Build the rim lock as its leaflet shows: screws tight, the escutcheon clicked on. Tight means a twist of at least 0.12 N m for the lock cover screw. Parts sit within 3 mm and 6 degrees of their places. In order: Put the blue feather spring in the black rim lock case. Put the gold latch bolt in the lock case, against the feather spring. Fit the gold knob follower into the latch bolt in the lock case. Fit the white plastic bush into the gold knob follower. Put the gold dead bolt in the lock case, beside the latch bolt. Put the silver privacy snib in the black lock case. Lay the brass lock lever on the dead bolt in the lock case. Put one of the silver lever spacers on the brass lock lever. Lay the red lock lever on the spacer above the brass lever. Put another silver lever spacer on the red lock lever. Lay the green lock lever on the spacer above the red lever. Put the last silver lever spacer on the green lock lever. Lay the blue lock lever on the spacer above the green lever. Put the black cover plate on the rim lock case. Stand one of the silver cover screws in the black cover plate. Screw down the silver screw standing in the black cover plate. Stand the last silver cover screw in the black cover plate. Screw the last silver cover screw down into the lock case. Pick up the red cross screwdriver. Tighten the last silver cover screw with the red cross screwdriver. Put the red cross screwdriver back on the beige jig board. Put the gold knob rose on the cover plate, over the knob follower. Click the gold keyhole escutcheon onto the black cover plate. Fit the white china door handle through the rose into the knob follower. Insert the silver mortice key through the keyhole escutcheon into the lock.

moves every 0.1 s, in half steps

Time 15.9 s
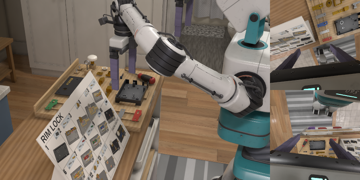C530 R549628596500600500460500408128e612577634 L491653533500600500540500592128e520599465

hold
R500494500 L500494500
R500480500e500482500 L500480500e500482500
R500464500e500464500 L500464500e500464500
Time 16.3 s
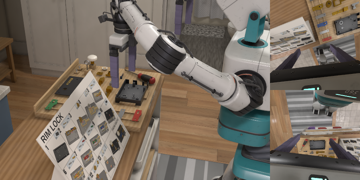C530 R549625596500600500460500408128e612576633 L491650533500600500540500592128e520598465

R502458499e500456500 L500458500e500456500
R500462500e500458500 L500462500e500460500
R500470500e501466502 L500470500e499466498
R500486500
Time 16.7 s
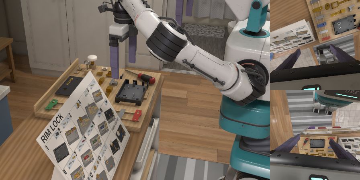C530 R549618596500600500460500408128e612567633 L491643533500600500540500592128e520589465

hold
hold
hold
hold
R501518512502502503500 L515498496506508505500
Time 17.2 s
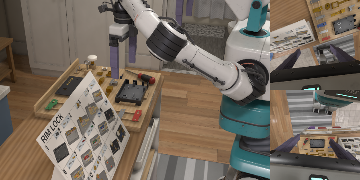C530 R549618596500600500460500408128e612567634 L491643533500600500540500592128e520589465

R503542523505504506500 L530498490516518511500
R507568538507506509500 L548496480526530518500
R508588549508510514500e525538559 L563494474531538524500
R508600557508510514500e522556574 L574494471533542530500
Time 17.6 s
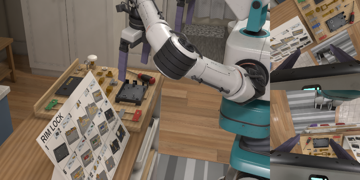C530 R550632604493600505455501411128e616572642 L501642529489598519559491580128e525594445

R509604561509510515500e524558567 L576494471534544534500
R507604561511512517500e532550554 L575494470531542537500
R508602559508510517500 L569492472525538536500
R508600557508510517500e525562549 L552494480519528528500
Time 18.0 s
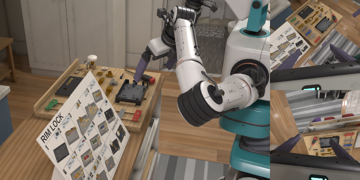C530 R552655617481597512448501414128e623584656 L517640522473584546583496556128e539612422

R509594554508510514500e520562542 L536496487512518519500
R506570541506506511500 L518498494506510508500
R502544526503504508500
R503522513 L499500498499500498500
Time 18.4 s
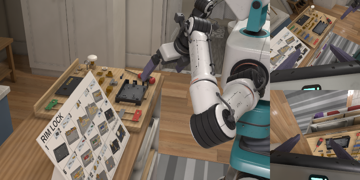C530 R553671626474595517444500417128e627595663 L522640521470578554587500549128e544620417

R501508504501502502500
hold
L500500500
B501500501
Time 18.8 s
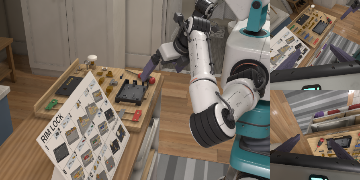C530 R553672626473595518443500418128e627596663 L522640521470579554587500549128e544620417

B509500508
B524500521
B539501534
B548502543
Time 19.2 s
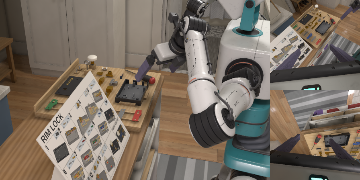C530 R544672626472594517447499416128e611596667 L517639519467579552585501553128e542619416

L496502498 B551502545
B547502542
B536501532
B520501519
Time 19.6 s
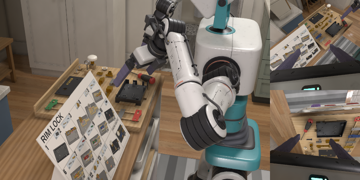C530 R509672622471595513459500409128e575596672 L497640513461579547577500564128e539620415

L506498501
hold
hold
hold
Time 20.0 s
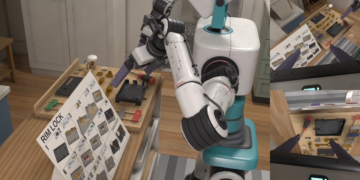C530 R508672622470595513460500408128e572596672 L497640512460579547576500565128e539620414

hold
hold
hold
R488514514498496494460
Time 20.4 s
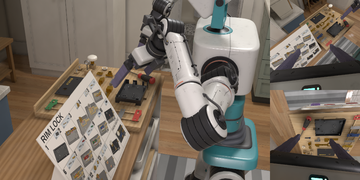C530 R507672622470595513460500408128e572596672 L497640512460579547576500565128e539620414

R473530531497494487460e483532511
R458550547495490481460e474544512
R447564562493486475500
R441568568492484473460
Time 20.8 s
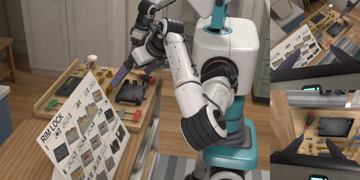C530 R500680629481598508466501406096e567603674 L497640512460579547576500565128e538620414

R443566567492484476466e449544496
R455556553494488482500e454542496
R468546537496492488500e464526493
R482538519498494494500
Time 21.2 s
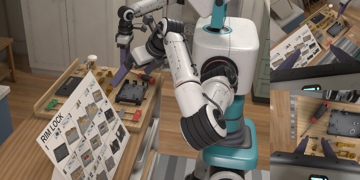C530 R489694642498600501476500403054e557611672 L497640512460579547576500565128e539619414

R492536509
R497522502
R500508500
R500500500
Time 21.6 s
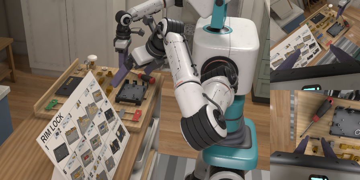C530 R488700644500600500478500403054e555613672 L497640512460579547576500565128e539620414

hold
R500502500
R500512500
R500524500499500498500
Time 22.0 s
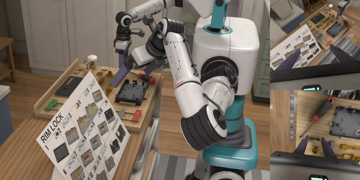C530 R488702644500600500477500403054e555614672 L497640512460579547576500565128e539620414

R500528500
R500526500
R500514500
hold
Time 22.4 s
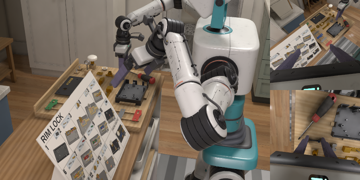C530 R488706644500600500477500403054e554616672 L497640512460579547576500565128e539620414

hold
R500500500500500500489
hold
hold
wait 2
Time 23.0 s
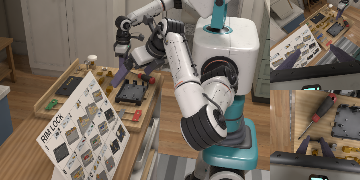C530 R488706644500600500477500403045e554616672 L497640512460579547576500565128e539620414

R500500500500500500495
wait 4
R500478500
R500456497
R502454486
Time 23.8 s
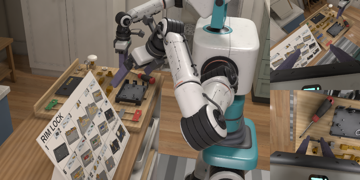C530 R488700644500600500477500403045e555614672 L497640512460579547576500565128e539620414

R504466469500502500500
R506482449500504500500e487480487
R511496433
R515502412499504498500
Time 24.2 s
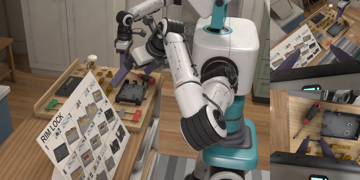C530 R490697631500600500475500403045e552610670 L497640512460579547576500565128e538620414

R516504399499506498500
R514504413
R511504439498502501500e476488478
R505502471
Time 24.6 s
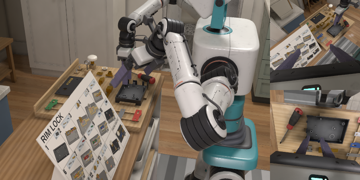C530 R492698615500600500472500404045e545608664 L497640512460579547576500565128e538620414

R501500492
R500500500499500498500
hold
hold
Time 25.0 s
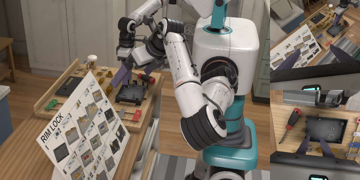C530 R492698614501600499472499404045e545608664 L497640512460579547576500565128e539620414

R500508500
R500516500
R500522500
R498524501
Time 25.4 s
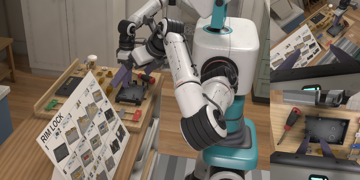C530 R492701614501600499472500404045e544609664 L497640512460579547576500565128e539620414

R498524501
R500522500
R500514500501500502500
hold
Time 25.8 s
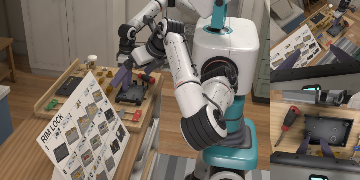C530 R492705614500600500472500404045e543611663 L497640512460579547576500565128e539620414

hold
R500500500500500500510
R500500500500500500505
hold
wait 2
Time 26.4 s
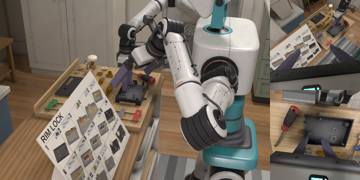C530 R492705614500600500472500404051e543611663 L497640512460579547576500565128e539620414

hold
hold
hold
R500478500
R500456500500502500500
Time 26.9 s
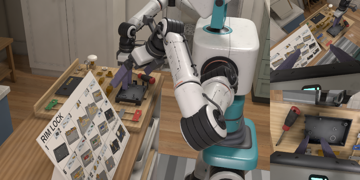C530 R492702614500600500472500404050e543610664 L497640512460579547576500565128e539620414

R494452499497508500500
R486462498496516501500
R478480497494526499500
R472494496492536499474e492498493
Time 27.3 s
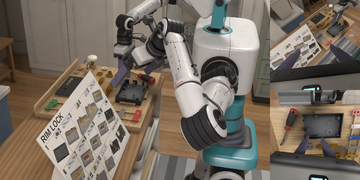C530 R489695614500600496458496410050e545608664 L497640512460579547576500565128e539620414

R459502496489550499500e488502491
R448502495486562498500e485508491
R444504493483566498500e483512491
R444504493482568496500e483512491
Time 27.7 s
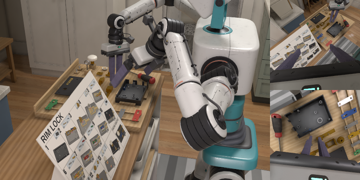C530 R479695613498599487425490434024e541609661 L497640512460579547576500565128e538620414

R444502493482570493500e480514488
R444502493483570491500e478514484
R442502494481568489500e478516484
R445502494480564488500e477516483
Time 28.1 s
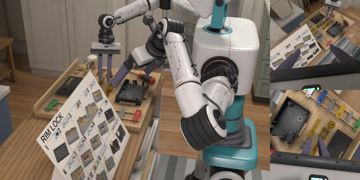C530 R465696611495596474401492489024e536613658 L497640512460579547576500565128e539620414

R454502496483556488500
R461504495487544490500
R475512497491528495500
R486520498496516498500
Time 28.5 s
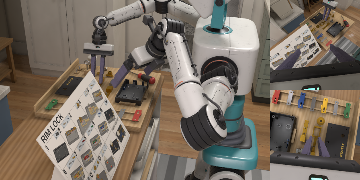C530 R458698610493594467402500519024e532616655 L497640512460579547576500565128e539620414

R494516499499508498500
hold
R500500500
hold
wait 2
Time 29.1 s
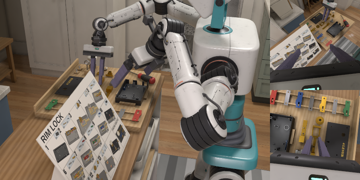C530 R457699610493594467402500521024e531617654 L497640512460579547576500565128e539620414

R498512501
R498526501500502500500
R500530500
R499526498
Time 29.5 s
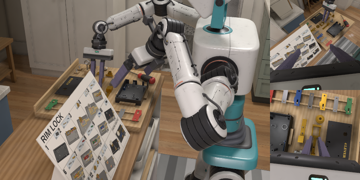C530 R457704610493594467402500522024e531620654 L497640512460579547576500565128e539620414

R499516498
hold
hold
R500498500501500502475
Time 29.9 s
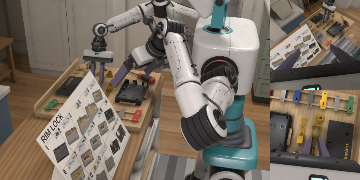C530 R457706610493594467402500522024e531621654 L497640512460579547576500565128e539620414

hold
hold
hold
hold
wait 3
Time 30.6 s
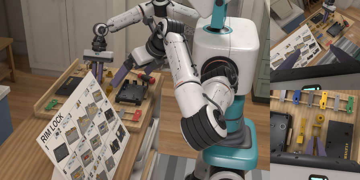C530 R457706610492594467402500522011e531620654 L497640512460579547576500565128e539620414

R501480502
R503458500
R506448498
R516452495
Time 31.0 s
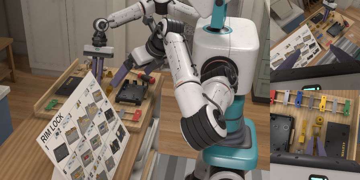C530 R458699610492594467402499522011e532617655 L497640512460579547576500565128e539620414

R532468496
R549486492
R571500488e544478534
R591502483e555474538
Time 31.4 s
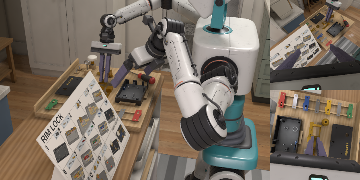C530 R468695608492594467402499522011e540612661 L497640512460579547576500565128e539620414

R601502483499502498500e561476539
R599502481e558484536
R579502484e542494525
R553502490e526508518
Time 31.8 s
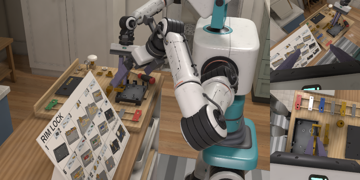C530 R487696605491594467403499523011e552608669 L497640512460579547576500565128e539620414

R526500495
hold
hold
hold
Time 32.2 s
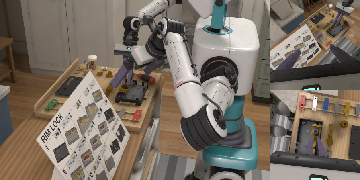C530 R492696604492594467403500523011e554609670 L497640512460579547576500565128e539620414

R500506500
R500514500
R498518501503500500500
R498518501
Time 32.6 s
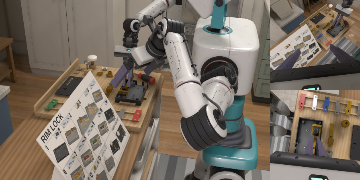C530 R492698604492594467403500523011e553610670 L497640512460579547576500565128e538620414

R500510500
hold
R502502499497500500500
hold
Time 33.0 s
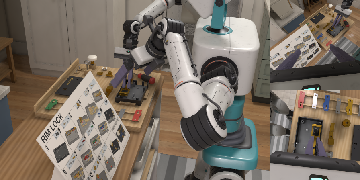C530 R492700604492595468403499523011e552611670 L497640512460579547576500565128e538620414

hold
R500502500
hold
R500502497
R499502496
R502502496
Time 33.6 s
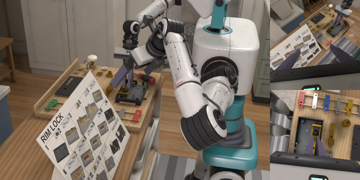C530 R492700604492594468403500523011e552611670 L497640512460579547576500565128e538620414

R503500500
R501496504
R501496504
R498498504
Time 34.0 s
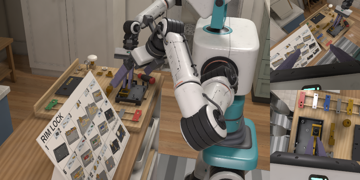C530 R492700604492594467403500523011e553611670 L497640512460579547576500565128e539620414

R494498502
R494498499
R495498496
R498498494
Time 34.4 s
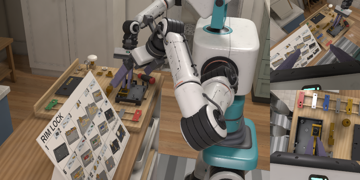C530 R492700604492594467403500523011e552611670 L497640512460579547576500565128e538620414

R502498496
R503500500
hold
hold
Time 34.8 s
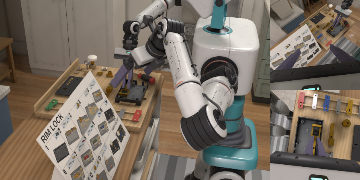C530 R492700604492594467403500523011e552611670 L497640512460579547576500565128e538620414

R501500502
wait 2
R500498500
hold
R500502500
R500512500
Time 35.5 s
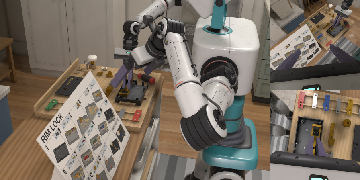C530 R492701604492594467403500523011e552611670 L497640512460579547576500565128e538620414

R500518500
R500518500
R500514500
hold
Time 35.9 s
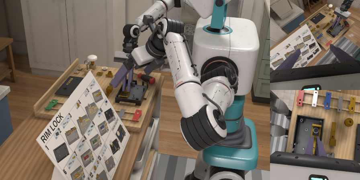C530 R492704604492594467403500523011e551613670 L497640512460579547576500565128e538620414

hold
hold
R500502500503500500510
R500502500503500500505
hold
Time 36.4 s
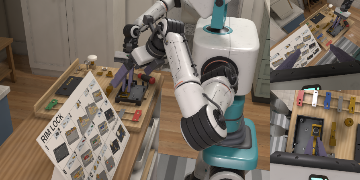C530 R492704604492594467403499523013e552613670 L497640512460579547576500565128e538620414

hold
hold
hold
hold
hold
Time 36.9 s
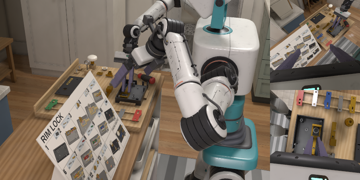C530 R492705604492594468403499523016e551613670 L497640512460579547576500565128e539620414

R500482500
R500464503
R496456508502500499500
R492462516503500498500
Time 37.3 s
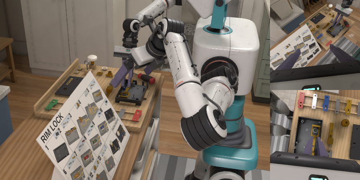C530 R492698605492594468403499523016e553611670 L497640512460579547576500565128e538620414

R485476529506500498500e502484496
R479492544510500497511e494486492
R468500563515500496500
R458504580519500495500
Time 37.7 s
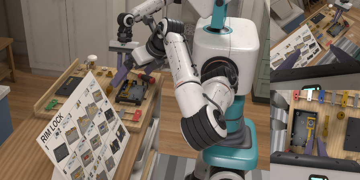C530 R487695614494597475403500523016e552609669 L497640512460579547576500565128e539620414

R454506594522500496500
R450504599524500494500
R452504598524500494500e469514483
R456504590522500496500
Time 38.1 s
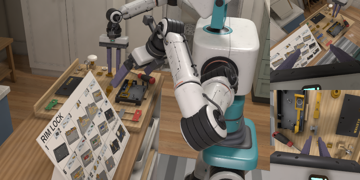C530 R475696638499600493403501523027e546610665 L497640512460579547576500565128e539620414

R467504569516500498500
R477500546512500499500
R487500523507500499500
hold
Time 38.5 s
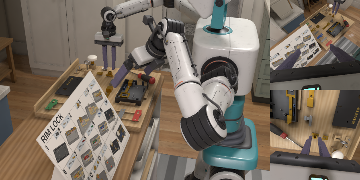C530 R471697646500600500403501523027e542611663 L497640512460579547576500565128e538620414

hold
hold
R500512497
R500526497
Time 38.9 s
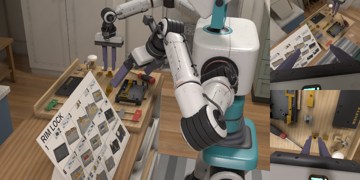C530 R471698646500600500403500523027e542612663 L497640512460579547576500565128e538620414

R500530500
R500526500
R500514500
hold
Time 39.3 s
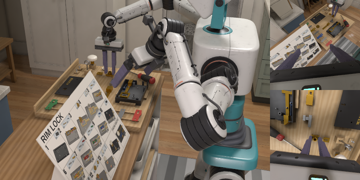C530 R471703646500600500403500523027e541614663 L497640512460579547576500565128e538620414

hold
R500502500501500502473
hold
R500500500500500500500
hold
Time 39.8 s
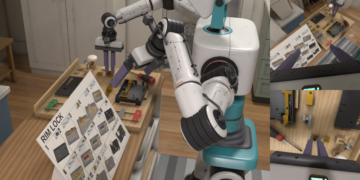C530 R471703646500600500403500523017e541614663 L497640512460579547576500565128e538620414

hold
hold
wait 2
R500478500
R502456499
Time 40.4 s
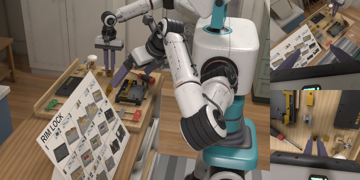C530 R471700646500600500403500523017e541613663 L497640512460579547576500565128e538620414

R506452488
R510464474
R514480459
R520494441e499480493
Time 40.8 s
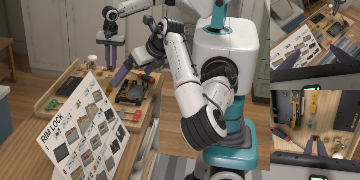C530 R473693639500600501403499523017e543609663 L497640512460579547576500565128e538620414

R529500420e496478488
R537502398e491482485
R541504387e484480477
R542504384
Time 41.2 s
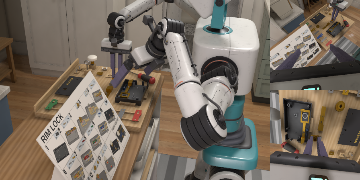C530 R482694616499600501403499523017e541605659 L497640512460579547576500565128e539620414

R541504390
R537502398
R530502421
R520500447
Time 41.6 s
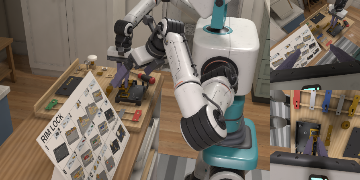C530 R489695597500600501403499523017e535601651 L497640512460579547576500565128e538620414

R510500474
hold
R500500500
hold
R500500500
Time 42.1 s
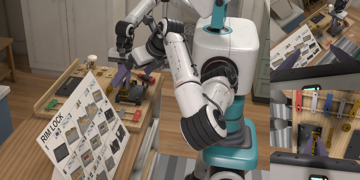C530 R490695595500600500403500523017e534601650 L497640512460579547576500565128e538620414

R500508500
R499516498
R497520500
R498522501
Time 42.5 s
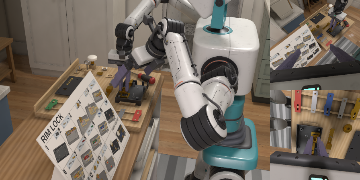C530 R490698594500600500403500523017e533603649 L497640512460579547576500565128e539620414

R501524502e495504496
R502522499
R500512500
hold
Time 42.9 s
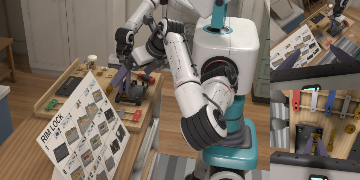C530 R490702594500600500403500523017e532604649 L497640512460579547576500565128e539620414

hold
R500502500
R500502500500500500510
R500502500500500500505
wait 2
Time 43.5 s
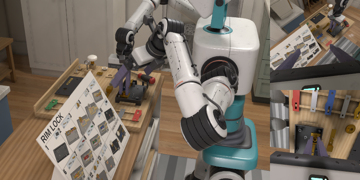C530 R490702595500600500403500523017e532604649 L497640512460579547576500565128e539620414

hold
hold
hold
hold
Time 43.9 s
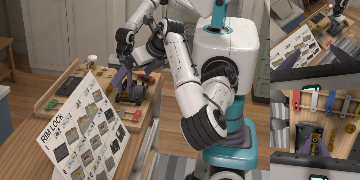C530 R490702594500600500403500523025e532604649 L497640512460579547576500565128e539620414

hold
hold
hold
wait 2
R500478500
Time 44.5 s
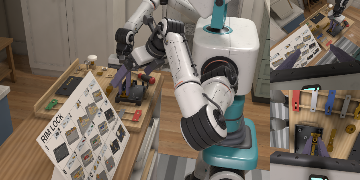C530 R490702595500600500403500523022e532604649 L497640512460579547576500565128e539620414

R500456500
R500440500
R500434503
R494446515500506500500
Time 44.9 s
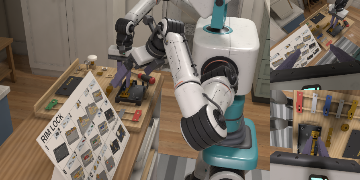C530 R490690595499600500403499523022e535599650 L497640512460579547576500565128e539620414

R488468530500514500500
R483486546500520500500
R477496561500526500514
R468502580500536500500e520504522
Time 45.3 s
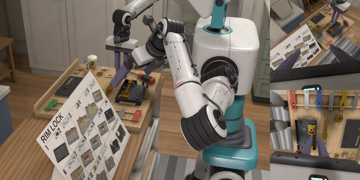C530 R486686604499600500407499537022e539599654 L497640512460579547576500565128e539620414

R462504598500544500500
R458502606500546500500
R459504610502548499500
R456502610503548500500
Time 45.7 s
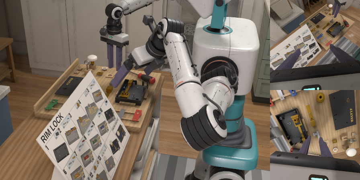C530 R477686627500600500425500566036e543602659 L497640512460579547576500565128e539620414

R458502609501548502500e502530516
R458502609501548502500
R459504607500546500500
R464502594501540502500
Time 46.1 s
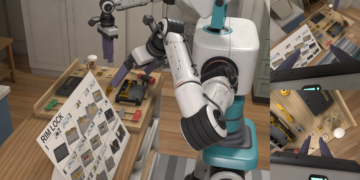C530 R468687651500600499454501589036e541608661 L497640512460579547576500565128e539620414

R471502573503532500500
R480506546503520500500
R487510525501512502500
R494508512
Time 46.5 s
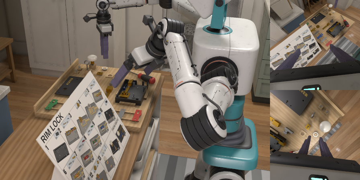C530 R463688663500600499471501596036e538612659 L497640512460579547576500565128e538620414

hold
hold
hold
hold
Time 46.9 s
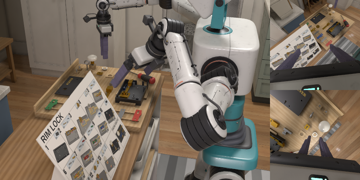C530 R463689663500600500471500596036e538612659 L497640512460579547576500565128e538620414

R499516498
R499534498
R500546497
R500548500
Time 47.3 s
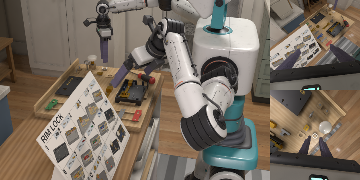C530 R463695663500600500471500596036e537615660 L497640512460579547576500565128e538620414

R500542500
R500534500
R500528500
R500524500
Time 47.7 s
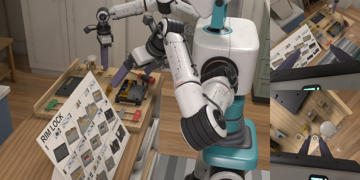C530 R463703663500600500471500596036e536619660 L497640512460579547576500565128e538620414

hold
R500504500
R500500500500500500487
hold
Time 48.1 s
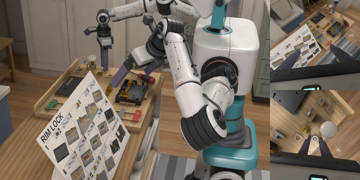C530 R463705663500600500471500596036e536619660 L497640512460579547576500565128e538620414

hold
hold
R500500500500500500493
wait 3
R500476500
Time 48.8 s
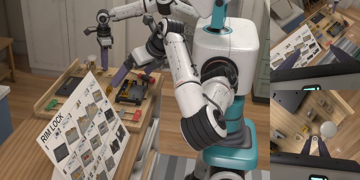C530 R463705663500600500471500596027e536619660 L497640512460579547576500565128e538620414

R499452498
R500434497
R504430495e506460495
R508446481502504499500e510464497
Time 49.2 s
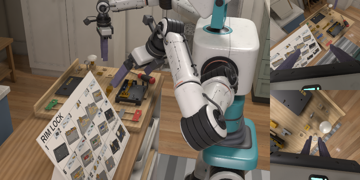C530 R463690662499600500471500596027e538613660 L497640512460579547576500565128e538620414

R515470463502508499500e512474503
R522490443500512500500e519478508
R530498424497518500500e519480508
R539502404499522498500e517490509
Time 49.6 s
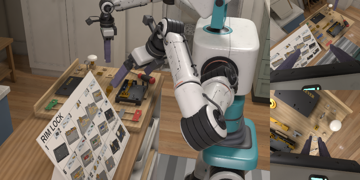C530 R469688648500600500482500598027e541607661 L497640512460579547576500565128e539620414

R543502389500524500500e512490506
R545502382500526500500e502480493
R545504379497526500500e492476483
R547504380497526500500
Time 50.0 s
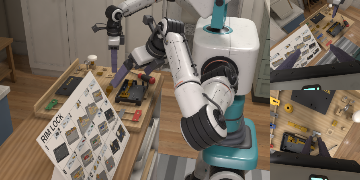C530 R479688622499600501501499600027e542603660 L497640512460579547576500565128e539619414

R547504380497526500500
R543502389499526498500
R538504402499522498500
R528512428497516500500
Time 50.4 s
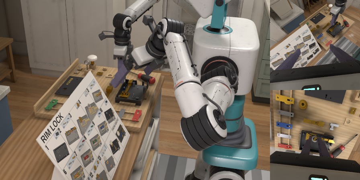C530 R487689601499600501517499598027e537599652 L497640512460579547576500565128e539619414

R519524455497510500500
R508534478e485506484
R502538493
R499524498
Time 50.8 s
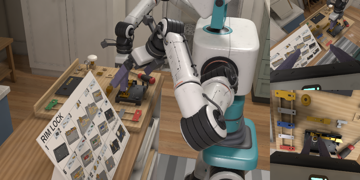C530 R490696594500600500522500598027e534600648 L497640512460579547576500565128e538620414

hold
hold
R500500500500502500500
hold
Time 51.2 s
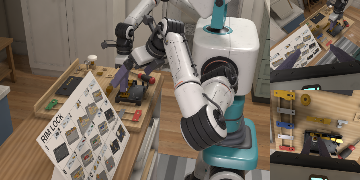C530 R490697595500600500522500597027e533600648 L497640512460579547576500565128e538620414

hold
R500508500
R500518500
R500524500
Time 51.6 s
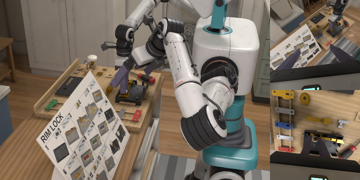C530 R490699594500600500523500597027e533601648 L497640512460579547576500565128e538620414

R500524500
R500516500
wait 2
R500502500500500500510
R500502500500500500507
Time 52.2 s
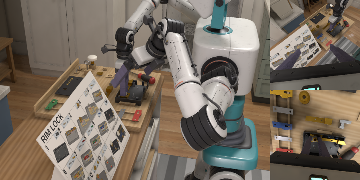C530 R490702595500600500523500597027e532603648 L497640512460579547576500565128e538620414

hold
hold
hold
hold
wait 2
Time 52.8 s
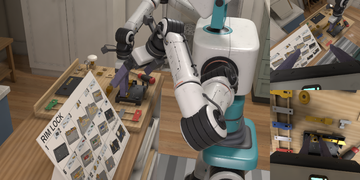C530 R490702595500600500523500597034e532603648 L497640512460579547576500565128e539620414

R500478500
R500460500500498500500
R497458502500490500500
R491470505500478500500
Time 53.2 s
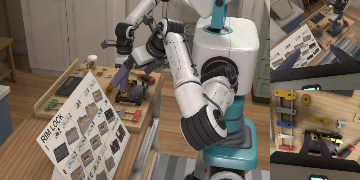C530 R489696595499600500519500598034e534600649 L497640512460579547576500565128e538620414

R485486507500466500500
R482496506500456500494
R476502508502444499500
R470504510502434499500
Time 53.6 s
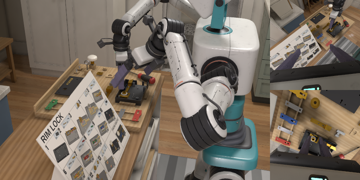C530 R486694596499600500492500600034e533603649 L497640512460579547576500565128e538620414

R470504513500428500500e490516497
R470502513500428500500
R470502510500428500500
R470502510500426500500
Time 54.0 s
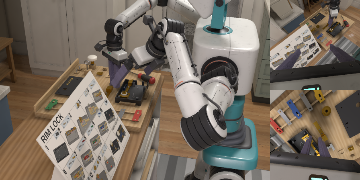C530 R479694599500600500437500577028e531607649 L497640512460579547576500565128e538620414

R470502513500428500500
R470502513500432500500
R475504510500442500500
R482506506501454502500
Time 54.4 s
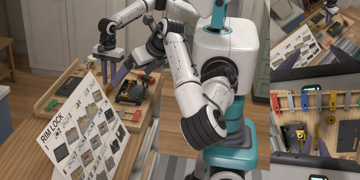C530 R472695601501600500407501537028e528611648 L497640512460579547576500565128e538620414

R488516504501470502500
R494526502500484500500
R497522500
hold
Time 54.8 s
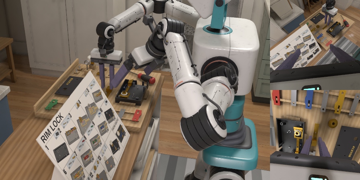C530 R471699602501600500402500522028e527614648 L497640512460579547576500565128e538620414

R500500500
hold
hold
hold
R500516500e500502500
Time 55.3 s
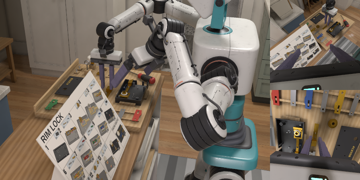C530 R471699602500600500403500522028e527614648 L497640512460579547576500565128e538620414

R501532502e497510500
R503536500e497512500
R500532500
R499518498
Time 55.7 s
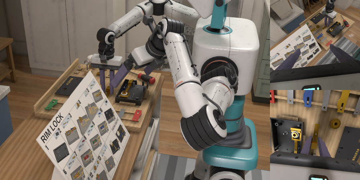C530 R471706602500600500403500523028e526617647 L497640512460579547576500565128e539620414

R500506500
hold
R500500500498500501472
R500500500
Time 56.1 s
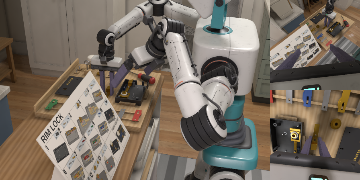C530 R471707602500600500403500523028e526617647 L497640512460579547576500565128e539620414

hold
hold
hold
hold
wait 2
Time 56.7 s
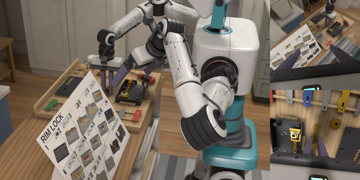C530 R471707602500600500403500523019e526617648 L497640512460579547576500565128e539620414

R500478500
R501458502
R507450502
R515454503
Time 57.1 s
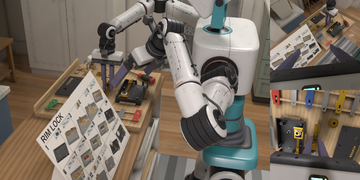C530 R472699602500600500403500522019e528614649 L497640512460579547576500565128e538620414

R532470508
R548488513
R569498520
R586502527e555484551
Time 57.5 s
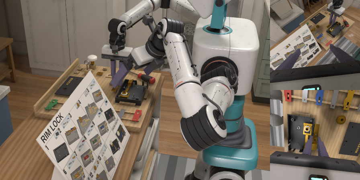C530 R484696606499600500403499522019e535611656 L497640512460579547576500565128e539620414

R598504528
R598504528
R577502521
R551502516
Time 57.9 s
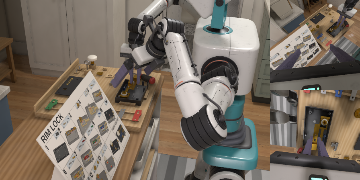C530 R503697611499600499403499522019e548609667 L497640512460579547576500565128e539620414

R525502509
R507500502
hold
hold
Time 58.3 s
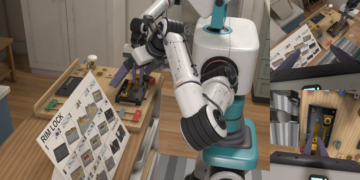C530 R505697612500600500403500523019e550610668 L497640512460579547576500565128e539620414

R500506500
R500512500
R500516500
R500516500
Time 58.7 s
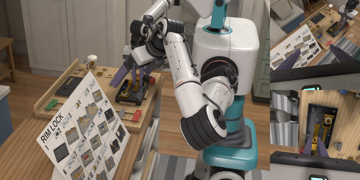C530 R505700612500600500403500522019e550611668 L497640512460579547576500565128e539620414

R500510500
hold
hold
R500510500
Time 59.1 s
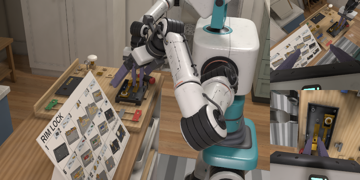C530 R505701612500600500403500522019e550611668 L497640512460579547576500565128e539620414

R500520500
R500522500
R500518500
R500510500
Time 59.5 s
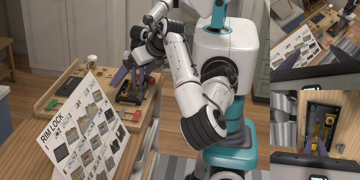C530 R504706612500600500403500522019e548613668 L497640512460579547576500565128e539620414

hold
hold
R502502499500500500510
R502502499500500500505
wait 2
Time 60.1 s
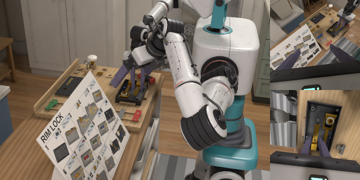C530 R505706612500600500403500522029e548614668 L497640512460579547576500565128e539620414

hold
hold
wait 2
R498478501
R498454501e514474502
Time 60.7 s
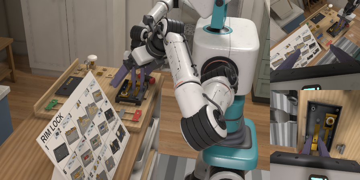C530 R505704612500600500403500522024e549613668 L497640512460579547576500565128e539620414

R494444502
R486450505
R467470510
R449488516500500500518
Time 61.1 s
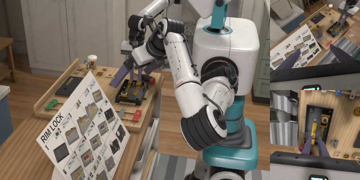C530 R501694613499600500403500523024e550609668 L497640512460579547576500565128e538620414

R427500526
R409504533
R410506531e457508470
R426508525
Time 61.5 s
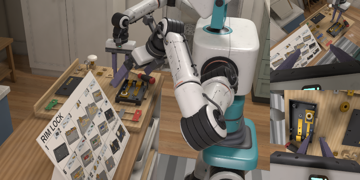C530 R483695619500600499403501522042e542611663 L497640512460579547576500565128e538620414

R451516515501500502500
R472524509
R488518504
R497508502
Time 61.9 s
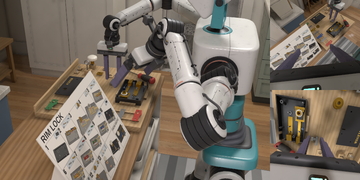C530 R476698622500600500403500522042e538613660 L497640512460579547576500565128e538620414

hold
hold
R500512500
R500524500
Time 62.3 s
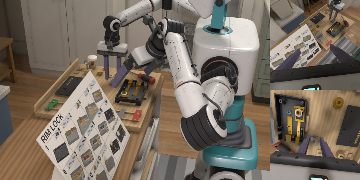C530 R476700622500600500403500523042e538614660 L497640512460579547576500565128e539620414

R502528499
R500526500
R500516500
R500504500
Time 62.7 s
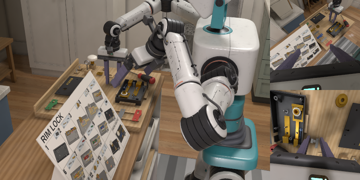C530 R476705622500600500403500523042e537616660 L497640512460579547576500565128e539620414

hold
R500500500500500500484
hold
R500500500
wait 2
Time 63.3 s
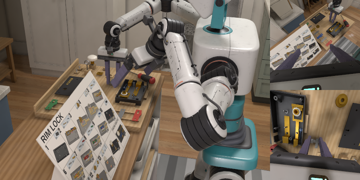C530 R476705622500600500403500522034e537616660 L497640512460579547576500565128e539620414

hold
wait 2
R500476500500500500490
R502454499
R510448497
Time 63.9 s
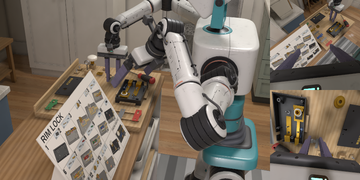C530 R476701622500600500403500523034e538614660 L497640512460579547576500565128e538620414

R521456494
R537474489e521478511
R555490483
R580500476
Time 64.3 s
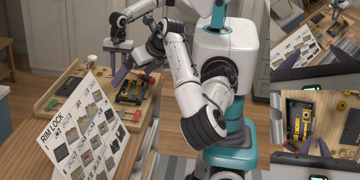C530 R484694619499600500403499522034e543610663 L497640512460579547576500565128e539620414

R601504470
R608504467e544492527
R607504468e539492521
R584504475e528496514
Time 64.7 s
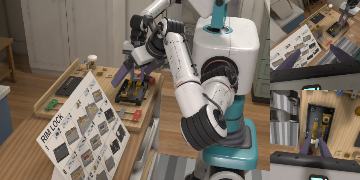C530 R507695613499600500403499522034e553608669 L497640512460579547576500565128e539620414

R557502482
R528500491
hold
R500500500500500500500
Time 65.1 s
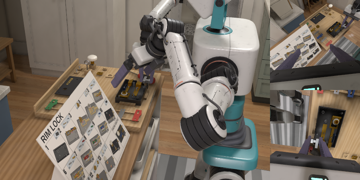C530 R514695610500600500403500523034e555608671 L497640512460579547576500565128e538620414

hold
hold
R498506501
R497512500
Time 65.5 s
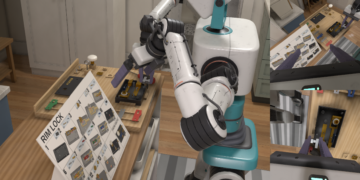C530 R514696610500600500403500522034e555609671 L497640512460579547576500565128e538620414

R497518500
R500518500
R501510502
hold
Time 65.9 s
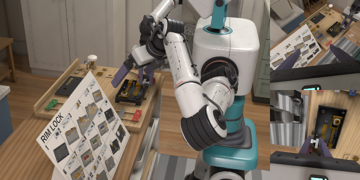C530 R514698610499600500403499522034e554610670 L497640512460579547576500565128e538620414

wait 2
R500504500
R500504497
hold
R503504498
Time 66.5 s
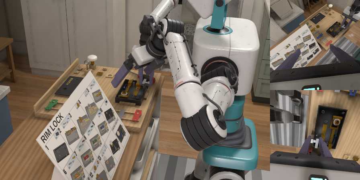C530 R514698610500600500403499523034e554610670 L497640512460579547576500565128e538620414

R504504499
R504504502
R504504505
R502504506
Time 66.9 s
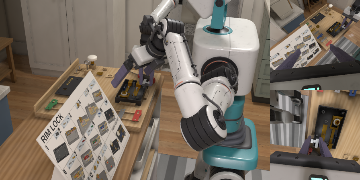C530 R514698610499600500403499522034e554610671 L497640512460579547576500565128e538620414

R498504504
R496504501
R495500496
R496498495
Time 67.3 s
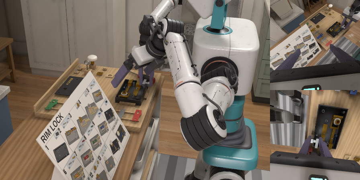C530 R514699610500600500403500523034e554610670 L497640512460579547576500565128e538620414

R499498496
R500498497
R500498500
hold
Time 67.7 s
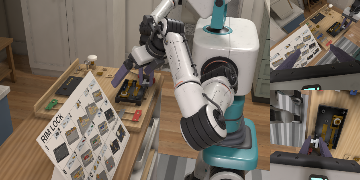C530 R514699610500600500403500523034e554610670 L497640512460579547576500565128e538620414

R500500500
hold
hold
R500508500
R500518500
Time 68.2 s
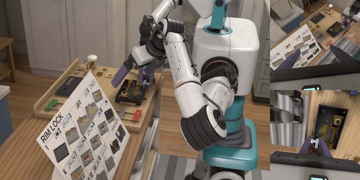C530 R514700610500600500403500523034e554611670 L497640512460579547576500565128e538620414

R500522500
R500520500
R500512500
hold
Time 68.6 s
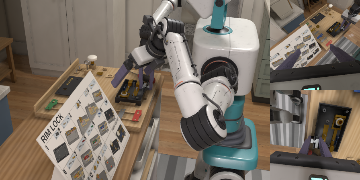C530 R514704610500600500403500522034e553612670 L497640512460579547576500565128e538620414

hold
R500502500500500500510
R500502500500500500504
hold
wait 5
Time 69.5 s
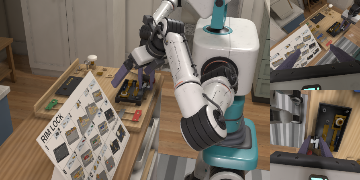C530 R514704610500600500403500522038e553613670 L497640512460579547576500565128e538620414

R500478500
R499458498e509476498
R492454496
R483460491
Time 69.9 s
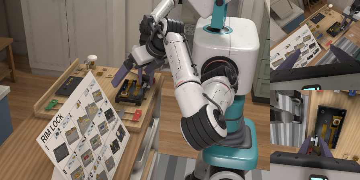C530 R513697610499600500403499522038e554609670 L497640512460579547576500565128e539619414

R469476483
R455490474497500500503
R435500462496500501500
R418502452497500502500
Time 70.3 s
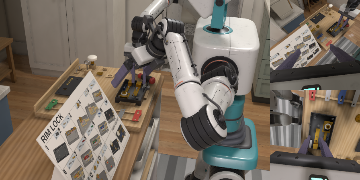C530 R503694604499600498403500522038e546607664 L497640512460579547576500565128e539620414

R407502445496500501500e432500441
R399502442494500502500
R396502441494500502500
R396504441494500502500
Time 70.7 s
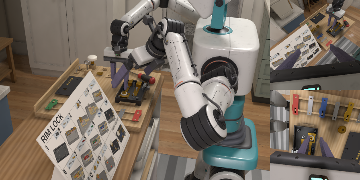C530 R482694592500600495403501523041e530609650 L497640512460579547576500565128e538620414

R396502441494500505500
R396502441494500505500
R398502443495500504500
R402502445495500504500
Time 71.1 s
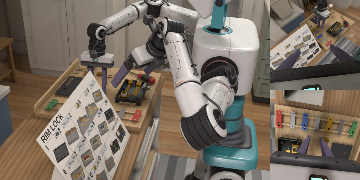C530 R460694579499600491403501522041e518616631 L497640512460579547576500565128e538620414

R419504454
R439506467498500504500
R460516481498500504500
R478524492
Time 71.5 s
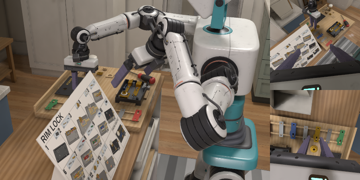C530 R446696571498599488403501522041e513623614 L497640512460579547576500565128e538620414

R490518497
hold
hold
hold
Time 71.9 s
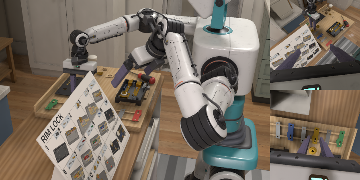C530 R445699570497599488403500522041e513624613 L497640512460579547576500565128e538620414

R500514503
R501526502
R500530500
R500526500
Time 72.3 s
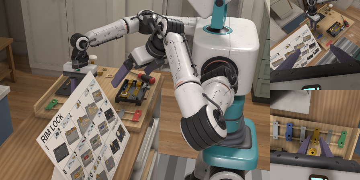C530 R445702570497599488403500522041e513626613 L497640512460579547576500565128e538620414

R500514500
R500504500
R500502500500502500481
hold
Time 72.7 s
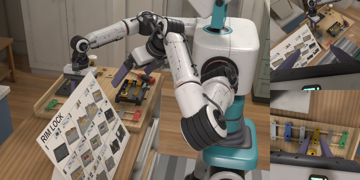C530 R445705570497599488403500523041e513627613 L497640512460579547576500565128e538620414

hold
hold
hold
hold
hold
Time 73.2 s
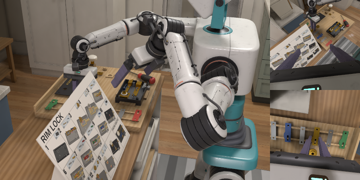C530 R445705570497599488403500523029e513627613 L497640512460579547576500565128e538620414

hold
R500482500500500500490
R501462502
R511456507
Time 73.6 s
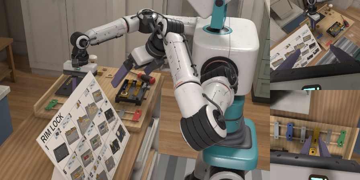C530 R445700571497599489403500523029e513625614 L497640512460579547576500565128e538620414

R523464513
R539480521e516466556
R553492530
R573500539
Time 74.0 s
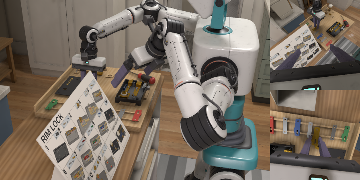C530 R455696576496599489403499523029e516618626 L497640512460579547576500565128e539620414

R592502550
R602502557
R607500559
R607502559500498497500
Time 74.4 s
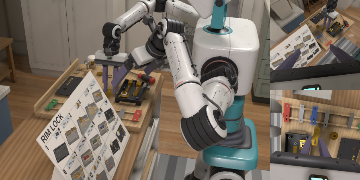C530 R477696588496599488403499523029e528613648 L497640512460579547576500565128e539620414

R607504559e571484579
R601504556
R593502552
R572502540
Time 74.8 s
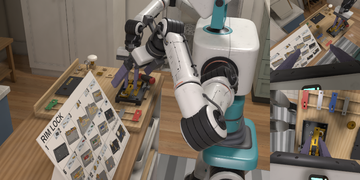C530 R497697599496599488403499523029e544611664 L497640512460579547576500565128e539620414

R549500528
R524502514
hold
R500500500
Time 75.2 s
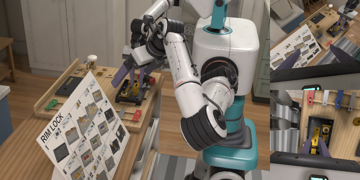C530 R503697603497599489403500522029e549611668 L497640512460579547576500565128e538620414

hold
R500500500
R498508501
R498516501
R498522501
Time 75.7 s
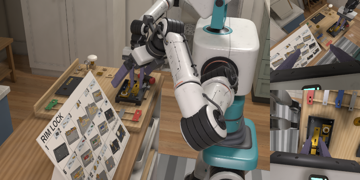C530 R503698603497599489403500522029e549612668 L497640512460579547576500565128e538620414

R500526500
R500526500
R500522500
R500514500
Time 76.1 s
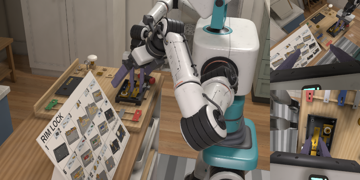C530 R503704603497599489403500522029e548615668 L497640512460579547576500565128e538620414

hold
hold
R500502500500500500510
R500502500500500500506
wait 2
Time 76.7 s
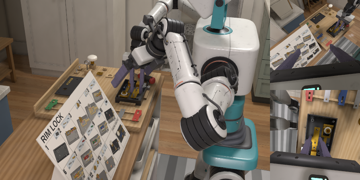C530 R503705603497599489403500522036e547615668 L497640512460579547576500565128e538620414

hold
R500500500
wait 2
R500476500e506484501
R499454498e510474500
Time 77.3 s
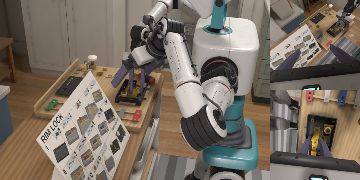C530 R503704603497599489403500522035e548614668 L497640512460579547576500565128e539620414

R497450490e504474495
R494458479
R485474464
R481492446500500500495
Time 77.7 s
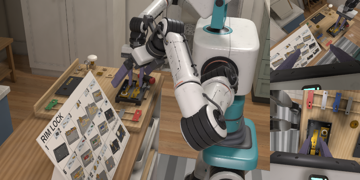C530 R502694600497599489403499522035e546609665 L497640512460579547576500565128e538620414

R472500421500500500500
R463502400
R459504388e421490404
R460504387500500500500
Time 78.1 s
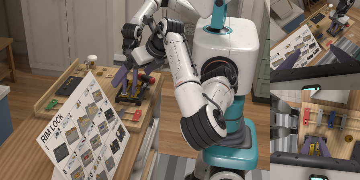C530 R494694578498599489403500523030e530607648 L497640512460579547576500565128e538619414

R467504405
R475506426
R482516453500500503500
R489524476
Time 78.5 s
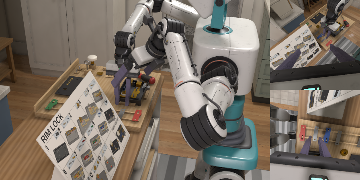C530 R488696561498600490403500523030e521609633 L497640512460579547576500565128e538619414

R495520491
hold
hold
hold
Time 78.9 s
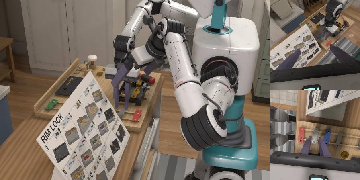C530 R488699560497599490403500523030e520610632 L497640512460579547576500565128e539620414

R501512502
R501524502
R501528502
R500526500
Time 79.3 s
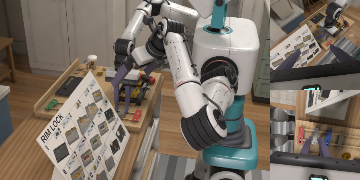C530 R488703560497599490403500523030e519612632 L497640512460579547576500565128e539620414

R500516500
hold
hold
R500500500500500500485
hold
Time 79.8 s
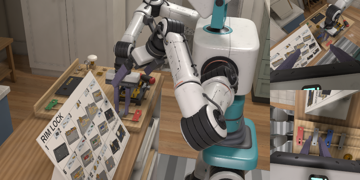C530 R488705560497599490403500523030e519613631 L497640512460579547576500565128e539620414

hold
hold
R500500500500500500492
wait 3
R500478500
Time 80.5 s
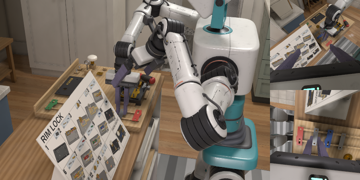C530 R488705560497599490403500523019e519613631 L497640512460579547576500565128e539620414

R501456502
R505456514
R510468530
R516484551
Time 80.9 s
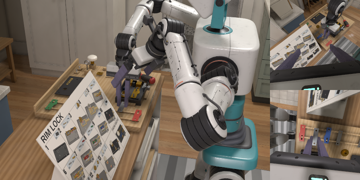C530 R489697563497599490403499523019e522609635 L497640512460579547576500565128e539620414

R521496567e534490557
R531502590e549494576
R538504607e563498588
R540504613
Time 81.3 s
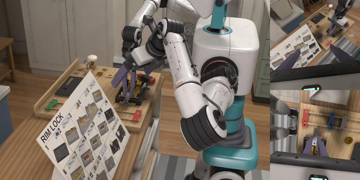C530 R495696582497599489403499523019e533608652 L497640512460579547576500565128e539620414

R536504609
R531504585
R521504557
R509502528
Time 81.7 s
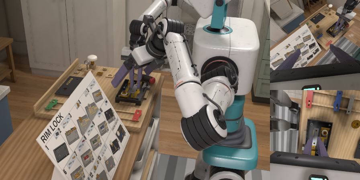C530 R502697601497599489403499523019e547610666 L497640512460579547576500565128e539620414

hold
hold
hold
R498506501
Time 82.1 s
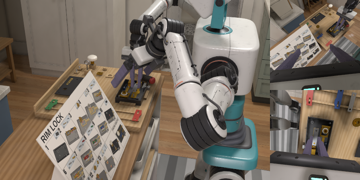C530 R502697602497599490403500522019e547611667 L497640512460579547576500565128e539620414

R498514501
R500522500
R500524500
R499524498
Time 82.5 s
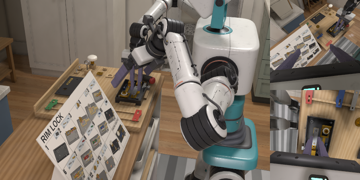C530 R502701602497599490403500523019e546612667 L497640512460579547576500565128e539620414

R500522500
R500514500
hold
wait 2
R500502500500500500510
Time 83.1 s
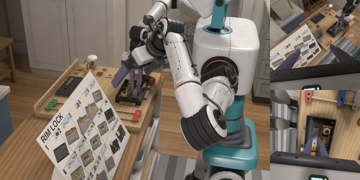C530 R502704602497599490403500523019e546614666 L497640512460579547576500565128e539620414

R500502500500500500507
hold
hold
hold
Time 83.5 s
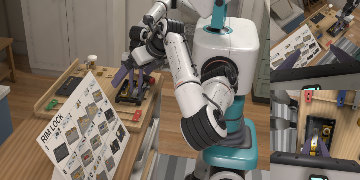C530 R502704602497599490403500523026e546614666 L497640512460579547576500565128e539620414

hold
hold
R500502500
hold
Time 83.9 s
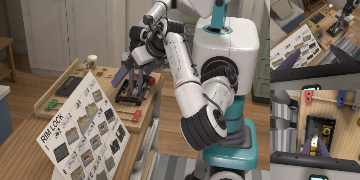C530 R502704602497599490403500523026e546614666 L497640512460579547576500565128e539620414

hold
hold
R500480500e506486501
R500458500e511476501
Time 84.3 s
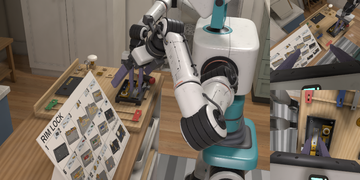C530 R502701602497599490403499523026e546613666 L497640512460579547576500565128e539620414

R500450490e506478498
R501458479e497478490
R501474462e482480481
R502492443497500500512e467488470
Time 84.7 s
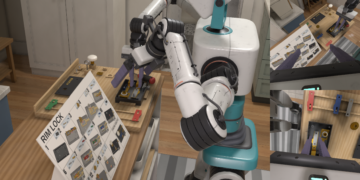C530 R502694595497599490403499523026e545608664 L497640512460579547576500565128e538620414

R503500419e449486451
R506504400
R506504384
R506504384
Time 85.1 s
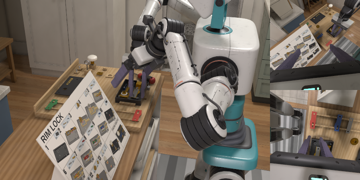C530 R503694576497599490403500523038e532605650 L497640512460579547576500565128e538620414

R505504402
R504506424496500501500
R503516452
R500524477
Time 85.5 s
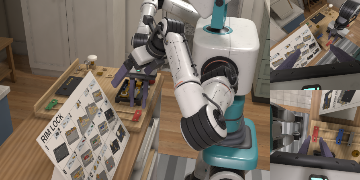C530 R505697558497599488403500523038e523606636 L497640512460579547576500565128e538620414

R498518491
R500506497
hold
hold
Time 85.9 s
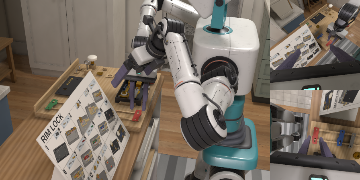C530 R505699558497599488403500523038e522607635 L497640512460579547576500565128e539620414

R500512500e499498496
R501524502
R501528502
R503524500
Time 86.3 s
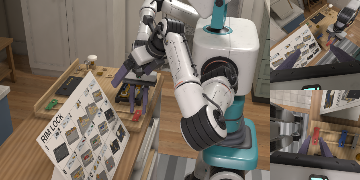C530 R505703558497599488403500523038e522608634 L497640512460579547576500565128e538620414

R500516500
hold
hold
R500500500500502500482
hold
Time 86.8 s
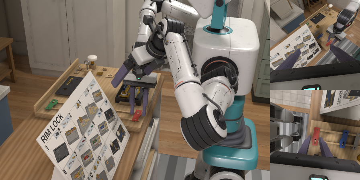C530 R505705558497599488403500523038e521609634 L497640512460579547576500565128e538620414

hold
hold
hold
hold
hold
R500500500500500500490
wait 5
R500478500
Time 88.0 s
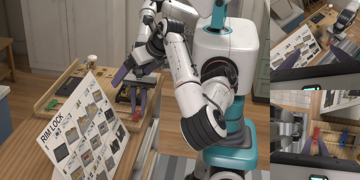C530 R505705558497599488403500523026e521609634 L497640512460579547576500565128e538620414

R500458503
R499458516
R499468531
R498482552
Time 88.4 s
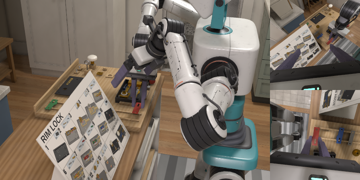C530 R505697560497599488403500523026e525605638 L497640512460579547576500565128e539620414

R497496571
R496502596e550504575
R495504618502498499500
R494504623
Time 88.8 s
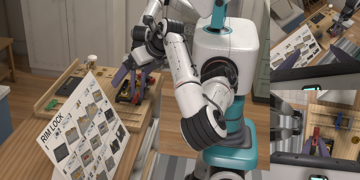C530 R504696582497599488403500523026e536607655 L497640512460579547576500565128e539620414

R495504615
R497504588
R498502560
R498500530
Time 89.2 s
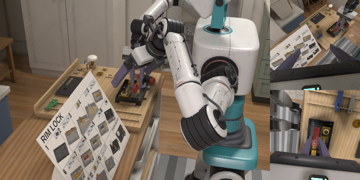C530 R503697601497599488403500522026e549611668 L497640512460579547576500565128e539620414

R497500510
R498500501
hold
R500500500
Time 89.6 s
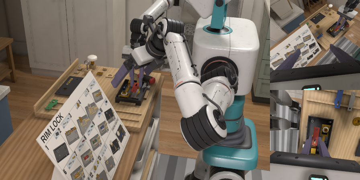C530 R503697603497599488403500523026e549611668 L497640512460579547576500565128e539620414

R500506500e500496500
R500514500e497502500
R499518498e496508501
R499522498e496508501
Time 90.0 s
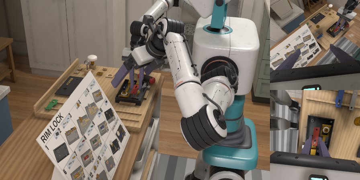C530 R503700603497599488403500523026e549612668 L497640512460579547576500565128e539619414

R500524500e497504500
R500520500
R500510500498500501500
hold
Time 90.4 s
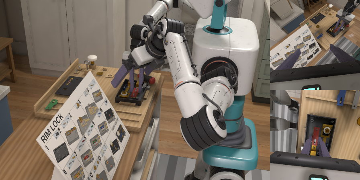C530 R503704603497599488403500523026e548613668 L497640512460579547576500565128e538620414

hold
R500500500
R500500500500500500510
R500500500500500500506
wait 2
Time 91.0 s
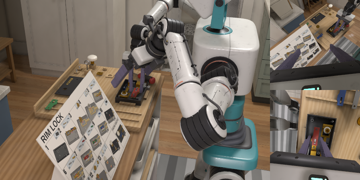C530 R503704603497599488403500523036e548613668 L497640512460579547576500565128e538620414

hold
hold
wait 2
R500480500
R499458498
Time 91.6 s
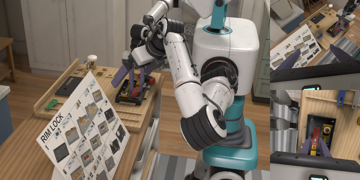C530 R503702603497599488403500523032e549612668 L497640512460579547576500565128e538620414

R492454493
R482462486
R469476476502500499500
R457492465502500499497
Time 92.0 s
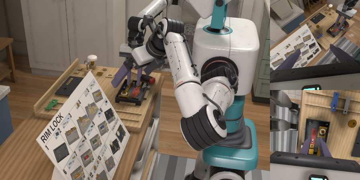C530 R499694600497599488403500523032e546609665 L497640512460579547576500565128e538620414

R438500449
R421502437
R412504429501500502500e425502419
R407504425e427506410
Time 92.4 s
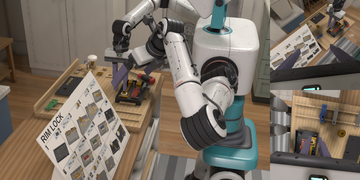C530 R483694587498599489403501523029e531609651 L497640512460579547576500565128e538619414

R407504425e435514406
R411504430
R423502440
R443506456501500502500
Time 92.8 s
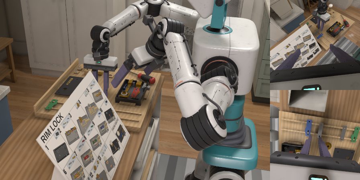C530 R464695572498599489403501522029e518614630 L497640512460579547576500565128e538619414

R464516473
R480524488
R492518496
R497506500
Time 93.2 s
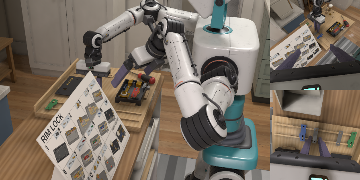C530 R459698568498599490403501523029e516617624 L497640512460579547576500565128e539619414

hold
hold
R500512500
R499524498
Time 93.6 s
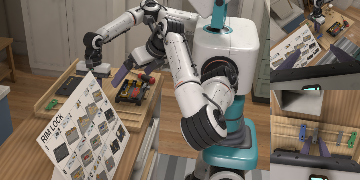C530 R459700568498599490403500523029e515618624 L497640512460579547576500565128e539620414

R499530498
R500526500
R500516500
hold
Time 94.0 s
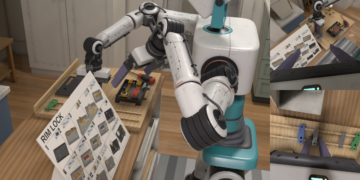C530 R459705567498599490403500522029e515621623 L497640512460579547576500565128e539620414

hold
R500500500500500500485
hold
hold
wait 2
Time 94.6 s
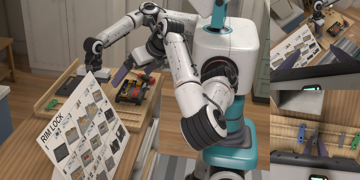C530 R459705567498599490403500522019e515621623 L497640512460579547576500565128e539620414

R500500500500500500492
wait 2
R500480500
R501460502
R512456509
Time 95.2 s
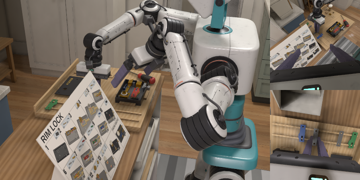C530 R459700568497599490403500523019e515618624 L497640512460579547576500565128e539620414

R523466517
R536480530
R549494540
R570502555e539474573
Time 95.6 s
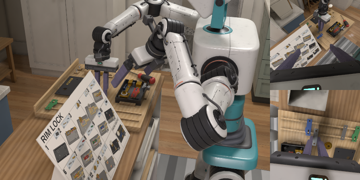C530 R467696574497599490403499523019e520613634 L497640512460579547576500565128e539620414

R585502568e552474586
R595502573
R597504577
R593506575
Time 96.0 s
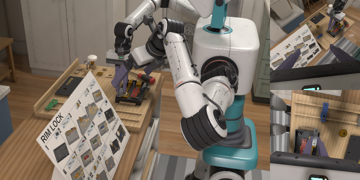C530 R489696591496599489403499523019e533609654 L497640512460579547576500565128e539620414

R585504568
R568502551
R545502536
R522502518
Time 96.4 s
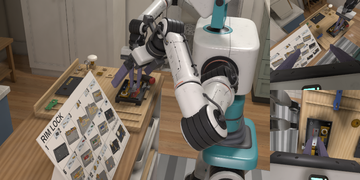C530 R502697601497599489403500523019e547610666 L497640512460579547576500565128e539620414

hold
hold
R500500500
R501502502
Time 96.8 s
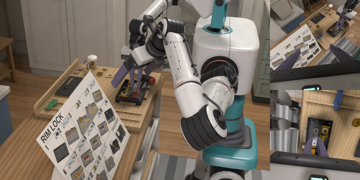C530 R502697601498599490403500522019e547610666 L497640512460579547576500565128e539620414

R501510502e499500498
R498520501e496502498
R497528500e493508498
R500530500
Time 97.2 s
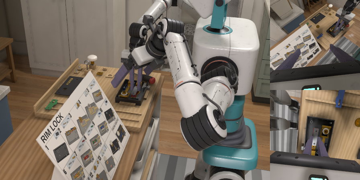C530 R502701602498599490403500522019e546611666 L497640512460579547576500565128e539620414

R500518500
hold
hold
R500488500
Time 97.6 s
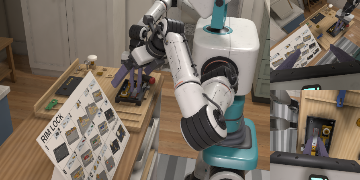C530 R502703602498599490403500523019e546612666 L497640512460579547576500565128e538620414

R500474500
R500468500
R500472500498500501500
R500484500494500502500
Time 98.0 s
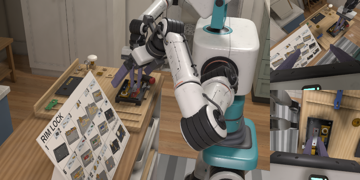C530 R502697602497599489403499522019e548610666 L497640512460579547576500565128e538620414

R501496502487500503500
R501502502482500503500
R500504500481500505500
R500504500482500503500
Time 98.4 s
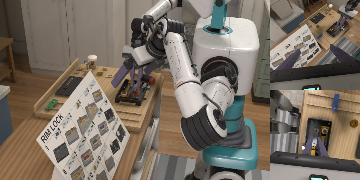C530 R502697602494597478403500523019e554614672 L497640512460579547576500565128e539620414

R500504500484500502500
hold
R500500500
hold
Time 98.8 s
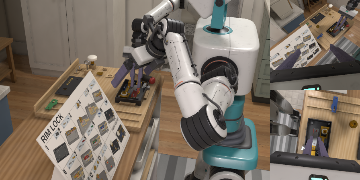C530 R502697602493595471403500523019e558616674 L497640512460579547576500565128e539620414

hold
hold
hold
R500502500506500501500
R500502500512500499500
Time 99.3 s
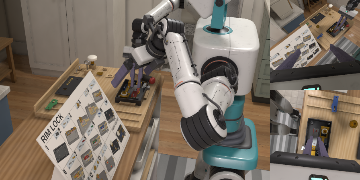C530 R502698602493596474403499523019e557616674 L497640512460579547576500565128e538620414

R500502500513500497500
R498504501515500496500
R500504500515500496500e470478478
R500502500515500496500
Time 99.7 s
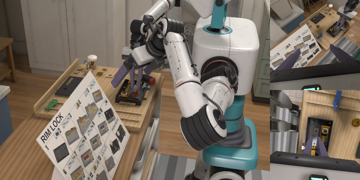C530 R502698602496599484403500522019e551612669 L497640512460579547576500565128e538620414

R500504500513500497500
R500508500512500499500
R500512500
R500516500
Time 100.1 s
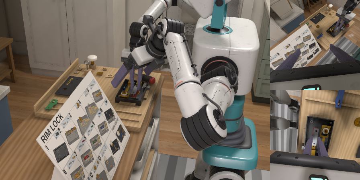C530 R502700602497600491403499523019e546610666 L497640512460579547576500565128e539620414

R500512500
hold
R501502502
hold
R501502502
R501510502
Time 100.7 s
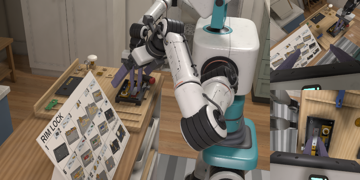C530 R502701602497599490403499523019e546611666 L497640512460579547576500565128e539620414

R501516502
R501512502
hold
hold
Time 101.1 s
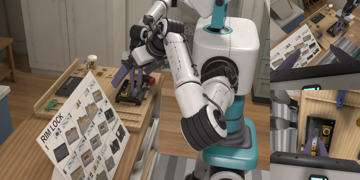C530 R502703602497600491403499523019e546612666 L497640512460579547576500565128e539620414

R501504502502500499510
R501504502502500499507
hold
hold
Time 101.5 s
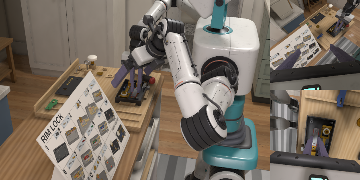C530 R502703602497600491403499523024e545612666 L497640512460579547576500565128e539620414

hold
hold
hold
hold
R497482502
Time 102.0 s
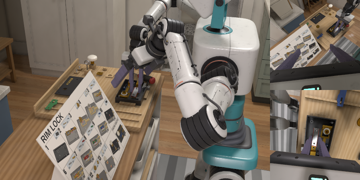C530 R502703602497600491403500523026e545612666 L497640512460579547576500565128e539620414

R491462507500502500500
R476460521500506500500
R463472534502510499515
R450480544502512499500e500492497
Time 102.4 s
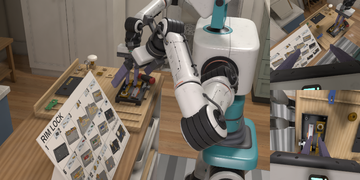C530 R496696607498600492404500528026e547610666 L497640512460579547576500565128e539620414

R447480549502512499500
R445474550503512498500
R448468548503514498500
R455468540503512500500
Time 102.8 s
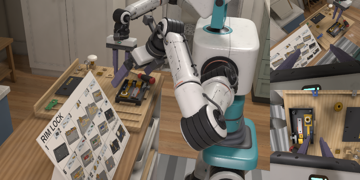C530 R484689618499600493407501537041e546609665 L497640512460579547576500565128e539620414

R465474530503508500500
R481486518
hold
R500500500
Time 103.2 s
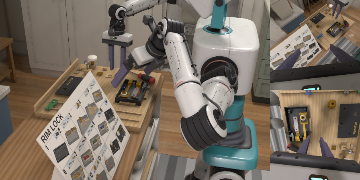C530 R481687621499600494408501539041e545608664 L497640512460579547576500565128e539620414

hold
hold
B499500508
B499500522
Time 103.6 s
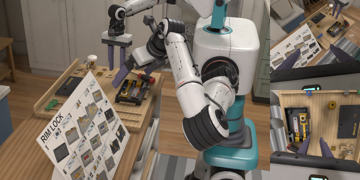C530 R480687619499600494407501538041e544608664 L498640510459579546575500566128e540620414

B500500537
L500500497 B501500550
R498500497 B500500560
B500500567
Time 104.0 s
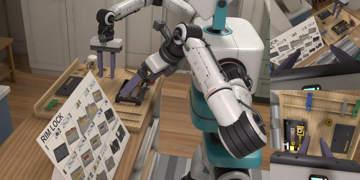C530 R469687600500600494403501522041e527608656 L504640496452579539563500577128e559620408

L502500499 B500500569
B500500568
B500500563
B500500555
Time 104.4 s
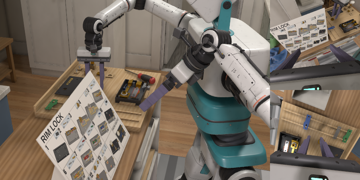C530 R460687578501600495400501504041e505608640 L514640481446579530548500588128e587620405

B500500544
B500500530
R500500503 B500500514
R501500504 L498500501
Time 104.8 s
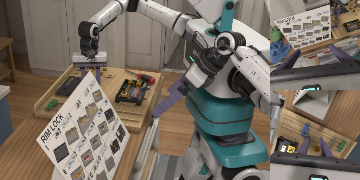C530 R458687565501600495400501495041e496608632 L521640474443579524540500592128e601620405

hold
hold
L500500500
hold
hold
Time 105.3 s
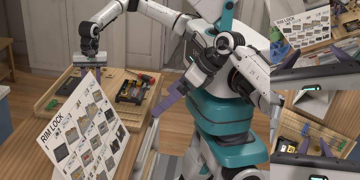C530 R458687566501600494400501495041e496608632 L520640474444579524540500592128e601620405

R479500506500504500500
R457500513503508500500
R436502519503512500500
R422502523503516500500
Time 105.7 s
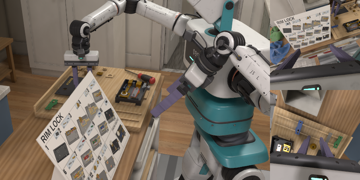C530 R447687569501600496400501502041e495609630 L520640474444579524540500592128e601620405

R420502524503516500500
R426502522503514500500
R429502520504512502500
R429502520504512502500
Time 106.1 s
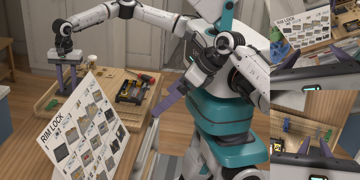C530 R431687574501600498401501513041e490612621 L520640474443579524540500592128e601620405

R429504520504514502500
R431510518502514503500
R444526516502510503500
R461542512502508503500
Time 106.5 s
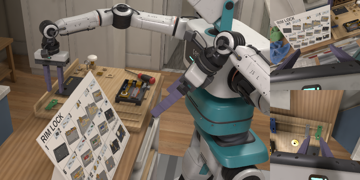C530 R418691577501600499402501522041e486619609 L520640474444579524540500592128e601620405

R479548506
R493544501
R498526501
hold
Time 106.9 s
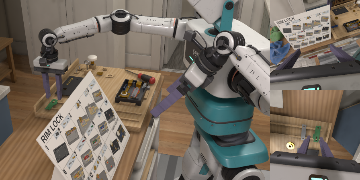C530 R416699578500600500403500523041e486624606 L520640474444579524540500592128e601620405

R500500500500500500500
hold
hold
R496512498
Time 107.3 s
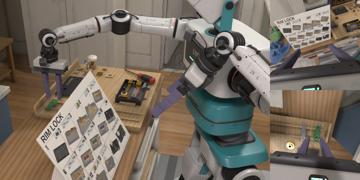C530 R416699578500600500403500523041e486624606 L520640474444579524540500592128e601620405

R493526498
R495530496
R497526500
R498514501
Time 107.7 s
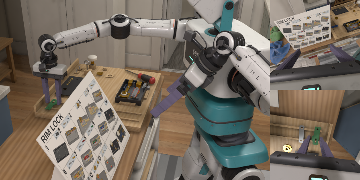C530 R415705578500600500403500523041e485628603 L520640474444579524540500592128e601620405

hold
hold
R500500500500500500483
hold
hold
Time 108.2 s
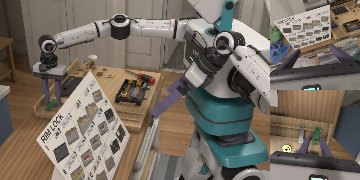C530 R415705578500600500403500523030e485628603 L520640474444579524540500592128e601620405

hold
hold
hold
R500480500500500500490
R501460502
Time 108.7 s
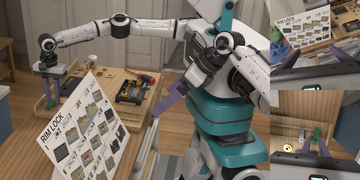C530 R415702578500600500403500523030e485627603 L520640474444579524540500592128e601620405

R511456504
R526464508
R540480512e514458560
R556492517e517464571
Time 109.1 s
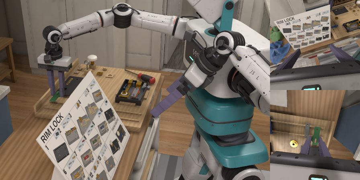C530 R422696580499600500403499523030e487619613 L520640474444579524540500592128e601620405

R577500521
R596500527
R610502531
R614502533
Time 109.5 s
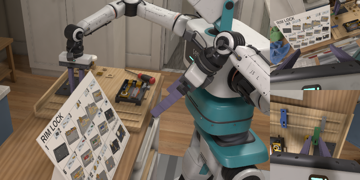C530 R443696586498600500403499523030e496614634 L520640474444579524540500592128e601620405

R617502533e555490581
R617502533e558496574
R617502533e559506570
R617502533
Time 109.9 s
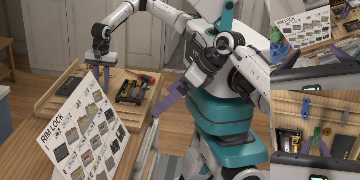C530 R469697593499600500403499523030e509613652 L520640474444579524540500592128e601620405

R617502533
R615502535e571546562
R610502534
R603502532
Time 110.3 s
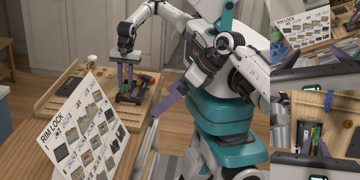C530 R493697600499600499403499523030e525622666 L520640474444579524540500592128e601620405

R580500524
R555502518
R529502511
hold
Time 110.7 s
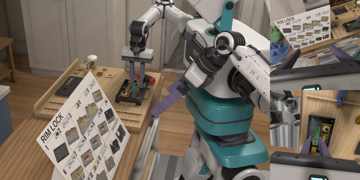C530 R504697603500600500403500523030e535628672 L520640474444579524540500592128e601620405

hold
hold
R500510500500498500500
R500520500
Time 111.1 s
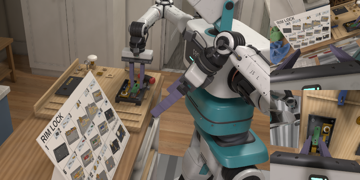C530 R503698603500600500402500522030e535628671 L520640474444579524540500592128e601620405

R498526501
R500526500
R500516500
hold
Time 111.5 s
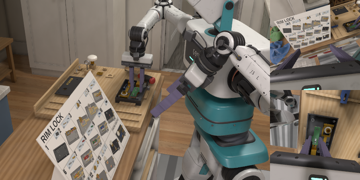C530 R503703603500600500402500522030e535629671 L520640474444579524540500592128e601620405

hold
R500500500500500500510
R500500500500500500506
hold
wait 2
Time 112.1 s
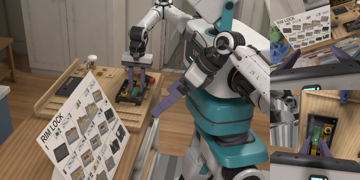C530 R503703603500600500402500522036e535629671 L520640474444579524540500592128e601620405

hold
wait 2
R500480500
R499460498
R489458496
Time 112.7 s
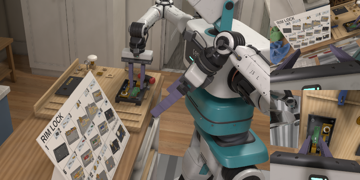C530 R503697603500600500402500522036e535628671 L520640474444579524540500592128e601620405

R478464492
R465478487
R451492480497500500494
R430500471
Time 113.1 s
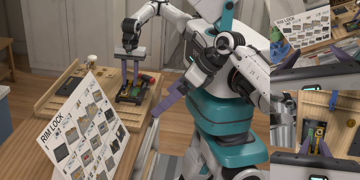C530 R494694599500600499402500522036e529624668 L520640474444579524540500592128e601620405

R411502463496500501500e437464461
R399504457e432462451
R393502456495502504500e433470443
R391502458495502504500
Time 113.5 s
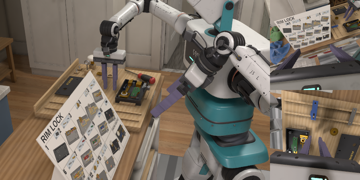C530 R472694590500600496403501523030e513617657 L520640474444579524540500592128e600620405

R390502456495500504500
R390502456495500504500
R390502456495500504500
R391504458495500504500e448504426
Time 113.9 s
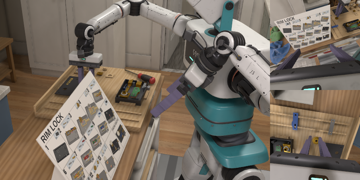C530 R448695580499600493403501522030e500616642 L520640474443579524540500592128e600620405

R398504460495500504500e454504424
R416504467495500504500
R436506476
R459514486
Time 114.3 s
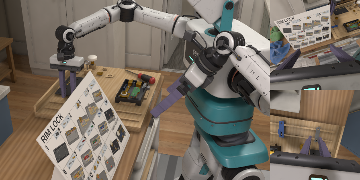C530 R432695574499600490403501522030e491618627 L520640474444579524540500592128e601620405

R478524494
R492518499
R498506501
hold
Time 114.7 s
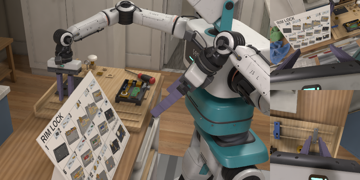C530 R429699573498600490403500522030e490620624 L520640474444579524540500592128e601620405

hold
R500512500
R501526502
R501530502
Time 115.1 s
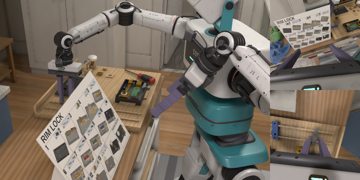C530 R430702573498600490403500522030e490621624 L520640474444579524540500592128e601620405

R500526500
R500514500
hold
R500500500
R500500500498500501484
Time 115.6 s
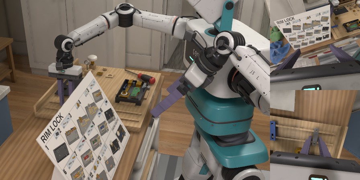C530 R430705573498600490403500523030e490622624 L520640474444579524540500592128e601620405

hold
hold
hold
hold
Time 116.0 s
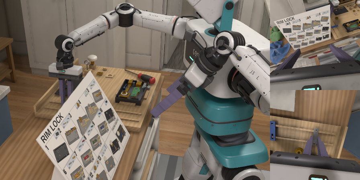C530 R430705573497599490403500522019e490622625 L520640474444579524540500592128e601620405

hold
R500500500500500500492
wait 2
R500480500500500500504
R501462502
R511456504
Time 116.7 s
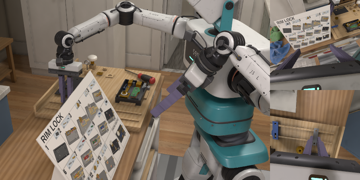C530 R430700574497599490403499522019e490621626 L520640474444579524540500592128e601620405

R525464509
R539480515
R553494522500500497500
R573500529e535490561
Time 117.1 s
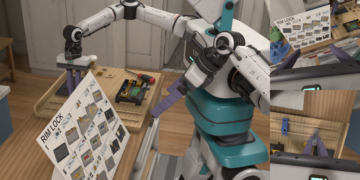C530 R440696577497599490403500523019e495617634 L520640474444579524540500592128e601620405

R594502536e548490574
R607502541e558496582
R611502543e564504579
R611502543
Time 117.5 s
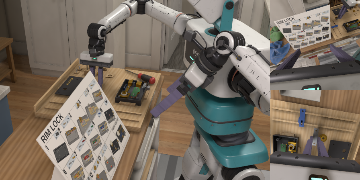C530 R463696586497599489403499523019e507617651 L520640474444579524540500592128e601620405

R611502543
R613502544
R611504545
R606504542
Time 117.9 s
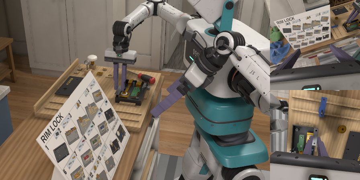C530 R487697596497599489403499523019e525623666 L520640474444579524540500592128e601620405

R598502538
R573502529
R549502520
R526502510
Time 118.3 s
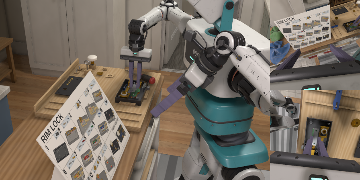C530 R502697601497599490403500522019e540631673 L520640474444579524540500592128e601620405

R508500504
R500500500500500500500
hold
hold
R498508501
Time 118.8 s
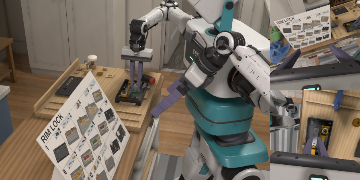C530 R502697601497599490403500522019e541631673 L520640474444579524540500592128e601620405

R498516501
R501522502
R501524502
R500516500
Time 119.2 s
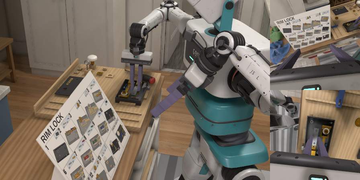C530 R502702602498599490403500522019e542632674 L520640474444579524540500592128e601620405

hold
hold
R500502500500498500510
R500502500500498500507
hold
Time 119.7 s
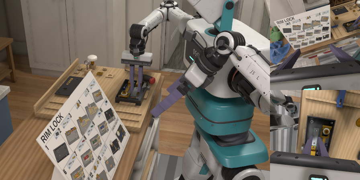C530 R502702602498599490402500522029e541632673 L520640474444579524540500592128e601620405

hold
hold
hold
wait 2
R499480498
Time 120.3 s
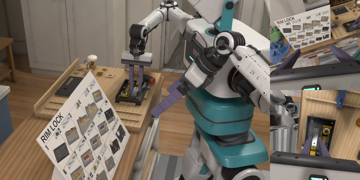C530 R502702602498599490402500522026e541632673 L520640474444579524540500592128e601620405

R498460497
R490458487
R482470476500502500500
R469484460
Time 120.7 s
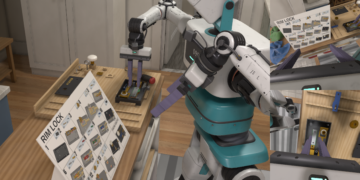C530 R501695600497599490402500522026e537629672 L520640474443579524540500592128e601620405

R461496447500500500513e426454466
R446502428
R433502413498500501500
R430504403
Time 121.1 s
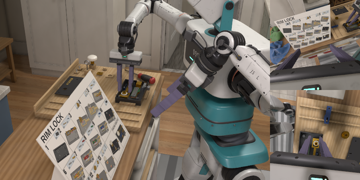C530 R489694584498599490402500522039e517618660 L520640474443579524540500592128e600620405

R431504404496500501500
R442504418
R455506439e456488443
R471516462e472496461
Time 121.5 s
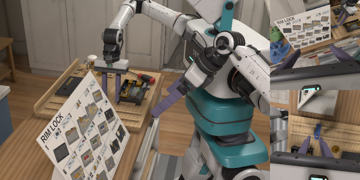C530 R476695566498599489403500522039e501613643 L520640474444579524540500592128e600620405

R485526481
R495518494
R499506498
hold
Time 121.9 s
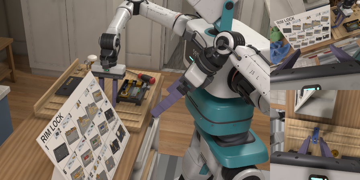C530 R474699563497599488403500522039e499614640 L520640474444579524540500592128e601620405

R500500500
R498502501
R500512500
R502524499
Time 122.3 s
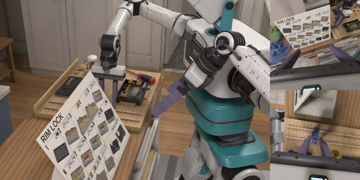C530 R474701563497599488403500522039e499615640 L520640474444579524540500592128e601620405

R502528499
R500526500
R500516500
R500504500
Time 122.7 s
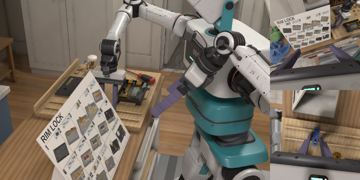C530 R474705563497599488403500522039e498617640 L520640474444579524540500592128e601620405

R500502500500500500482
hold
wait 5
R500502500500500500490
hold
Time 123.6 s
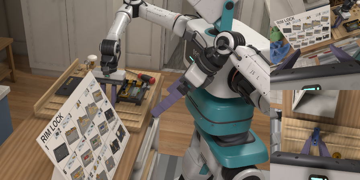C530 R474705563497599488403500522027e498617640 L520640474444579524540500592128e601620405

hold
R500482500
R501464502
R506456508
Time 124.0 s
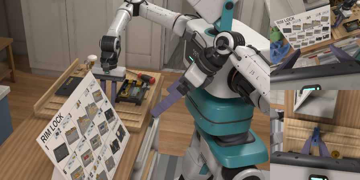C530 R474700564497599488403500522027e499616641 L520640474444579524540500592128e601620405

R515464519
R523478530
R530492542
R542500561e551508562
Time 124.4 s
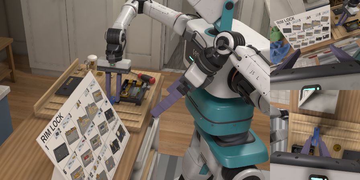C530 R480696571497599488403499522027e504615648 L520640474444579524540500592128e601620405

R556504578e568516571
R565504587
R567504590
R566502588
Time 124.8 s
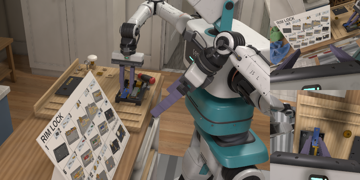C530 R494697590496599487403499522027e524622665 L520640474444579525540500592128e601620405

R560502580
R545502561
R529502541
R516502521
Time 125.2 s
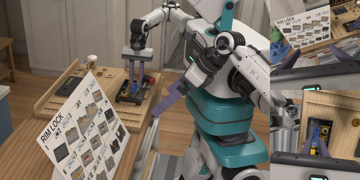C530 R503697602497599488403500522027e543633674 L520640474444579524540500592128e601620405

hold
hold
hold
R498508501
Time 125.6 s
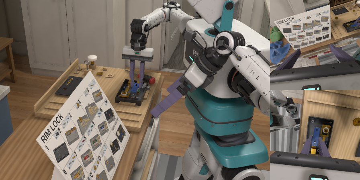C530 R503697602497599488402500522027e544633674 L520640474444579524540500592128e601620405

R500516503
R501520502
R500520500
R500514500
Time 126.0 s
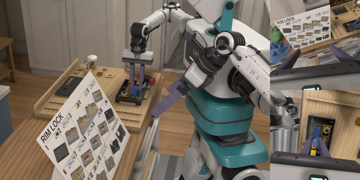C530 R503701602497599488402500522027e545634674 L520640474444579524540500592128e601620405

hold
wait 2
R501500502500500500510
R501500502500500500506
hold
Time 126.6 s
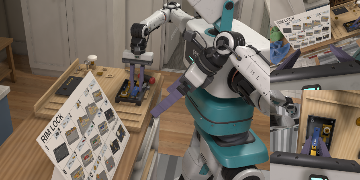C530 R503702602497599488403500522027e545634674 L520640474444579524540500592128e601620405

hold
hold
hold
hold
hold
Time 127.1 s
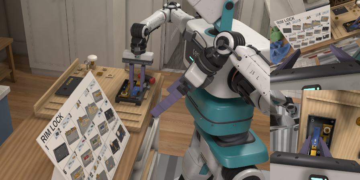C530 R503702603497599488403500522033e545634674 L520640474444579524540500592128e601620405

R500480500
R497462500
R484462502
R468472504502500499500
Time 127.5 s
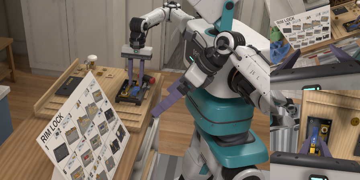C530 R502696603497599488403500522033e544633674 L520640474444579524540500592128e601620405

R453484508503500498500
R439496509504500499540
R417502514504500499540
R398502518504500499540e439466474
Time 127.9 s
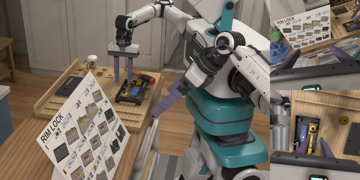C530 R485694606499600491403501522055e535628671 L520640474443579524540500592128e601620405

R388502521506500501540e438460469
R383502522506500501540
R380502522506500501540
R382502521506500501540
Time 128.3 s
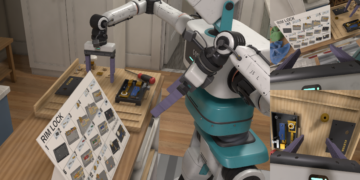C530 R460694610500600495402501522106e519620662 L520640474443579524540500592128e600620405

R383502522507502502525
R388502521507500502500
R402502518506500501500
R421504513504500502500
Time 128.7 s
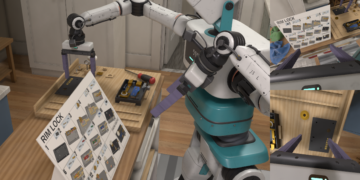C530 R437695614501600499403502523113e505618649 L520640474443579524540500592128e600620405

R449510509
R472514506502500503500
R488510504
hold
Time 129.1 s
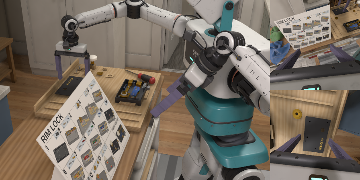C530 R432697615500600500403500522120e500619644 L520640474444579524540500592128e600620405

hold
hold
hold
hold
R498512501
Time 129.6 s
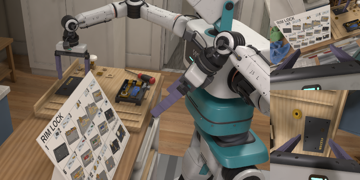C530 R432697615500600500403500523120e500619644 L520640474444579524540500592128e600620405

R498524501
R498528501e494506495
R497526500e496502495
R500522500
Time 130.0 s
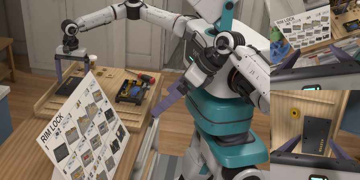C530 R431702616500600500403500523120e500620643 L520640474444579524540500592128e601620405

R500520500
R500512500
R500504500
hold
R500500500500500500486
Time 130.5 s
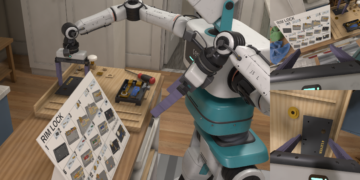C530 R431705616500600500403500523120e499622643 L520640474444579524540500592128e601620405

hold
hold
hold
hold
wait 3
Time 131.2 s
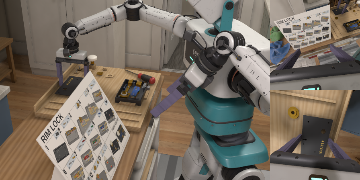C530 R431705616500600500403500523114e499622643 L520640474444579524540500592128e601620405

R500478500500500500490
R503458500
R513452497
R528458494
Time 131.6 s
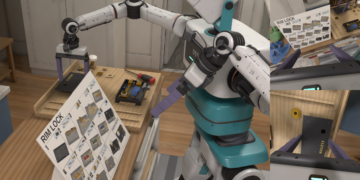C530 R432699615500600500403500523114e501619644 L520640474444579524540500592128e601620405

R545474490
R561490488
R586500484
R608500480
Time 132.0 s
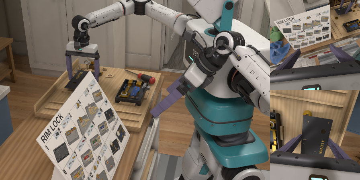C530 R446696613499600500403499523114e509618653 L520640474444579524540500592128e601620405

R620500475e558506552
R623500476e554512544
R623500476e553518540
R623500476e551518534
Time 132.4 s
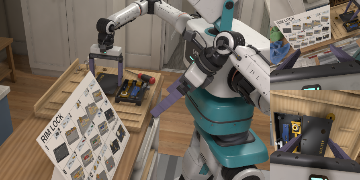C530 R469697608499600500403498523114e522621664 L520640474444579524540500592128e601620405

R618500477
R610502478
R583500484
R557500489
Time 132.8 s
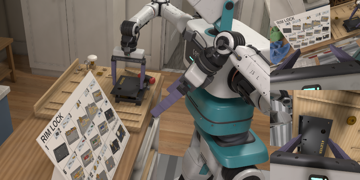C530 R495697603499600500403499523114e531625669 L520640474444579524540500592128e601620405

R529500495
hold
hold
hold
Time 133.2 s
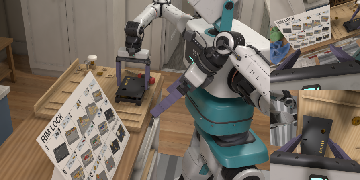C530 R499697602500600500403500523114e532626670 L520640474444579524540500592128e601620405

R499504498
R499510498
R500512500
R501512502
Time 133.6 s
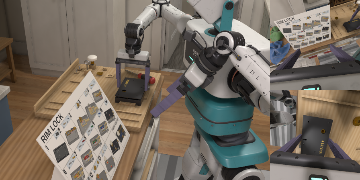C530 R499700602500600500403500522114e531626670 L520640474444579524540500592128e601620405

hold
R500500500
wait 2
R500502500500500500510
R500502500500500500508
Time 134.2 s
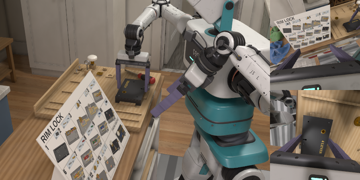C530 R499701602500600500403500522114e531627670 L520640474444579524540500592128e601620405

hold
hold
hold
hold
hold
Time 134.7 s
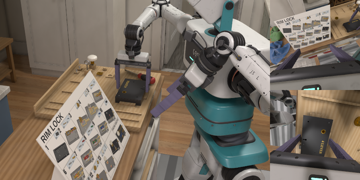C530 R499701602500600500403500522122e531627670 L520640474444579524540500592128e601620405

hold
R500476500
R500452500
R500432500
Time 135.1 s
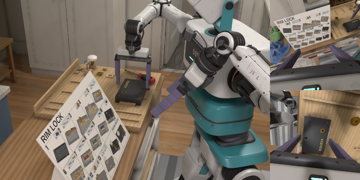C530 R499694602500600500403500522122e532626670 L520640474444579524540500592128e601620405

R497426502
R487442510500498500500
R475464520500496500500
R458484530502494499500
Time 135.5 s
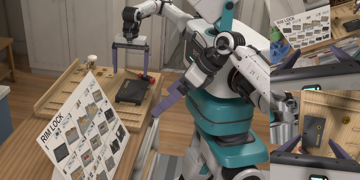C530 R495682605500600499402500520122e532624670 L520640474444579524540500592128e601620405

R442496543502492499460
R423502554500488500460
R407502567500486500460
R401502574501486502500e485484491
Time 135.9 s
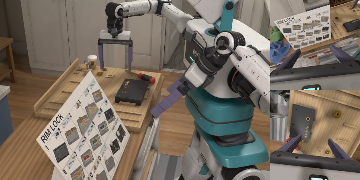C530 R477683618501600499401501511105e531625670 L520640474443579524540500592128e601620405

R398502574502486503460e479482489
R396502575502486503460e468480482
R396504575501486502460
R395502574501486502460
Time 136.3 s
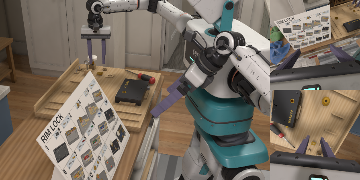C530 R455683634501600499400501500036e524620665 L520640474443579524540500592128e601620405

R398502574502486503471
R403502570502486503500
R409502565502486503500
R425508550502490503500
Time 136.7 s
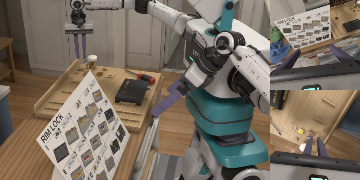C530 R435684649501600499400501490018e511617655 L520640474443579524540500592128e601620405

R445516537502492503500
R469530522
R485546509
R492552503
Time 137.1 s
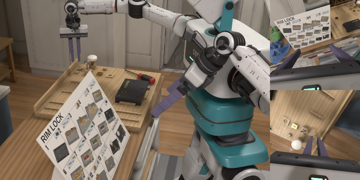C530 R429692653501600500401501487018e503620648 L520640474443579524540500592128e601620405

R497548500
R500530500
hold
hold
hold
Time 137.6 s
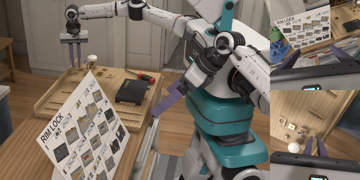C530 R429697653500600500401500488018e503623648 L520640474444579524540500592128e601620405

R500514500
R502526499
R502530499
R500526500
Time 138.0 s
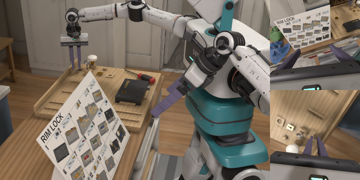C530 R429700653500600500401500488018e503625649 L520640474444579524540500592128e601620405

R500514500
hold
R500500500
R500500500500500500482
hold
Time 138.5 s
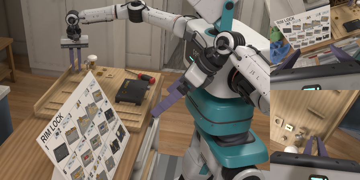C530 R429703653500600500401500488018e503626649 L520640474444579524540500592128e601620405

hold
hold
hold
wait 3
R500478500
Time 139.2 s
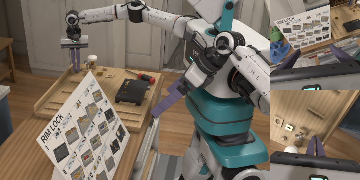C530 R429703653500600500401500488007e503626649 L520640474444579524540500592128e601620405

R500452500
R500424500e503464498
R500410500
R502414499500498500500
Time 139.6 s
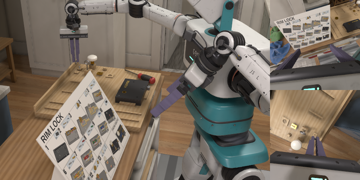C530 R429688653500600500401500488007e504619648 L520640474444579524540500592128e601620405

R508434497499494498500
R521460491500484500500
R537480482500474500500
R554494476500462500500
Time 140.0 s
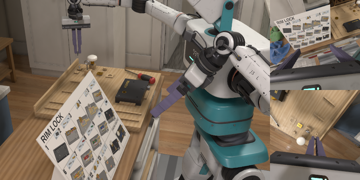C530 R433678651499600500403499476007e509615653 L520640474444579524540500592128e601620405

R570500466499450498500
R582502459499438498500
R591502455500432497500
R597502452500430497500
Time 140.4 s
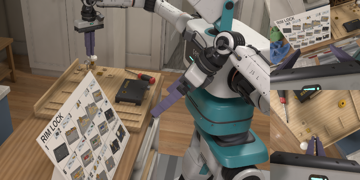C530 R450678643499600501423499436008e523619664 L520640474444579524540500592128e601620405

R600502453499428496500
R598502454498428497500
R597504452498428497500
R597504452499428496500
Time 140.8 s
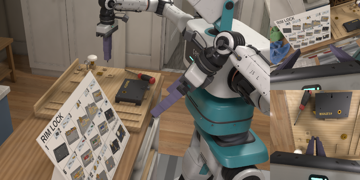C530 R472678632498600500467500406008e535626671 L520640474444579524540500592128e601620405

R597502452499430496500
R594502455500432497500
R588504457500434497500
R573506464499446496500
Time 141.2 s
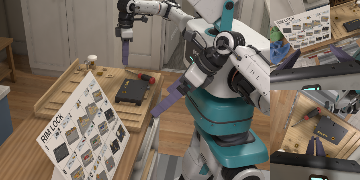C530 R490679624498600501513501401008e543632674 L520640474444579524540500592128e601620405

R553514474499460496500
R532530486498476497500e514520502 Le502500499
R515544493499490498500
R505548496
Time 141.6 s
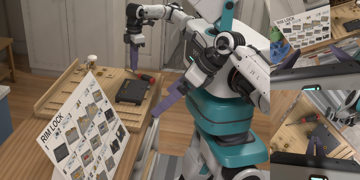C530 R500685619500600500538500407007e547635675 L520640474444579524540500592128e601620405

R502544499
R500526500
hold
hold
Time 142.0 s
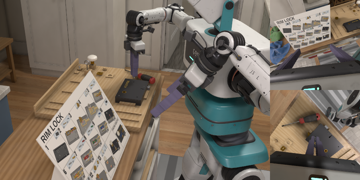C530 R500691619500600500538500407008e548636675 L520640474444579524540500592128e601620405

hold
R500506500
R499514498
R499518498
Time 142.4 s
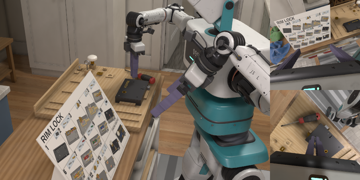C530 R500693618500600500538500407008e548636675 L520640474444579524540500592128e601620405

R500520500
R501520502
R501518502
R502510499
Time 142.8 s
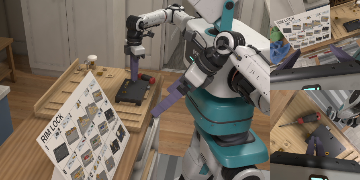C530 R500697619500600500538500407008e549637675 L520640474444579524540500592128e601620405

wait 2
R500504500
hold
R503504500
hold
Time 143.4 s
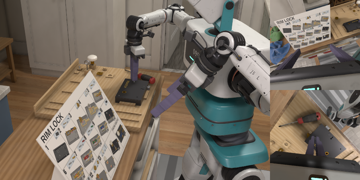C530 R500697618500600500538500407008e549637675 L520640474444579524540500592128e601620405

R501504502
R500504503
R497504502
R496504501
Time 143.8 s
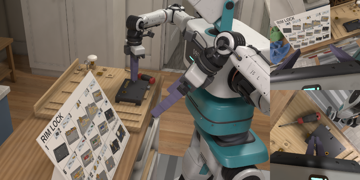C530 R500697619500600500538500407008e549637675 L520640474444579524540500592128e601620405

R498504497
R499500496
R503498498
R506498498
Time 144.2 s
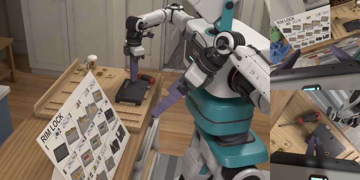C530 R500697618500600501538501407008e548636675 L520640474444579524540500592128e601620405

R506500501
R504500502
R501500502499498498500
R500502500
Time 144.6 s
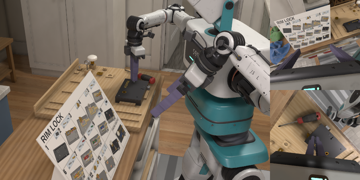C530 R500697618499600500538500408008e550637675 L520640474444579524540500592128e601619405

hold
hold
hold
R500508500
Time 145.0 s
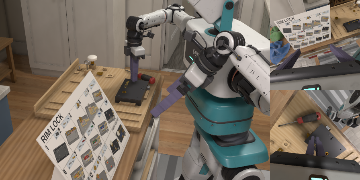C530 R500698618500600500539500408008e549637675 L520640474444579524540500592128e601620405

R500514500
R500510500
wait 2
R500502500500500500510
R500502500500500500507
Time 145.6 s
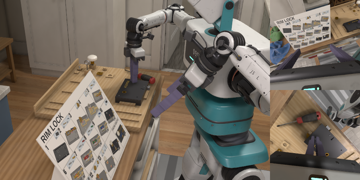C530 R500699618500600500539500408008e549636675 L520640474444579524540500592128e601620405

hold
hold
hold
hold
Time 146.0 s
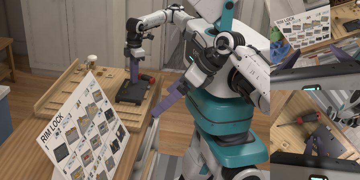C530 R500699618500600500539500408015e549637675 L520640474444579524540500592128e601620405

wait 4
R500500500500500500485
hold
hold
hold
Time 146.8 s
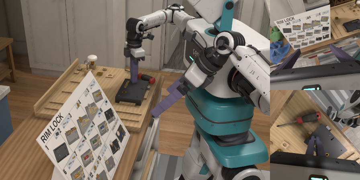C530 R500699618500600500539500408008e549636675 L520640474444579524540500592128e601620405

hold
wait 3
R500500500500548500500
R500500500500594500500e504508502
R500500500500610500500
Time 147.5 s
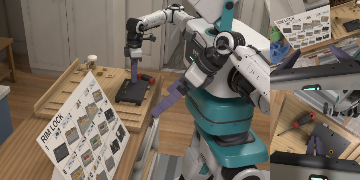C530 R500699618500600500515500401007e549637675 L520640474444579524540500592128e601619405

R500500500500612500500
R500500500498612501500
R500500500498612501500
R500500500500612500500e500506500
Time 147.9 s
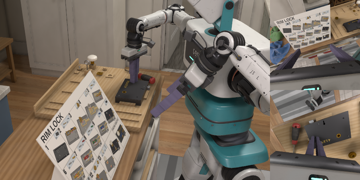C530 R500699618499600500428499431008e550637675 L520640474444579524540500592128e601619405

R500500500499612498500
R500500500497612500500
R500500500500612500500
R500500500500612500500
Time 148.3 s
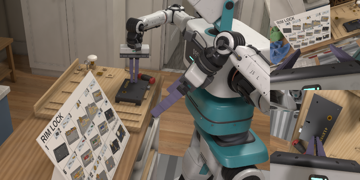C530 R500699618500600500400500509008e549637675 L520640474444579524540500592128e601620405

R500500500500610500500e504508502
R501500502500610500500
R501498502500612500500
R500498500500612500500
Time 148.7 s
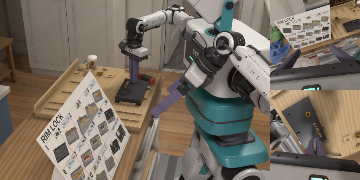C530 R500699618500600500440500580008e550637675 L520640474444579524540500592128e601620405

R500498500500612500500
R500498500500612500500e501504502
R500498500500612500500
R500498500500612500500
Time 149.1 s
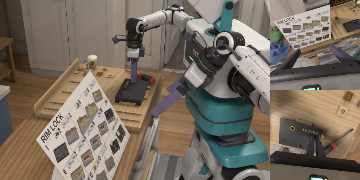C530 R500699618500600500521500598008e549637675 L520640474444579524540500592128e601620405

R500498500498612501500
R500498500498612501500
R500498500499612498500e499506498
R500498500499612498500
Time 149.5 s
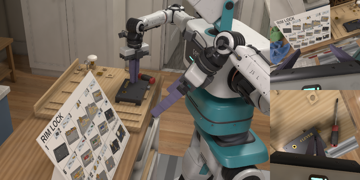C530 R500699618500600500587500549008e550637675 L520640474444579524540500592128e601620405

R500498500500612500510
R500498500500612500507
R500498500500604500500
R500498500500564500500
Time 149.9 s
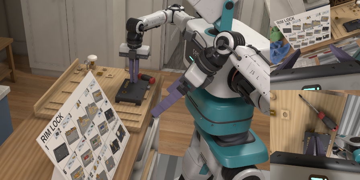C530 R500699618500600500595500468014e550637675 L520640474444579524540500592128e601620405

R500498500500522500500
hold
hold
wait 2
R500502500500450500500e503508500
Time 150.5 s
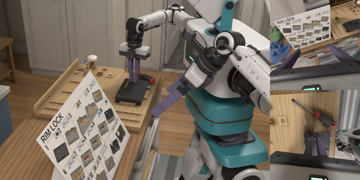C530 R500699618499600500591500459015e550637675 L520640474444579524540500592128e601620405

R500502500500400500500
R500500500500384500500
R500500500500384500500
R500498500501382502500e499502498
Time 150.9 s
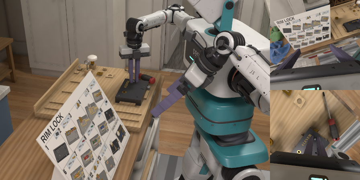C530 R500699618500600499592500538015e550637675 L520640474444579524540500592128e601619405

R500500500501382502500
R500500500500382500500
R500500500500382500500e499500498
R500500500500382500500
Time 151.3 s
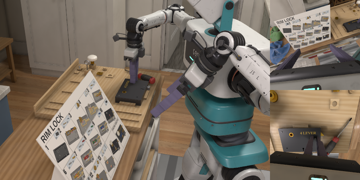C530 R500699618500600500527500596015e550637675 L520640474444579524540500592128e601620405

R500500500500382500500
R500500500500382500500e499504498
R500500500500382500500
R500500500500382500500
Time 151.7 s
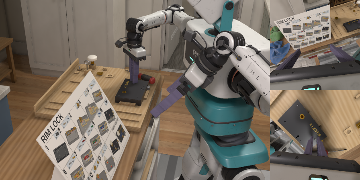C530 R500699618500600500442500581015e549637675 L520640474444579524540500592128e601620405

R500500500500382500500
R500500500498384501500
R500500500500384500500e503506500
R500500500501382502500
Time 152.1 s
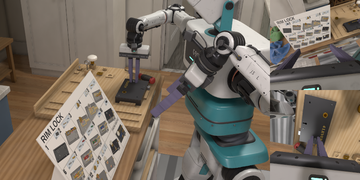C530 R500699618500600500400500506015e550637675 L520640474444579524540500592128e601620405

R500500500501382502500
R502500499502382499500
R500498500500382500500e499500498
R498500501500382500500
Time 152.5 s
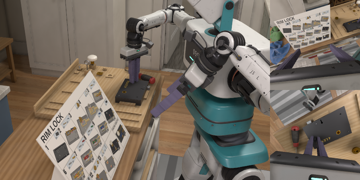C530 R500699618500600500433499425015e550637675 L520640474444579524540500592128e601620405

R500500500500382500500
R500500500502382499500e498502501
R500500500501382502500
R500500500501384502500
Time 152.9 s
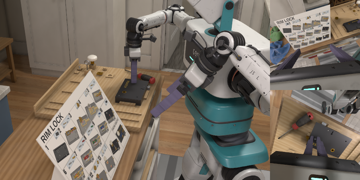C530 R500699618499600499517500401015e550637675 L520640474444579524540500592128e601620405

R501502502502392499500
R500500500500432500500
R499500498500476500500
R500500500
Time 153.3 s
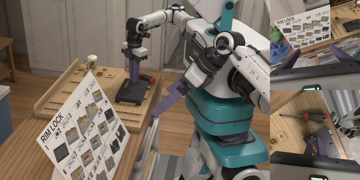C530 R500699618500600500564500423015e550636675 L520640474444579524540500592128e601620405

hold
hold
hold
R500500500500550500485e503510500
R500500500500600500500
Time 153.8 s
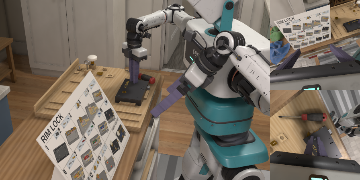C530 R500699618500600500560500420015e550637675 L520640474444579524540500592128e601620405

R500500500500616500500
R500500500500616500500
R500500500500618500500
R500500500500618500500e500504500
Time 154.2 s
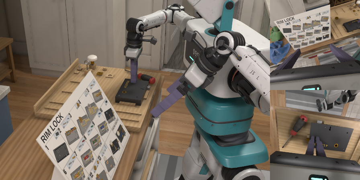C530 R500699618500600500466500406008e549637675 L520640474444579524540500592128e601620405

R500500500500618500500
R500500500500618500500
R500500500498618501500
R500500500498618501500e506506501
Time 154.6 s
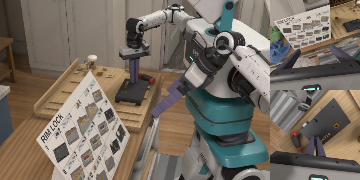C530 R500699618500600500405500468008e550637675 L520640474444579524540500592128e601620405

R500500500500618500500
R501500502500618500500
R501500502500618500500
R501500502499618498500e503506500
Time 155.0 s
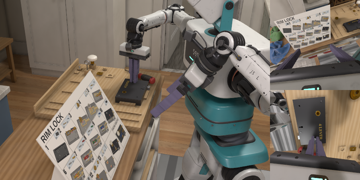C530 R500699618499600500416500554008e550637675 L520640474444579524540500592128e601620405

R501500502499618498500
R500498500500618500500
R501498502500618500500
R501498502500618500500e503504500
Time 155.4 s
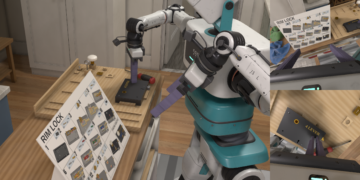C530 R500699618499600499489501599008e550637675 L520640474444579524540500592128e601620405

R501498502500618500500
R500498500500618500500
R500498500499618498500e496500498
R500498500499618498500
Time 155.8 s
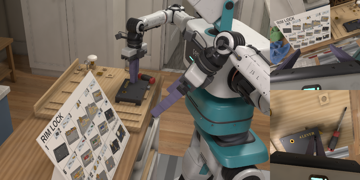C530 R500699618499600500563501578008e550637675 L520640474444579524540500592128e601620405

R500498500500618500500
R500498500500618500510e499502498
R500498500500618500507
R500498500500610500500
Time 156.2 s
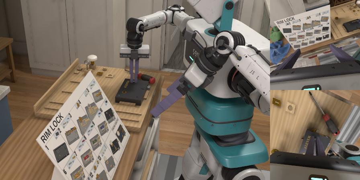C530 R500699618499600500600501499008e550638675 L520640474444579524540500592128e601620405

R500498500500568500500
R500498500499524498500
hold
hold
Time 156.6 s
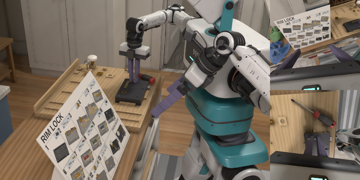C530 R500699618500600499591500458015e550637675 L520640474444579524540500592128e601620405

hold
hold
R500500500501450502500
R500500500501400502500e499502498
R500500500500384500500
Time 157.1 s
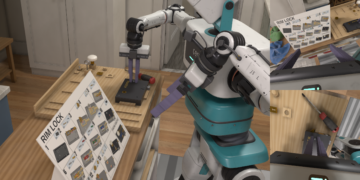C530 R500699618499600500600501495015e550637675 L520640474444579524540500592128e601620405

R500500500500382500500
R500500500500382500500e499502498
R500500500501382502500
R500500500501382502500
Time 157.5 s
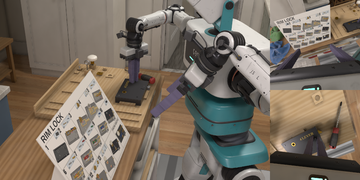C530 R500699618499600500567501575015e550637675 L520640474444579524540500592128e601620405

R502502499500382500500e499502498
R500500500500382500500
R498500501500382500500
R500500500500382500500
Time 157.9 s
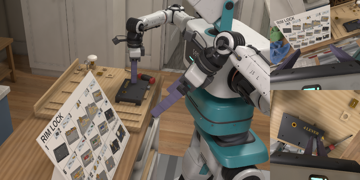C530 R500699618500600500483500599015e550637675 L520640474444579524540500592128e601620405

R500500500500382500500e499502498
R500500500500382500500
R500500500501384502500
R500500500500384500500
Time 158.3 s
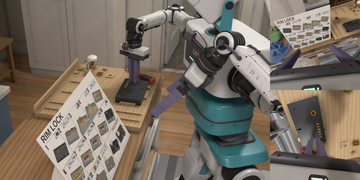C530 R500699618500600500413500549015e550637675 L520640474444579524540500592128e601620405

R500500500500382500500e503506500
R500500500500382500500
R500500500500382500500
R500500500500382500500
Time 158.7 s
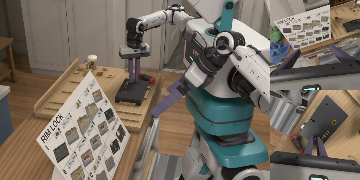C530 R500699618500600500408500462015e550637675 L520640474444579524540500592128e601620405

R500500500500382500500e499504498
R500500500501382502500
R500500500501382502500
R500500500502382499500
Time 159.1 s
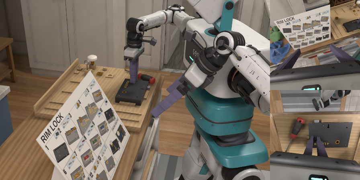C530 R500699618499600499462499408015e550637675 L520640474444579524540500592128e601620405

R500500500500382500500
R500500500500384500500e503506500
R501500502501392502500
R500500500501432502500
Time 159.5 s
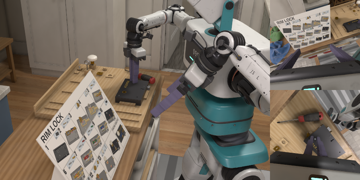C530 R500699618499600499555500417015e550637675 L520640474444579524540500592128e601620405

R500500500500476500500
hold
hold
R500500500500550500485
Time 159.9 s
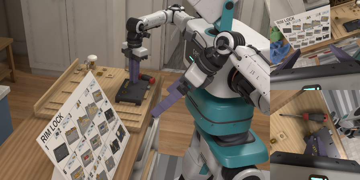C530 R500699618499600499564500423015e550637675 L520640474444579524540500592128e601620405

R500500500500600500500
R500500500500616500500e500502500
R500500500499618498500
R500500500499618498500
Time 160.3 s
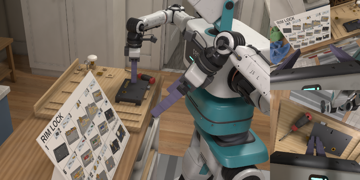C530 R500699618499600500488500401008e550637675 L520640474444579524540500592128e601620405

R500500500500618500500e501502502
R500500500500618500500
R500500500500618500500
R500500500500618500500
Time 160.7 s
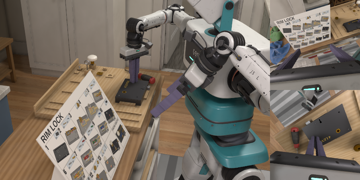C530 R500699618499600500415500448007e549637675 L520640474444579524540500592128e601620405

R500500500499618498500e499506498
R500500500497618500500
R500500500498618501500
R500500500500618500500
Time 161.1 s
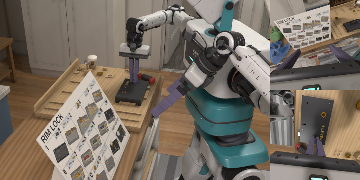C530 R500699618500600499403500523007e550637675 L520640474444579524540500592128e601620405

R500500500500618500500
R500500500500618500500e499502498
R500500500500618500500
R500500500500618500500
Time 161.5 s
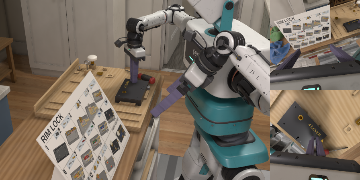C530 R500699618499600500468500595007e550637675 L520640474444579524540500592128e601620405

R500500500500618500500e500504500
R500500500499618498500
R500500500497618500500
R500500500500618500500
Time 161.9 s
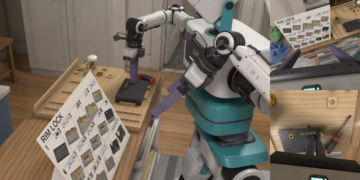C530 R500699618500600499554501584007e550637675 L520640474444579524540500592128e601620405

R500500500500618500500e499502498
R500500500500618500500
R500500500500618500510
R500500500500618500507e500502500
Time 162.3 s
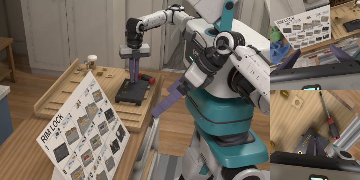C530 R500699618499600500599501510007e550637675 L520640474444579524540500592128e601620405

R500500500500610500500
R500498500500568500500
R500498500499524498500
R500500500
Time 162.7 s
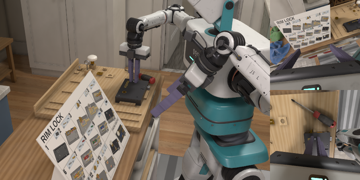C530 R500699618499600500591500459014e550637675 L520640474444579524540500592128e601620405

R500500500500500500500
R500500500
hold
hold
R500500500500450500500
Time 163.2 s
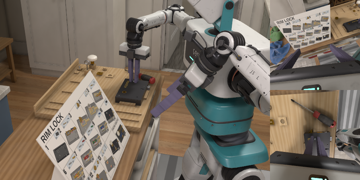C530 R500699618500600500593500463014e550637675 L520640474444579524540500592128e601620405

R500500500500400500500
R500500500500384500500e499506498
R500500500500382500500
R500500500501382502500
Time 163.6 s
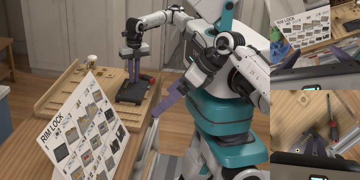C530 R500699618500600500588500548014e549638675 L520640474444579524540500592128e601620405

R500500500501382502500
R500500500500382500500
R500500500500382500500e502504499
R500500500500382500500
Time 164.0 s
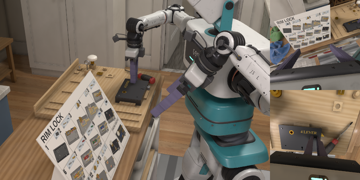C530 R500699618500600500517500599014e550637675 L520640474444579524540500592128e601620405

R500500500500382500500
R500500500500382500500
R500500500500382500500e503508500
R500500500500382500500
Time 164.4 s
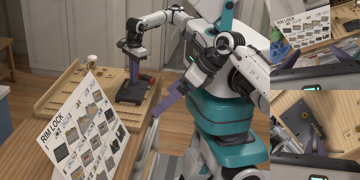C530 R500699618500600500434500575014e550637675 L520640474444579524540500592128e601620405

R500500500500382500500
R500502500500382500500
R500500500500382500500
R500500500500382500500e500502500
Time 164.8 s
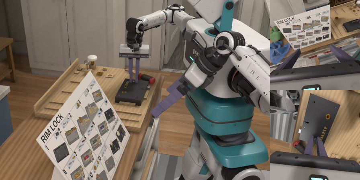C530 R500699618500600500400500494014e550637675 L520640474444579524540500592128e601620405

R500500500500382500500
R500500500500382500500
R500500500501382502500
R500500500501382502500e502508499
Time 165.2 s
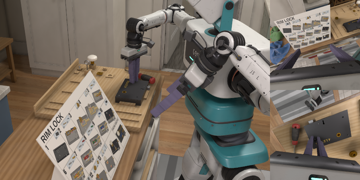C530 R500699618499600500433499425014e550637675 L520640474444579524540500592128e601620405

R500500500500382500500
R500500500500382500500
R500500500502382499500
R500500500503382500500
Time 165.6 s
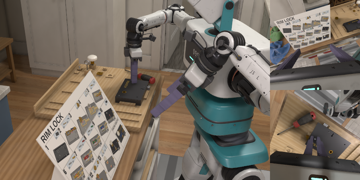C530 R500699618500600500528500404014e550637675 L520640474444579524540500592128e601620405

R500500500501390502500e503504500
R500500500500432500500
hold
hold
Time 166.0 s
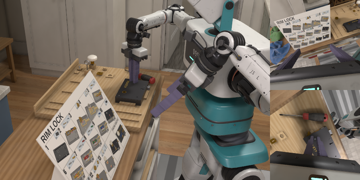C530 R500699618500600500564500423014e550637675 L520640474444579524540500592128e601620405

R500500500500500500500
hold
hold
R500500500500550500485
R500500500500600500500
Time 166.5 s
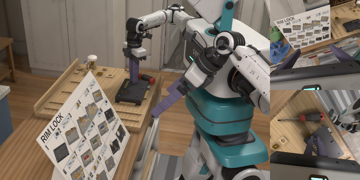C530 R500699618500600500542500409014e550637675 L520640474444579524540500592128e601620405

R500500500500616500500e500504500
R500500500500618500500
R500500500497618500500
R500500500497618500500
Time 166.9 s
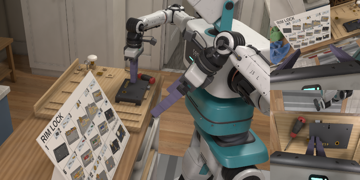C530 R500699618499600499456499410007e550637675 L520640474444579524540500592128e601620405

R500500500500618500500
R500500500500618500500e499504498
R500500500500618500500
R500500500500618500500
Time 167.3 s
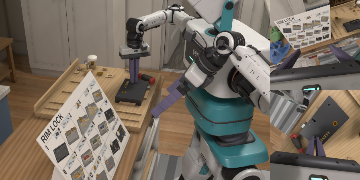C530 R500699618500600500405500467007e549637675 L520640474444579524540500592128e601620405

R500500500498618501500
R500500500498618501500e504508499
R500500500500618500500
R500500500500618500500
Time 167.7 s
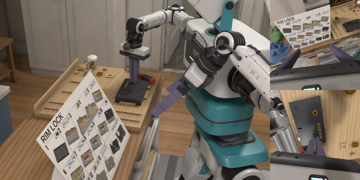C530 R500699618500600500422500563007e549637675 L520640474444579524540500592128e601620405

R500500500498618501500
R500500500498618501500e506506501
R500500500500618500500
R500500500499618498500
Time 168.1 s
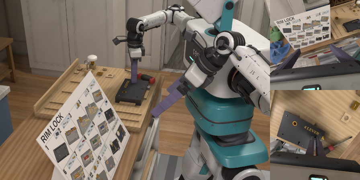C530 R500699618500600500500500600007e550637675 L520640474444579524540500592128e601620405

R500500500499618498500
R500500500500618500500e500502500
R500500500500618500500
R498500501500618500500
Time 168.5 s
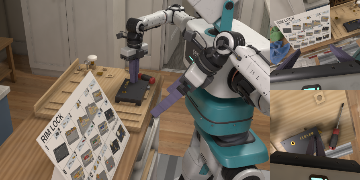C530 R500699618500600499578501562007e550637675 L520640474444579524540500592128e601620405

R500500500500618500500e499504498
R500500500500618500510
R500500500500618500507
R500500500499610498500
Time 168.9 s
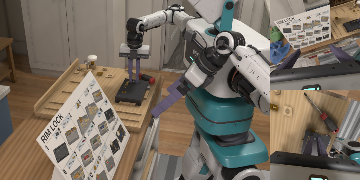C530 R500699618499600500598501478017e550637675 L520640474444579524540500592128e601619405

R500500500499568498500
R500500500500524500500
hold
hold
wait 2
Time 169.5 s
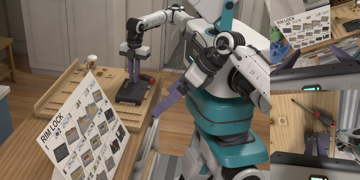C530 R500699618499600500591500459014e550637675 L520640474444579524540500592128e601620405

R500500500500450500500e499504498
R500500500500400500500
R498500501500384500500
R500500500500382500500e499504498
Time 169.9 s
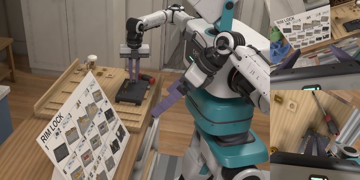C530 R500699618500600499599500517014e550637675 L520640474444579524540500592128e601620405

R500498500501382502500
R500500500501382502500
R501502502500382500500
R500500500500382500500
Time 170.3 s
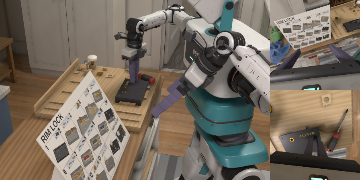C530 R500699618500600500548500588014e550637675 L520640474444579524540500592128e601620405

R500500500500382500500e499504498
R500500500500382500500
R500498500500384500500
R500500500500382500500
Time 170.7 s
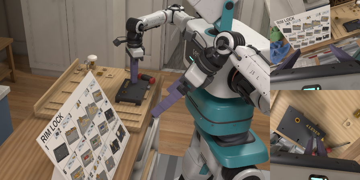C530 R500699618500600500462500592014e549637675 L520640474444579524540500592128e601620405

R499500498500382500500e501502502
R500500500500382500500
R500500500500382500500
R500500500500382500500
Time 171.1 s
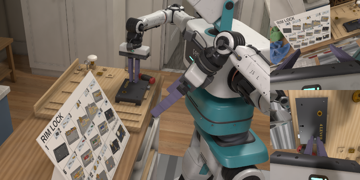C530 R500699618500600500404500528014e549637675 L520640474444579524540500592128e601620405

R500500500500382500500e503506500
R500500500500382500500
R500500500500382500500
R500500500500382500500
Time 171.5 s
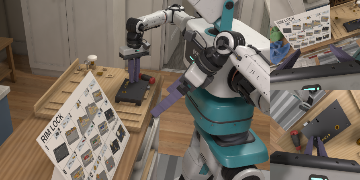C530 R500699618500600500413500451014e550637675 L520640474444579524540500592128e601619405

R500500500500382500500e499504498
R500500500501384502500
R500500500501384502500
R500500500500382500500
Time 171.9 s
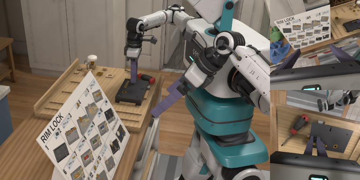C530 R500699618499600500494500400014e550637675 L520640474444579524540500592128e601620405

R500500500500382500500
R500500500500390500500e499504498
R500500500503432500500
R500500500501476502500
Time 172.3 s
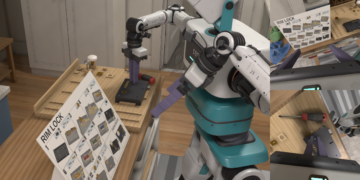C530 R500699618500600499561500421014e550637675 L520640474444579524540500592128e601620405

R500500500500496500500
hold
R500500500500510500485
R500500500500550500500
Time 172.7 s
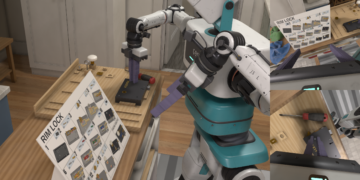C530 R500699618499600500564500423014e550637675 L520640474444579524540500592128e601620405

R500500500500594500500
R500500500500614500500
R500500500499618498500e499506498
R500500500499618498500
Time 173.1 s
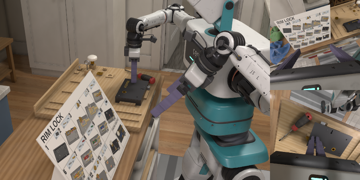C530 R500699618500600500488500401007e549637675 L520640474444579524540500592128e601620405

R500500500500618500500
R500500500500618500500
R500500500498618501500
R500500500498618501500e504504499
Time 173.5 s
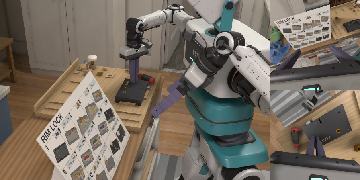C530 R500699618500600500415500447007e550637675 L520640474444579524540500592128e601620405

R500500500500618500500
R500500500500618500500
R500500500500618500500e499506498
R500500500500618500500
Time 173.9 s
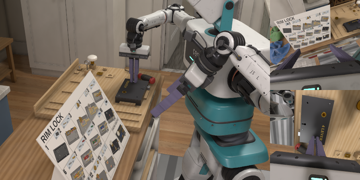C530 R500699618500600500403500523007e549637675 L520640474444579524540500592128e601620405

R500500500498618501500
R500500500498618501500
R500500500500618500500
R500500500499618498500e499504498
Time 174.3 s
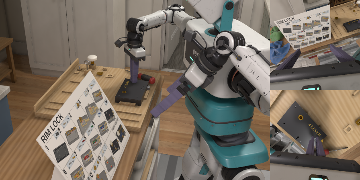C530 R500699618499600500468500595007e550637675 L520640474444579524540500592128e601620405

R500500500499618498500
R500500500500618500500
R500500500500618500500
R500500500500618500500e499504498
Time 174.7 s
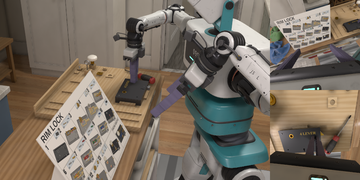C530 R500699618500600500554501584007e550637675 L520640474444579524540500592128e601620405

R500500500500618500500
R500500500500618500500
R500500500500618500510
R500500500500620500508e500504500
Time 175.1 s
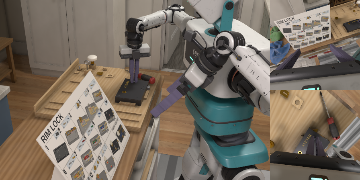C530 R500699618499600500599501511007e550637675 L520640474444579524540500592128e601620405

R500500500500612500500
R500498500500568500500
R500500500499524498500
hold
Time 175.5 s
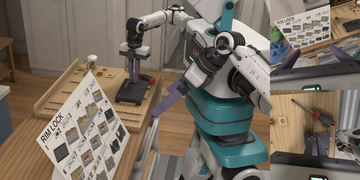C530 R500699618500600500591500458015e550637675 L520640474444579524540500592128e601620405

hold
hold
hold
R500476500
R500452500
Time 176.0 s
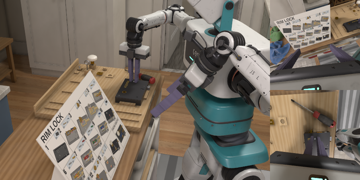C530 R500697618500600499591500458015e549637675 L520640474444579524540500592128e601620405

R500434500
R498430501500498500500
R488446507500488500500
R477470516500476500500
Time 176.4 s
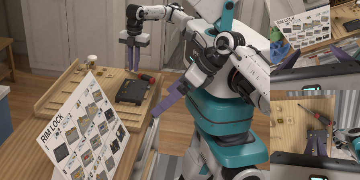C530 R499684619499600499592500462015e547635675 L520640474444579524540500592128e601620405

R463488524502464499500
R453498531502454499504
R439502539500442500500
R431502545501432502500
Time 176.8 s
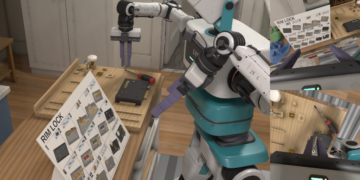C530 R489682626501600499600499496019e544633674 L520640474444579524540500592128e601620405

R427502546501428502500
R426502548501426502500
R426502548501426502500
R426502548500426503500e469476486
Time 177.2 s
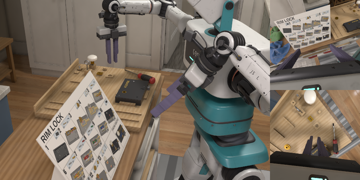C530 R473683636501600500587499549019e537628672 L520640474443579524540500592128e601620405

R426502548500426503500e464470483
R424500549502428503500
R424500549502428503500
R426502548501426502500
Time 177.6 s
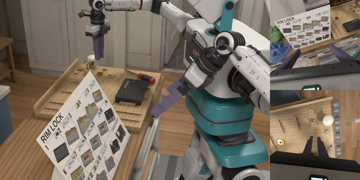C530 R456683647501600500548500588019e528622668 L520640474444579524540500592128e601620405

R426502548501426502500
R424502546500428503500
R427502546500430503500
R432504543501432502500
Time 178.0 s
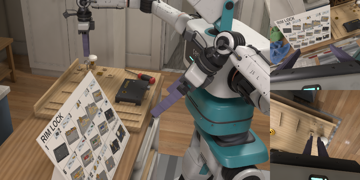C530 R442683656501600499502501600019e515618659 L520640474443579524540500592128e601620405

R443508534502446503500
R458516525502462503500
R477532516501478502500
R489548509501490502500
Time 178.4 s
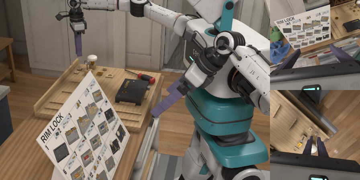C530 R432686662500600500466501594019e505620650 L520640474443579524540500592128e601620405

R497552502501496502500
R498546501
R499528498
hold
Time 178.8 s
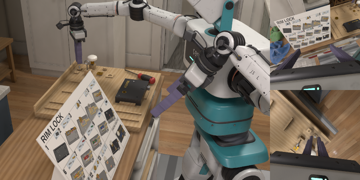C530 R431697663500600500463500593019e505624650 L520640474444579524540500592128e601620405

hold
hold
hold
R501512502
R501524502
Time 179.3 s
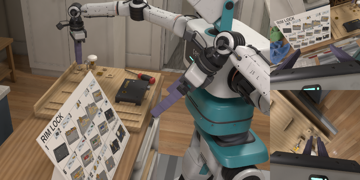C530 R431698663500600500463500593019e505624650 L520640474444579524540500592128e601620405

R501530502e499506498
R500526500e495502496
R500514500
hold
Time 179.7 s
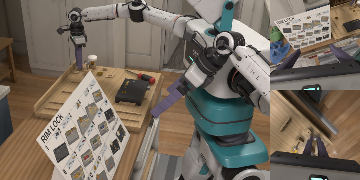C530 R431703663500600500463500593019e504625650 L520640474444579524540500592128e601620405

hold
R500500500500500500481
hold
hold
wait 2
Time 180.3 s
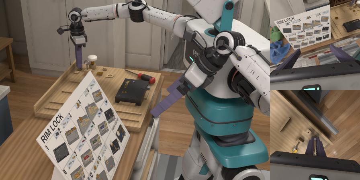C530 R431703663500600500463500593009e504625650 L520640474444579524540500592128e601620405

hold
hold
hold
R500478500
R500452500
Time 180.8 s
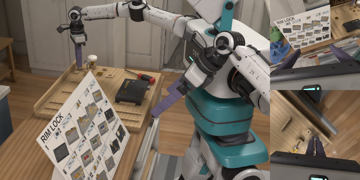C530 R431700663500600500463500593007e505625650 L520640474444579524540500592128e601620405

R500426500
R502410499
R502414499
R504432495499496498500
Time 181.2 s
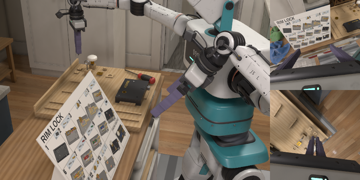C530 R431682663500600500463500593007e505618650 L520640474444579524540500592128e601620405

R510458487499484498500
R518480481502472499500
R528494471500460500500
R536500462500448500500
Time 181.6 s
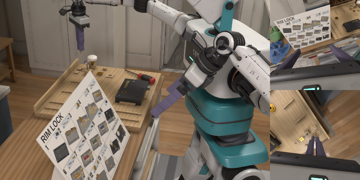C530 R436677657499600500441499581007e510616654 L520640474444579524540500592128e601620405

R541502455499438498500
R546502452499434498500
R548502448499430498500
R550500446499430498500
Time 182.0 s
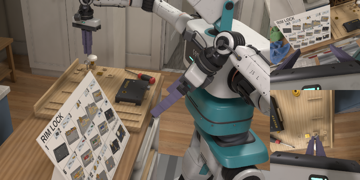C530 R446678647499600501409499541007e519618661 L520640474444579524540500592128e601620405

R548500448499430498500e528504519
R548502448498430497500
R548502448498430497500
R548502448499430498500
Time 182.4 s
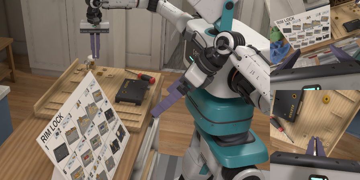C530 R457678635499600500401499488007e524619665 L520640474444579524540500592128e601620405

R548500448499430498500
R548500448499430498500
R548502448499430498500
R549502449500430497500
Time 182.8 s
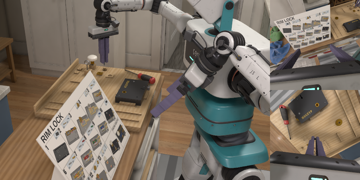C530 R467678624499600500421500438007e527621667 L520640474444579524540500592128e601620405

R548502450500430497500
R546502449499430498500e503494500
R548500448499430498500e499492498
R548500448499430498500e499490498
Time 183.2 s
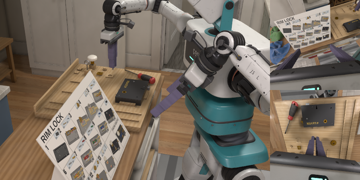C530 R478678612500600501464501407007e528621667 L520640474444579524540500592128e601619405

R548502448499430498500e494492495
R547500446499430498500
R548500448499428498500
R548500448499430498500
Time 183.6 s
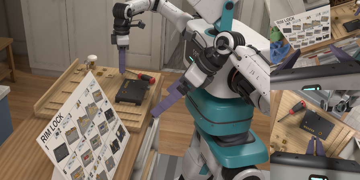C530 R488679601500600500518500402007e525619666 L520640474444579524540500592128e601620405

R546500449500430500500
R546502449500430500500
R546502449499432498500e475480481
R544502453499436498500e477476480
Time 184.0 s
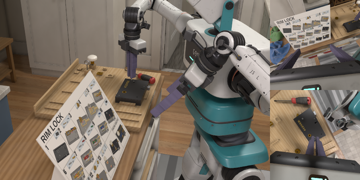C530 R499679589500600501566501425007e520615662 L520640474444579524540500592128e601619405

R537504459499446498500e478480482
R527510469499460498500e482490486
R517528482499476498500e486500488
R507544492499490498500
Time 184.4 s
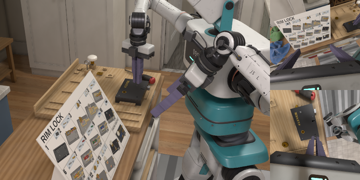C530 R504683584500600501583500444007e516612658 L520640474444579524540500592128e601620405

R502548499
R500544500498500501500
R500526500
hold
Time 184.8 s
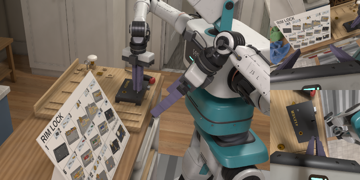C530 R504691584500600500583500445007e514616658 L520640474444579524540500592128e601620405

hold
R500506500
R497514500
R498518501
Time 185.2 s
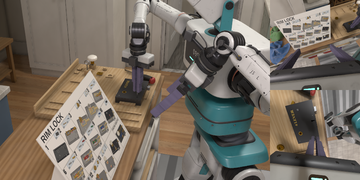C530 R504692584500600500583500445007e514616658 L520640474444579524540500592128e601620405

R500518500
R500520500
R500518500
R500510500
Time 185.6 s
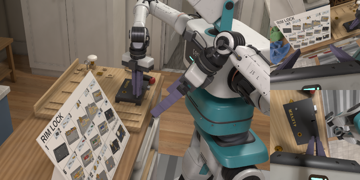C530 R504697584500600500583500445007e513618658 L520640474444579524540500592128e601620405

R500504500
hold
hold
R500508500
R500514500
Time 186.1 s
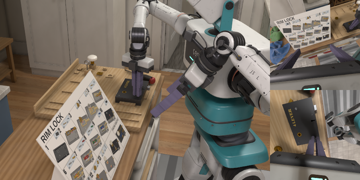C530 R504698584500600500583500445007e513618658 L520640474444579524540500592128e601620405

R500510500
R500504500
hold
hold
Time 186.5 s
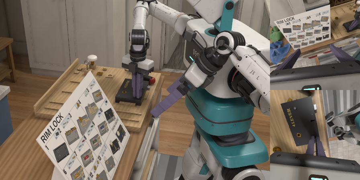C530 R504699584500600500583499445007e513619657 L520640474444579524540500592128e601620405

R500500500501548502500e498494497
R498500501501594502500
R500500500500610500500
R500500500500612500500e500494500
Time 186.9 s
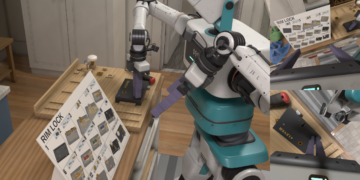C530 R504699584500600500541500409007e513619657 L520640474444579524540500592128e601620405

R500500500500612500500
R500500500500612500500
R500500500500612500500
R500500500500610500500e500496500
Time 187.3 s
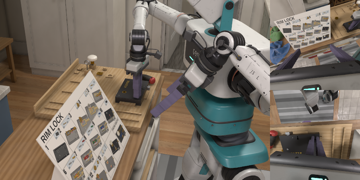C530 R504699584500600500449500414007e513619657 L520640474444579524540500592128e601620405

R500500500500610500500
R500500500500612500500
R500500500500612500500e501496502
R500500500500612500500
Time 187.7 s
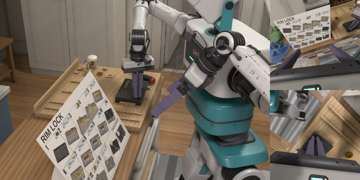C530 R504699584500600500402500481007e513618657 L520640474444579524540500592128e601620405

R500500500500612500500
R500500500500612500500e501498502
R500500500500612500500
R500500500501612502500
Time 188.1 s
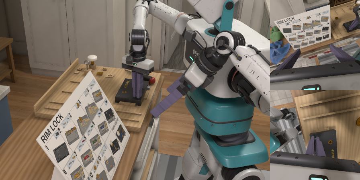C530 R504699584500600500415500553007e513618657 L520640474444579524540500592128e601620405

R500500500501612502500e499494498
R498500501500612500500
R498500501500612500500
R498500501501612502500e499496498
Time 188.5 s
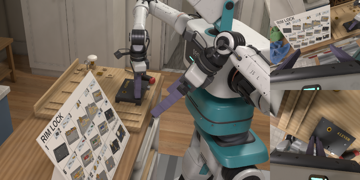C530 R504699584500600500494500600007e513618657 L520640474444579524540500592128e601620405

R498500501501612502500
R498500501500612500500
R498500501500612500500e499496496
R498498501500612500510
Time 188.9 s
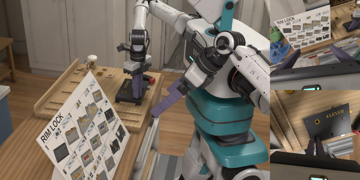C530 R504699584500600500571500570007e513617657 L520640474443579524540500592128e601620405

R498498501501612502507
R498498501503604500500e497494500
R498498501502564499500
R498498501500522500500
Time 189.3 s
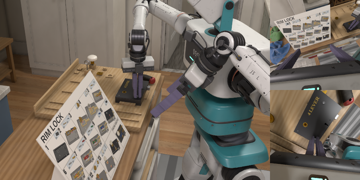C530 R504699584501600500599499517007e513617657 L520640474444579524540500592128e601620405

hold
hold
hold
hold
R502502499500450500500
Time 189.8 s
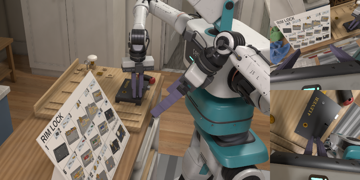C530 R504699584500600500598500522014e513617657 L520640474444579524540500592128e601620405

R502500499500402500500
R500500500500384500500e500498500
R500500500500382500500
R500500500500382500500
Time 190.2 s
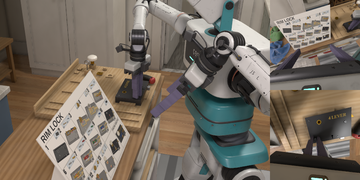C530 R504699584500600500546500589014e513617657 L520640474444579524540500592128e601620405

R500500500500382500500e500500500
R500500500500382500500
R500500500500382500500
R500500500500384500500e500500500
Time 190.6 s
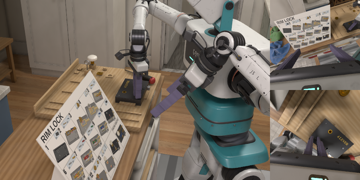C530 R504699584500600500459500591014e513618657 L520640474444579524540500592128e601620405

R500500500500384500500
R500500500500382500500
R500500500499382498500e502500503
R500500500499382498500
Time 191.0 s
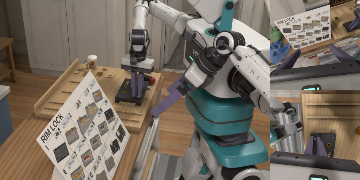C530 R504699584500600500407500536014e513618657 L520640474444579524540500592128e601620405

R500500500500382500500
R500500500500382500500e500500500
R500500500500382500500
R500500500500382500500
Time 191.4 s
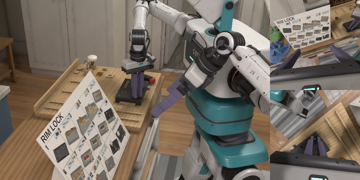C530 R504699584500600500414500449014e513618657 L520640474444579524540500592128e601620405

R500500500500382500500e501498502
R500500500500384500500
R500500500502384499500
R500500500502382499500e497502500
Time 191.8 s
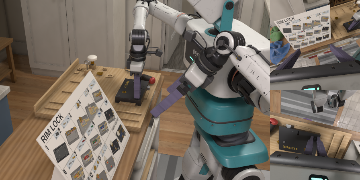C530 R504699584500600500497500400014e513618657 L520640474444579524540500592128e601620405

R500500500500382500500
R500500500500382500500e501498502
R500500500500382500500
R500500500500382500500
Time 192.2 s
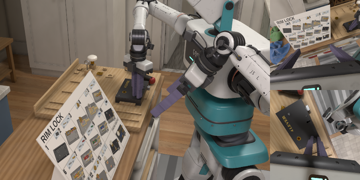C530 R504699584500600500568500427014e513619657 L520640474444579524540500592128e601620405

R500500500500390500500e500498500
R498500501500432500500
hold
hold
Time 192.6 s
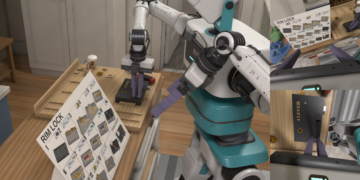C530 R504699584500600500596500471014e513618657 L520640474444579524540500592128e601619405

R500500500500500500500
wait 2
R500500500500550500485
R500500500500600500500
R500500500500616500500e499496496
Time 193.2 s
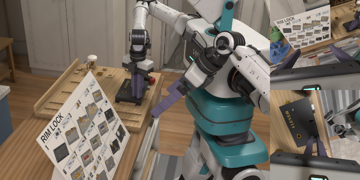C530 R504699584500600500572500430014e513619657 L520640474444579524540500592128e601620405

R500500500500618500500
R500500500500618500500
R500500500500618500500e500496500
R500500500500618500500
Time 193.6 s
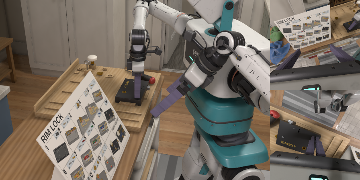C530 R504699584500600500490500400007e513618657 L520640474444579524540500592128e601620405

R500500500500618500500
R500500500500618500500e500498500
R500500500500618500500
R500500500500618500500
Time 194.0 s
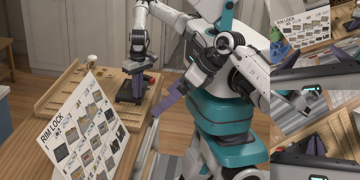C530 R504699584500600500423500436007e513618657 L520640474444579524540500592128e601620405

R500500500500618500500e501498502
R500500500500618500500
R500500500500618500500e500494497
R500500500500618500500
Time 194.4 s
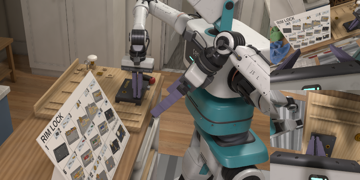C530 R504699584500600500405500532007e513617657 L520640474444579524540500592128e601620405

R500500500501616502500
R500500500501616502500
R500500500500618500500e500494497
R500500500500618500500
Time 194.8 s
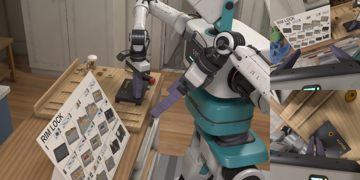C530 R504699584500600500455500589007e513617657 L520640474444579524540500592128e601620405

R500498500500618500500
R500498500500618500500e501498502
R500498500500618500500
R500498500501618502500
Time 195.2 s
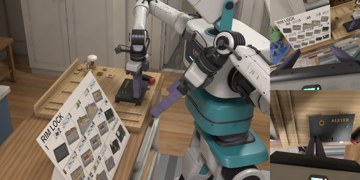C530 R504699584500600500541500591007e513617657 L520640474444579524540500592128e601620405

R500498500501618502510e499494498
R500498500500618500508
R500498500500610500500
R500498500500568500500
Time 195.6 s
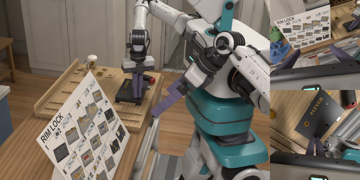C530 R504699584500600500598500521011e513617657 L520640474444579524540500592128e601620405

R500498500500524500500
hold
hold
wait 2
R500500500502450499500e498494501
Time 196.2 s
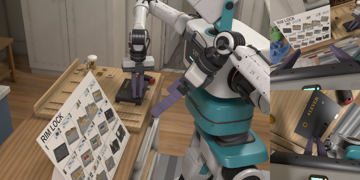C530 R504699584500600500599500516015e513617657 L520640474444579524540500592128e601620405

R500500500502400499500
R500500500500382500500e500498500
R500500500500382500500
R500500500500382500500
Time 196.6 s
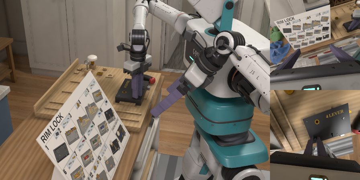C530 R504699584500600500564500577015e513617657 L520640474444579524540500592128e601619405

R500502500499382498500e502504503
R500500500499382498500
R500500500500382500500e500498500
R500500500500382500500
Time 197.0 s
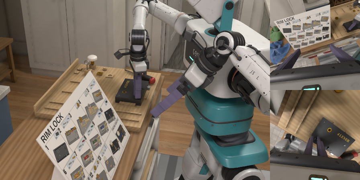C530 R504699584500600500469500595015e513617657 L520640474444579524540500592128e601620405

R500500500500382500500
R500500500500382500500e502500506
R500500500499382498500
R500500500499382498500
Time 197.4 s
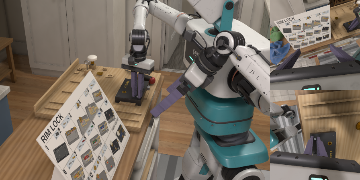C530 R504699584500600500406500535015e513618657 L520640474444579524540500592128e601620405

R500500500500382500500e500500500
R500500500500382500500
R500500500500382500500
R500500500500382500500e501498502
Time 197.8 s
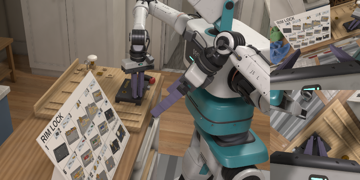C530 R504699584500600500409500458015e513618657 L520640474444579524540500592128e601620405

R500500500500382500500
R500500500500382500500
R500500500500384500500e501500502
R500500500502384499500
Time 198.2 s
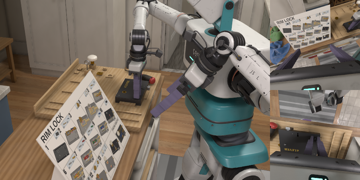C530 R504699584500600500487500401015e513618657 L520640474444579524540500592128e601620405

R500500500502382499500
R500500500499382498500e502500499
R500500500500382500500
R500500500500382500500
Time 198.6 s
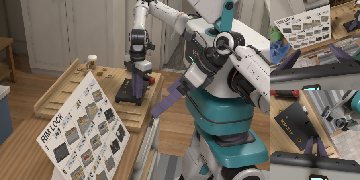C530 R504699584500600500569500428015e513618657 L520640474444579524540500592128e601620405

R500500500500390500500
R498500501500432500500e501498502
R500500500500476500500
hold
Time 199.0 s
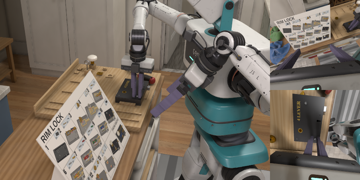C530 R504699584500600500596500473015e513619657 L520640474444579524540500592128e601620405

hold
R500500500500550500485
R500500500500600500500
R500500500500618500500e500496497
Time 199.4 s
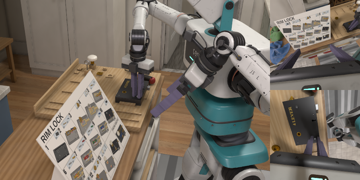C530 R504699584500600500580500440015e513619657 L520640474444579524540500592128e601620405

R500500500500618500500
R500500500500618500500
R500500500500618500500e500498500
R500500500500618500500
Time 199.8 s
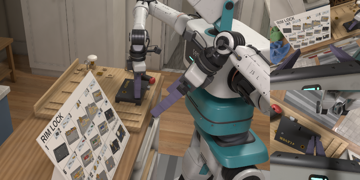C530 R504699584500600500503500400007e513618657 L520640474444579524540500592128e601620405

R500500500500618500500
R500500500500618500500e499496496
R500500500500618500500
R500500500500618500500
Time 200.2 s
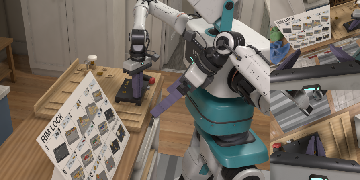C530 R504699584500600500424500435007e513618657 L520640474444579524540500592128e601620405

R500500500500618500500e499496496
R500500500500618500500
R500500500500618500500
R500500500500618500500e500494497
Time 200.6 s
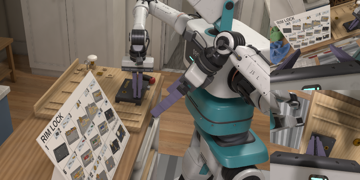C530 R504699584500600500402500519007e513618657 L520640474444579524540500592128e601620405

R499500498501618502500
R499500498501618502500
R499500498500618500500
R500498500500620500500e502500503
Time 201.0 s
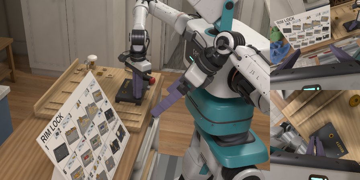C530 R504699584501600500454500589007e513618657 L520640474444579524540500592128e601620405

R498498501501620502500
R498498501501618502500e500492497
R498498501501618502500
R498498501501618502500
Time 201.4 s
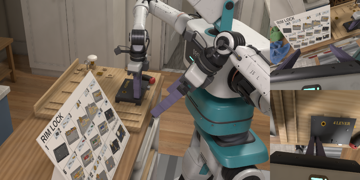C530 R504699584501600500541500591007e513617657 L520640474444579524540500592128e601620405

R498498501501618502510
R498498501501618502508e499494498
R498498501500610500500
R500500500500568500500
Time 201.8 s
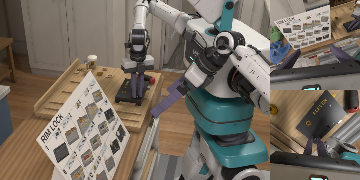C530 R504699584500600500596500527015e513617657 L520640474444579524540500592128e601619405

R500502500502524499500
R500500500
hold
hold
hold
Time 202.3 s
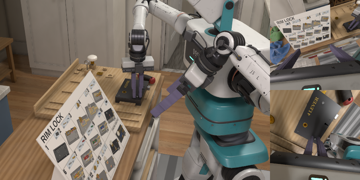C530 R504699584500600500599500516015e513617657 L520640474444579524540500592128e601620405

R500500500500450500500
R502500499500400500500e500498500
R500500500500384500500
R500500500500382500500
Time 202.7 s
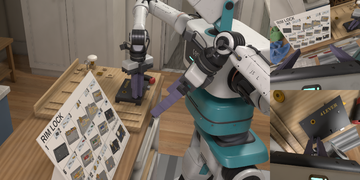C530 R504699584500600500573500569015e513617657 L520640474444579524540500592128e601620405

R500500500500382500500e501498502
R500500500500382500500
R500500500499382498500
R500500500499382498500e502500503
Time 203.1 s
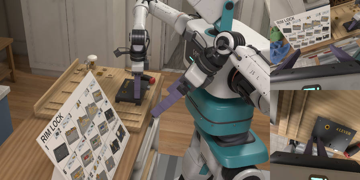C530 R504699584500600500491500600015e513617657 L520640474444579524540500592128e601620405

R500500500500382500500
R500500500500382500500
R500500500500382500500e500502500
R500500500500382500500
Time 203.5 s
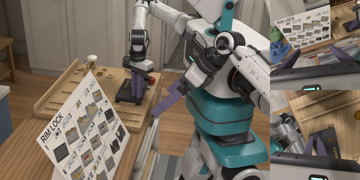C530 R504699584500600500417500555015e513617657 L520640474444579524540500592128e601620405

R500500500500382500500
R500500500499382498500e502500503
R500500500499382498500
R500500500500382500500
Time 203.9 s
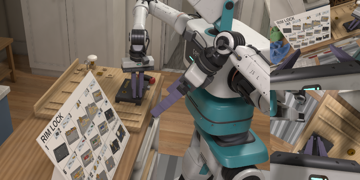C530 R504699584500600500405500469015e513618657 L520640474444579524540500592128e601620405

R500500500500382500500e500500500
R500500500500382500500
R500500500500384500500
R500500500500384500500e500498500
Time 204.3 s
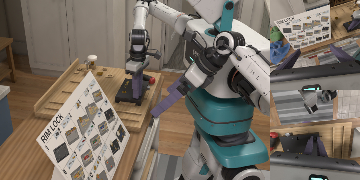C530 R504699584500600500455500411015e513619657 L520640474444579524540500592128e601620405

R500500500500382500500
R500500500500382500500
R500500500502382499500e497502500
R500500500500382500500
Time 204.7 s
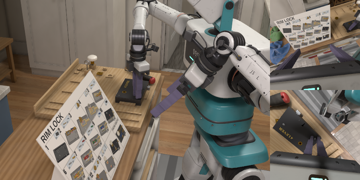C530 R504699584500600500551500414015e513619657 L520640474444579524540500592128e601620405

R500500500500382500500e501496502
R500500500500390500500
R500500500500432500500
R500500500500476500500
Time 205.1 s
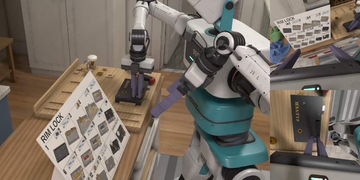C530 R504699584500600500596500471015e513619657 L520640474444579524540500592128e601620405

hold
R500500500
R500500500500510500485
R500500500500550500500
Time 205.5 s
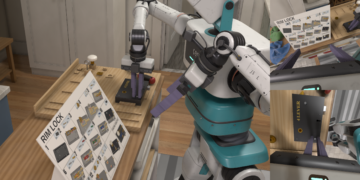C530 R504699584500600500595500470015e513619657 L520640474444579524540500592128e601620405

R500500500500594500500e499496496
R500500500500614500500
R500500500500618500500
R500500500500618500500e500498500
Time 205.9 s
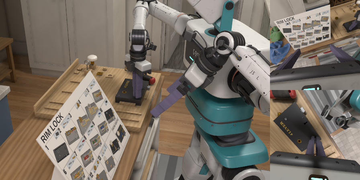C530 R504699584500600500555500417007e513619657 L520640474444579524540500592128e601620405

R500500500500618500500
R500500500500618500500
R500500500500618500500e499494496
R500500500500618500500
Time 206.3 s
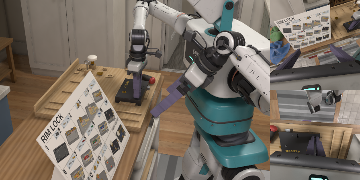C530 R504699584500600500459500409007e513618657 L520640474444579524540500592128e601620405

R500500500500618500500
R500500500500618500500e500498500
R500500500500618500500
R500500500500618500500
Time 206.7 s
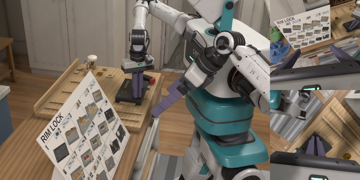C530 R504699584500600500403500475007e513618657 L520640474444579524540500592128e601619405

R500500500500618500500e500496497
R500500500500618500500
R500500500501618502500
R500500500501618502500e499496498
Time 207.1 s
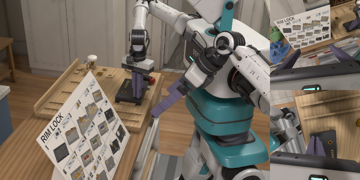C530 R504699584500600500420500560007e513618657 L520640474444579524540500592128e601620405

R500500500500618500500
R500500500500620500500
R500500500500620500500e499496496
R500500500500618500500
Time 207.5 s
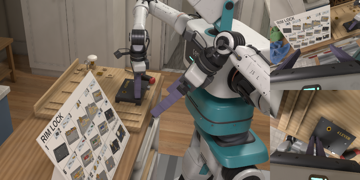C530 R504699584500600500498500600007e513617657 L520640474444579524540500592128e601620405

R498500501501618502500
R498500501501618502500e499496498
R498500501500618500510
R498500501500618500508
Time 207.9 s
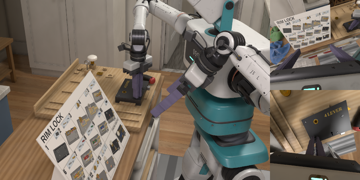C530 R504699584500600500569500572007e513617657 L520640474444579524540500592128e601620405

R498500501502610499500e498494497
R498500501502568499500
R500500500500524500500
hold
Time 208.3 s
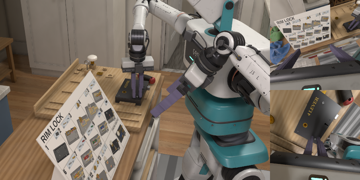C530 R504699584500600500599500516015e513616657 L520640474444579524540500592128e601620405

hold
hold
hold
R500498500500450500500
R500498500500400500500
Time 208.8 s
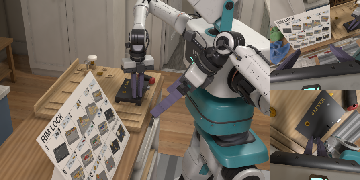C530 R504699584500600500591500541015e513617657 L520640474444579524540500592128e601620405

R500500500500384500500e499500498
R500502500500382500500
R500500500500382500500
R500500500500382500500e500500500
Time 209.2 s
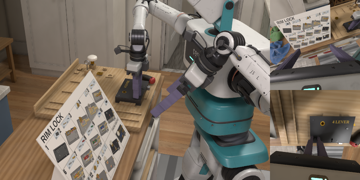C530 R504699584500600500525500597015e513617657 L520640474444579524540500592128e601620405

R500500500500382500500
R500500500500382500500
R500500500500382500500e500500500
R500500500499382498500
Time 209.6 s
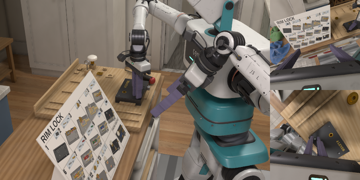C530 R504699584500600501440500580015e513617657 L520640474444579524540500592128e601620405

R500500500499382498500e502498503
R500500500500382500500
R500500500500382500500
R500500500500382500500e500502500
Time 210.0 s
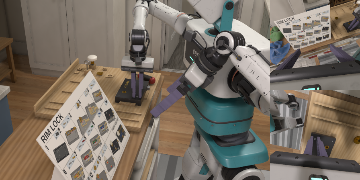C530 R504699584500600501400500503015e512618657 L520640474444579524540500592128e601620405

R500500500499382498500
R500500500499382498500
R500500500500382500500e500498500
R500500500500382500500
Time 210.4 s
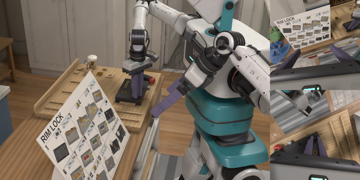C530 R504699584500600500436500423015e513618657 L520640474444579524540500592128e601620405

R500500500500382500500
R500500500500384500500e500500500
R500500500500382500500
R500500500500382500500
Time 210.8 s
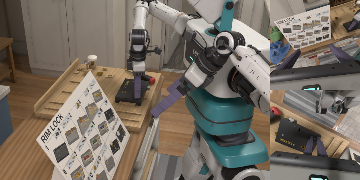C530 R504699584500600500509500400015e513618657 L520640474444579524540500592128e601620405

R500500500500382500500e501500502
R500500500500382500500
R500500500500382500500
R500500500500392500500e500500500
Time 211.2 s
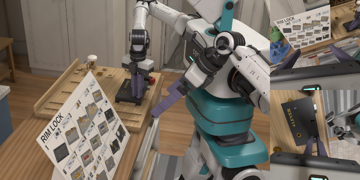C530 R504699584500600500589500454015e513619657 L520640474444579524540500592128e601620405

R500500500500432500500
hold
hold
hold
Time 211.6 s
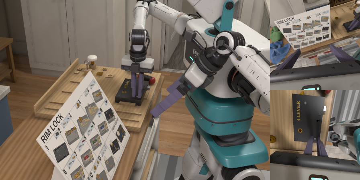C530 R504699584500600500596500472015e513619657 L520640474444579524540500592128e601620405

R500500500500550500485
R500500500500600500500e499496496
R500500500500616500500
R500500500500616500500
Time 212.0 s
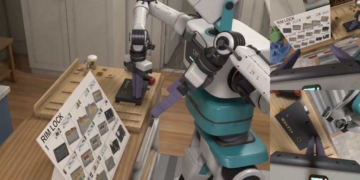C530 R504699584500600500564500423007e513618657 L520640474444579524540500592128e601620405

R500500500500618500500e500498500
R500500500500618500500
R500500500500618500500
R500500500500618500500e500496500
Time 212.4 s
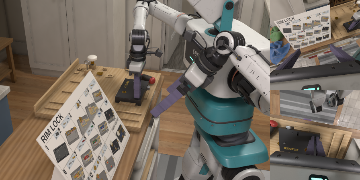C530 R504699584500600500469500405007e513619657 L520640474444579524540500592128e601620405

R500500500500618500500
R500500500500618500500
R500500500500618500500e501496502
R500500500500618500500
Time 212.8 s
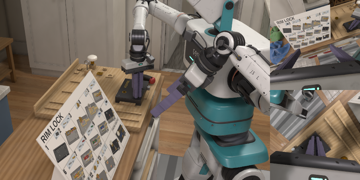C530 R504699584500600500411500454007e513618657 L520640474444579524540500592128e601620405

R500500500500618500500
R500500500500618500500e501498502
R500500500500618500500
R500500500501618502500
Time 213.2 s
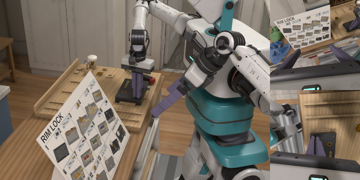C530 R504699584501600500414501551007e513618657 L520640474444579524540500592128e601619405

R500498500501618502500e500494500
R500498500500618500500
R500498500500618500500
R500498500500618500500e500496497
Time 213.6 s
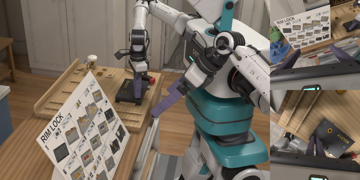C530 R504699584500600500486500599007e513618657 L520640474444579524540500592128e601620405

R500498500501618502500
R500500500501618502500
R500504500500610500500e500498500
R498502501500568500500
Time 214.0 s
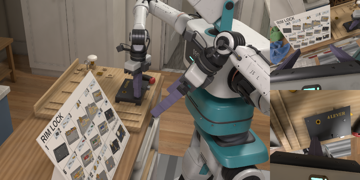C530 R504699584500600500559500581000e513617657 L520640474444579524540500592128e601620405

hold
hold
R500500500500500500500
hold
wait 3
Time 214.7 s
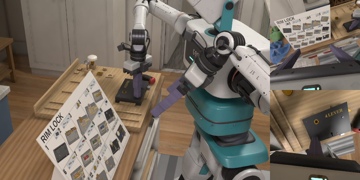C530 R504699584500600500567500575000e513616657 L520640474444579524540500592128e601620405

R497490502500494500515
R495480506501488502500
R490482510504478502500
R487488513505468504534
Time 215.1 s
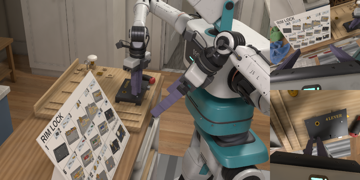C530 R502695585499600502556499583025e514616657 L520640474444579524540500592128e601620405

R483492518506462505500
R480492520506458505500
R480492520508456504500
R480494520510458503500
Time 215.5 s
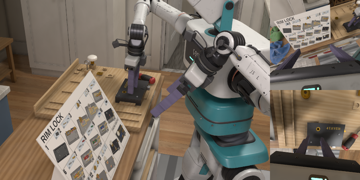C530 R498694590494600506527496596047e515616659 L520640474444579524540500592128e601620405

R480496520510458503500e504494502
R482498519510458503500
R482498519510458503500
R482498519510458503500
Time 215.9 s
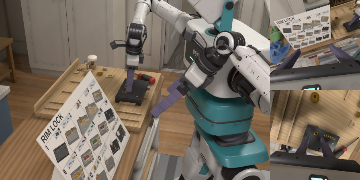C530 R494693594489599511496489599047e516616659 L520640474444579524540500592128e601620405

R480498520511458501500
R483498521513458500500
R482498519513458500500
R482498519513460500500
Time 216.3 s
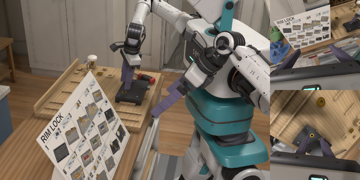C530 R490693598485598516464480591047e517617660 L520640474444579524540500592128e601620405

R482498519513460500500
R482498519512460499500e508496504
R482498519513458497500
R482498519514458499500
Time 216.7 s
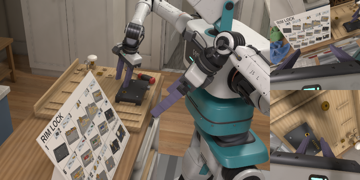C530 R487692602481596519441473576047e518617661 L520640474444579524540500592128e601620405

R482498519516460498500
R482498519515460496500
R482498519515460496500
R483496521518460497500
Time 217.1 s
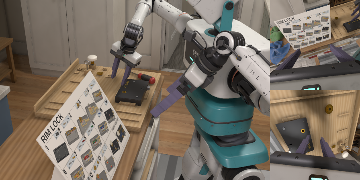C530 R482692607476594524418467547047e519618662 L520640474444579524540500592128e601620405

R482496519518460497500
R481496518516460495500
R482496519518462494500e504494505
R482496519518462494500
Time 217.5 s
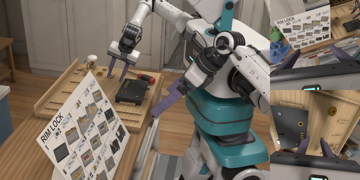C530 R478691611472592528407467516047e520618662 L520640474444579524540500592128e601620405

R483498518518462494500
R485502519518462494500
R483510518519462492500
R483514518519462492500e500516503
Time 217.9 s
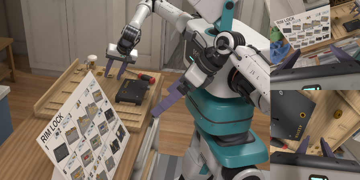C530 R474692615468589532405472483047e521618663 L520640474444579524540500592128e601620405

R482518519519462492500
R483518518521464491500
R483514518521464491500
R482508516521462491500e501514502
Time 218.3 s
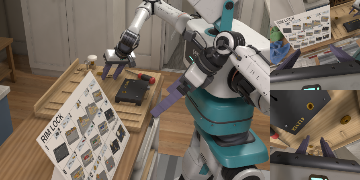C530 R470696619464586536413483454047e520621663 L520640474444579524540500592128e601620405

R483502518523462490500
R483496518523464490500
R487494515519470492500
R489496511515478493500
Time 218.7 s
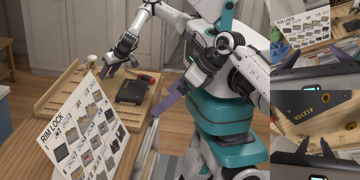C530 R467695622460583540426496433047e521622664 L520640474444579524540500592128e601620405

R495498506509488495500
hold
hold
B499500500
B492500500
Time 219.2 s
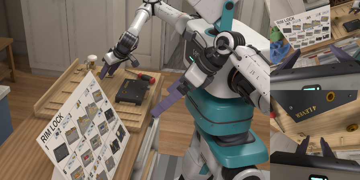C530 R467695623460582541429501429047e521622664 L520640474444579524540500592128e601620405

R500500500 B480500500
B465500500
B453500500
B445500500
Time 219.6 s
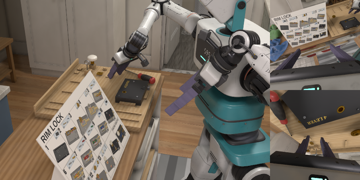C530 R480695626460582541429501429047e534622667 L533640478444579524540500592128e614620409

B441500500
B442500500
B446500500
B454500500
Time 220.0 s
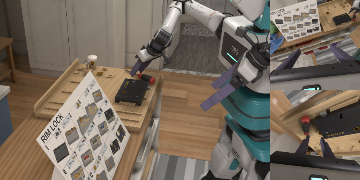C530 R505695632460582541429500429047e559622673 L559640484443579524540500592128e639620415

B465500501
B478500501
hold
hold
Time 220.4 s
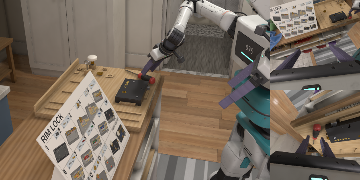C530 R516695635459582541429500429047e569622675 L570640486443579524540500592128e650620417

R497504500 B500500500
R502514499
R506526498
R503532498500502500500e493518501
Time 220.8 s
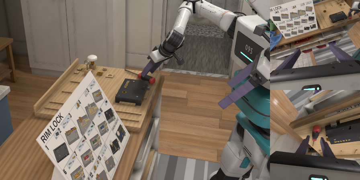C530 R516698634459582541429500429047e568623675 L569640486443579524540500592128e650620417

R500532500
R501530502
R502526499
R499516498
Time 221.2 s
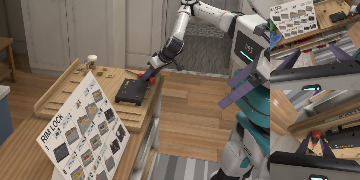C530 R516704634460582541429500430047e567626674 L569640486443579524540500592128e650619417

R500506500
hold
R500498500500500500479
R500498500
hold
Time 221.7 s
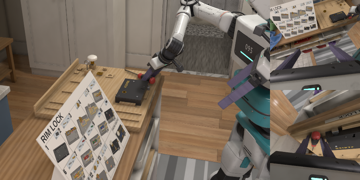C530 R516705634460582541429500430047e566626674 L569640486443579524540500592128e650619417

hold
hold
hold
hold
hold
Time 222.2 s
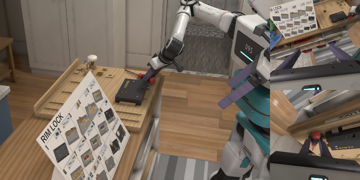C530 R516705634460582541429500430033e567626674 L569640486443579524540500592128e650619417

R499482498497500500490
R496464498493502498500
R492458493485504497500
R487460490474506495500
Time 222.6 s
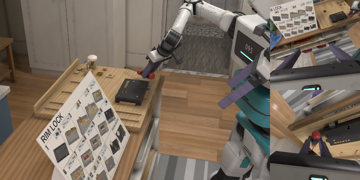C530 R515698633463586534427496432032e570625676 L569640486443579524540500592128e650619417

R485462484467510493500
R484460482463512491500
R481458479459512489500
R483456478459512489500
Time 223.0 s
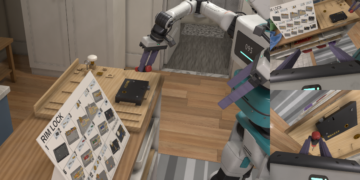C530 R512690630471595513421484440032e577625680 L569640486443579524540500592128e650619417

R484454477460512488500
R486452475461512485500
R486452475461514485500
R487452477462514484500
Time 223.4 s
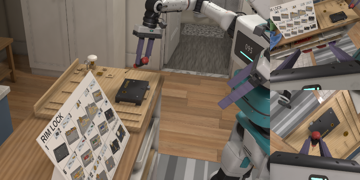C530 R508678624483597482413477457032e579625681 L569640486443579524540500592128e650619417

R487450477461512482500
R486448478463512481500
R487446480463512481500
R487446483464512480500
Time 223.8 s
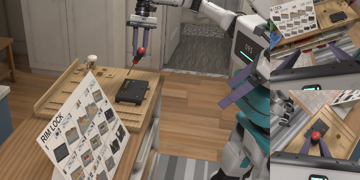C530 R505666619494589455406480471032e576623679 L569640486443579524540500592128e650619417

R486450485463512478500e484488489
R486454488464512477500e480488488
R484462492463510475500e479494486
R484472495465510474500
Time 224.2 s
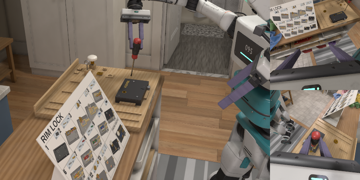C530 R502657617505573432402492483032e572621677 L569640486443579524540500592128e650620417

R485482497470508478500
R489486499478506484500
R494492499488504491500
R497496500496500498500
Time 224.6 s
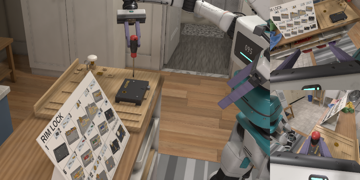C530 R500655617510562422401500488032e568622674 L569640486443579524540500592128e650620417

R500500500
hold
hold
R500500500
R500506500
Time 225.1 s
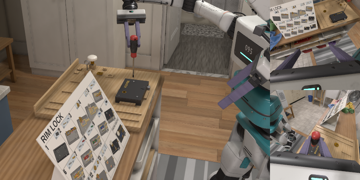C530 R500655617510562422401500487032e568622674 L569640486444579524540500592128e650620417

R503518500499502498500
R503526500
R503524500
R503520500
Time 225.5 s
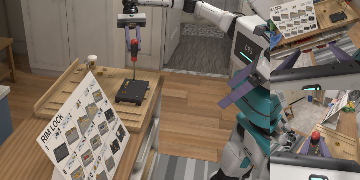C530 R500660617510562422401500488032e568623675 L569640486444579524540500592128e650620417

R500516500
R500514500
hold
hold
R499512498499524498500
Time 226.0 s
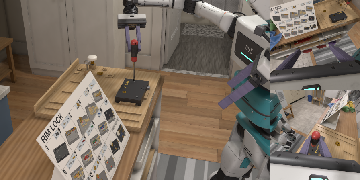C530 R500660617509562422401500488032e569624675 L569640486443579524540500592128e650620417

R497508500500548500500
R498508501498556501500
R496508501499556498500
R494508499500556497500
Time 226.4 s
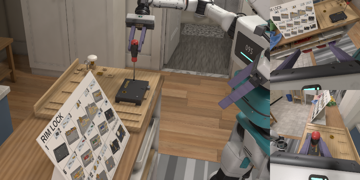C530 R500660617482561423402499522032e587630684 L570640486443579524540500592128e650620417

R496508501500556497500
R497506502500556500500
R497506502500556500500
R495506504499556498500
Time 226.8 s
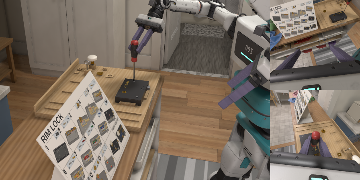C530 R499660617449562440423499564032e601635687 L569640486443579524540500592128e650620417

R495506504499558498500e523512500
R496506505499558498500
R496506505499554498500
R498504504499534498500
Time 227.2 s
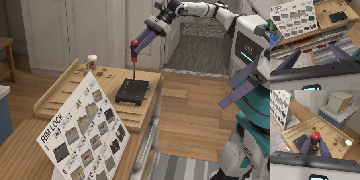C530 R499660617431561462451500587032e603636688 L569640486443579524540500592128e650620417

R497504502499514498500
hold
hold
R498506501500500500500
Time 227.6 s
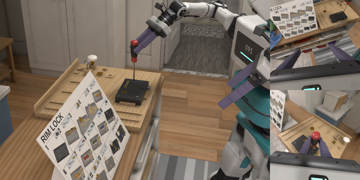C530 R499660618428561468459500591032e602635688 L569640486443579524540500592128e650620417

R500506500500494500500
R498506501500490500500
R498504501500490500500
R499498498502492499500
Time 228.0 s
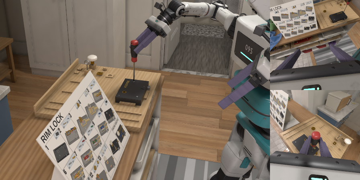C530 R499660618430561464454500589032e603636688 L569640486443579524540500592128e650620417

R498492494503492498500
R499488486508486494500
R500490477511478491500
R500490470513472490500
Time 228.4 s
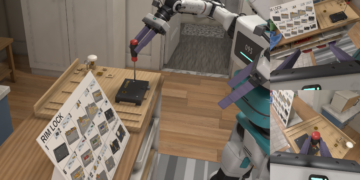C530 R499659615435565460446498584032e598633687 L569640486443579524540500592128e650620417

R497492467514468489500
R500496467513466490500
R503500468511466491500
R504504469508466491500
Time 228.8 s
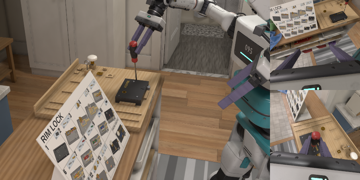C530 R499658607454575453425495566032e586628684 L569640486443579524540500592128e650620417

R504504469507464492500
R506504468505464494500
R507504469502466493500
R508504471501466494500
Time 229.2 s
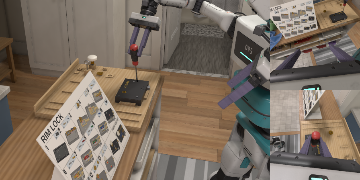C530 R500659600472579445410498543032e577625680 L569640486443579524540500592128e650620417

R508504471501464494500
R506502472499464496500e460482475
R506500472496464495500
R508498474493464498500
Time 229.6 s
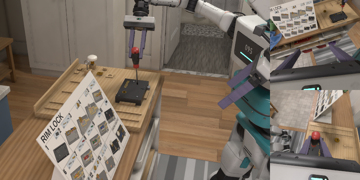C530 R502659594492579439401502516032e569622675 L569640486443579524540500592128e650620417

R509498475492466496500
R509496475490466497500
R506496475489464499500
R504494476489466499500
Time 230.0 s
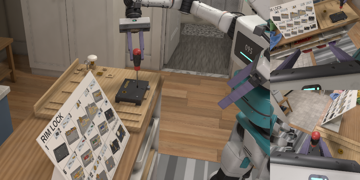C530 R503658589511574434401504489032e561622669 L569640486443579524540500592128e650620417

R506492478486468498500
R504488479483468498500
R502486480482468499500
R501488482484472499500
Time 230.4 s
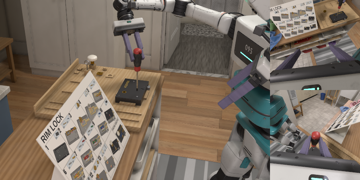C530 R504656584529566430407503464032e553623661 L569640486443579524540500592128e650620417

R502490486487478500500
R502494493
R502498499497498500500
hold
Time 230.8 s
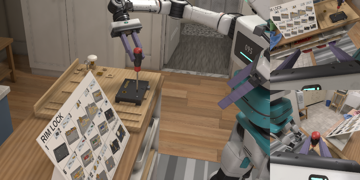C530 R504655582536561430411500455032e549624657 L569640486443579524540500592128e650620417

hold
R499510498
R502522499
R502524499
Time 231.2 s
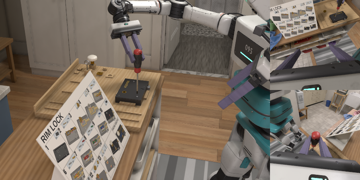C530 R505657582536561430411500455032e549625657 L569640486444579524540500592128e650620417

R500520500
R501516502
R501512502
R500510500
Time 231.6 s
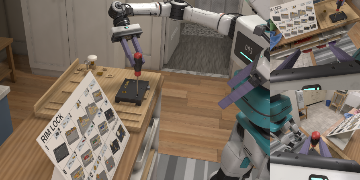C530 R505660582536561430411500455032e550626658 L569640486443579524540500592128e650620417

Re499496498
hold
hold
R499506498500522500500
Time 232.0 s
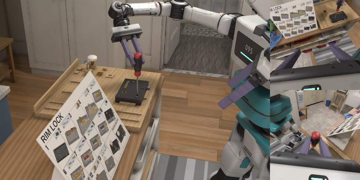C530 R505660582536561429411500455032e550625658 L569640486443579524540500592128e650620417

R497506500500546500500
R497506500500558500500
R496506501500558500500
R494506499502556499500
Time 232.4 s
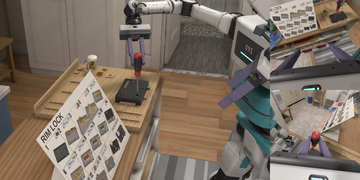C530 R504660582506561421400499492032e565627673 L569640486443579524540500592128e650620417

R494506499502556499500
R496508501502556499500
R495508504499558498500
R495508504500558497500
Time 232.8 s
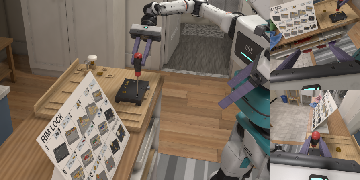C530 R503660582473561426406500534032e578628681 L569640486443579524540500592128e650620417

R496508501502556499500
R497508502500558497500
R495508504500554497500
R497506502499534498500
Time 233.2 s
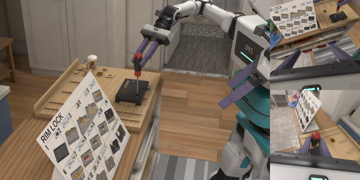C530 R503660582445561443427499569032e582629682 L569640486443579524540500592128e650620417

R497506502
hold
R498506501499504498500
hold
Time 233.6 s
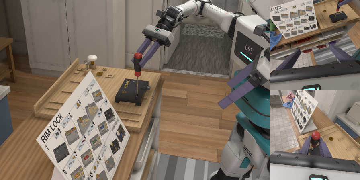C530 R503660582443561445431500572032e582628682 L569640486443579524540500592128e650620417

hold
R498506501500498497500
R498504501500494497500
R500504500499492498500
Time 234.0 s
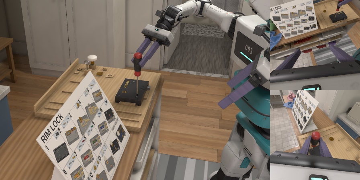C530 R503660582444561444429500570032e582628682 L569640486443579524540500592128e650620417

R500500500500490500500
R500492500502492499500
R500484503504496499500
R501486512514496505500
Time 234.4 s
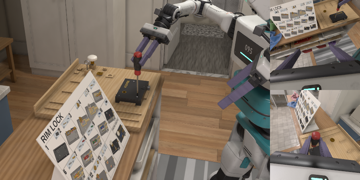C530 R503658583448562442425499566032e582628682 L569640486444579524540500592128e650620417

R503496518522492508500
R505502529537484512500
R505504539548480513500
R506508541548480513500e489484493
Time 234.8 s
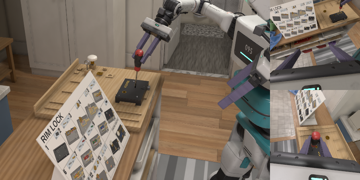C530 R504658589448571454420477555032e580627681 L569640486443579524540500592128e650620417

R508516539546480510500
R508528539543478507500
R509540541544478504500
R510546543544478504500
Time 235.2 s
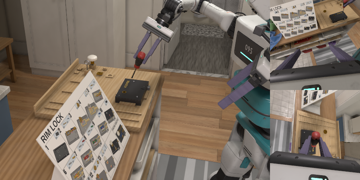C530 R505664598449581471415457529032e578625680 L569640486444579524540500592128e650620417

R510550545544476504500
R510550545544476501500
R511550544543476500500
R511548544543476500500
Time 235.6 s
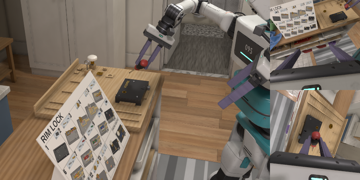C530 R508675608451587490413451497032e577626680 L569640486444579524540500592128e650620417

R513546546543476497500
R514546547544476494500
R514546547544476494500
R516542546542476493500
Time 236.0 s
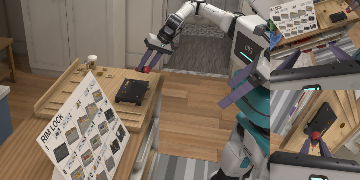C530 R510686618454588510415459465032e575627679 L569640486444579524540500592128e650620417

R516536543541476491500e488498494
R514534545541476488500e484498492
R514532545542476485500e481496489
R516530543539476485500e483500488
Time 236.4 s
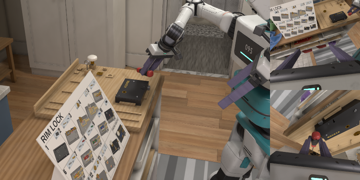C530 R514694628458586529422482440032e572627677 L569640486444579524540500592128e650620417

R513526540536480487500
R511530527524488492500
R505534514512494496500
R502534503
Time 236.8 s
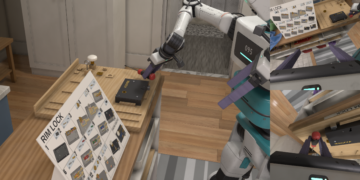C530 R516700634460582540428499430032e569628675 L569640486443579524540500592128e649620417

R500528500502498499500
R500516500
hold
hold
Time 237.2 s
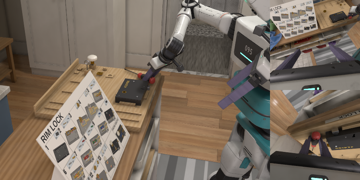C530 R516705634460582541429500429032e568629675 L569640486443579524540500592128e649620417

hold
R500500500500500500514
hold
hold
hold
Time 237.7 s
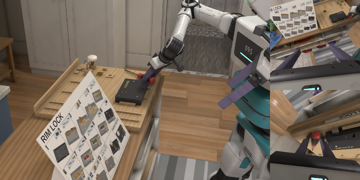C530 R516705634460582541429500429046e568629675 L569640486443579524540500592128e650620417

hold
hold
R499478498
R494458495497502500500
R481456482490506497500
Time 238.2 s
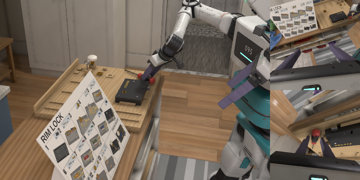C530 R516700634460582540429500430046e569628675 L569640486443579524540500592128e650620417

R466464469485510494500
R454478457480514490500
R448492449477516490503
R446498446477518490500
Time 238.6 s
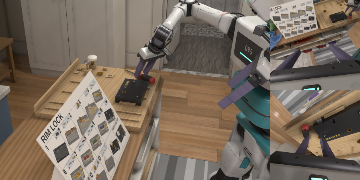C530 R506695625469590532422495438046e562625670 L569640486443579524540500592128e649620417

R446500446479518489500
R447502445477518487500
R447504445476518488500
R447504445479518489500e460496452
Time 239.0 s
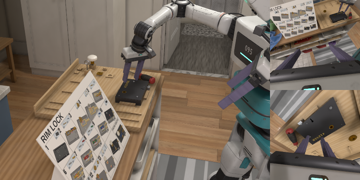C530 R494695613482597519413494451049e552624660 L569640486443579524539500592128e649620417

R449504444480518488500e461494447
R447504442479520486500
R447506442479520486500
R455504451483516488500
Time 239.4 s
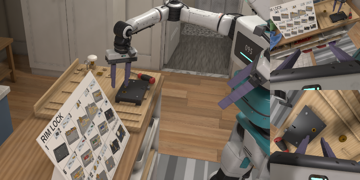C530 R483696600496600505406498465049e542624646 L569640486443579524540500592128e650620417

R465504464488512491500
R480502480495508496500
hold
hold
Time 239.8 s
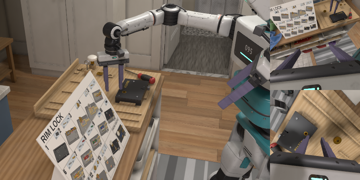C530 R478697595501600500404501471049e539626638 L569640486443579524540500592128e650620417

hold
hold
hold
B504500500
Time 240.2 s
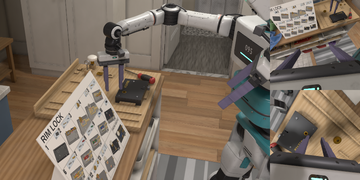C530 R478697595500600500404500471049e539626639 L569640486443579524540500592128e650620417

R500500500 B516500500
B531500500
B544500500
B551500500
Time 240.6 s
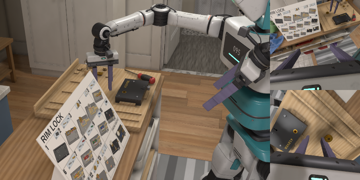C530 R464697592500600500404500471049e528626636 L555640483443579524539500592128e638620414

B550500500
B542500500
B529500500
B512500500
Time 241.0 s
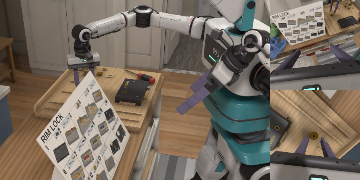C530 R448697588500600500404501471049e509626631 L539640479444579524540500592128e620620410

hold
hold
R506514501 B501500500
R506530501
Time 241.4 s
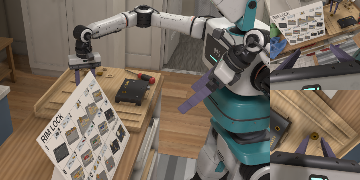C530 R449699588500600500404500471049e509626632 L539640479443579524540500592128e619620410

R507534502
R507528502498500501500
R506524501
R500524500
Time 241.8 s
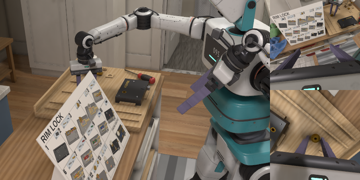C530 R450704588500600500404500471049e509629633 L539640479443579524540500592128e619620410

R499514498
R500504500
hold
R501500502500500500485
R500500500
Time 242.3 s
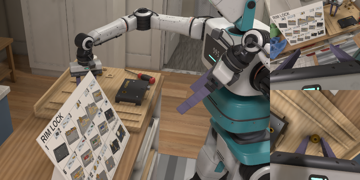C530 R450706588500600500404500471049e509630633 L539640479443579524540500592128e619620410

hold
hold
hold
hold
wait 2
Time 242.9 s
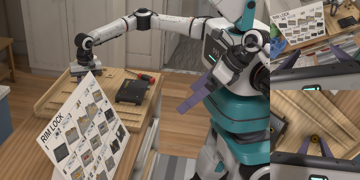C530 R450706588500600500404500471040e509630633 L539640479443579524540500592128e619620410

R500476500500500500490
R503454500
R511448501500504500500
R524456504500508500500
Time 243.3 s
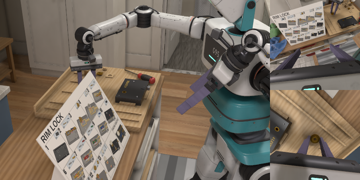C530 R451699588500600500404500472040e510626635 L539640479443579524540500592128e619620410

R539472508500514500500
R559490510500522500500
R584500514499532498500
R606504516499538498500
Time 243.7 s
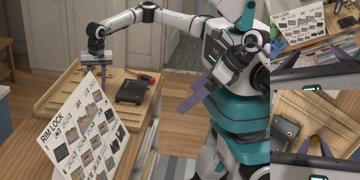C530 R463695590499600500401499489040e516625645 L539640479444579524540500592128e619620410

R616504519499542498500e553494568
R613502519500542497500
R591502513500534497500
R560502509500522497500
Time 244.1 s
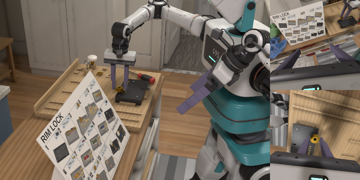C530 R486696594498600500402498518040e527625658 L539640479444579524540500592128e619620410

R532502506500510497500
hold
hold
hold
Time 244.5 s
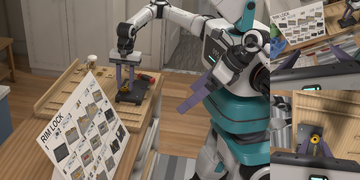C530 R491696595499600500403499523040e528625660 L539640479444579524540500592128e619620410

hold
R497504500
R494510499499500498500
R494512499
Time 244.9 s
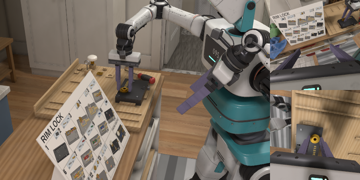C530 R490697595500600500403500522040e528625660 L539640479443579524540500592128e619620410

R497512500
R500508500
hold
hold
R500500500500500500510
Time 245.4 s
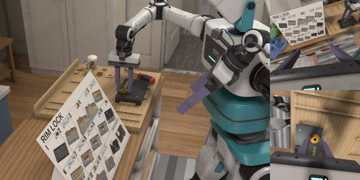C530 R490699595500600500403500522040e528626659 L539640479443579524540500592128e619620410

hold
hold
hold
hold
hold
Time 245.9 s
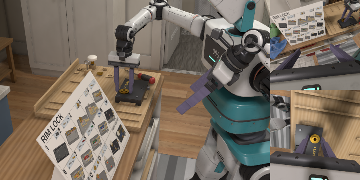C530 R490699595500600500403500522050e528626659 L539640479443579524540500592128e619620410

R500478500
R500454500
R500440503
R496440508
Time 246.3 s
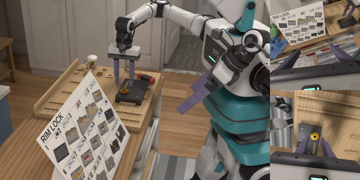C530 R489689595500600500403500522050e528624660 L539640479443579524540500592128e619620410

R489458521
R478480537500502500488
R467494556
R458500573e524502522
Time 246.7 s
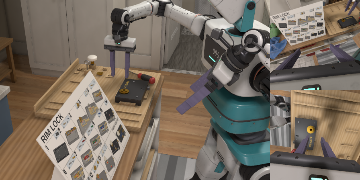C530 R484685605500600499403500523050e531623662 L539640479443579524540500592128e619620410

R449504590e522502518
R442504601
R439504608
R439502608
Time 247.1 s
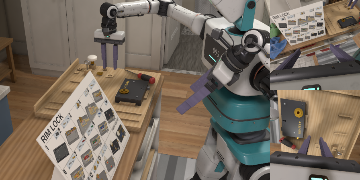C530 R471685627500600499403500523038e535624666 L539640479443579524540500592128e619620410

R441504604
R443504597
R453508577
R466514554
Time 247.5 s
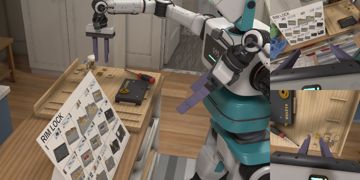C530 R460687646500600499403501523038e533625664 L539640479443579524540500592128e619620410

R480528530
R491544515
R496550505e497508500
R498544501e497506500
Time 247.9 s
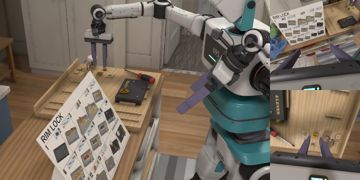C530 R458696649500600500403500523038e532627664 L539640479443579524540500592128e619620410

R499524498500500500500e499500498
hold
hold
hold
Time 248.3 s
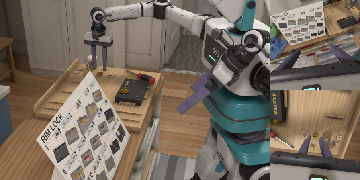C530 R458698649500600500403500523038e532627663 L539640479444579524540500592128e619620410

R499514498
R499528498500498500500
R499532498
R499528498
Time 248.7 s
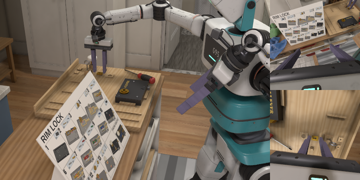C530 R458704649500600500403500522038e531628663 L539640479444579524540500592128e619620410

R500516500
hold
hold
R500500500500500500476
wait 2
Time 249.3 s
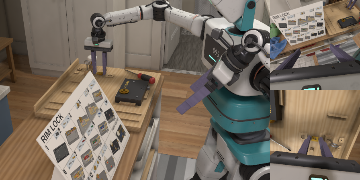C530 R458705649500600500403500522038e531629663 L539640479443579524540500592128e619620410

hold
hold
hold
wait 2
R500478500
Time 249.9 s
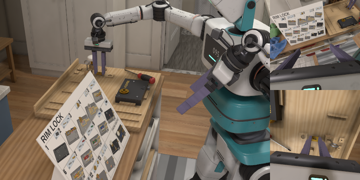C530 R458705649500600500403500522027e531629663 L539640479443579524540500592128e619620410

R502458499
R511456491
R522466480
R535480467
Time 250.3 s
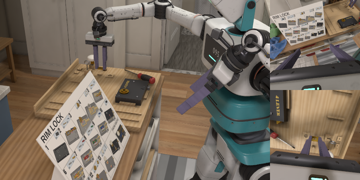C530 R460697648500600500403500522027e534627665 L539640479444579524540500592128e619620410

R547494456
R565502440
R581502425
R590502417
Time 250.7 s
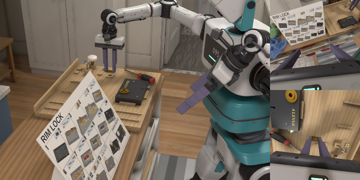C530 R474696634499600500403499522027e541628670 L539640479444579524540500592128e619620410

R593502415
R593504415
R595504417
R592504419
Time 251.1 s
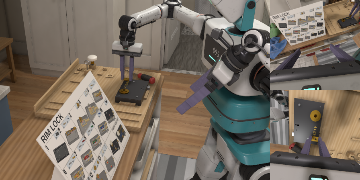C530 R492696618499600500403499522027e545629672 L539640479444579524540500592128e619620410

R584504425
R563504441e485490491
R542502460
R521500478
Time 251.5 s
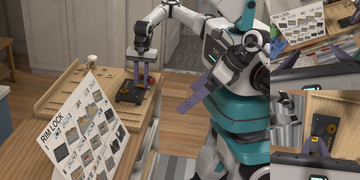C530 R509697603500600500403500522027e542628670 L539640479444579524540500592128e619620410

hold
hold
hold
hold
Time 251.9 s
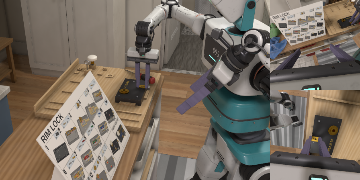C530 R510697602500600500403500522027e542628670 L539640479444579524540500592128e619620410

R500510500
R500520500
R500522500
R500518500
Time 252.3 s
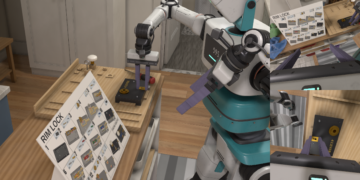C530 R510699602500600500403500522027e541628670 L539640479443579524540500592128e619620410

R502518499
hold
hold
R502506499
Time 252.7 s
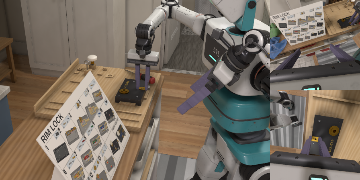C530 R510700602500600500403500523027e541628670 L539640479443579524540500592128e619620410

R502498499
R502496499
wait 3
R502498499499500498510
R502500499499500498507
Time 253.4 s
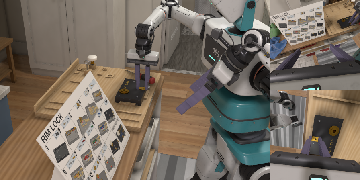C530 R510700602500600500403500523027e542628670 L539640479444579524540500592128e619620410

hold
hold
hold
hold
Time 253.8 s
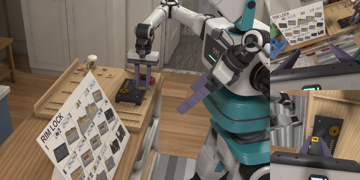C530 R510700602500600499403501522034e542628670 L539640479443579524540500592128e619620410

R498500501
hold
hold
hold
R500478500
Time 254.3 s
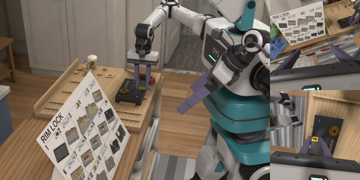C530 R510699602501600499403501523034e542628670 L539640479444579524540500592128e619620410

R500454500
R500436500
R500432503
R489446511
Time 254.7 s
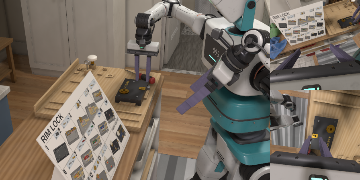C530 R510689602500600499403500523034e542626670 L539640479443579524540500592128e619620410

R476468524
R462486539
R452496552500500500527
R436502567
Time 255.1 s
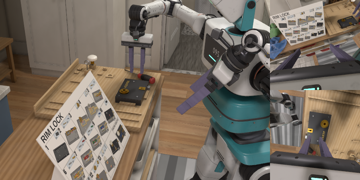C530 R503682608501600499403501522034e544626672 L539640479443579524540500592128e619620410

R423502580
R416504588
R415504589
R415502589504500502500e484488489
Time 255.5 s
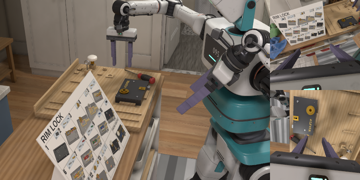C530 R487683626501600498403502522061e545627672 L539640479443579524540500592128e619620410

R415502589
R413500590
R413504590
R415502586
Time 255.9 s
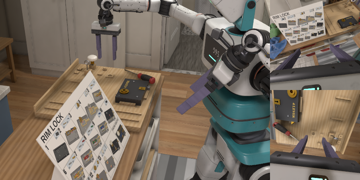C530 R468683646501600499403501522061e537625667 L539640479443579524540500592128e619620410

R420502582
R430502572
R441504558
R459510539
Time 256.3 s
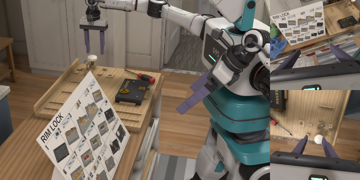C530 R452684663501600499403502522061e524624656 L539640479443579524540500592128e619620410

R476518521
R487514510
hold
hold
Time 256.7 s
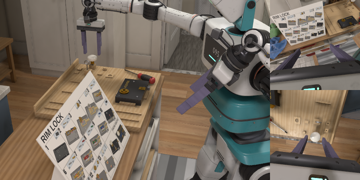C530 R448687667501600500403501522061e521624652 L539640479443579524540500592128e619620410

hold
R497518500
R497534500
R499538498500502500500
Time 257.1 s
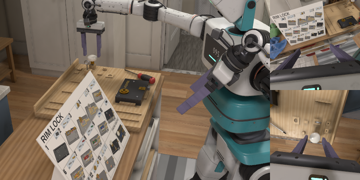C530 R447690667500600500403500522061e521626652 L539640479443579524540500592128e619620410

R500532500
R500518500
hold
hold
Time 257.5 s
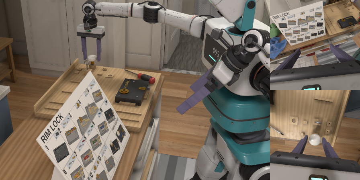C530 R447695667500600500403500523061e521628652 L539640479444579524540500592128e619620410

R500500500498500501480
R500500500
hold
hold
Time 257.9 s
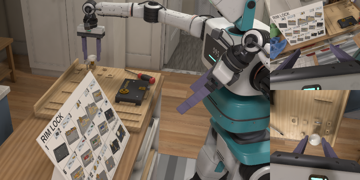C530 R447695667500600499403500523049e521628653 L539640479444579524540500592128e619620410

hold
hold
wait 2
R500478500500500500490
R500452500
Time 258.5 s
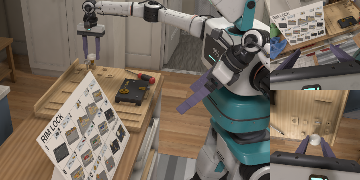C530 R447691667500600500403500523048e521627653 L538640479444579524540500592128e619620410

R500426497
R502414499
R504424495
R509444485
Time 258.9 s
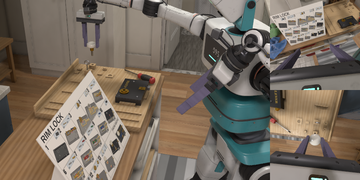C530 R447676666499600499403500523048e520620651 L539640479443579524540500592128e619620410

R516468472502500499500
R525488458
R538498435
R549500416e546502543
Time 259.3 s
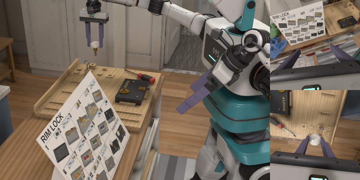C530 R454672654499600501403499523048e527620658 L539640479444579524540500592128e619620410

R558502405
R562502397
R562502394
R562502394
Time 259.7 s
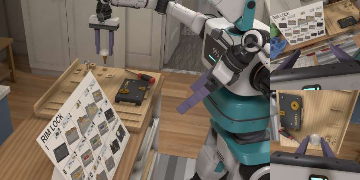C530 R468673632499600501403499523048e534621664 L539640479444579524540500592128e619620410

R564502393
R562502391
R561502392e490488490
R559502396
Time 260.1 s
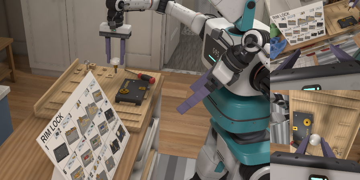C530 R480673612499600501403499523048e533620663 L539640479444579524540500592128e619620410

R553502411
R540506428497498500500
R528520451
R516534472
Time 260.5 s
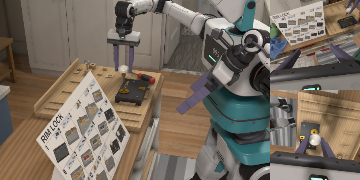C530 R489676596499600500403499522048e529619659 L539640479444579524540500592128e619620410

R506542488
R500540497
R500524500
hold
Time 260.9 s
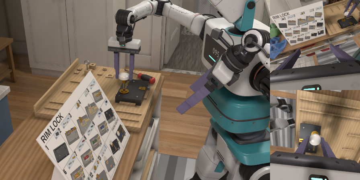C530 R490683595499600500403500522048e528621659 L539640479444579524540500592128e619620410

hold
hold
R500508500
R500516500
R500522500
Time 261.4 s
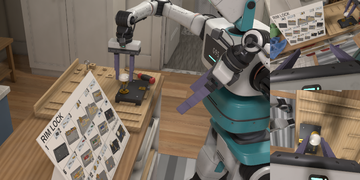C530 R490685595499600500403500522048e528622660 L539640479444579524540500592128e619620410

R500524500
R502516499
hold
hold
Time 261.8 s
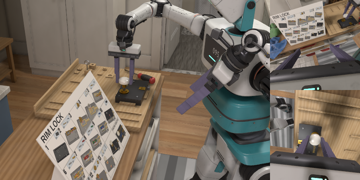C530 R490688595499600500403499522048e528623660 L539640479444579524540500592128e619620410

R500506500
R500516500
R500520500
R500518500
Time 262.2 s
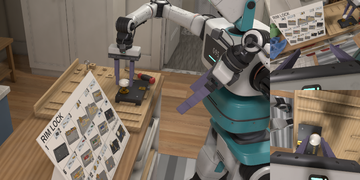C530 R490691595499600500403499522048e528624660 L539640479444579524540500592128e619620410

R500510500
hold
hold
R500502500500500500511
hold
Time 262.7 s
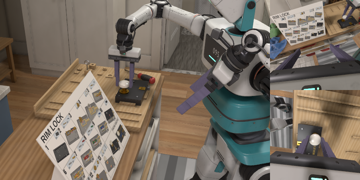C530 R490692595499600500403499522048e528624660 L539640479443579524540500592128e619620410

hold
hold
hold
hold
R500480500
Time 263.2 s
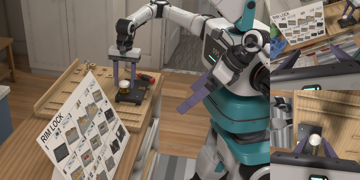C530 R490693595499600500403499522059e528625660 L539640479443579524540500592128e619620410

R498458501500502500500e502480499
R495450504500504500500
R492454509500508500500
R482470522500518497500
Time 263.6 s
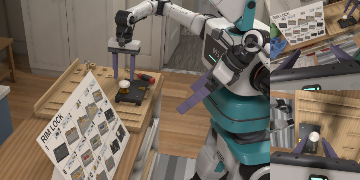C530 R489684595499600500403499525059e529621660 L539640479443579524540500592128e619620410

R471488535499528498460
R460498549500540500460
R448502563500550500460
R438504573502560499500
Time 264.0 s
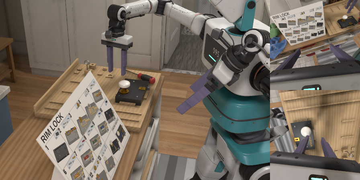C530 R480681606500600499415501553042e531622662 L539640479443579524540500592128e619620410

R431504581503566500475
R430502582501566502500
R430502582501566502500e491494492
R430502582501566502500
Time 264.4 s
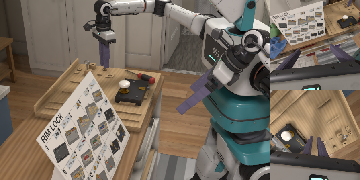C530 R465682624501600499451501587019e530622661 L539640479443579524540500592128e619620410

R430500582501566502500
R430502582501566502500
R432502578504564502500
R442502565504554502500
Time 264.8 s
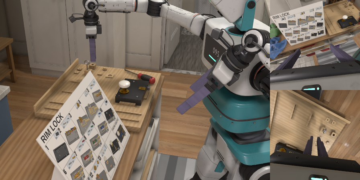C530 R452683640501600499494502600017e523622655 L539640479443579524540500592128e619620410

R455502550502542503500
R469510532502528503500
R481516518501514502500
R491512507501506502500
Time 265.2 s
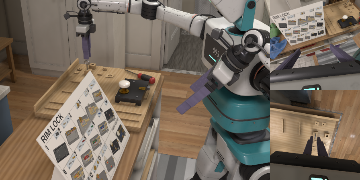C530 R443685650501600499522501597017e518623648 L539640479443579524540500592128e619620410

hold
hold
hold
hold
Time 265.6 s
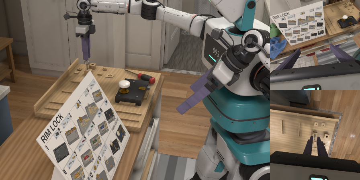C530 R443685650500600500523500597017e518623648 L539640479443579524540500592128e619620410

R499518498
R498534497
R499536498
R499530498
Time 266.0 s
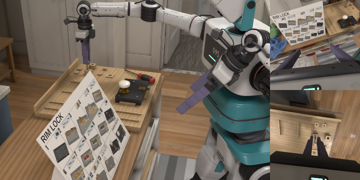C530 R443691650500600500523500597017e518625648 L539640479444579524540500592128e619620410

R500518500
hold
hold
R500500500500500500483
hold
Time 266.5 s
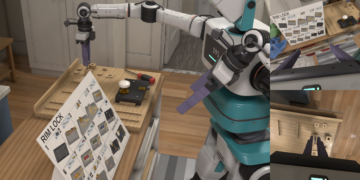C530 R442693650500600500523500597017e518626648 L539640479443579524540500592128e619620410

hold
hold
hold
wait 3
R500476500
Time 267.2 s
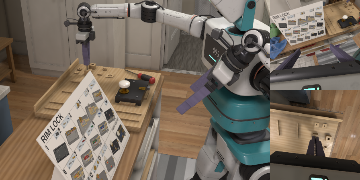C530 R443693650500600500523500597004e518626648 L539640479444579524540500592128e619620410

R502454499
R508448494
R516456488
R530472480
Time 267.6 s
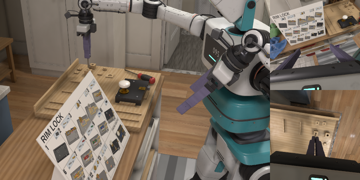C530 R444683648499600500523500597004e519622650 L539640479444579524540500592128e619620410

R545490467
R567498453e552496554
R586502438
R599502428
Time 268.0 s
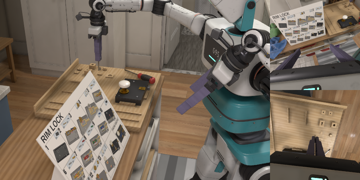C530 R461682637499600501523500597004e530622661 L539640479444579524540500592128e619620410

R604502425
R604504425
R604504425
R605502424
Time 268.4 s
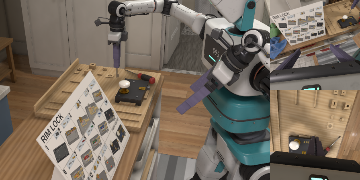C530 R480682622498600501523500597004e540624669 L539640479444579524540500592128e619620410

R604502425
R600504427
R594504432
R574502448e498488497
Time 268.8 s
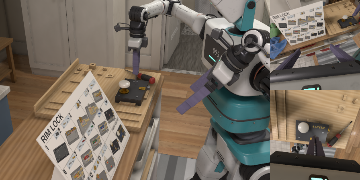C530 R504683605499600501523500597004e542625670 L539640479444579524540500592128e619620410

R549502465e495492496
R524500482e495498496
R508502494e499496498
Re500498500
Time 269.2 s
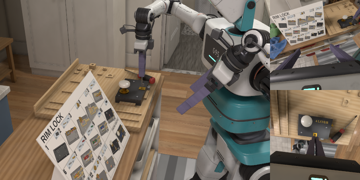C530 R509683602500600500523500597004e541623670 L539640479444579524540500592128e619620410

hold
hold
R499506498500498500500
R500512497
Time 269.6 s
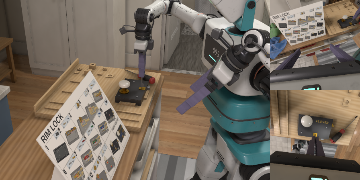C530 R509684602500600500523500597004e541623670 L539640479443579524540500592128e619620410

R500518497
R500518500
R499512498
hold
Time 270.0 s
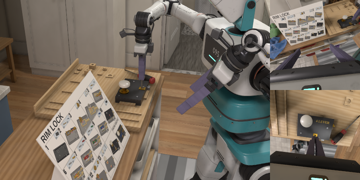C530 R509687602500600500522500597004e541624670 L539640479444579524540500592128e619620410

hold
R500510500
R500520500
R500524500
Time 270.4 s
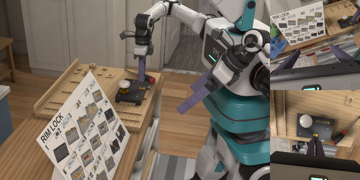C530 R509690602500600500522500597004e541625670 L539640479443579524540500592128e619620410

R499522498
R499514498
hold
hold
R502502499498500501511
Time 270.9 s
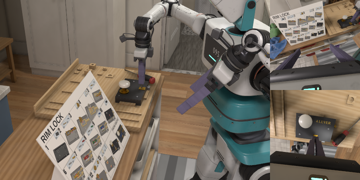C530 R509692602500600500522500597004e541625670 L539640479443579524540500592128e619620410

hold
hold
hold
hold
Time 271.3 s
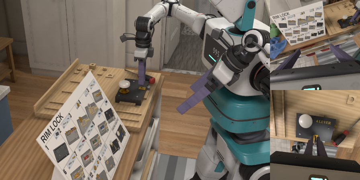C530 R509692602499600500522500597015e541626670 L539640479443579524540500592128e619620410

hold
hold
hold
R500496500
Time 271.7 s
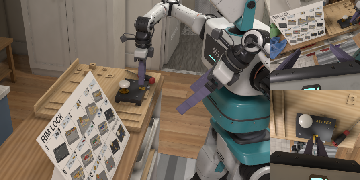C530 R509692602499600499522501597015e542626670 L539640479443579524540500592128e619620410

R500478500
R500458500
R499448498
R497444500
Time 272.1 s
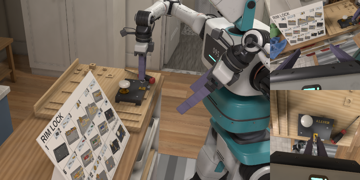C530 R509685602499600499522501597015e541624670 L539640479443579524540500592128e619620410

R498440501
R500438500502500499540
R502440499502500499540
R500448500500500500540
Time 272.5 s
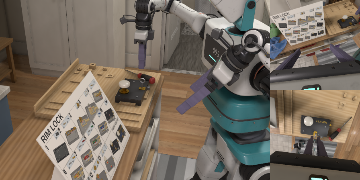C530 R509671602499600500522500597015e540621668 L539640479443579524540500592128e619620410

R500470500500500500540
R500492500500500500540
R500500500500500500520
hold
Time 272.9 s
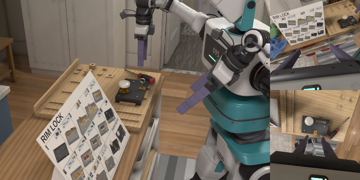C530 R509667602499600500522501597055e540619668 L539640479444579524540500592128e619620410

hold
hold
hold
hold
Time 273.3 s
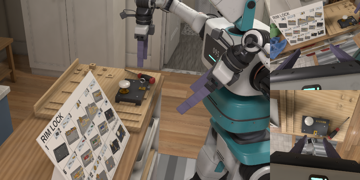C530 R509667602499600500522501597070e540619668 L539640479443579524540500592128e619620410

hold
hold
hold
hold
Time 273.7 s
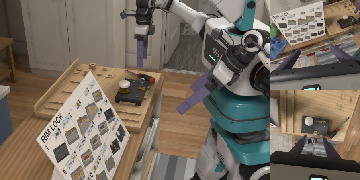C530 R509667602499600500522501597070e540619668 L539640479443579524540500592128e619620410

done
